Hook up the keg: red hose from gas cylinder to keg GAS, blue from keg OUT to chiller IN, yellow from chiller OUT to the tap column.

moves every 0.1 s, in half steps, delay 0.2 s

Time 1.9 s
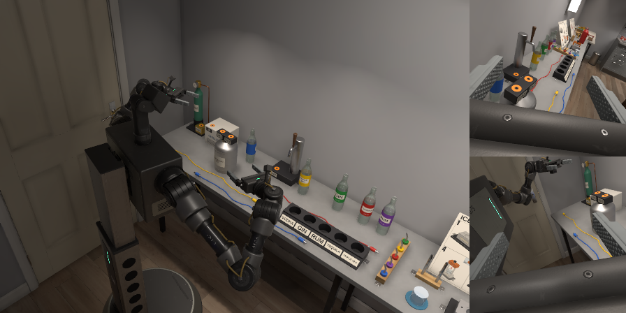C536 R518731555449507585586509551110e523774459 L458735706593507463464492407110e357774705

hold
R500496500 L500496500
R500486500e500488500 L500486500e500488500
R500474500e500472500 L500474500e500474500
R500460500e500460500 L500460500e500460500
R499450498e503452500 L499450498e500452503
R499444498e504450502 L499444498e501448504
R500450500e503452500 L500450500e500452503
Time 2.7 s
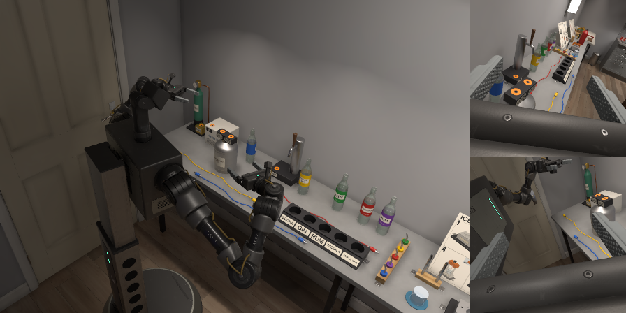C536 R518725555449507585586509551110e523766459 L459729706593507463464492407110e357767706

R500456500e500456500 L500456500e500456500
R500456500e500456500 L500456500e500456500
R500458500e498458501 L500458500e500458500
R500456500e500456500 L500456500e500456500
R500456500e500456500 L500456500e500456500
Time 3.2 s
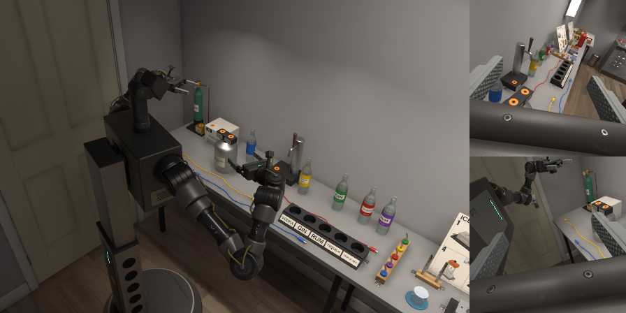C536 R518712555449507585586509551110e524755459 L458716706593507463464492407110e357755706

R500456500e500456500 L500454500e500456500
R500458500e500458500 L500458500e500458500
R500458500e500458500 L500458500e500458500
R500458500e500458500 L500460500e499460498
R500458500e500458500 L500458500e500458500
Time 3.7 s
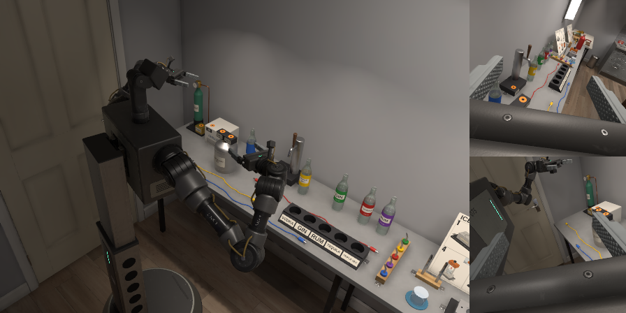C536 R518701555449507585586509551110e524744459 L459706706593507463464492407110e357745706

R500460500e498460501 L500458500e500460500
R500464500e497462500 L500464500e500462497
R500474500e494468499 L500474500e498470494
R500486500 L499486498
hold
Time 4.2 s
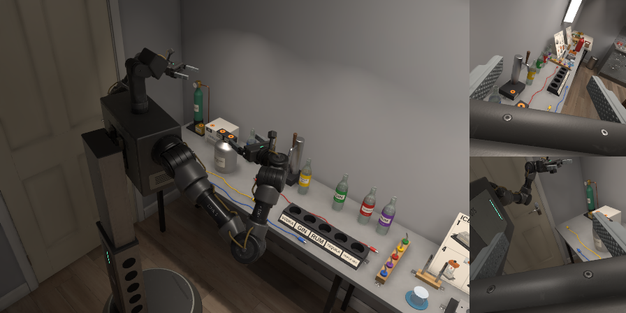C536 R519692555449507585586509551110e523735459 L459696706593507463464492407110e357735706

L500500500
R500498500
hold
hold
B500500504
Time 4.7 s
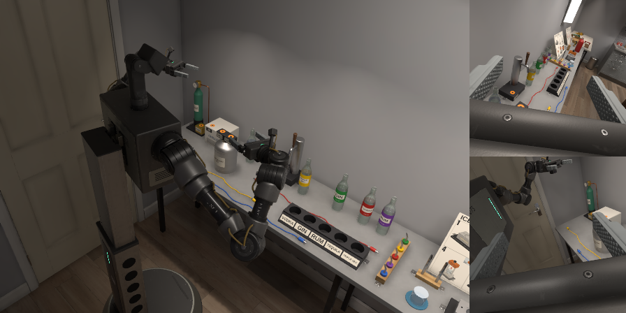C536 R519691555449507585586509551110e523734459 L459696706593507463464492407110e357735705

B500500517
L498498501 B500500536
L495500504 B500500551
R497498505 B500500556
R497498505 B500500551
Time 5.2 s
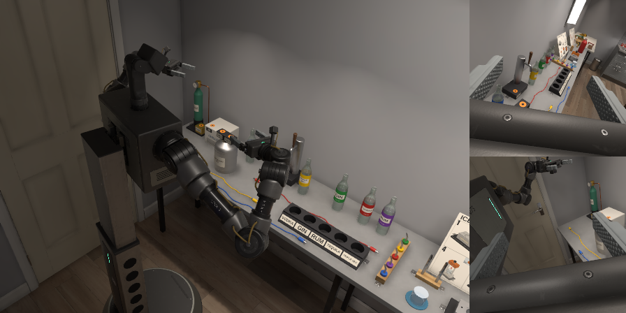C536 R519691562443507582582509557110e532734470 L449696709595507470470493405110e344734700

B500500538
B500500519
R505500493 L506498495 B507500504
R505500493 B520500499
B536500499
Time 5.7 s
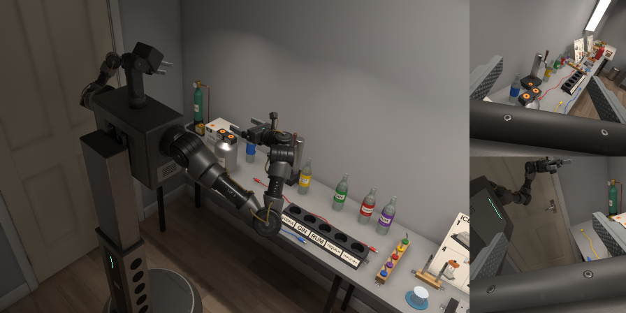C536 R517691578432507573573509567110e542734486 L427696713598507483484492402110e329735692

L512506514 B547500500
B554500500
B552500500
B545500500
B533500500
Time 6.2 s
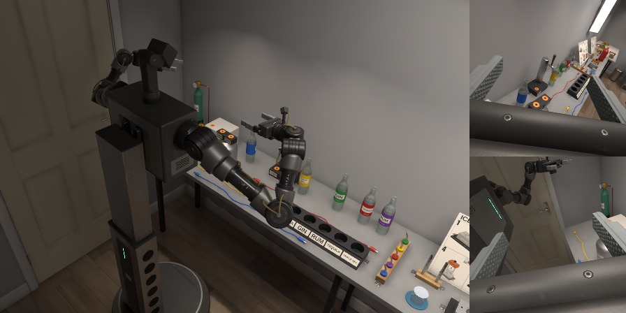C536 R533692594432507573574509567110e558734503 L444696730598507483484492402110e345735710

B516500500
B504500503
B499500511
R493498495 B499500521
B499500531
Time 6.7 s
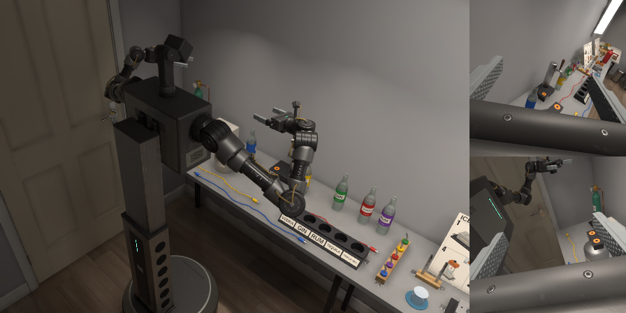C536 R541691603432507573573509568110e565734511 L450696738598507483484492402110e350734716

R504502507 L501504507 B500500540
B500500548
B500500556
R494498499 L495498497 B500500562
B500500568
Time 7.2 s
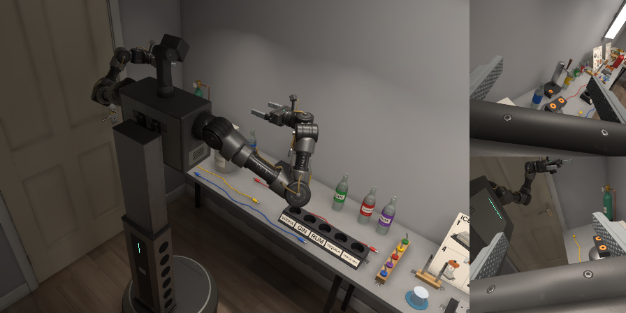C536 R537692618422507562563509577110e575734533 L429696739600507497498492400110e330735701

B500500574
B500500578
L498500501 B500500580
B500500583
B500500583
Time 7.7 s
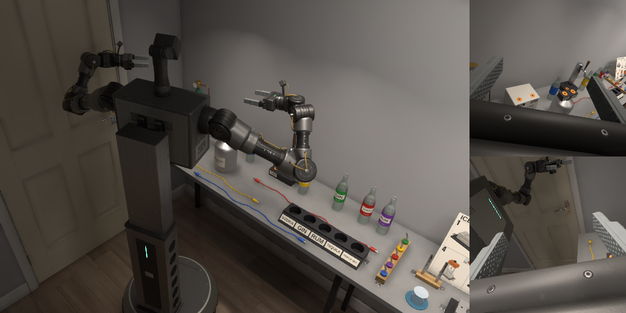C536 R525691645409507540540509591110e584734574 L388696732597507524524492403110e303734669

B500500582
B500500580
B500500578
B500500574
B500500569
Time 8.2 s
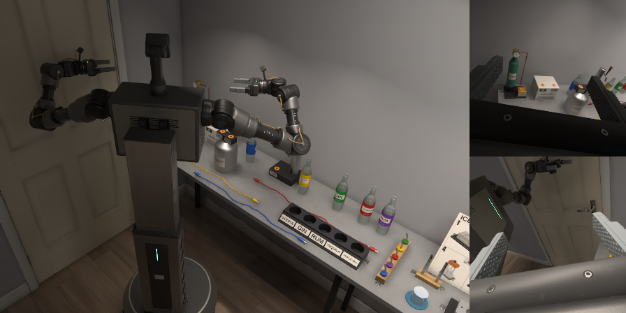C536 R503691670401507510511509599110e581734620 L345696712585507552552492415110e284734627

L502500499 B500500563
B500500556
B500500548
R503500500 B500500539
L504498502 B500500531
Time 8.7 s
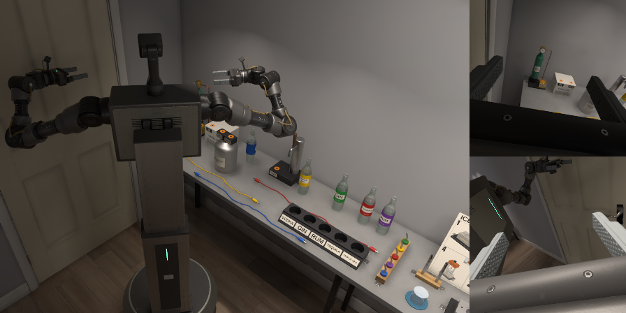C536 R481691684401507487487509599110e570734653 L318696688571507571571492430110e279735592

B500500522
R503500500 B500500512
R504500499 L501500502
hold
hold
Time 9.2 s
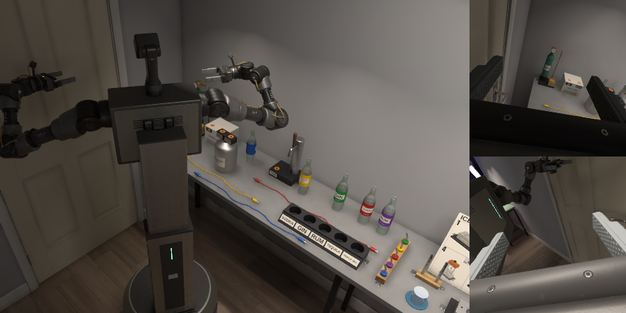C536 R473691688403507478479509597110e565734662 L310696678564507576577492436110e279734582

hold
L500500500
hold
hold
R500500500
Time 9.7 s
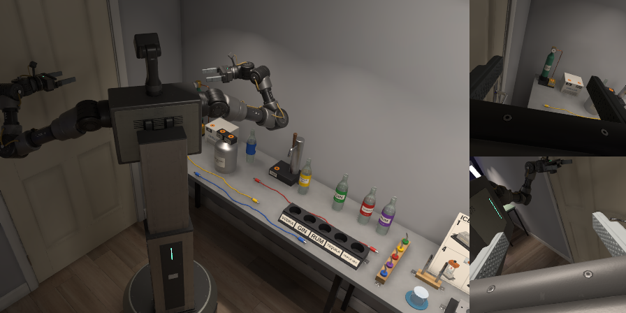C536 R473691688403507478479509597110e565734662 L310696679564507576577492436110e279734582

hold
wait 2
R501516502490502498460
R499532506479504494460
R493548511470504492460
R484554516464506491460
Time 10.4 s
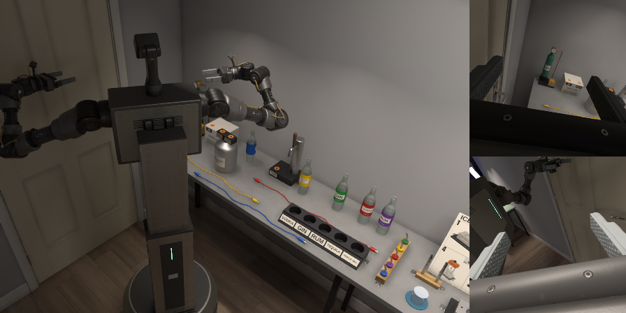C536 R473695689402508479481518597083e565735661 L310696679564507576577492436110e279735582

R478556518460506492460
R477558516460506492500
R479558512460508492500
R481558508461510491500
R485560504460510489500
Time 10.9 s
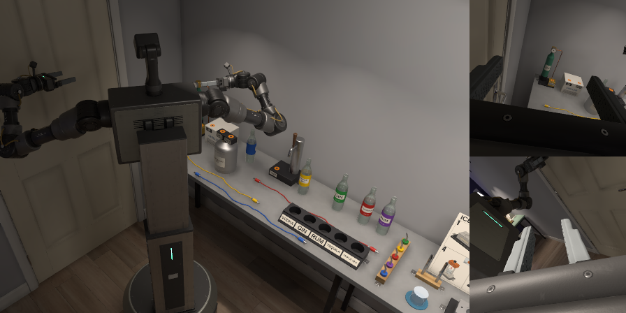C536 R468710692402507482488551585036e563741658 L310696679564507576577492436110e279734582

R490560501461510491500
R493562498460512492500
R496562495461514491500
R501562492461514491500
R504562489462514492500
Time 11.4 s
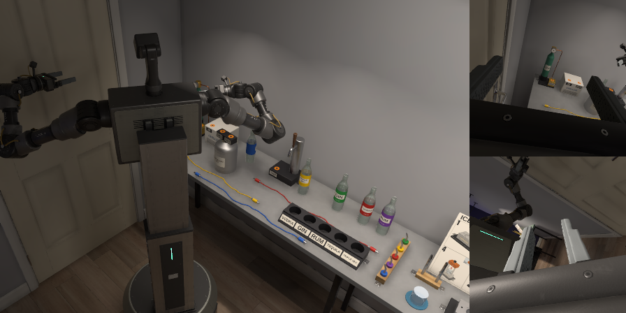C536 R466723692401509488499575566036e561748651 L310696679564507576577492436110e279734582

R508562485462516492500
R513562484462518492500
R516562482462518492500
R519562482462518492500
R522562479462518492500e497514434
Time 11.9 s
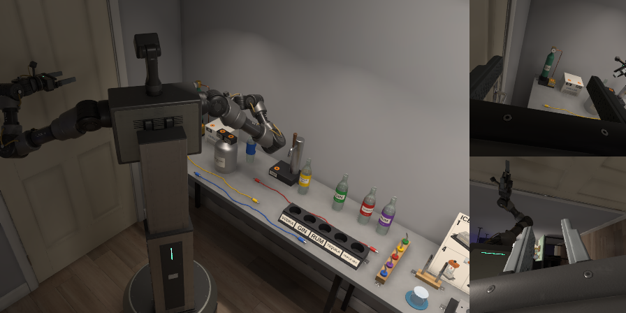C536 R468739689401513498512592538036e561753636 L310696679564507576577492436110e279734582

R526562478464520491500e496512430
R529560476465520493500
R534560475464520494500
R535558473465522495500
R538558474465522495500
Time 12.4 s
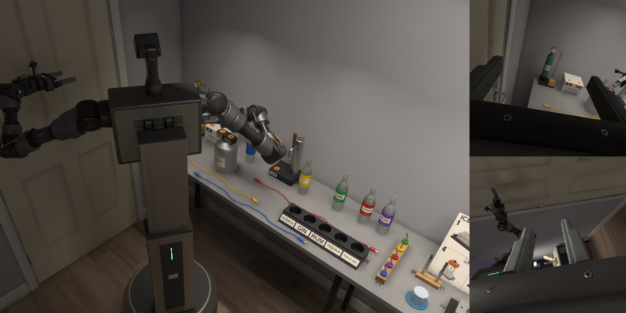C536 R475754683403520509521598505036e561755619 L310696679564507576577492436110e279734582

R541558474465522495500
R544558474465524495500
R545556473466524497500
R548556473466524497500
R551556473466524497500
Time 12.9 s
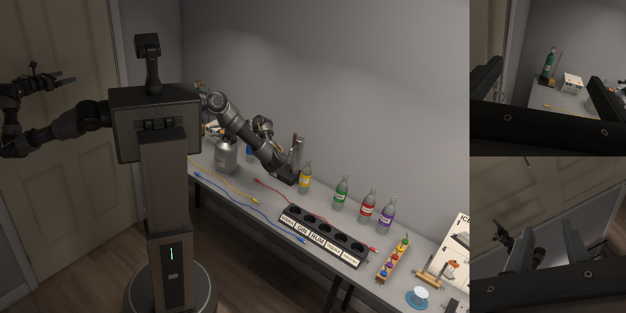C536 R486770676407529523521593468036e559753600 L310696679564507576577492436110e279735582

R552554475466526497500
R554552474467526498500
R556552474467526498500
R559552474467526498500
R562552474467526498500
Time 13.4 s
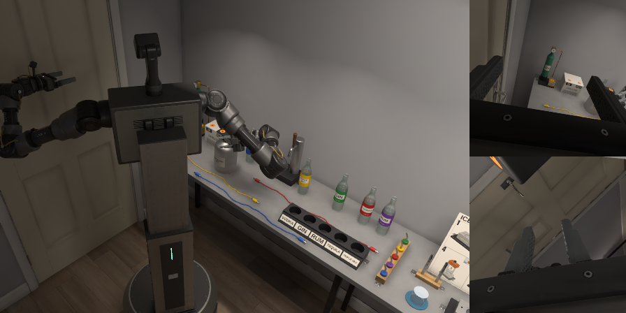C536 R500783670414538533512579440036e557749586 L310696679564507576577492436110e279735582

R563550476467528498500
R565548477469528500500
R565548477469528500500
R566546479469528500500
R569546479469528500500e494492484
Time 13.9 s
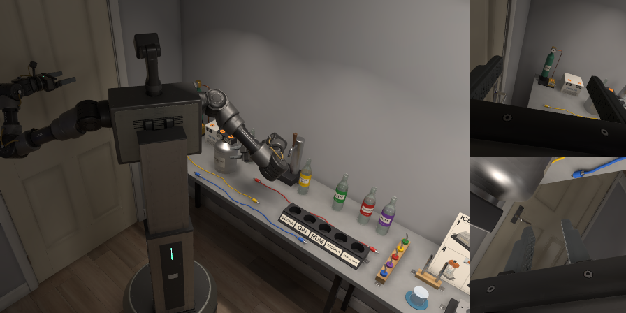C536 R514794664421547540497562422036e556745578 L310696679564507576577492436110e279735582

R570546481470530502500
R570544484470530502500
R570542484470530502500
R572542487470530502500
R573542488470530502500
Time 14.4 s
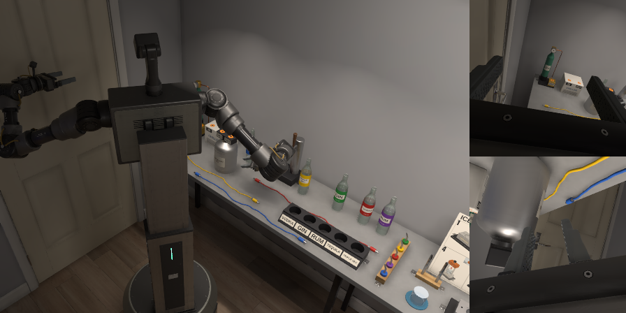C536 R531805660431557545475540412036e555743576 L310696679564507576577492436110e279734582

R573542491472530500500
R572542492472530500500
R569540495471532503500
R568540498471532503500
R560538500474530503500
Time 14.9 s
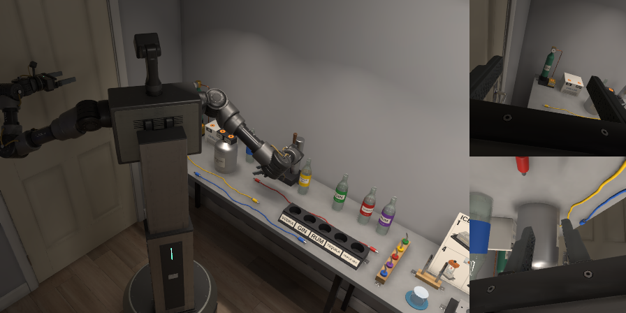C536 R549815657442567546451517414036e558742579 L311696679564507576577492436110e279734582

R548534504478526502500
R529532507483522501500
R516528507486518502500
R505516506
hold
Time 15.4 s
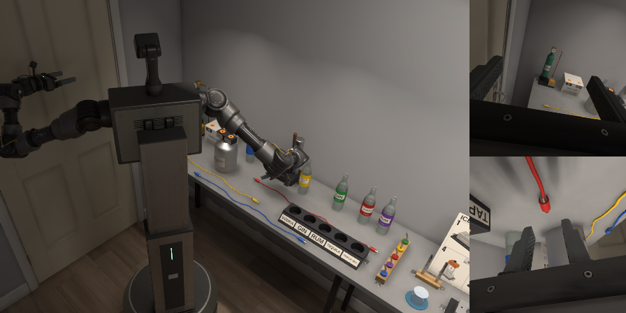C536 R559824658450574545433500426036e560744584 L311696679564507576577492436110e279734582

R500500500
hold
hold
R488508507499508498500
R476518515497514497500
R468530521497514497500
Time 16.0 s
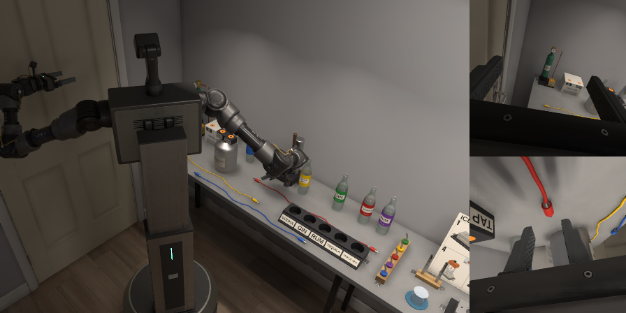C536 R559825659451574546431500427036e559745584 L311696679564507576577492436110e279734582

R470540523499510498500
R477544519499506498500
R486542514
R492532509500502500500
R497524505
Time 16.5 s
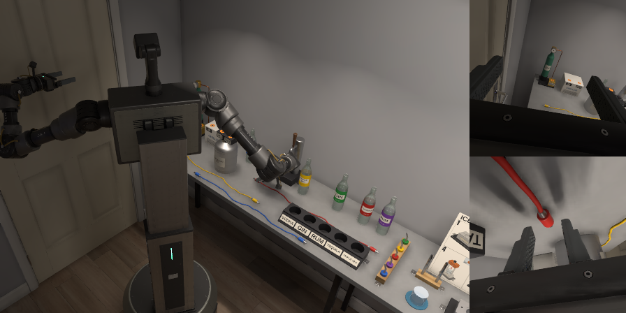C536 R553834664456576548426500433036e553753585 L310696679564507576577492436110e279734582

R498512501
hold
hold
R500500500500500500464
hold
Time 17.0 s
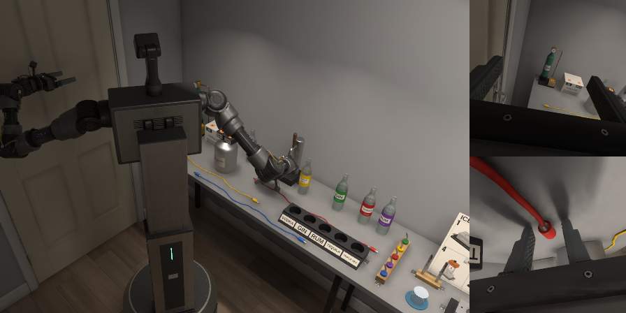C536 R552837664457576549426500433036e552754587 L310696679564507576577492436110e279734582

hold
hold
hold
hold
R498468501505494493500e496494483
R495436507511490488500
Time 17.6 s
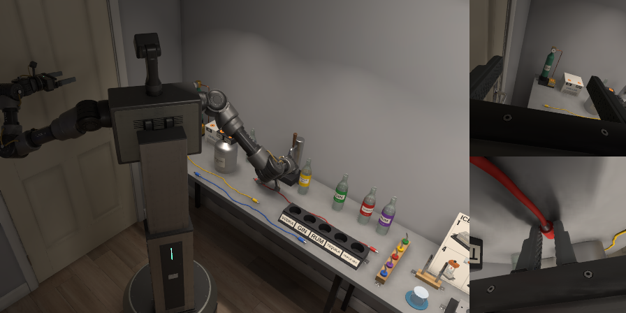C536 R552837665456576549425500433016e552754587 L310696679564507576577492436110e279734582

R487406516518484485500
R481392527523482481500
R472388539525478480500
R469392547526478481500
R463396559527476480500
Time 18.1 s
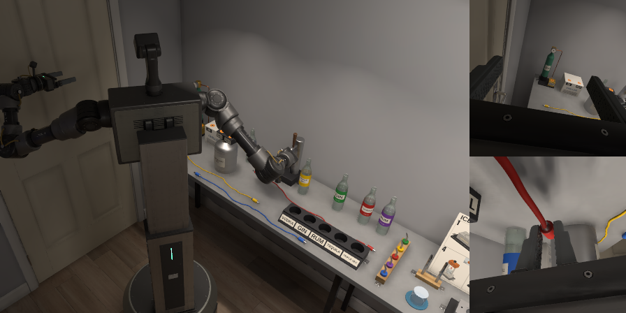C536 R550818668460575553434518427016e552748578 L310696679564507576577492436110e279734582

R459402563526476478500
R452408571525476477500
R449414574525478477500
R446422579526478475500e521512553
R446430582525478474500e523516565
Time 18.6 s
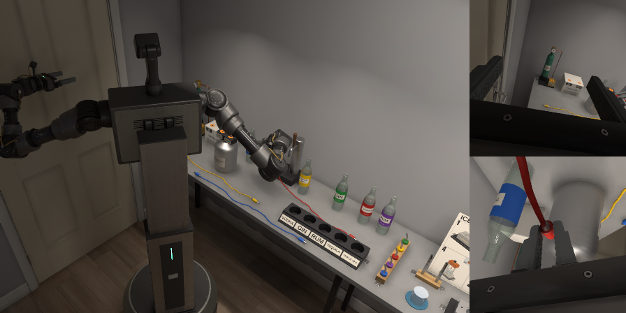C536 R538792685463569562458547422016e557746581 L311696679564507576577492436110e279734582

R444438583524478472500
R443446584521478472500
R440452587520480471500
R439458590520482468500
R438466588519482466500
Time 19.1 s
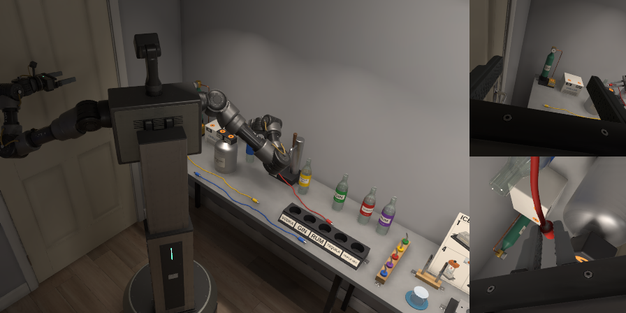C536 R524777706467565568486568428016e564748602 L311696679564507576577492436110e279735582

R435474588516482466500
R434480589515484464500
R434486589515486464500
R434494586512486464500e472502638
R434502584510486463500e451510635
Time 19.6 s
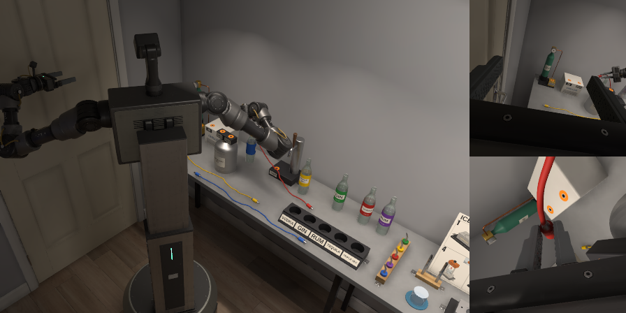C536 R508771728476564573518577439016e566747635 L311696679564507576577492436110e279734582

R433508582508488460500e434520633
R432514580505490459500e418526626
R430520579504490461500
R428526576501490460500e401522600
R430534572499492459500e403516586
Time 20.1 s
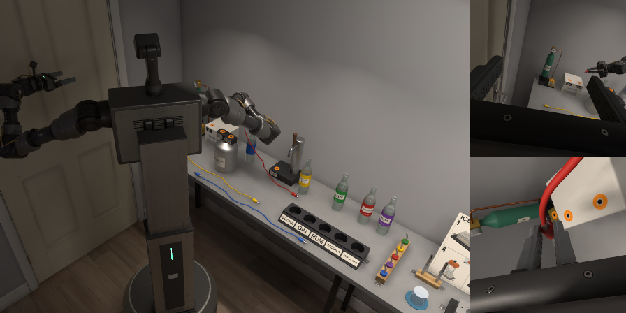C536 R492773748491565576548570446016e549752666 L311696679564507576577492436110e279734582

R431538568497494459500e409508578
R435546562495494460500
R437552558492494460500
R440562553491496461500
R440568547488496461500
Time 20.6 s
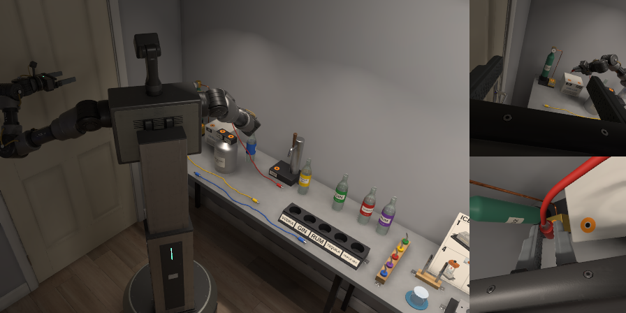C536 R477782764508567574570549448016e528752685 L310696679564507576577492436110e279734582

R447574539486494462500
R453580531485492463500
R464582522485492466500
R473580515484492469500
R485566507486494477500
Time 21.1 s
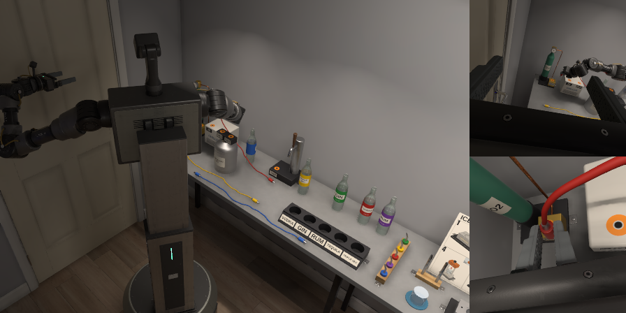C536 R464799775528568567584517449016e507746699 L310696679564507576577492436110e279734582

R493552501490494485500
R499530498
R500512497
hold
hold
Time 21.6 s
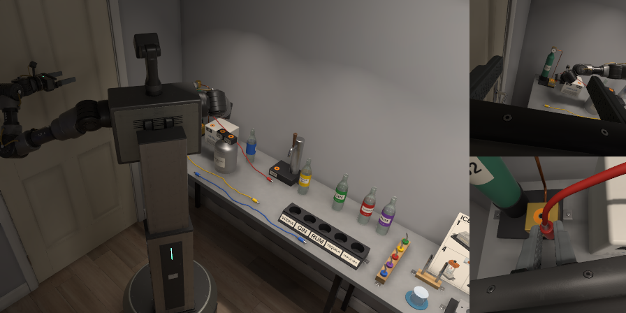C536 R461812776535569563588500452016e497745701 L310696679564507576577492436110e279734582

R500500500
hold
hold
hold
hold
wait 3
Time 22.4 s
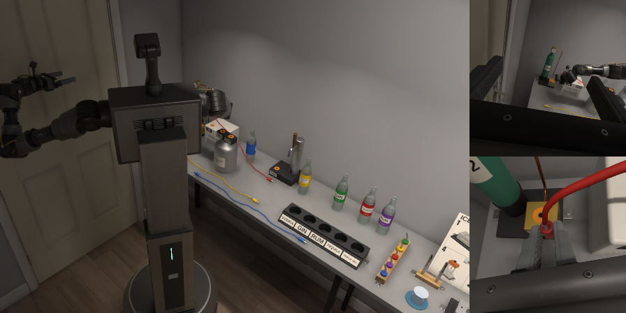C536 R461812776535569563588500452016e498745701 L310696679564507576577492436110e279734582

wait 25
R503502519
R508504538501500502500
R510504549
R507504546503500503500
R507506536
R506510523
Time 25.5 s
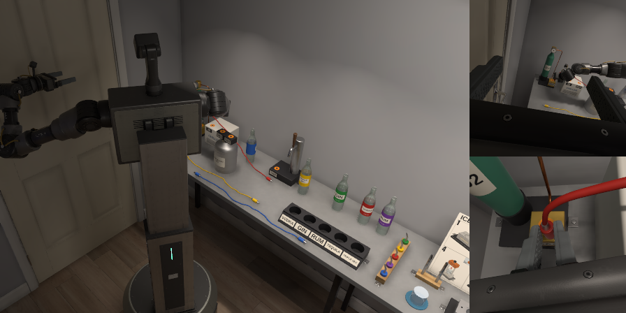C536 R463813785534569564587502451016e494742704 L310696679564507576577492436110e279734582

R503512513
R499512506
R500510500
R499510498
R502510499
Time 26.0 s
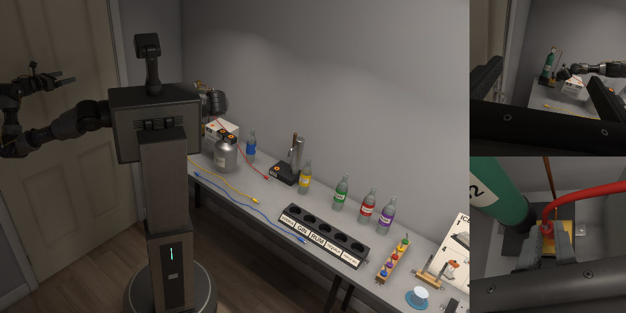C536 R463816788534569564587502452016e490742704 L310696679564507576577492436110e279734582

R500514500
R500522500
R500530500498498501500
R498536501497498503500
R498540501
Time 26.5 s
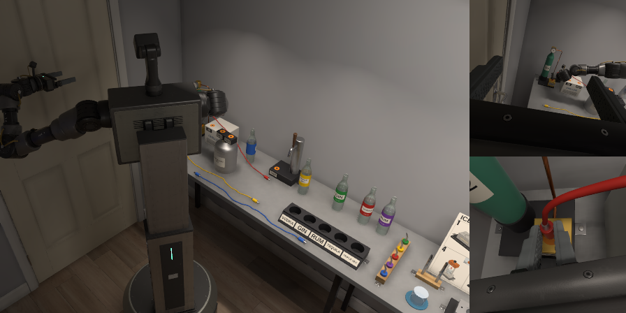C536 R464818788535568565587502451016e488742703 L310696678564507576577493436110e279734582

R498546501493500504500
R498548501491498505500
R500542503
R501538504
R501538507493498504500
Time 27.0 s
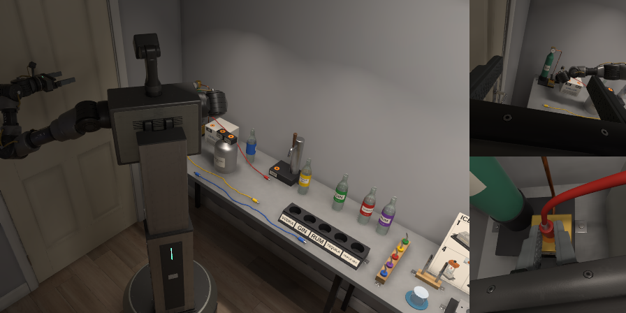C536 R464821787535568565587503451016e485744703 L310696677564507576577493436110e279735582

R502534509
R502518506495498504500
R501502502498498501500
R501498502
hold
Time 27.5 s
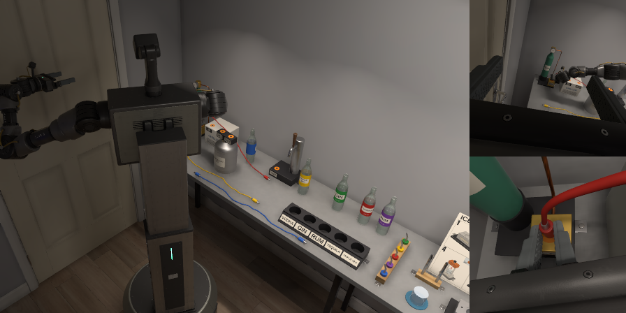C536 R464821787535568564587502451016e487744703 L310696679564507576577492436110e279735582

hold
hold
hold
R498498501501500502520
hold
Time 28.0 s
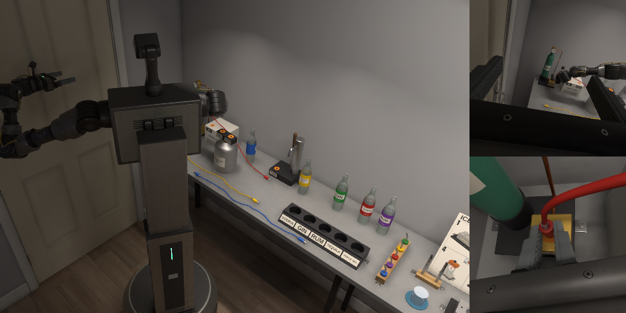C536 R464821787534569564587502452016e488743703 L310696679564507576577492436110e279734582

R500498500
hold
R495492491
R485476473499500498500
R477452454500496497500
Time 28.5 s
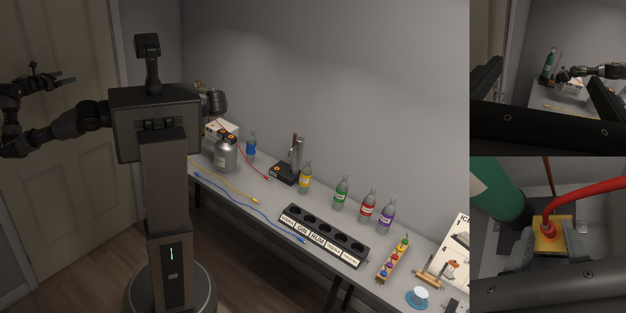C536 R463819787534568565587503452036e489743703 L310696679564507576577492436110e279734582

R471432441500492497500
R475420442503484497500
R482416450507472499500
R491420461510466499500
R497428469509462498500
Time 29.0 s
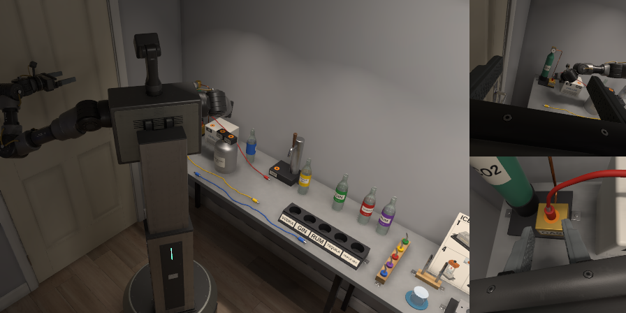C536 R457804775527566570592503462036e503743702 L310696679564507576577492436110e279734582

R499430474507462499500
R504430476506462501500
R505428478507462502500
R508426478504460502500
R510422478503460503500
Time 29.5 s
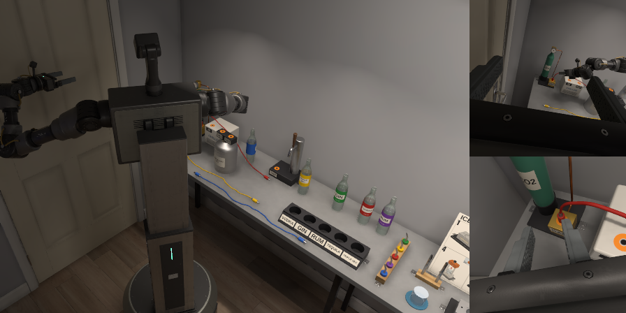C536 R457786768503561579600504493036e523732702 L310696679564507576577492436110e279735582

R512416477500460503500
R514410476498460501500
R514402476496460501500
R514398476490464498500e551422489
R512394477486466493500e527414498
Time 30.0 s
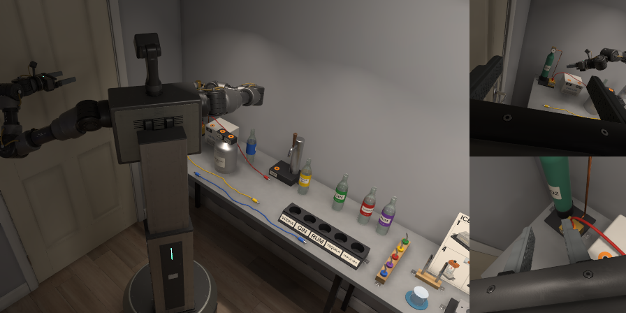C536 R460762762474561574596506529036e541717697 L311696679564507576577492436110e279735582

R505392481483472488500e506412513
R496394485479476484500
R491404492482482484500
R490420498487488487500e471424522 Le498500501
R494446499494492492500e483442511
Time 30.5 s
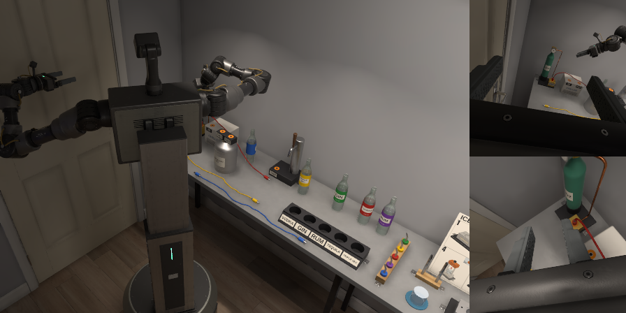C536 R460738758466573559588502548036e542697701 L310696679564507576577492436110e279734582

R498470501e493464504
Re497490503
hold
hold
hold
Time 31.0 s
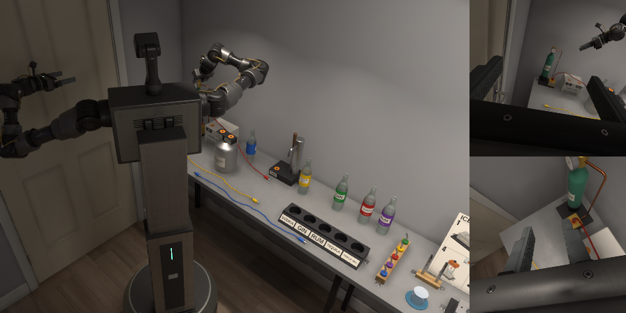C536 R460732758467575557587501550036e540689702 L311696679564507576577493436110e279734582

R499500498 B500500501
B500500510
B500500523
R497500500 B500500531
L495500497 B500500525
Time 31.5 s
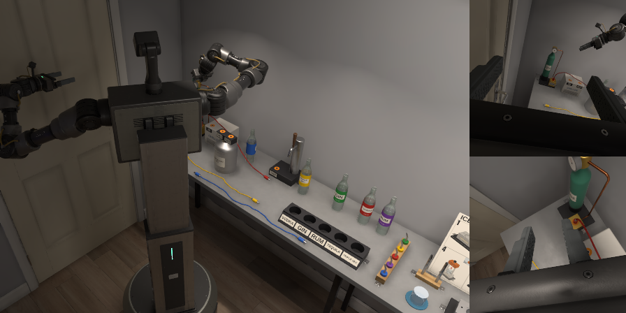C536 R455733759465575556585501552036e536689705 L308696675562507578578492438110e279734577

B498500511
R503500500 L501500502 B491500502
L510498502 B479500499
B465500499
B454500498
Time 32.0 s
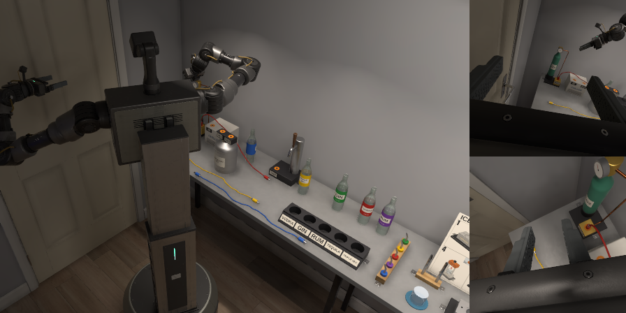C536 R448734756463576553583501556036e532689706 L305697666558507581581492442110e282734566

B446500499
B440500499
B437500499
B436500499
R503502503 B438500499
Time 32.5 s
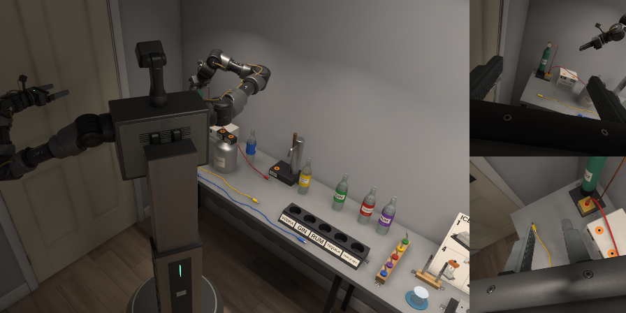C536 R460732725463575554583501556036e543689679 L317696635559507581581492442110e292734540

B442500499
B450500499
B460500500
B472500500
B485500500
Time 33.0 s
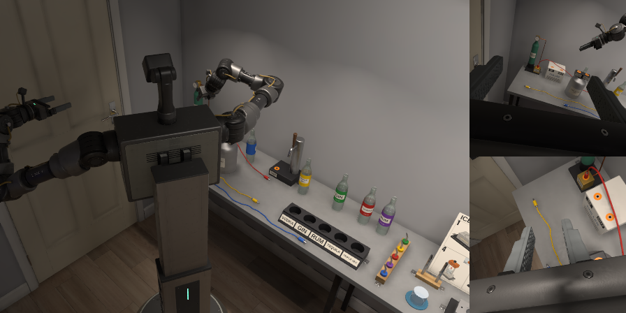C536 R471732700462575555583501556036e554689652 L327695611559507581581493442110e302734513

B495500498
B500500492
B501500483
B501500474
R506496495 L505496496 B500500465
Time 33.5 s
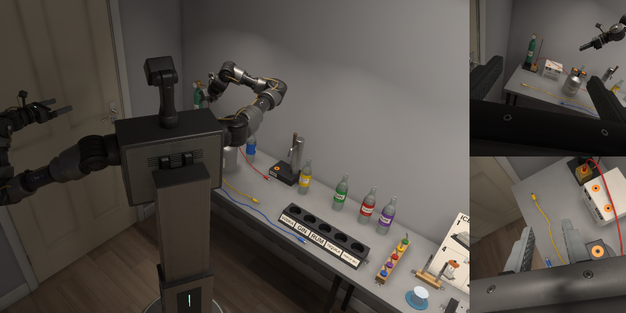C536 R477733698465575555585501553036e558689646 L330696614561507579579492439110e303734514

R507498496 B500500456
R506500501 L504500502 B500500448
B500500442
B500500436
R502500499 L503498500 B500500431
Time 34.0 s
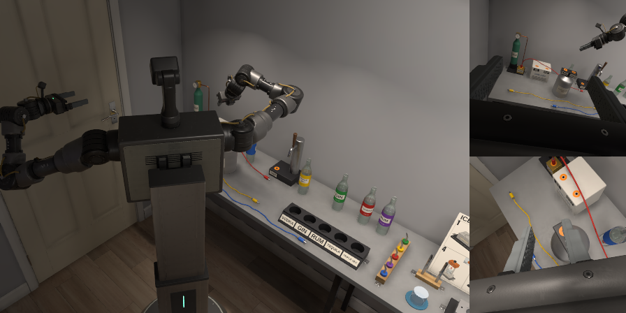C536 R505733692474575560592501539036e578689626 L347696632573507568568492427110e304734540

B500500425
B500500421
R503500497 B500500419
L501500502 B500500417
B500500417
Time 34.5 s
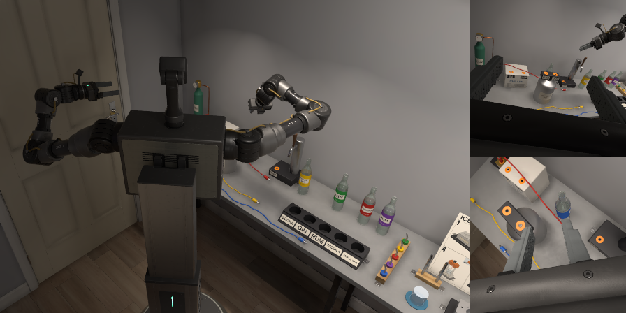C536 R549733672492575565599501512036e601689589 L381696658589507545545492411110e314734581

B500500418
B500500419
B500500420
B500500424
B500500429
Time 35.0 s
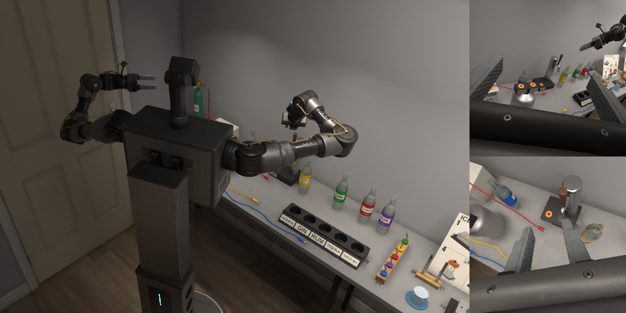C536 R589733637511575565598501481036e613689542 L424696675598507516517492402110e337734621

B500500435
B500500440
R498498501 L496500498 B500500447
B500500455
L497500500 B500500463
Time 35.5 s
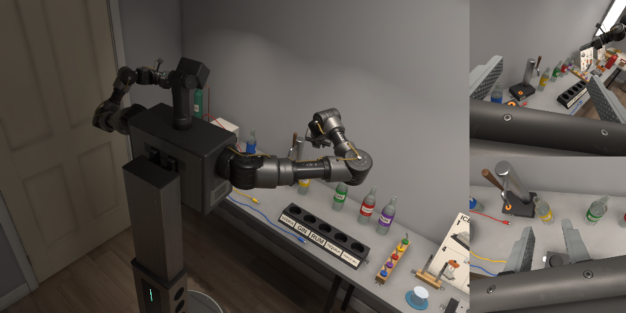C536 R612733602526575560591501459036e613689504 L461696678599507492493492401110e363734647

R498500501 B500500472
R497500503 L497500503 B500500481
L496500501 B500500490
R497500503 L496500501
hold
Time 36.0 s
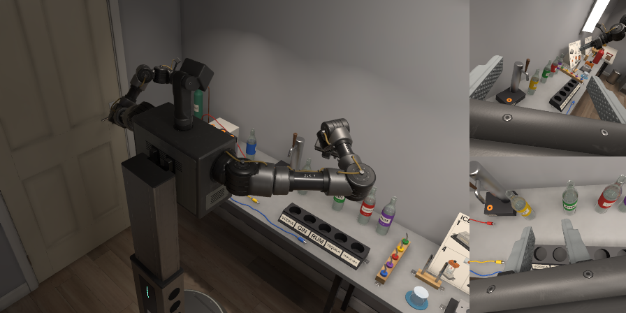C536 R618733587532575558587501450036e610689490 L475696676598507483483492402110e375734655

hold
hold
hold
hold
R500504500 L500504500
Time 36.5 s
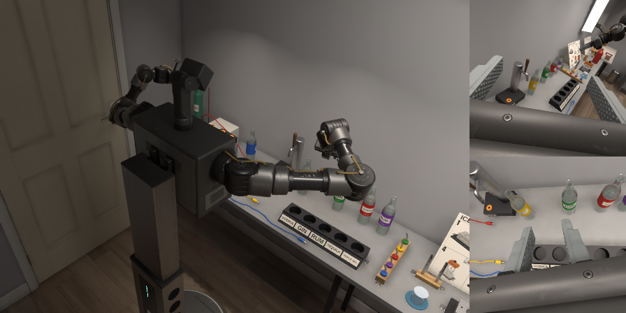C536 R618733587532575557587501450036e610689490 L475696676598507483483492402110e375734655

R500512500e500514500 L500512500e500514500
R500524500e500524500 L500524500e500526500
R500534500e500536500 L500534500e501536502
R500542500e500542500 L500542500e500542500
R500552500e500550500 L500550500e499550498
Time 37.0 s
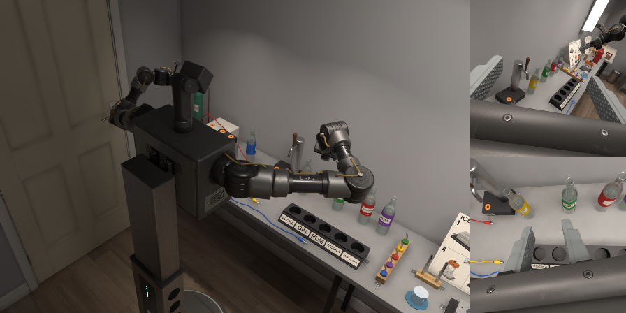C536 R618738587532575557587501450036e610694490 L474701676598507483484492402110e375738655

R500558500e500554497 L500558500e499554496
R500552500e499550498 L500554500e499550496
R499548498e500546500 L500548500e500546497
R500540500e500542500 L499540498e500542500
R502542499e500542500 L499542498e500542500
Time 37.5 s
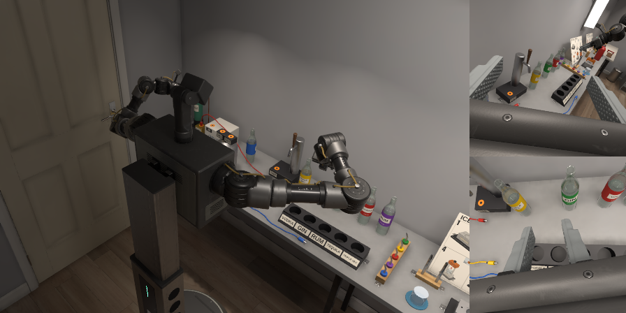C536 R618751587532575557587501450036e610706490 L474714677598507483484492402110e375750654

R500540500e500542500 L500540500e500542500
R500542500e500542500 L500540500e500540500
R500540500e500540500 L500540500e500540500
R500540500e500540500 L500542500e500542500
R499540498e500542500 L500542500e500542500
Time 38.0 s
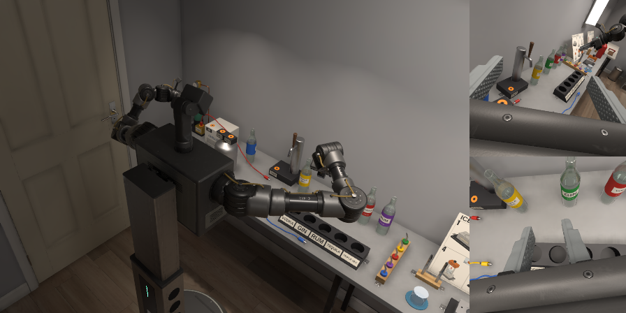C536 R618761587532575557587501450036e610716490 L474724677598507483484492402110e375760654

R499540498e500540500 L500540500e500540500
R500538500e500538500 L500538500e498538501
R500542500e500542500 L500540500e498542501
R500544500e500546500 L500544500e500546500
R500544500e500546500 L500544500e500546500
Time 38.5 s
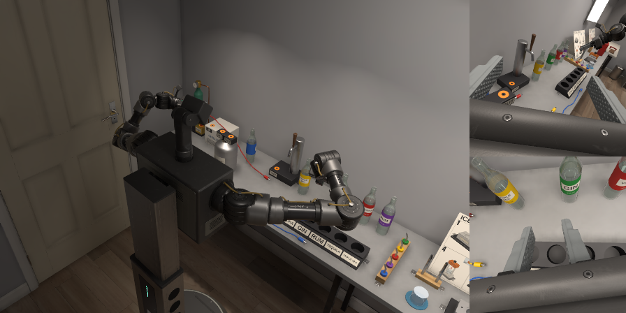C536 R618771587532575557587501450036e610726490 L474735677598507483484492402110e375771654

R500542500e500544500 L500544500e500544500
R500544500e500544500 L500544497e500544500
R500546500e500546500 L500546497e500546500
R502546499e500546500 L500546500e500546500
R500544500e500544500 L500544500e500544500
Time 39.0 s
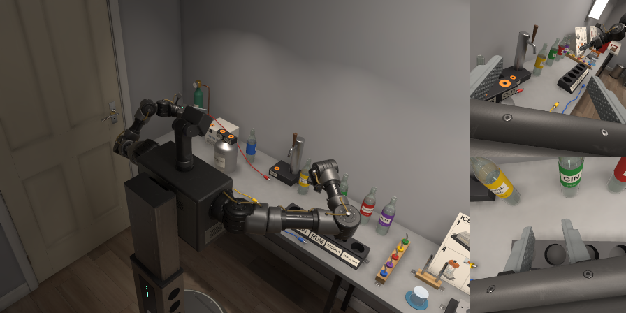C536 R618783587532575557587501450036e610738490 L474746676598507483484492402110e375782654

R500544500e500542500 L500542500e500544500
R500544500e500544500 L500544500e500544500
R499542498e500544500 L500542500e501544502
R500534500e500540500 L500536500e501540504
R500526500e500532500 L500526500e501530504
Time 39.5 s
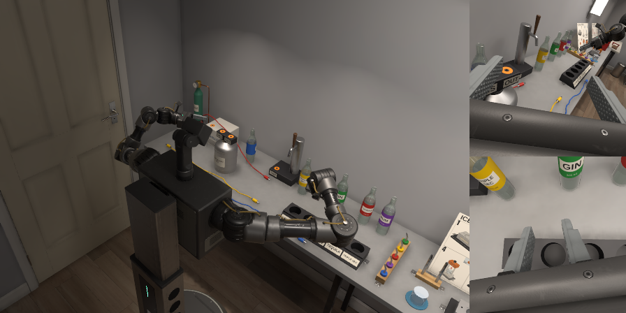C536 R618792587532575557587501450036e610749490 L474756677598507483483492402110e375793654

R500514500 L499514498e500518503
hold
hold
hold
hold
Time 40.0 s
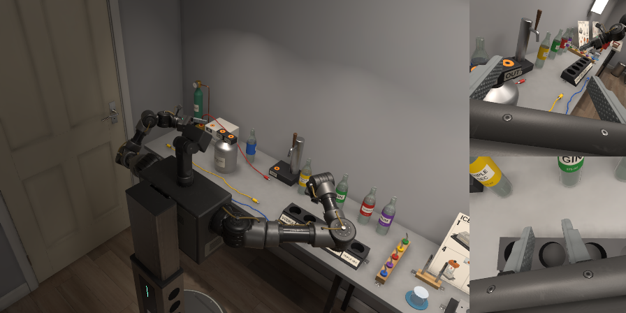C536 R618796587532575557587501450036e610753490 L474759676598507483484492402110e375797655

L527518498504504507460
R500502500 L554532496507508518460
L579536494510514528460
L590532493511516532500
L599526488513516534460e588422568
L602522485512516537460e598416561
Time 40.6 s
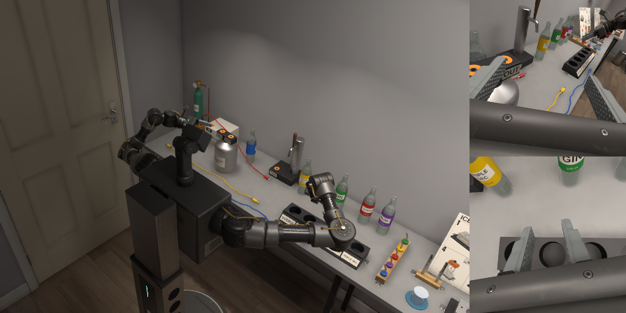C536 R618796587532575557587501450036e610753490 L485765675595520477477495403089e383788663

L605522485515514537469e606406555
L608524486516512538500e614398546
L611530486518512537500e619398534
L609536487519512536500e623402520
L609544490521512535500e629404507
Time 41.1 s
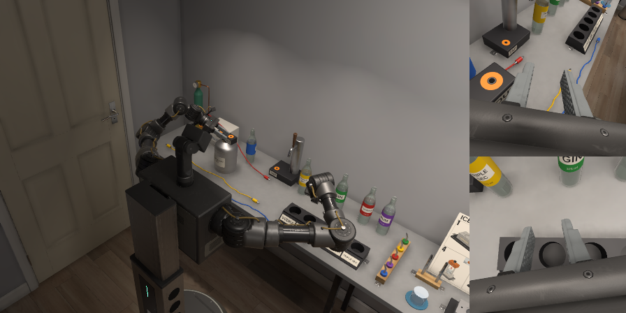C536 R618796587532575557587501450036e610753490 L514772672579553469465497406036e409766676

L603552492523512533500e625404494
L600560498526514531500e632412481
L592570501526516528500e629430471
L586580504526520525500e633446459
L576590507525522524500
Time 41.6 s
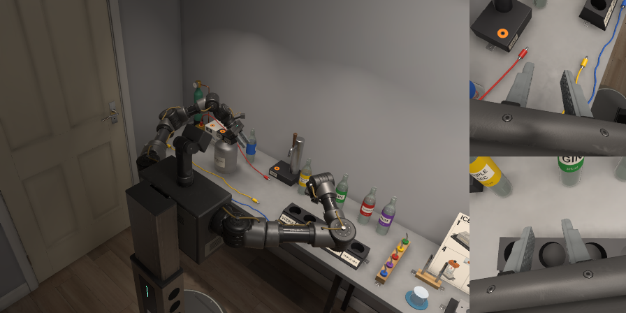C536 R618796587532575557587501450036e610753490 L537784670559576472455502411036e441745674

L563598507525524521500
L554606505524526519500
L545610501521526516500
L539608496518522516500
L532592492515516511500
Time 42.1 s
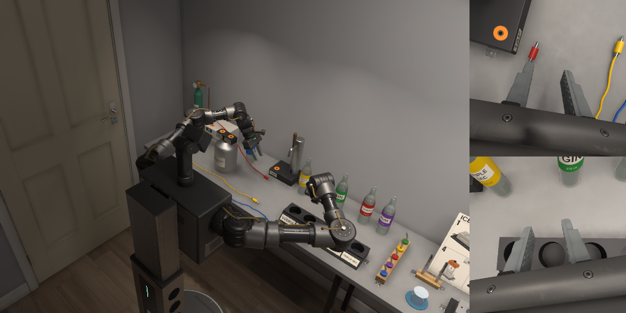C536 R618796587532575557587501450036e610753490 L553807671539590478437508423036e471743661

L527570488511512509500
L515538493
L506516495
L500502500
hold
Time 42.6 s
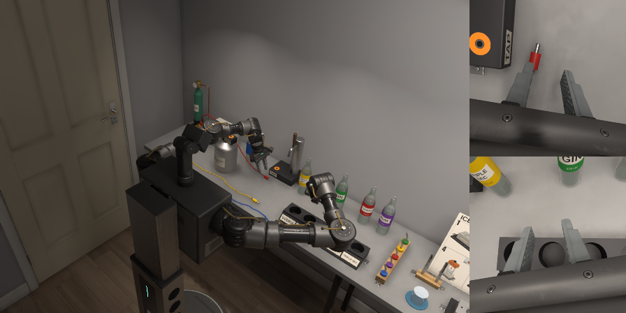C536 R618796587532575557587501450036e610753490 L559824670529594482428509431036e485750651

hold
L504502505496494498500
L508504509491488495500
L510510515486484493500
L513514515485484494500
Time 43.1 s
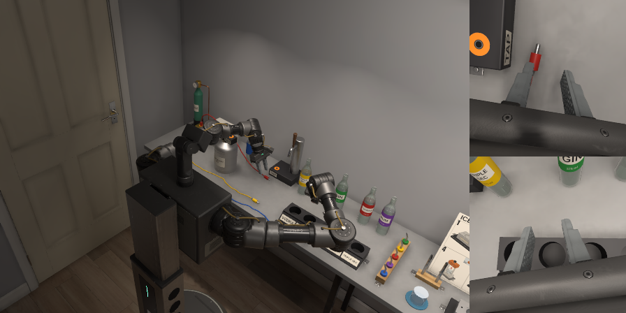C536 R618796587532575557587501450036e610753490 L559825670530594482430509429036e485751651

L517526514483484496500
L520532509485484497500
L518542503489488496500
L514542498
L507540499499498498500
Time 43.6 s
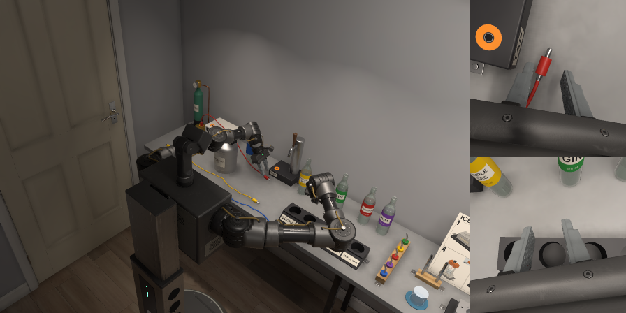C536 R618796587532575557587501450036e610753490 L564831673537589474441501420036e491760644

L504528499
L503516500
hold
hold
L500500500500500500464
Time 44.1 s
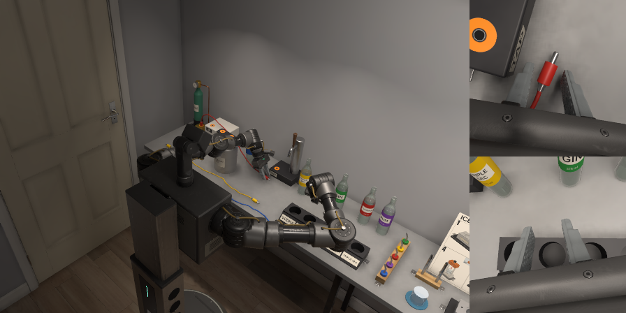C536 R618796587532575557587501450036e610753490 L565837673538589474441501419036e492764643

hold
hold
hold
hold
hold
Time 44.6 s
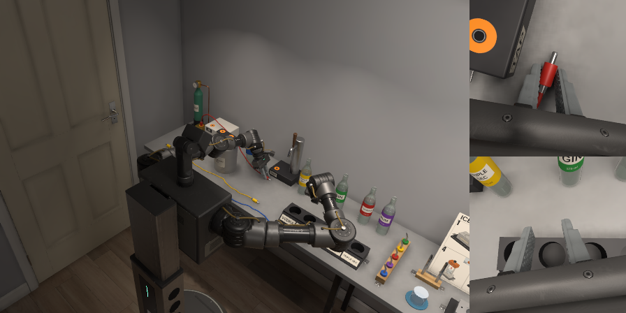C536 R618796587532575557587501450036e610753490 L565837673538589473441501419017e492765643

hold
hold
hold
L498468501502502499500e500478503
L494436502504508499500e498454507
L490402506509516498500e492428515
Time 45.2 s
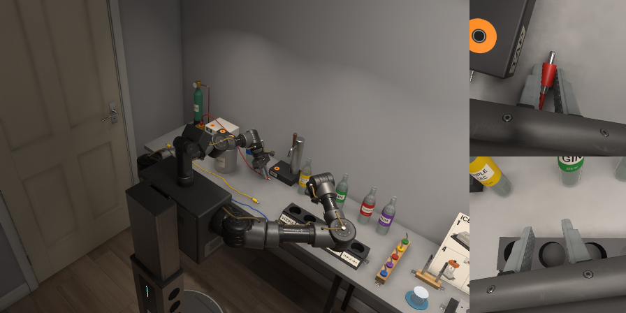C536 R618796587532575557587501450036e610753490 L565836673538589474441501419017e492764643

L482390507514522498500e484416521
L475380511519526497500e464402532
L468382511522530498500e450396534
L460384515523532496500e441400536
L456388516523534496500e442406527
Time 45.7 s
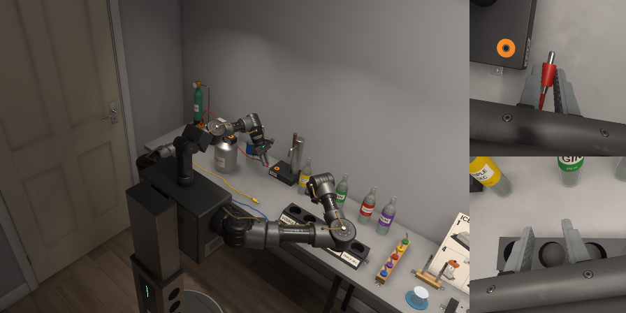C536 R618796587532575557587501450036e610753490 L561810675536591479427513432017e485742649

L453390518523532494500
L449394519525532492500
L440398522526530491500
L434406524529528491500
L430414525532524489500
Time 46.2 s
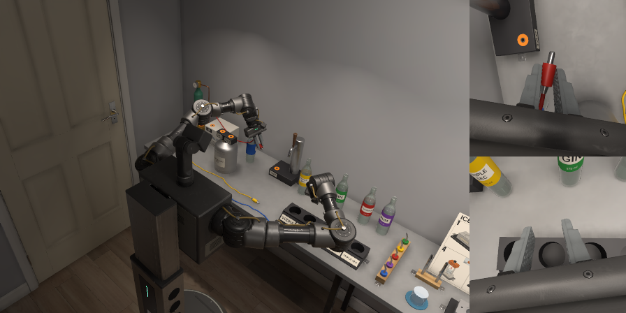C536 R618796587532575557587501450036e610753490 L547781681537592490413531462017e468721656

L431426524534520487500
L432436525535516486500
L434446527537514488500
L435458525538510492500
L440468524539508494500
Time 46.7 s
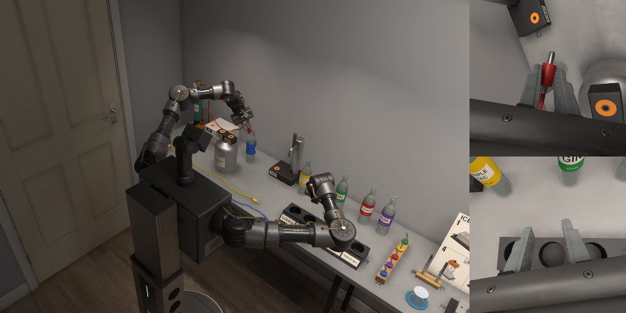C536 R618796587532575558587501450036e610753490 L532765686546588509413547485017e440709662

L444476523540506498500
L448482522541504499500
L451486523541502502500
L453490521541502505500
L455496522542500509500
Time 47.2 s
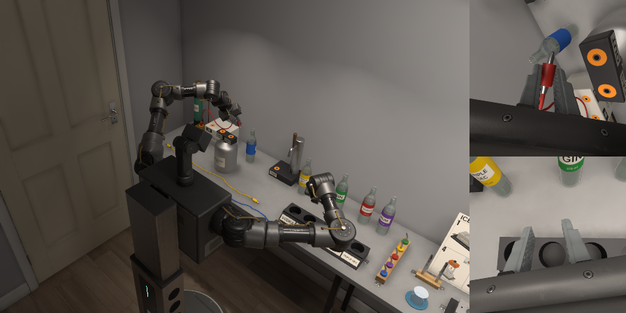C536 R618796587532575557587501450036e610753490 L517759693549578539414549509017e423705663

L459500519541500512500
L463502521540498514500
L464506519540498516500
L466510518538498518500
L467512520538498520500
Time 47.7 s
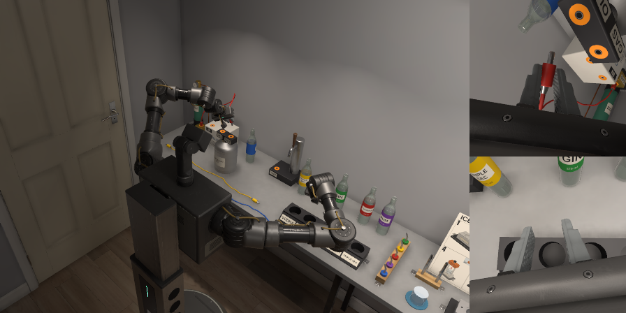C536 R618796587532575557587501450036e610753490 L507760698540565564409534523017e420703661

L470516520535498523500e532486489
L471520519533498524500e541488487
L476522515529498523500e546484483
L480526514524498519500e548484483
L486528509518498516500e548492489
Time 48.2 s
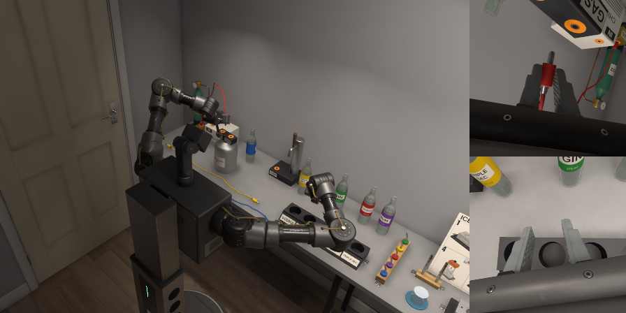C536 R618796587532575557587501450036e610753490 L501764702530553580405511528016e428700659

L490530506512498511500e539504496
L495522504
L498508501503500503500
hold
hold
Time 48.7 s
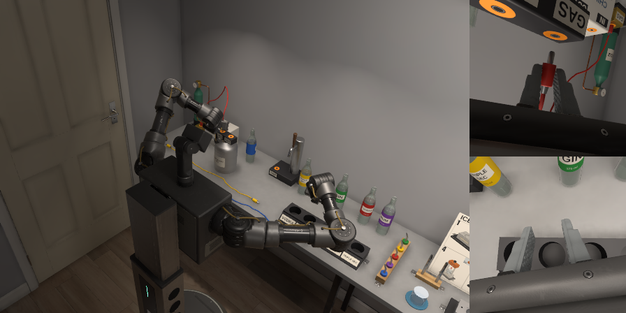C536 R618796587532575557587501450036e610753490 L499769703525547585404500528016e436699657

hold
hold
hold
hold
hold
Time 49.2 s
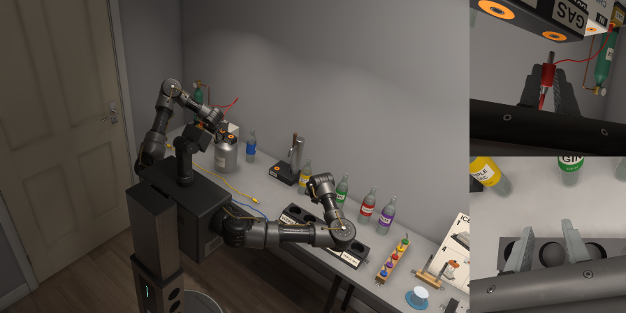C536 R618796587532575557587501450036e610753490 L499769703525547585404500528016e436699657

hold
hold
hold
hold
hold
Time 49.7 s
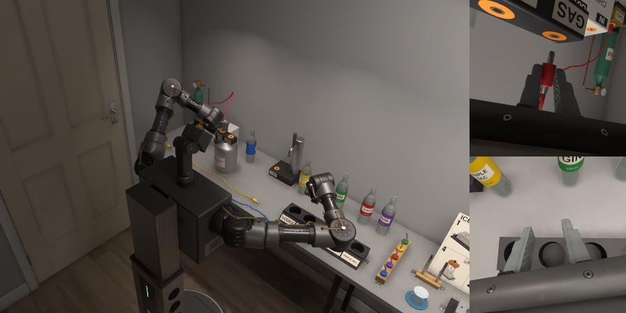C536 R618796587532575557587501450036e610753490 L499769703525547585404500528016e436699657

hold
L500514500500500497500
L502526499501500494500
L502530499
L502524499
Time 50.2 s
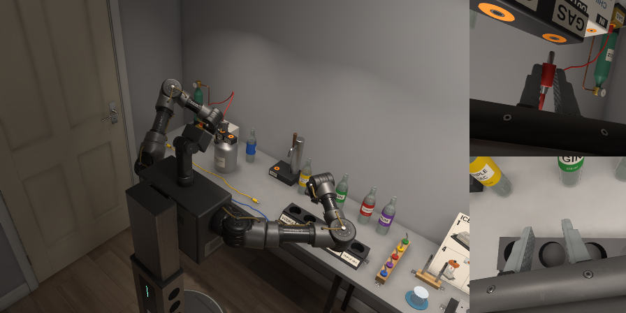C536 R618796587532575557587501450036e610753490 L499771703525547585404501528016e437701658

L500524500
L500526500498500501500
L501528502
L501530502494500502500
L500530500
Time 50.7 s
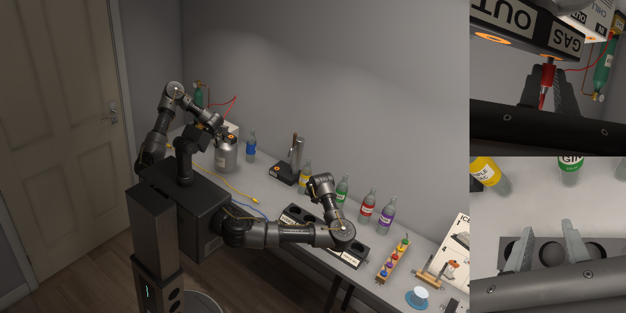C536 R618796587532575558587501450036e610753490 L499776703525546585404502528017e439704660

L500534500
R501502502 L501530502
L503528503
L502528506
L504524507
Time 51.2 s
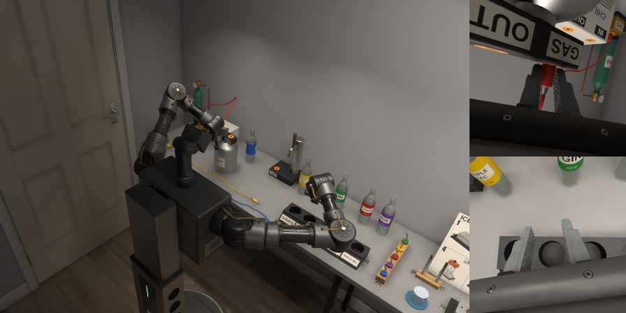C536 R618796586532575558587501450036e610753490 L499778703525545586404502528017e441705660

L501512504493502501500
L501498502496502501500
L500496500497500500500
R500498503
R500498500 L500496500
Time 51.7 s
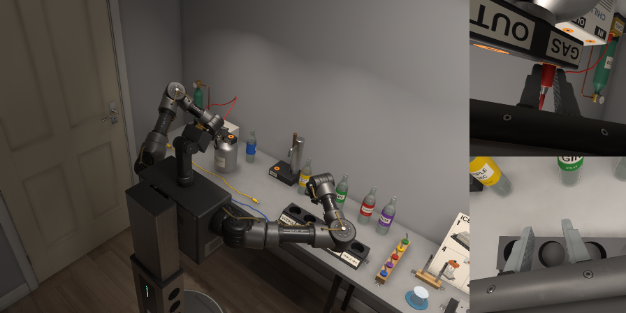C536 R618796587532575557587501450036e610753490 L499778703525547585404501528017e440705660

hold
hold
hold
L500496500502500499519
hold
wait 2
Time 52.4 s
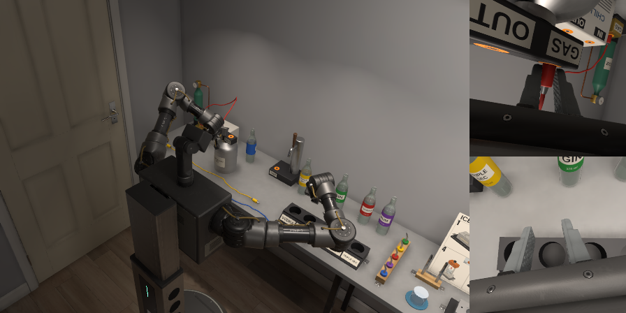C536 R618796587532575557587501450036e610753490 L499778703526547585404502528017e439704660

hold
hold
R495506494500506500500 L497494487e507486489
R482516481500516500500e500484503 L491482464e517458465
R477518472500526500500e499468511 L485468435497500500500e525434443
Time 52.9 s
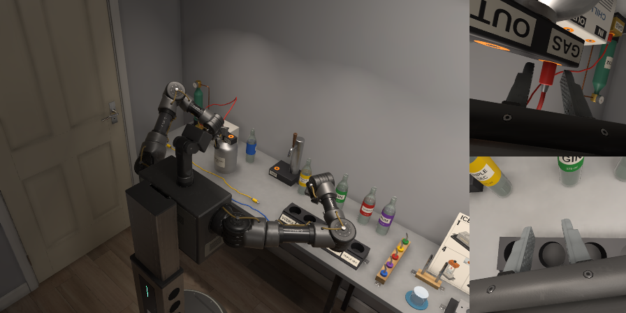C536 R618796587533575557586501449036e610753490 L499777702526546585404502528036e440704659

R480510470500534500500e498450525 L482456413493496498500e526416421
R485500473501538502500e495438541 L488458408485492494500e518416415
R489494478500542500500e491428552 L498468413475486492500e501430426
R491492479500542500500e484420562 L504484427468482493500e490454451
R490490482502542499500e475406570 L506498438464480494500e488472473
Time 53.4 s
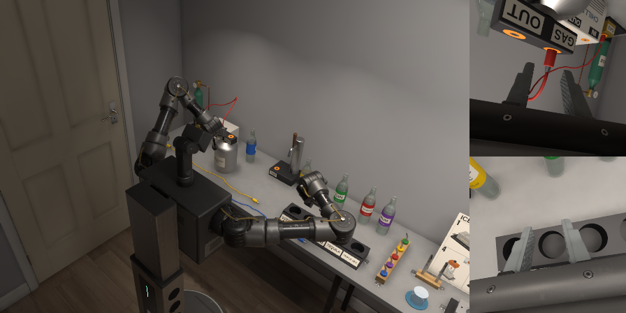C536 R613798580547575547569502427036e609741496 L496768683524552582403508523036e444686642

R487492482500542497500e463396578 L505510449465480495500e494486487
R485494479499542498500e453394584 L503522456466478497500e500496497
R480498475499542498500e444404589 L496536464467476501500e507508505
R477500475499542498500e438420591 L488550471469476503500e513516515
R471506475499542498500e436436592 L479566478471474506500e519526523
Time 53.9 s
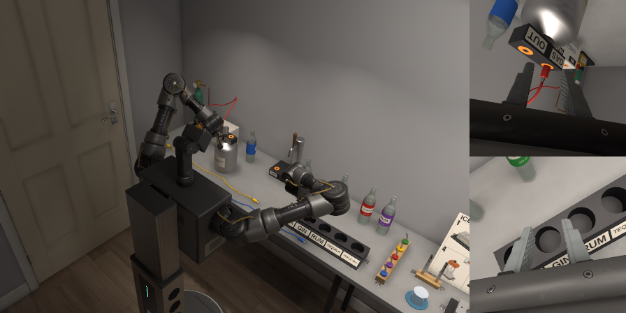C536 R610797575561574528539502408036e600718515 L497771671512573567401515502036e443683639

R467510476498542501500e432444593 L469580484474472506500e526534531
R461518475497542503507e427452590 L460590489478468508500
R455524475498542504500e422460588 L452594493482466507500
R453530474497542505500e424474581 L452596496485464507500
R451536476498542507500e444496570 L453590497490464506500
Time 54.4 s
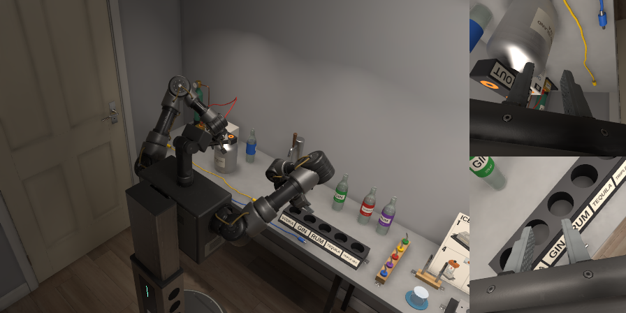C536 R603799570567574507509501400037e582704537 L490788667495585552403508477036e450692646

R451544479499540508500e468516555 L457584499491462505500
R452554480502540512500e487532544 L462576498494462502500
R459562479502538514500 L466572500496462501500
R469570482503538513500 L467570501494464499500
R483572486503534510500 L473564505493468498500
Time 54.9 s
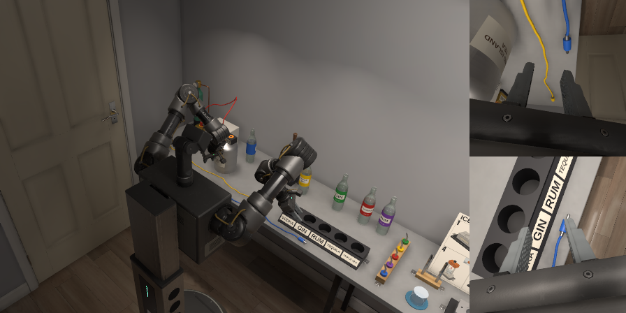C536 R590812563558579483471501404043e575708551 L478812667475588540417502445036e457706654

R497568487502528509500 L476558509495474497500
R505548488502520506500 L484542508497482497500
R506524492 L493520504
L497504500
hold
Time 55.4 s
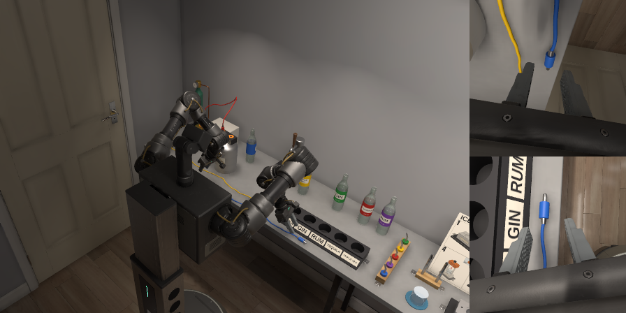C536 R589825561549583473451500413043e580720553 L474824668470590531429501429036e456716660

hold
R506502501500506500487 L494504505504498505500
R513504500500514500500 L488510510508496509500
R520508496500520500500 L483520514510494512500
R525514495500522500500 L480528517510494512500
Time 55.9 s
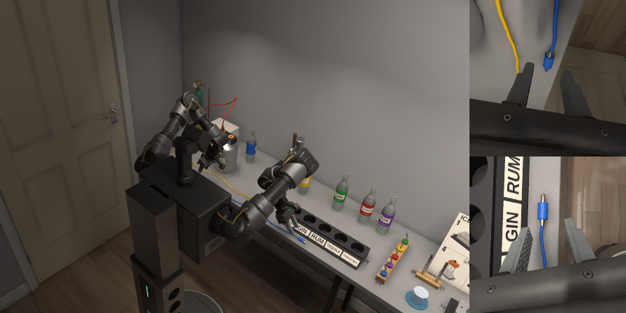C536 R589825561548583472449500414043e581720553 L472824669468589532430501429036e458717660

R528524493500522500500 L478534518509494511500
R529534488499518498500e514530501 L480536517508496509500
R524540488499512498500e511532504 L485536513505498506500
R515540490500506500500 L488536510503498503500
R508534494 L492530506
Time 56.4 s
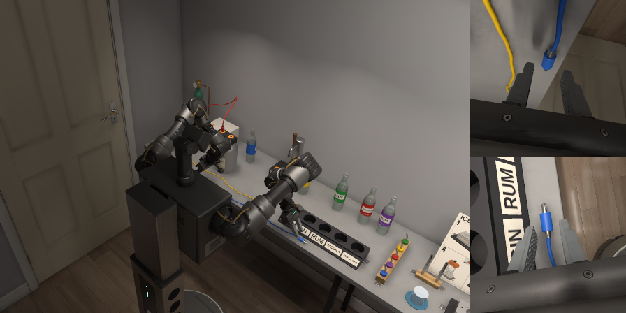C536 R596831559543583463435500424030e584726552 L468832673459583537433500426036e464726661

R505524496 L495522504
R502514499 L497514500
hold
L500500500
R499500498500500500470 L500498500500500500464
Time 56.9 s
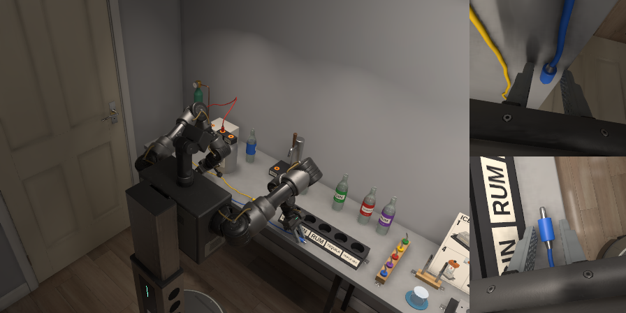C536 R598837558542583463434500425030e586731553 L466838674458583537434500425036e465730662

hold
R500500500
hold
hold
hold
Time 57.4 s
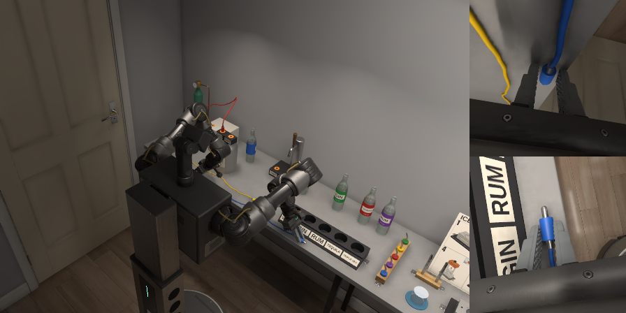C536 R598838558542583463434500425016e586731553 L466838674458583537434500425016e464730662

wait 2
R495466504509506498500 L502468496505490491500e489470496
R491434511518512493500 L502436493510482481500e469438494
R483408517525518489500 L505410491514476476500
R477404519528520490500 L507406489514476473500
R476402525531520490500 L511402491514476470500
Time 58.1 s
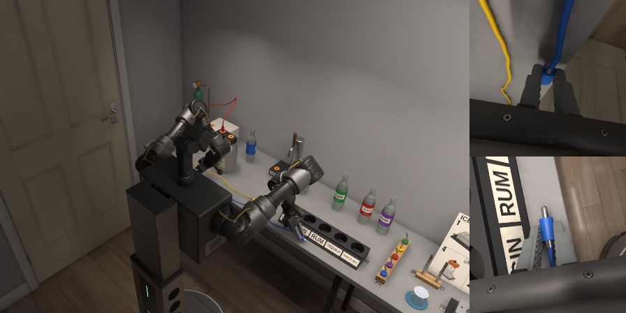C536 R597830559543584467430507429016e585722548 L467830673462584538440508420016e459721661

R476404528532520492500e477416460 L516402492514476470500
R473404530532520492500 L518400493513478468500
R469402534533522493500 L518400493510478468500
R466406534535522495500 L516402494509480467500e428430469
R465408537536522496500 L516404494507480468500
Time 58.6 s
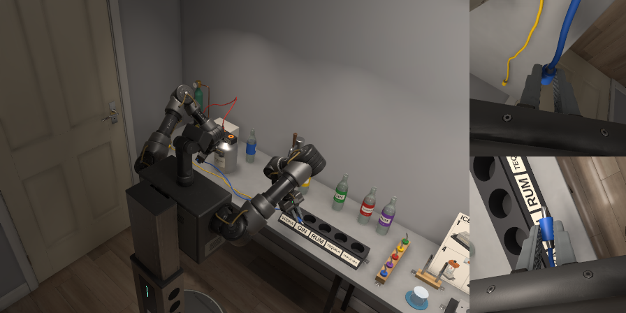C536 R589803567545588484420532449016e580702538 L471803671478588542465533412016e444701657

R465410539536520499500 L519406495506482469500
R462412542534520500500e458436459 L519408495503482469500
R459412545534520503500e445432460 L519410497500482469500
R456414547535520505500e451440460 L516412500497482469500
R453416547536520509500e467458460 L514416501496482470500
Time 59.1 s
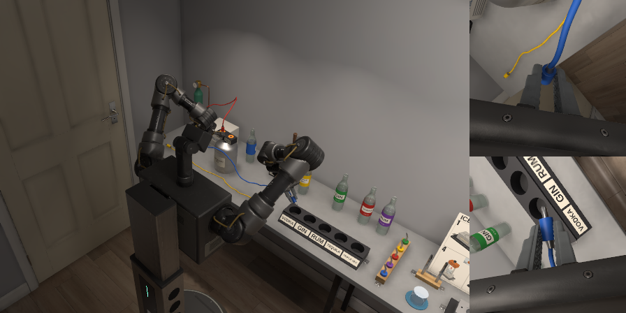C536 R581783575545589501414544474016e571686528 L475782670494590543487542410016e425688649

R453418550536520512500 L515416503494484471500
R453418553534520513500 L517420504493484472500
R448420556533518514500 L515422506491484471500
R442422561533516517500 L511426509490482472500
R440424566531516521500 L507428512488482473500e457498489
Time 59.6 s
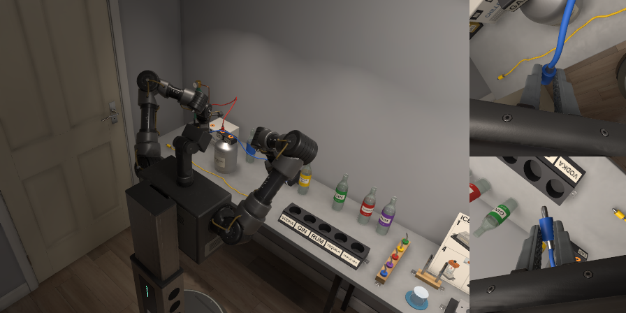C536 R568760589539589522408539505016e564678520 L479759670512591538513537408016e410685645

R438426570530514524500 L507434518487482475500e463500490
R437432574529512525500 L507440520485484476500
R432436580529510528500 L503446529485484476500
R428440586527508529500 L501454536484482477500
R428448591524504529500 L496466545484482477500
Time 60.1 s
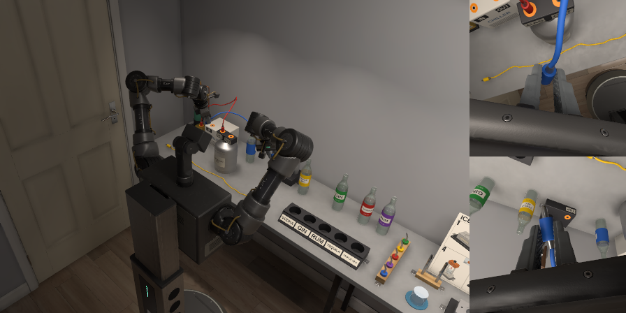C536 R552742606525588541404516523016e560676521 L481743675527591530533521408016e400686644

R426458596524500529500 L494476552484482477500
R427468600522494529500e494520552 L492488562486482477500
R427478603520490527500e492524559 L490500569486480477500
R429490606518486524500e493530566 L489514577489482478500e476552540
R433502608518482522500e498540572 L486526587489482478500
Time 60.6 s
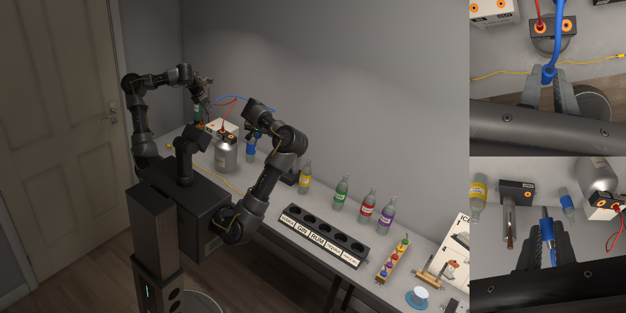C536 R534732630503583556403488523016e557680533 L479738688540588524550501413016e395693649

R439514611518476516500e497548575 L486540595492482478500
R445524609517474512500e495554575 L485550598495482478500e478572542
R451534601518474506500e493556573 L487558600501484479500e478578542
R457540596520474502500e492558569 L487564600503486479500
R463548590520474499500e490560563 L489568596507488481500
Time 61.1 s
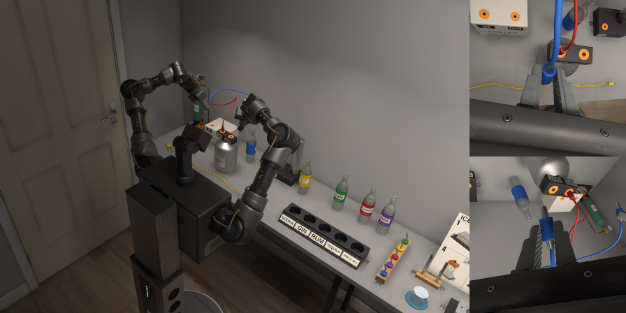C536 R520736656481574565404473502016e555691552 L475748711553581525560485422016e390709659

R470554585522474495500 L490574591509488482500
R477560579521476491500 L495578588513490484500
R482564575521478488500 L495584585517492486500e484578524
R487570568521480485500 L496590576521494488500e483578520
R489574561522482482500 L497596568525494489500e480574514
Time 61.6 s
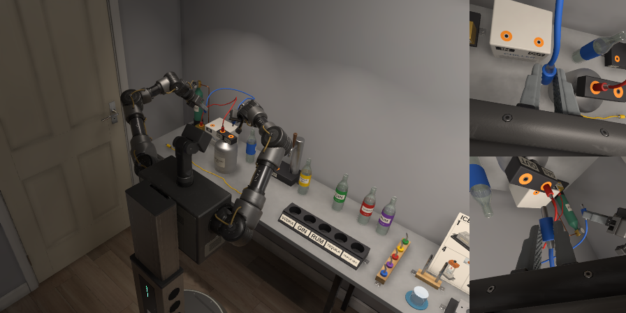C536 R513747676471565570404478480016e551706567 L473765732560572534565481426016e387725666

R493576550519486482500 L500596552530498493500e482566510
R498570541517490483500 L501592538531502497500e484556506
R502558527514494486500 L501576520527504498500
R502542514509496489500 L502554506521502501500
R501522504505498493500 L503528497513502500500
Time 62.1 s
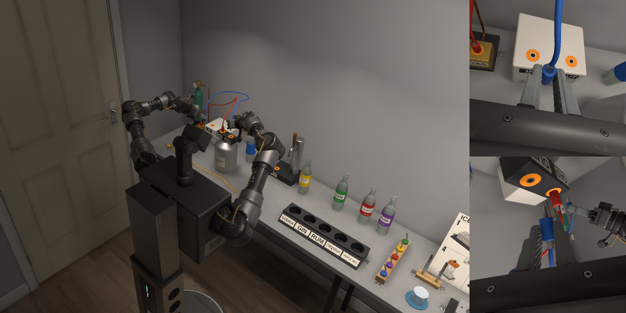C536 R510766690470557577406496466016e548719575 L472790747563559551565495424016e383740669

R502508499 L503508497506502501500
hold
hold
hold
hold
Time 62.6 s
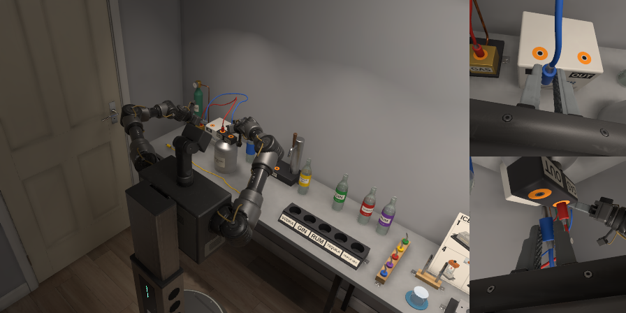C536 R511769691471556578406500465016e548721576 L472794747563556553564500424016e382743669

hold
L503498497
R500498497
hold
hold
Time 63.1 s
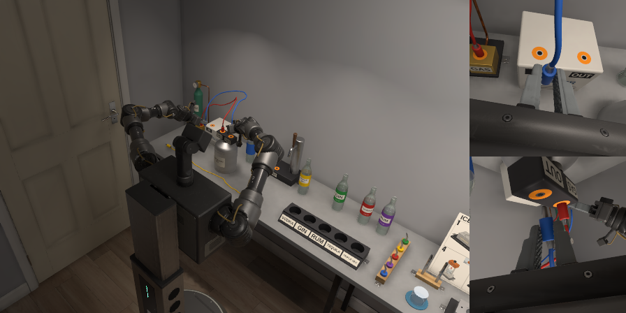C536 R511769690471556577406500465016e549721576 L473794747563556553564500423016e383743669

hold
hold
hold
hold
R500500500
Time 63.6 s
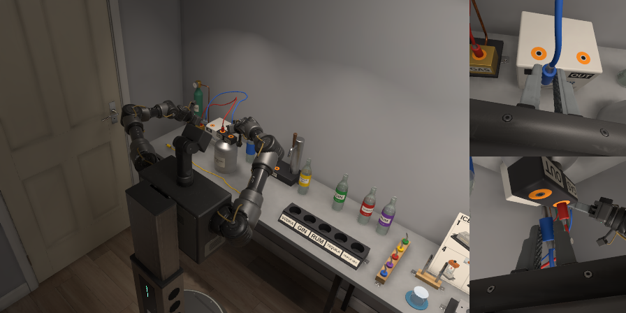C536 R511769690471556577406500465016e549721576 L473794747563556553564500423016e383743669

R500510500502500499500
R503520500502500496500
R503526500
R500524500
R500526500
R502524499
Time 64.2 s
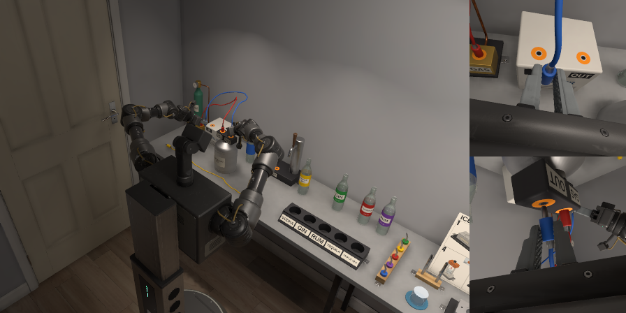C536 R511774691472556578406502465016e549724577 L473794747563556553564500423016e383743669

R503528500497500500500
R504532502494500499500
R504530499493500498500e491504505
R506536498
R506536501
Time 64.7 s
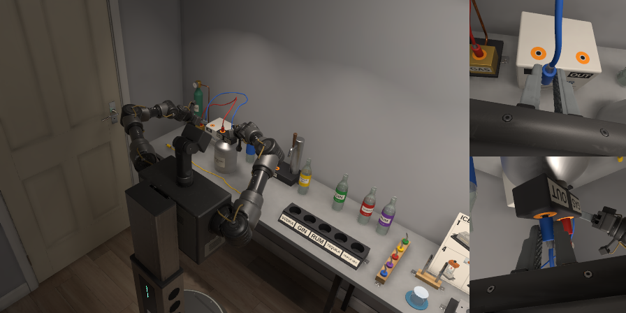C536 R511776691471555578406501465016e550726577 L473793747564556553564500423016e383743669

L504504502
R504528505
R504524505 L505502503
R503512503496500498500 L504502505
R502498499499502498500
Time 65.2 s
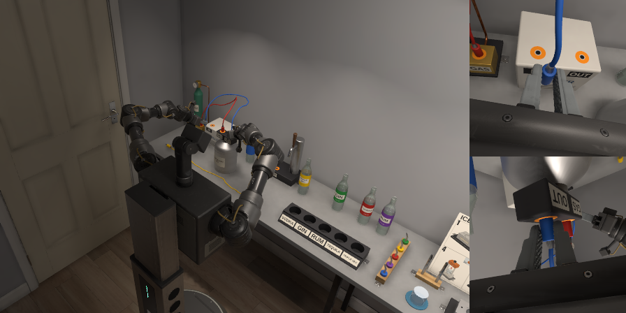C536 R511777691471555578406501465016e549726578 L473793746564556553564500423016e383743669

R500494500 L500504503
L498500501
R502494499500500500500
hold
hold
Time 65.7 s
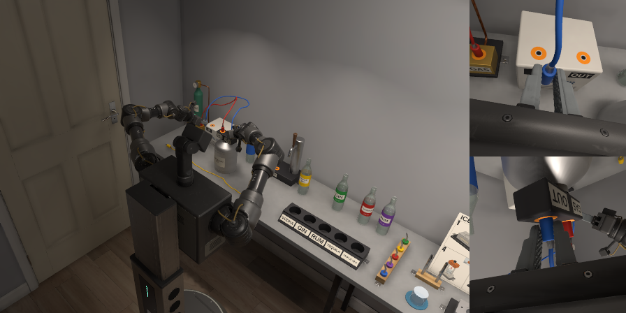C536 R511777691472556578406501466016e549725577 L473794747563556553564500423016e383743669

hold
L500498497
hold
hold
hold
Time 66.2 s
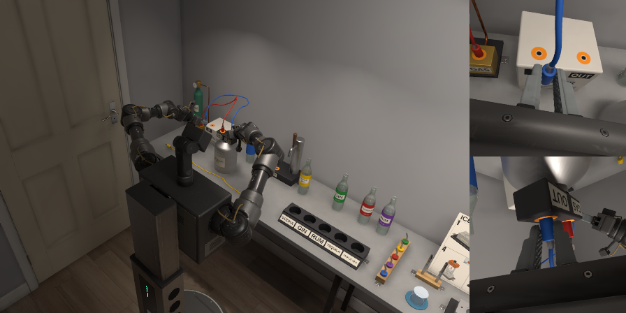C536 R511777691472557578406501465016e549725577 L473794747563556553564500423016e383743669

R502498499
R502502499503500500520
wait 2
R499504498
R499500496
R506482476499500498500
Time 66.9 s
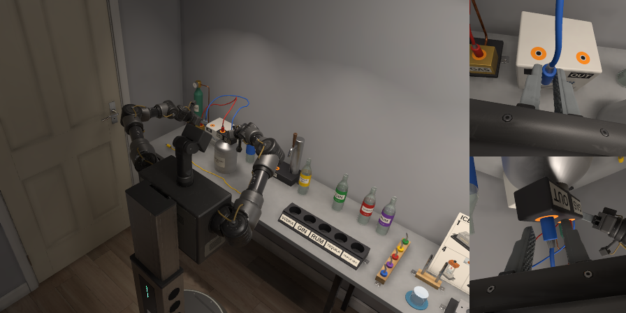C536 R511777691472555578406501465036e550726577 L473794747563556553564500423016e383743669

R517462452
R531448425499500498500e555434444
R540446407499498498500e563430429
R548456398496494498500e571438420
R551470395494492499500e576454416
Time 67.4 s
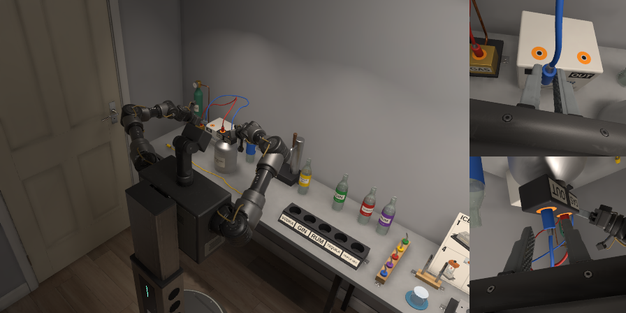C536 R515770681472556578406502465036e560715567 L473794747564556553564500423016e383743669

R556486396494490499500e574466414
R561498395493490498500
R562508393493490498500
R562512393493490498500e568492410
R563518395493492498500e561496410
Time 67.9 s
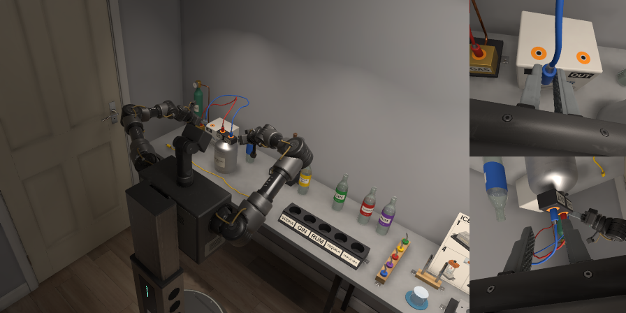C536 R530765652468560574409502459036e578707546 L473794747564556553564500423016e383743669

R563520395493492498500e555500407
R562522396493494498500e553506404
R562522396493494498500e549510402
R562520396493494498500e543512399
R563520395e538514396
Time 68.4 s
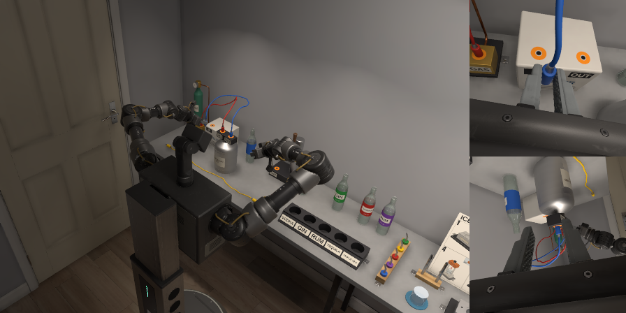C536 R545769627465564569411502454036e592707523 L473794747564556553564500423016e383743669

R562518393496496498500
R561516395496496498500
R559512393496496498500
R561506392496496498500
R561498392496496498500e509540380
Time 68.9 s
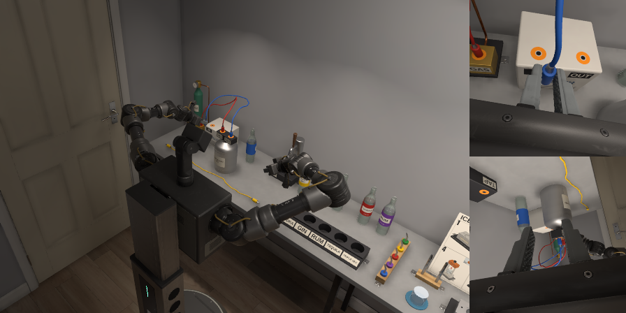C536 R559773604464566566413502451036e600712495 L473794747563556553564500423016e383743669

R559494393496498498500e501540382
R558484394496498498500e490536386
R556474396e481530393
R553458401496498498500e477528404
R549442409e480528423
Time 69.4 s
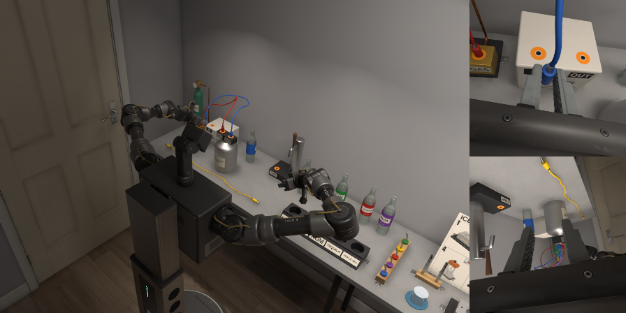C536 R573771578464568564414502449036e599722466 L473794747563556553564500423016e383743669

R539422425497496500500
R531410443497496500500
R519412463
R509426482
R502454493
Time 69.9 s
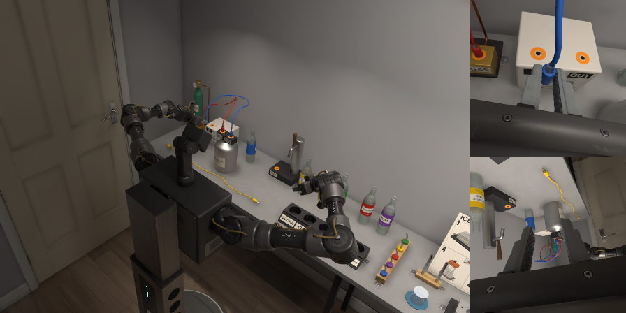C536 R583752558463569563415502448036e595723453 L473794747563556553564500423016e383743669

hold
hold
hold
L515500518
L530502540
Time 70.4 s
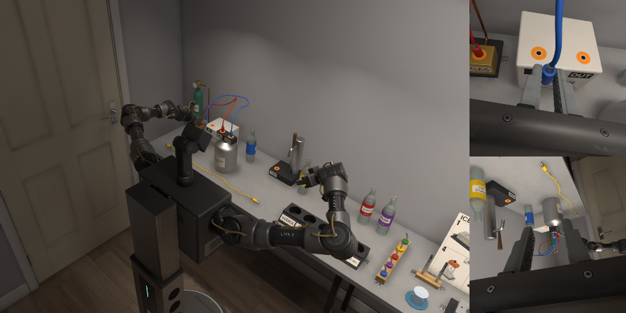C536 R584746557463569562415502447036e594721454 L473794747563556553564500423016e383743669

L542504554
L541504552
L534506544
L523508533
L511514519
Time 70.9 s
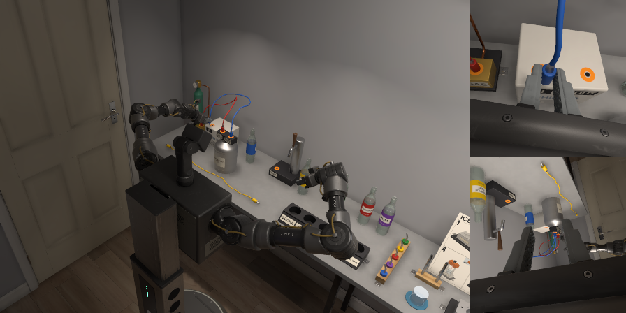C536 R584746557463569562415502447036e594721454 L482795758564556553564500423016e397743674

L505516509
L503514503
L500510500
R500500500 L499510498
L499512498
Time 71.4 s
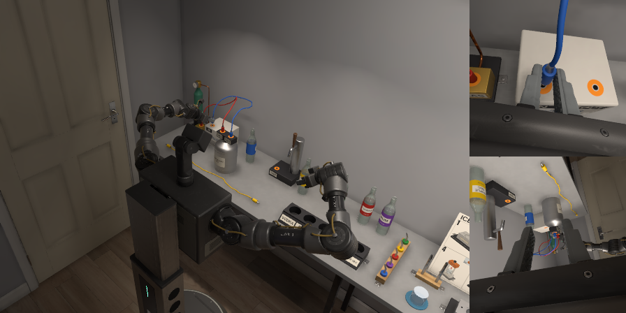C536 R584746557463569562415502447036e594721454 L483798761563556553564500423016e401745675

L500518500
L500524503
L498530501500500503500
L498536501497500505500
L497536503
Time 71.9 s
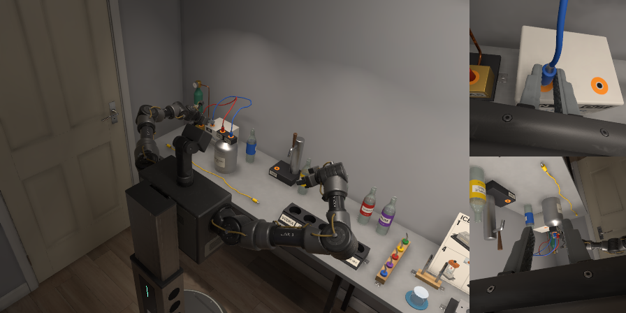C536 R584746557463569562415502447036e594721454 L483802761564555554564500424016e401747675

L494540502
L495542504494500505500
L499536506
L501532507
L501530507
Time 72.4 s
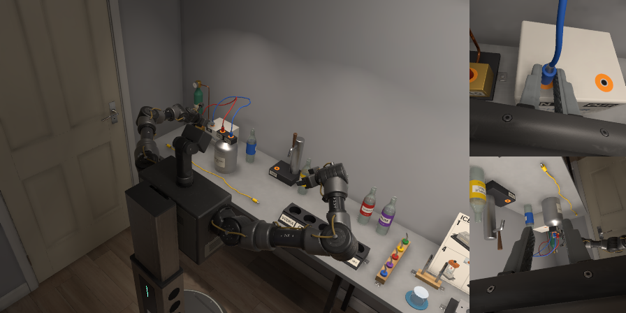C536 R584746556463569562415502447036e594721454 L483803761564555554564500423016e402748675

L501514504497500503500
L502498499500500500500
L503494497
R500498500
R500498497 L502494499
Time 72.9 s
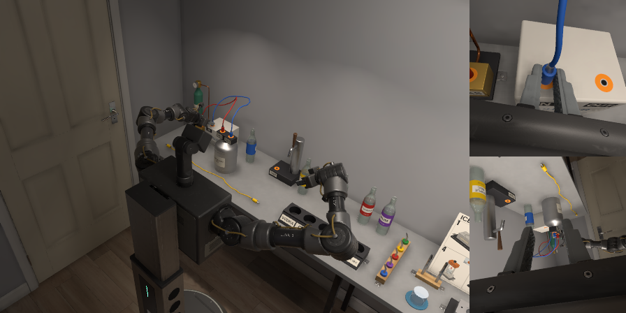C536 R584747558463569562415502447036e594721454 L483803761564555554564500424016e401748675

hold
hold
L502496499
L502500499502500499520
hold
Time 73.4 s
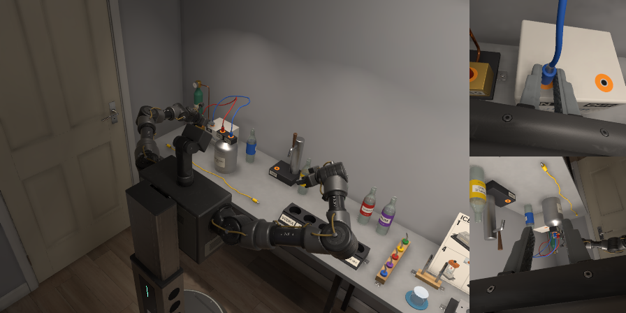C536 R584746558463569562415502447036e594721454 L483803761563556553564500423016e401748675

hold
hold
hold
L497502500
L495498497
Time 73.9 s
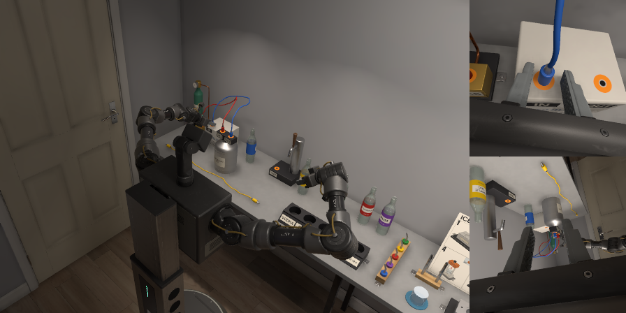C536 R584746557463569562415502447036e594721454 L484803760564555554564501423036e401748675

L482484484
L463464468500498500500e445472484
L439448455498494501500
R497498497 L425444448497486500500
L420456454494476499500
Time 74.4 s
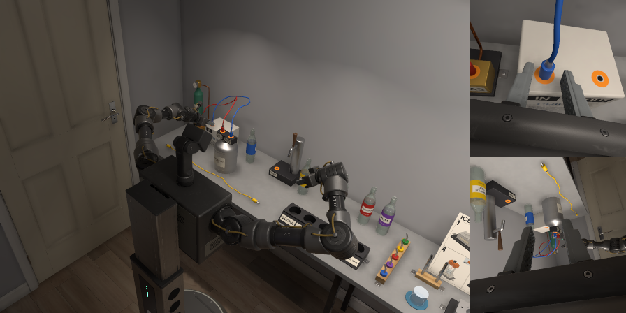C536 R584746558463569562415501447036e594721454 L479799757563555555565501424036e391744672

L425472463492468499500
L433486475492462499500
L436496483493460501500
L440506487493460504500
L440510487491460505500
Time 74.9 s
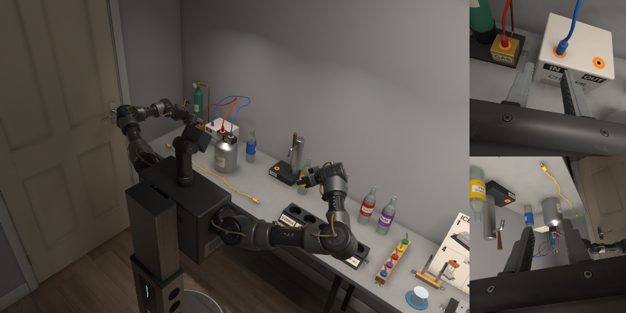C536 R584746557463569562415502447036e594721454 L459791747547558567583496445036e375743665

L442518486492460506500
L443522488494460508500
L444530486495460509500e515488506
L445538484492460509500e525486511
L443546482492460509500e527496514
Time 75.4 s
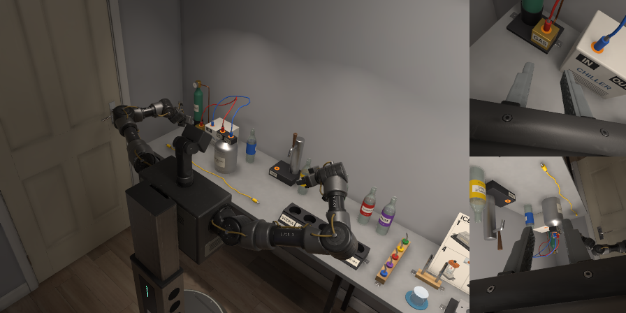C536 R584746557463569562415502447036e594721454 L445795743520564574597499475036e375742665

L446554480492460509500e537502519
L452558480492460509500e542504519
L456562482492460506500e550506523
L462564485493458504500e556508524
L466566487494458499500e558506522
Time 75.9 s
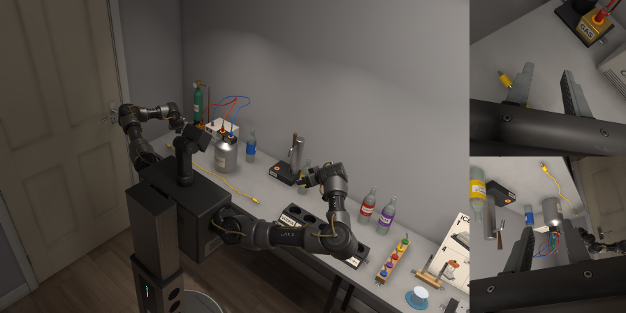C536 R584746557463569562415502447036e594721454 L433806739494568573600504505036e383742669

L470566492494460499500e556514521
L472562497496464498500e552518519
L478554502496470498500
L482544507496476498500
L491526505499486498500
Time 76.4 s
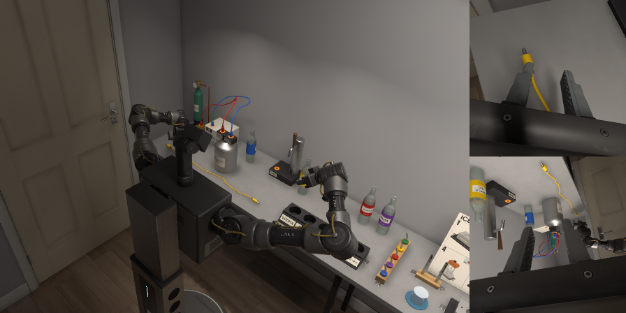C536 R584746557463569562415502447036e594721454 L425824737470572563592504539036e396746674

L496510501
hold
hold
hold
hold
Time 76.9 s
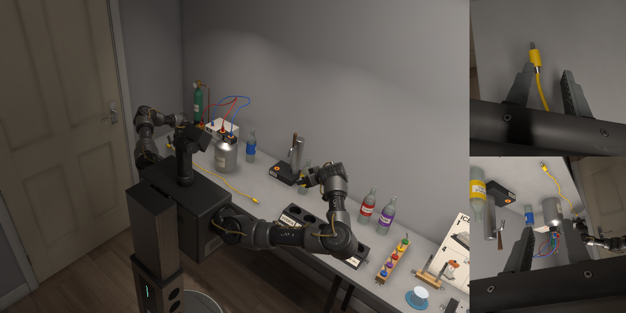C536 R584746557463569562415502447036e594721454 L424827738467572561589504545036e398747674

hold
L498500501
hold
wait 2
L497500503500492500500
L493500504503484500500
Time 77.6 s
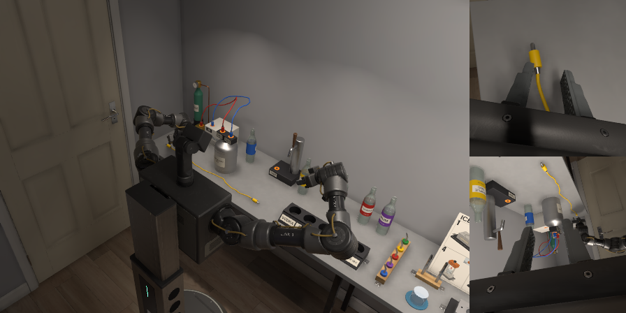C536 R584746557463569562415502447036e594721454 L423827738467572560589504545036e398747674

L490498503503478500500
L488500505503476500500
L487500506504474499500
L484504506506474501500
L481510508506474501500
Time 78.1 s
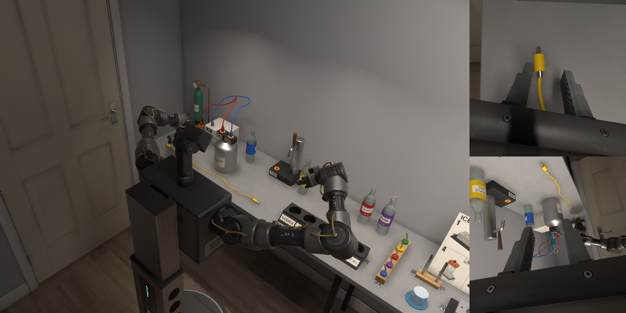C536 R584746557463569562415502447036e594721454 L420827739456571555579502561036e405748676

L481520511503476500500
L480532514503480500500
L480542514501488502500
L485540510501494502500
L490530506
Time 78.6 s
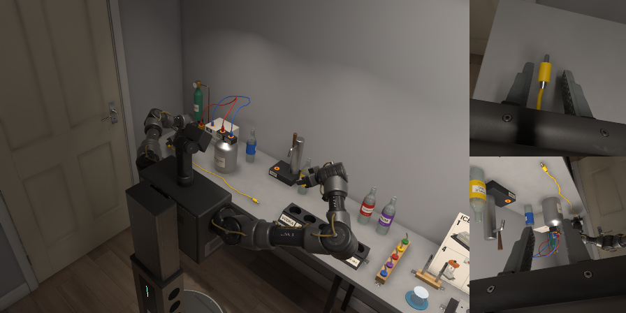C536 R584746557463569562415502447036e594721454 L416833742447569549568501573036e413754677

L497516503
hold
hold
L500500500500500500464
hold
hold
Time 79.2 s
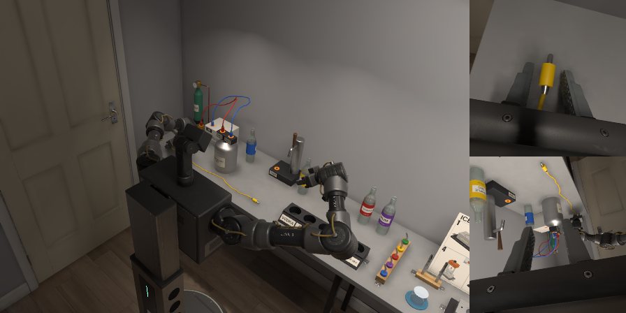C536 R584746557463569562415502447036e594721454 L415837743446569549568501574036e414757677

hold
hold
hold
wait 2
L502486499508498491500
L504472499514496483500
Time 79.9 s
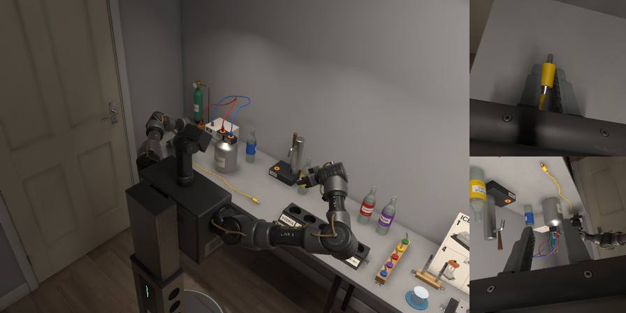C536 R584746557463569562415502447036e594721454 L415837743446569549568501574016e414757677

L508460501519496473500
L513456500520494468500
L520454499518494462500
L528454500515492462500
L536456499512492461500
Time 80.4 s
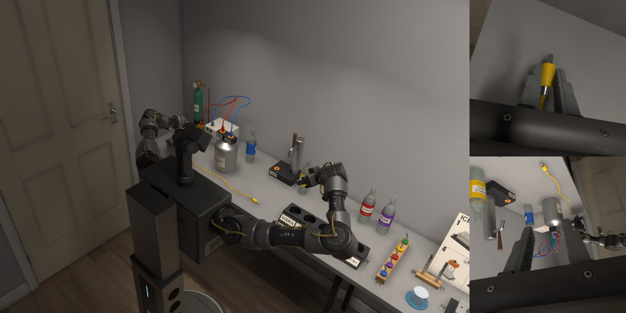C536 R584746557463569562415502447036e594721454 L417829743458571556563478575016e400751675

L543456498511492460500e461478488
L549456496508492460500
L550456495505490459500
L557456494504490461500
L560460494502490459500
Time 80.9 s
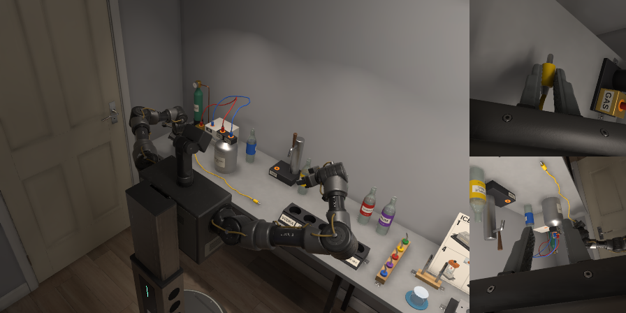C536 R584746557463569562415502447036e594721454 L427818742479576561545452575016e391746672

L566460495501490460500
L571458495499488459500
L576458494497488459500
L579458494495488460500
L581460497492488460500
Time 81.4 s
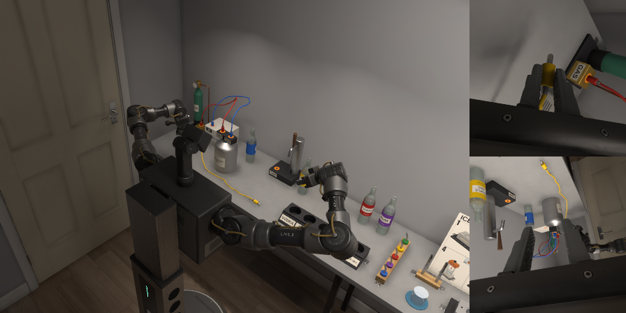C536 R584746557463569562415502447036e594721454 L445807741502580561516440578016e390744672

L582462499492488460500
L584464500491488461500
L585464499489488462500e533490509
L587464501486486462500e534486506
L588466502486488462500
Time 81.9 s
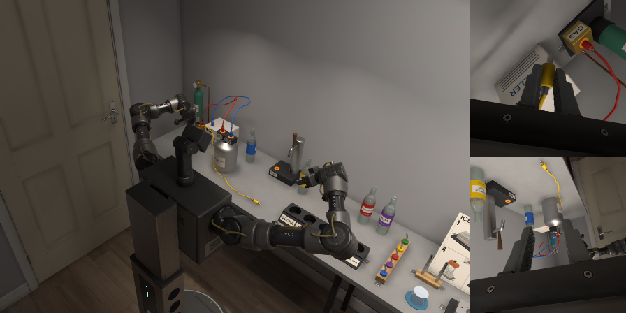C536 R584746557463569562415502447036e594721454 L465798741523580556487445583016e396743673

L586470506486488462500
L583476509485488463500
L580482511482488463500
L574488514481488464500
L566498513479488465500
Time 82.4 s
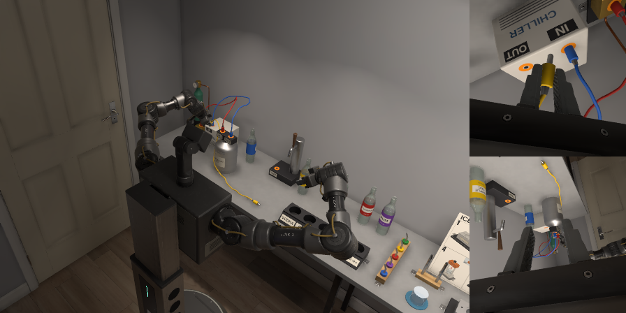C536 R584746557463569562415502447036e594721454 L486791742542576549463465586016e406742675

L557506512476490468500
L542516509477490472500
L528520508479492478500
L512522505482494484500
L507518502485496489500
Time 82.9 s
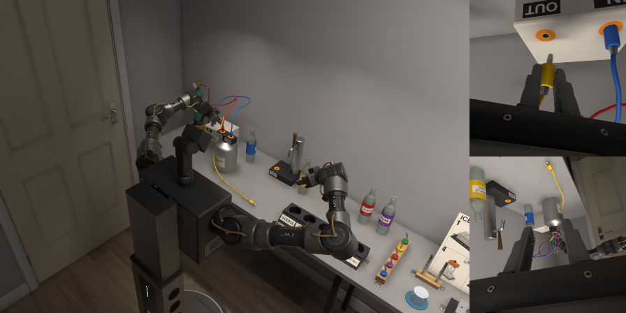C536 R584746557463569562415502447036e594721454 L499793745556572540450492586016e414747676

L502512499
hold
hold
hold
hold
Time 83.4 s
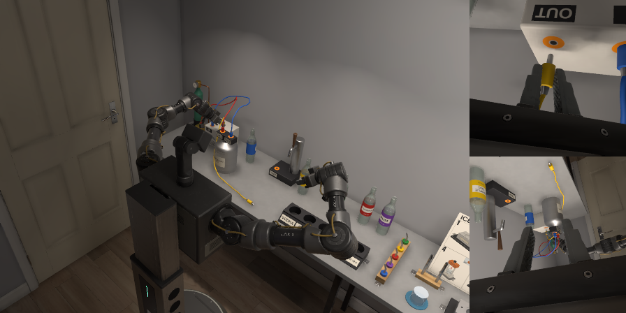C536 R584746557463569562415502447036e594721454 L500796745559572536448500586016e415749677

hold
L497474505499490498500
L493452511497480500500
L488452517497470500500
L484470521498462501500e512474498
L478490526501458504500e512484498
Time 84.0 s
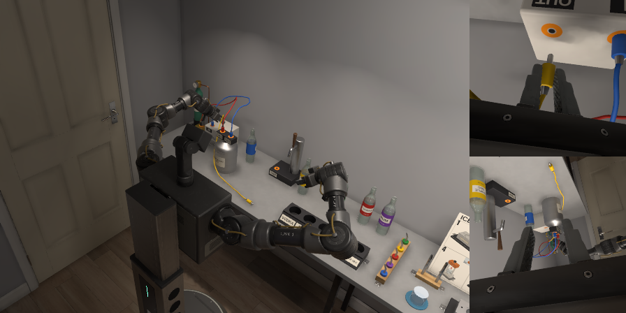C536 R584746557463569562415502447036e594721454 L498789747555572542439501579016e416746676

L476502528501460504500
L479518525501464502500
L482530523502466499500
L487538516502474499500
L493538511500482497500
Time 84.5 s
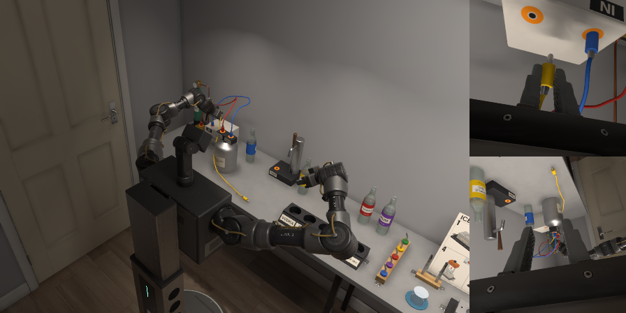C536 R584746557463569562415502447036e594721454 L493791753538573557417500555016e419746677

L498526504
hold
L499500498
hold
hold
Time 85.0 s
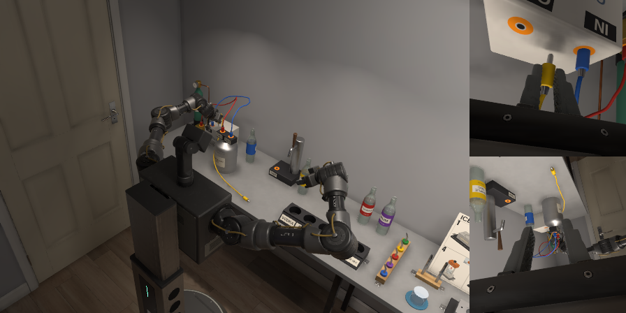C536 R584746557463569562415502447036e594721454 L492796755534572560413501548016e419749677

hold
L511500485501508502500
L523500471501518502500
L529500463500522500500
L527500464500522500500
L524500470500520500500
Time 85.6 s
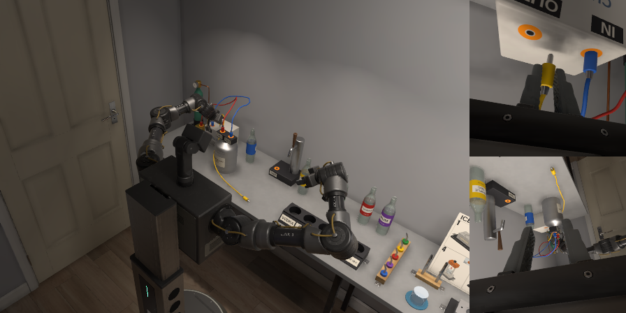C536 R584746557463569562415502447036e594721454 L496796750539572557417500556016e418749677

L519500476500516500500
L510500487
hold
hold
hold
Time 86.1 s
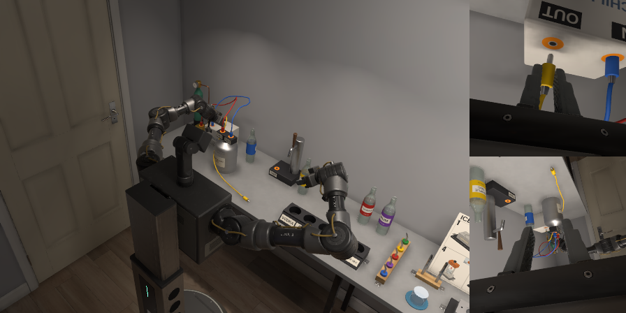C536 R584746557463569562415502447036e594721454 L500797745545572553424500565016e416750677

L499510498
L499518498
L499524498
L499524498e498502501
L498526501498500501500e503504500
L498526501
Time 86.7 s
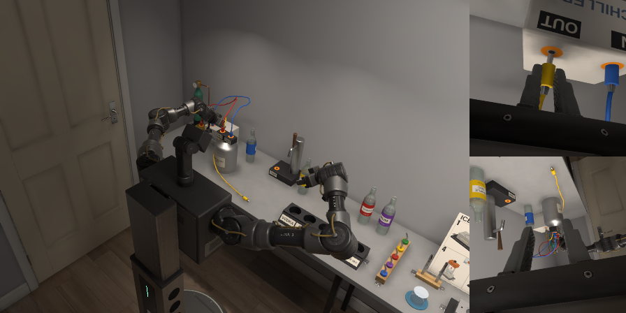C536 R584746557463569562415502447036e594721454 L500801745545572553424500565016e416751677

L498532501497500503500
L498538501
L497538503495502504500
L496542501494502505500
R502502506 L500542503
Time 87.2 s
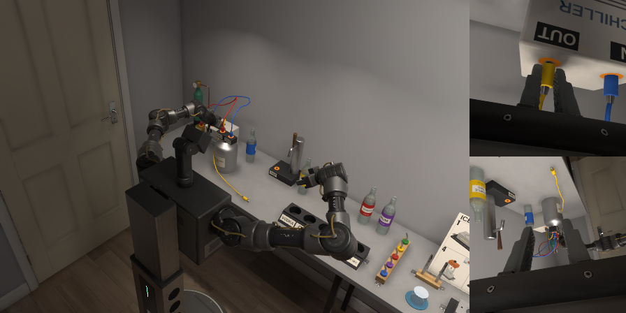C536 R583746557463569562415502447036e594721454 L499804745545572553424500565016e416753677

L498536504
L499534506
L501532507
L503514503497500503500
L502498499500500500500
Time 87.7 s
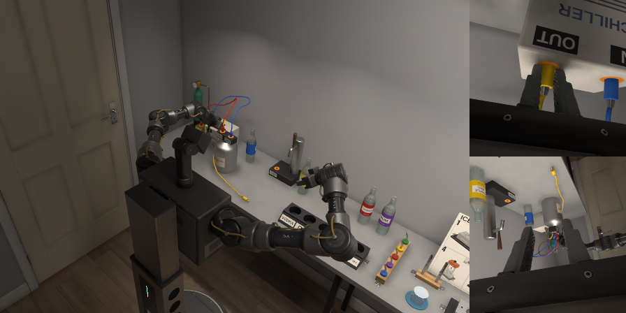C536 R583746556463569562415502447036e594721454 L499805745545572552424500565016e416754677

L502494499
L500492497
hold
hold
R499500498
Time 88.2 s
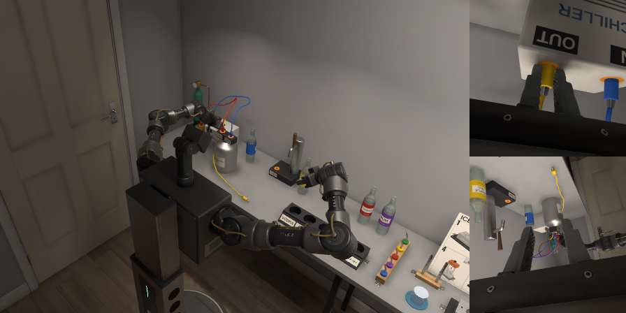C536 R584746558463569562415502447036e594721454 L499805745545572552424500565016e415753677

L500494497
L500498497
L500500497502500499520
hold
hold
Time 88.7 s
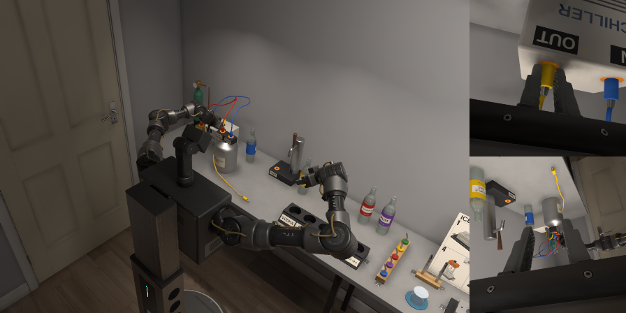C536 R584746558463569562415502447036e594721454 L499805745545572552424500565016e415753677

hold
hold
L498504501
L492490494
L481466477498500501500
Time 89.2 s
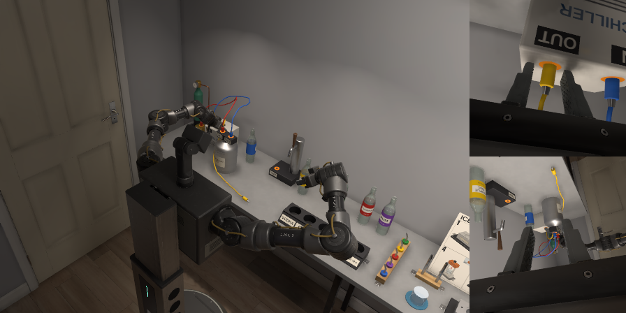C536 R584746557463569562415502447036e594721454 L500805745545572553424500565036e415754677

L462442461498504501500
L446428451498508501500e431460490
L431430448498516501500
L424440446497526500500
L429458442494534499500
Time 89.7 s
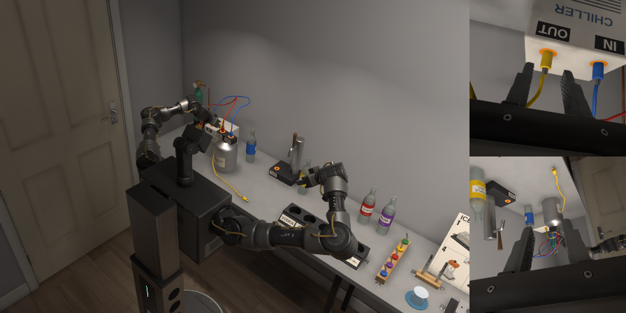C536 R584746557463569562415502447036e594721454 L490791736548572550428500569036e402747675

L441468435494540499500
L458478425494542499500
L475484417496542498500
L491492408496542498500
L504498398496542498500
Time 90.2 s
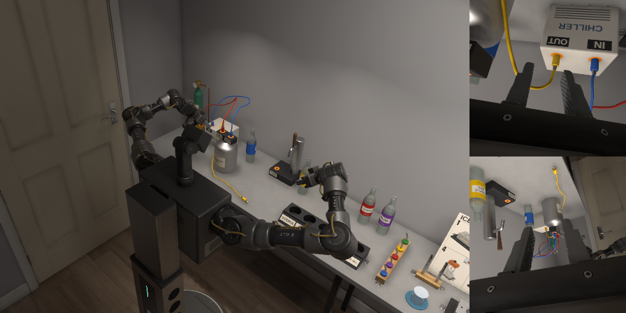C536 R584746557463569562415502447036e594721454 L477784717562573528456503590036e383747669

L518504391496542498500
L529508385496542498500e485500494
L540512383499542498500
L547516385499540498500
L551520387499538498500
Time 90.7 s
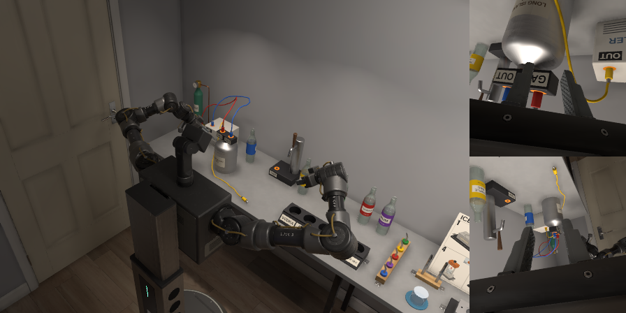C536 R584746557463569562415502447036e594721454 L483785690569573504489505599036e378748667

L557522390499538496500
L561528395499538496500
L563532398499538496500
L567536402500538497500e562506524
L567540408500538497500
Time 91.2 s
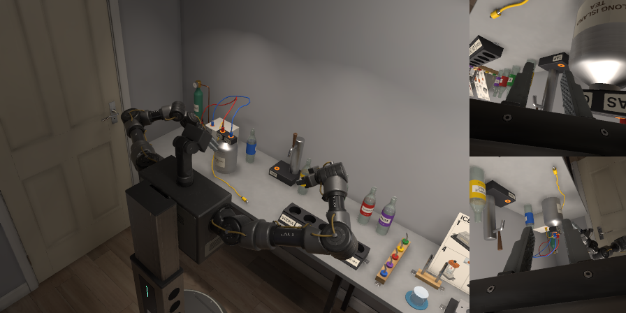C536 R584746557463569562415502447036e594721454 L497792664568571482520505598036e387750671

L569546414501538494500
L568554420501540494500
L565562428501540494500
L562568437501540494500
L558574444501540494500
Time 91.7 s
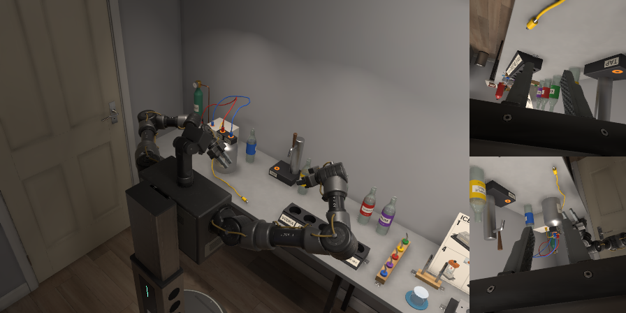C536 R584746557463569562415502447036e594721454 L514805644561569461552503585036e407755676

L552580454502538496500
L543580461500534497500
L531570472500528497500e563528494
L519548482499518498500
L506522492
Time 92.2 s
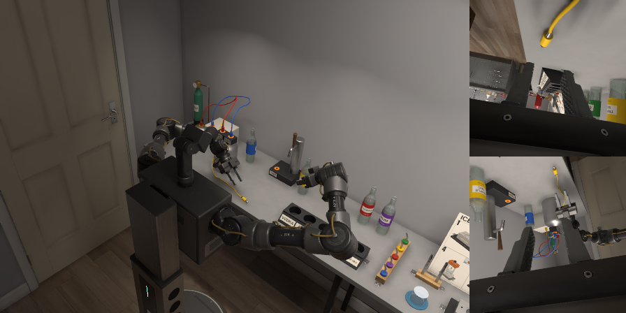C536 R584746557463569562415502447036e594721454 L525823634549567445574500567036e427765676

hold
hold
hold
L500500500
hold
hold
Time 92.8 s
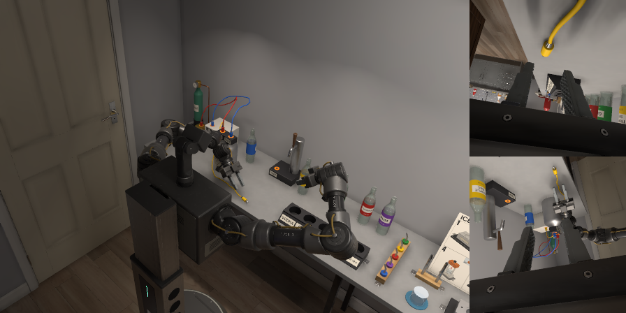C536 R584746557463569562415502447036e594721454 L525825634548567444575501566036e429766676

L499500498
hold
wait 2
L510508484503496500500
L518518469504494502500
L522532464
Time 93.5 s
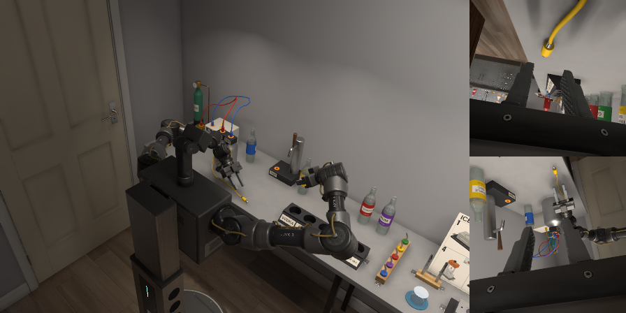C536 R584746557463569562415502447036e594721454 L525825634549567444575501566036e429767676

L521540469503496500500
L516542479
L510538487
L506530495
L503524495
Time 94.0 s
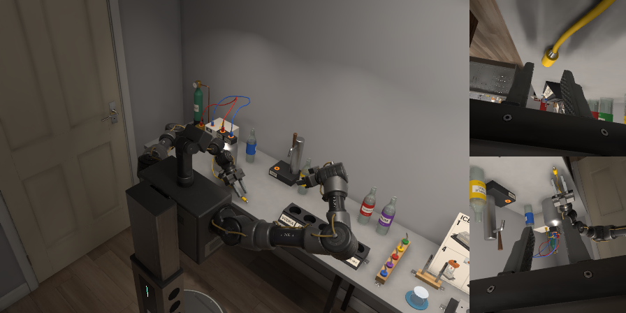C536 R584746557463569562415502447036e594721454 L530834626550569447573499568036e435773674

L503512497
hold
L500500500
L498500501500500500464
hold
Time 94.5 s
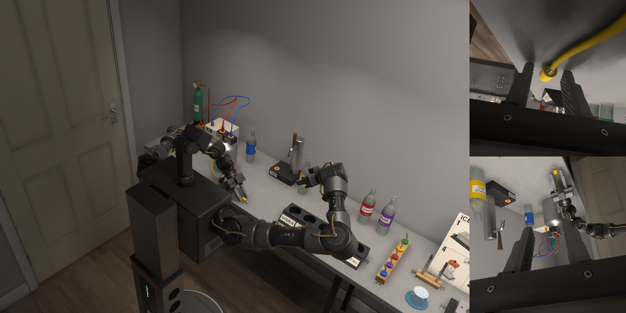C536 R584746557463569562415502447036e594721454 L531837626550569447573499568036e436775674

L500500500
hold
hold
hold
hold
hold
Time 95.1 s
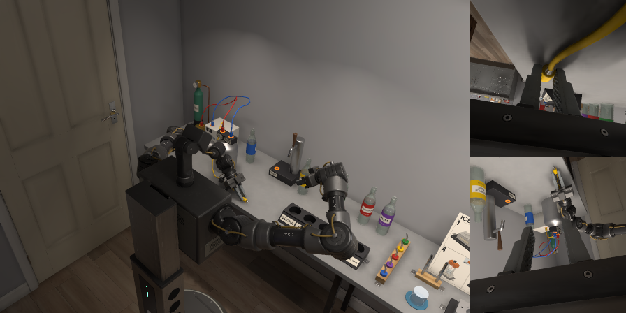C536 R584746557463569562415502447036e594721454 L531837626550569447573499568016e436775674

L501470502508502494500
L504438505517506486500
L510408512526508481500e489436512
L513402518530510480500e501426510
L519400526534512482500
L523408530537514485500
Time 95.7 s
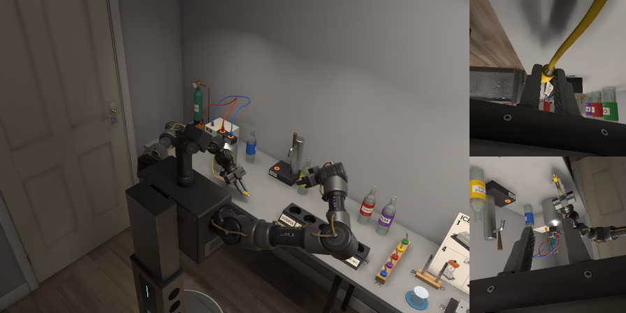C536 R584746557463569562415502447036e594721454 L533822628556570455575481563016e434765675

L527414535537514488500
L526420538538514489500
L526426541538514489500
L526434544539514491500
L527440545540512492500
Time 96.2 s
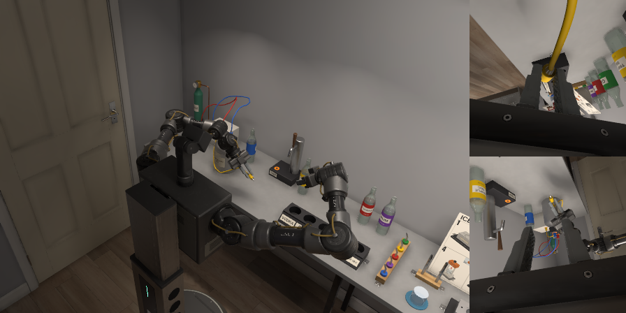C536 R584746557463569562415502447036e594721454 L539801636559575471578455544017e438748675

L527446545540512495500
L527452545540512495500e524440482
L526456546541512497500
L526464546541512499500
L527470545540510501500
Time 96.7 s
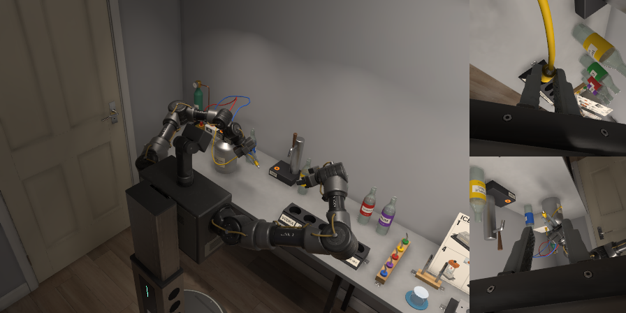C536 R584746557463569562415502447036e594721454 L545788648561579491579441517017e444733671

L529478544540512501500
L529482544541512502500
L530490545541512505500
L532496544540510508500
L532506541539510509500
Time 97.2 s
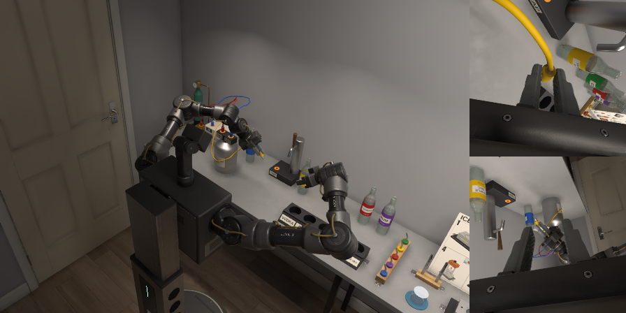C536 R584746557463569562415502447036e594721454 L552783659560579512580442488017e452725666

L533512540539512509500
L535522539540512511500
L535532536539512512500e554500471
L535542533538512515500e558506467
L537550532537512516500e561516467
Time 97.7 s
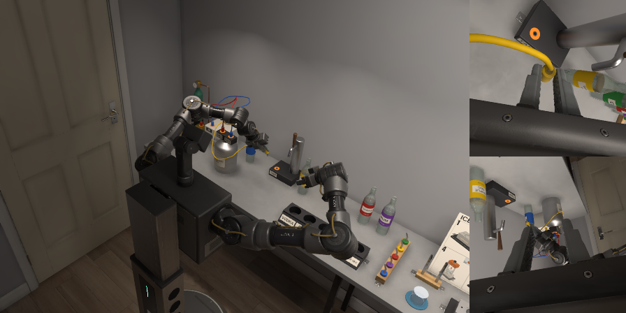C536 R584746557463569562415502447036e594721454 L561788670554577534582459461017e464723660

L536564527537512519500e566530466
L533574524534512519500e567538465
L527586517532512520500
L522586513528512521500
L512576505521510519500
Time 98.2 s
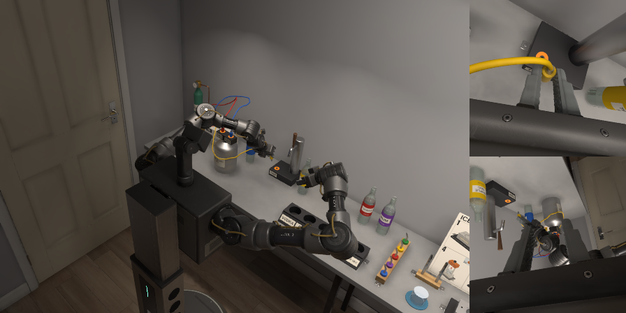C536 R584746557463569562415502447036e594721454 L569806676546573551582487444016e480731651

L505558503516506516500
L500532500508502509500
hold
hold
hold
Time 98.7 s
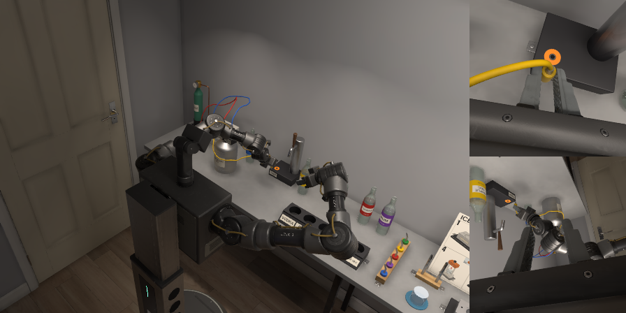C536 R584746557463569562415502447036e594721454 L571815676542572556580500440016e487738646

L500502500
L508502506
L524502519
L534502529500500497500
L537504532
L532508526
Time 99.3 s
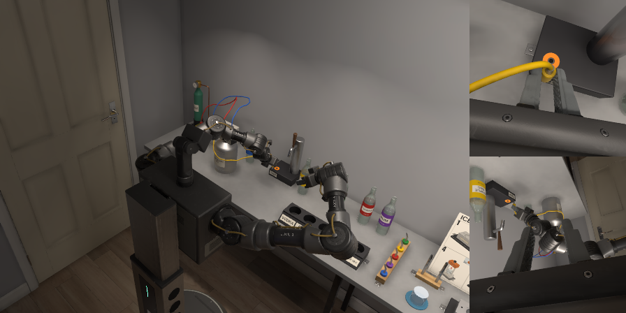C536 R584746557463569562415502447036e594721454 L575816681542572556580499441017e489741645

L525510518
L516512513
L509514505
L504514502
L502510499
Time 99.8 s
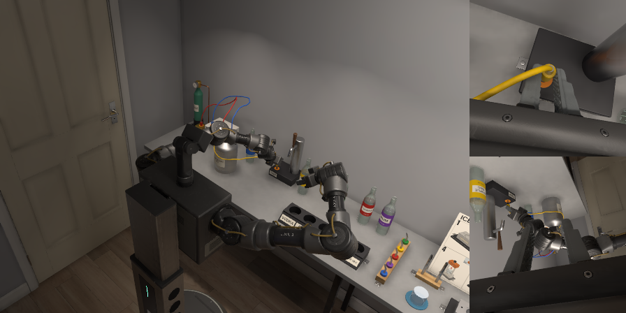C536 R584746557463569562415502447036e594721454 L580819684542571556580499441016e493746641

L502510499
R502500499 L502512499
L502518499
L503530500497502500500
L503534500496502501500
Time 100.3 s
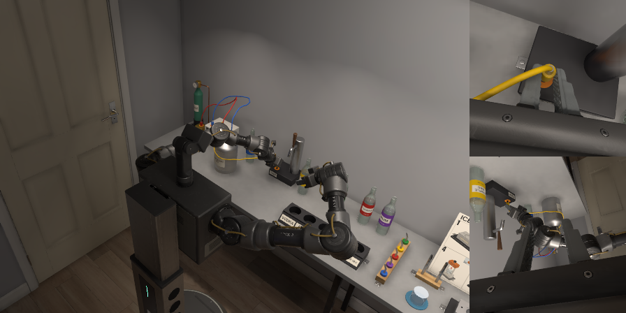C536 R583746557463569562415502447036e594721454 L579821684542571556581499441016e493748641

L504536502
L504538499495500504500
L503544497
L503540497494502505500
L504540499
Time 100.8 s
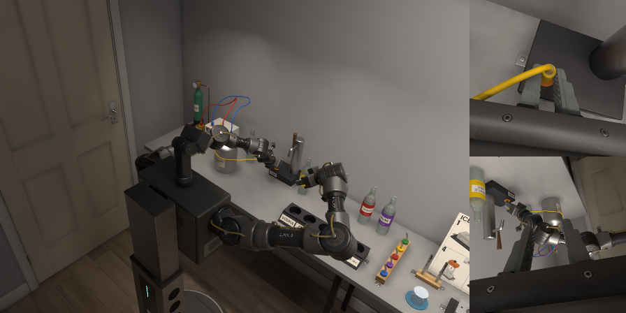C536 R583746557463569562415502447036e594721454 L580824684543571556581498441017e494751641

L504538502
L505536503
L505526503495502504500
L503508500498500501500e492502506
L502498499500500500500e491498511
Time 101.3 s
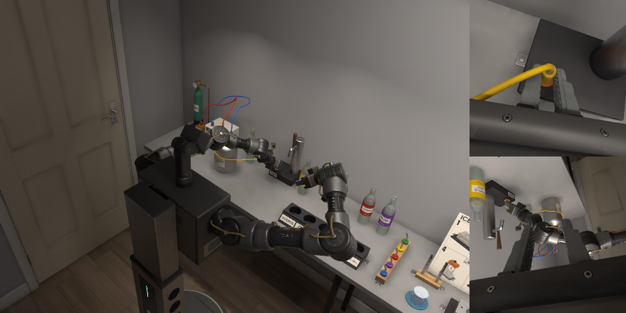C536 R583746556463569562415502447036e594721454 L580824684543571556580499440016e494751641

R502502506 Le494496508
hold
L502498499
hold
L502498499499502498519
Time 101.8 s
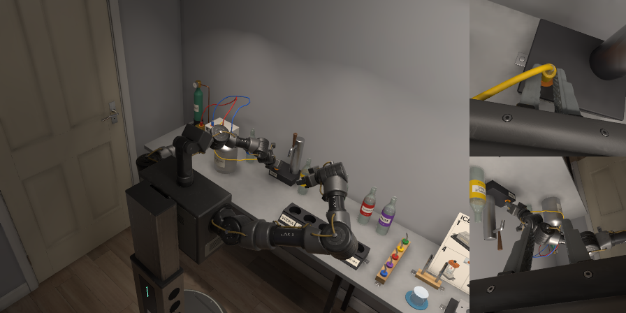C536 R584746557463569562415502447036e594721454 L580824684543571556580499441016e493751642

hold
L502498499500500500500
hold
L497498497
L487480485
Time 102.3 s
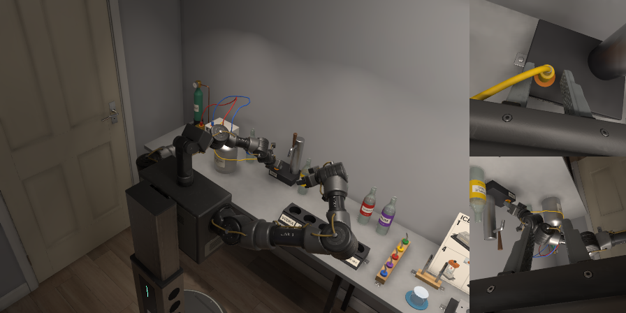C536 R584746557463569562415502447036e594721454 L580824684543571556580498440035e493751642

L473458468
L460436452500502500500
L453426443500504500500
L449418441500510500500e451420528
L445414444499518498500e440416532
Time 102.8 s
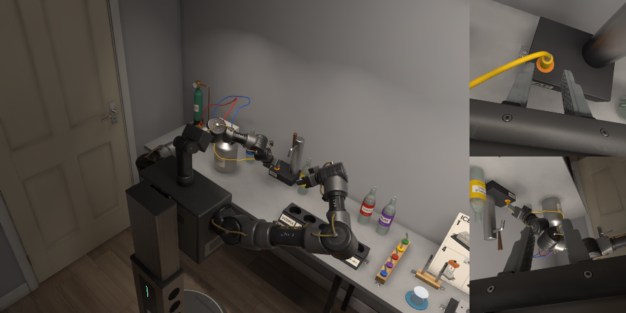C536 R584746557463569562415502447036e594721454 L572811674544571555579498439035e487740647

L443410451499522498500
L443408454497522497500
L446406451497512500500
L454410448497498503500
L467414439498482504500e510410440
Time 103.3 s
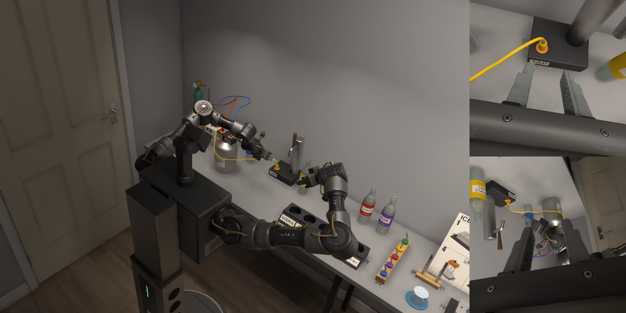C536 R584746558463569562415502447036e594721454 L560791663553570548569496428035e471721654

L477418435501474504500e530394402
L487422451504476505500e525400399
L493434472503484503500e509434430
L495460491
hold
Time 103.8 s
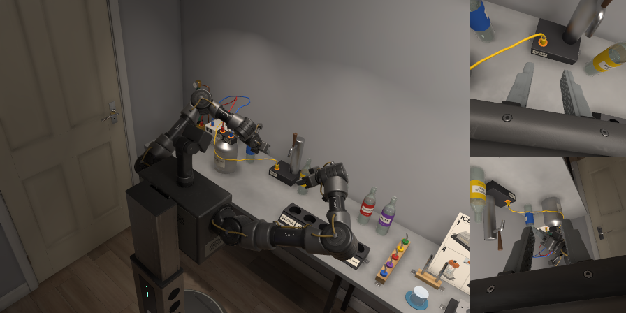C536 R584746557463569562415502447036e594721454 L555772650544571556580499439035e474700637

L498500504
hold
hold
hold
hold
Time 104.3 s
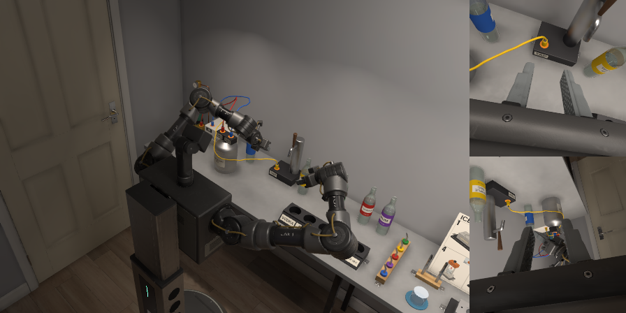C536 R584746557463569562415502447036e594721454 L554770651543571556580499440035e474699635

hold
L500500500
hold
hold
hold
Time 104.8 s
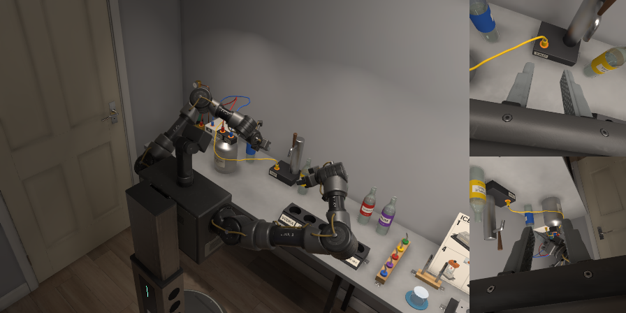C536 R584746557463569562415502447036e594721454 L554770651543571556580499440035e474699635

hold
hold
hold
hold
hold
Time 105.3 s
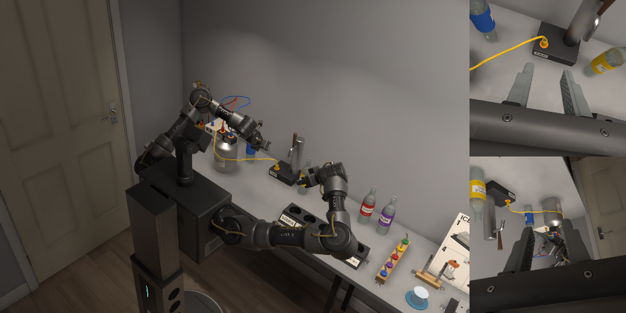C536 R584746557463569562415502447036e594721454 L554770651543571556580499440035e474699635

hold
hold
hold
hold
hold
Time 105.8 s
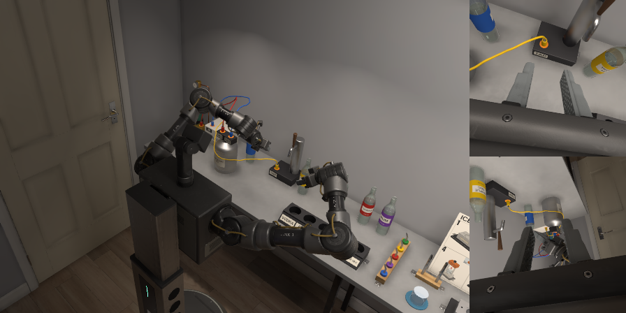C536 R584746557463569562415502447036e594721454 L554770650543571556580499440035e474699635

done
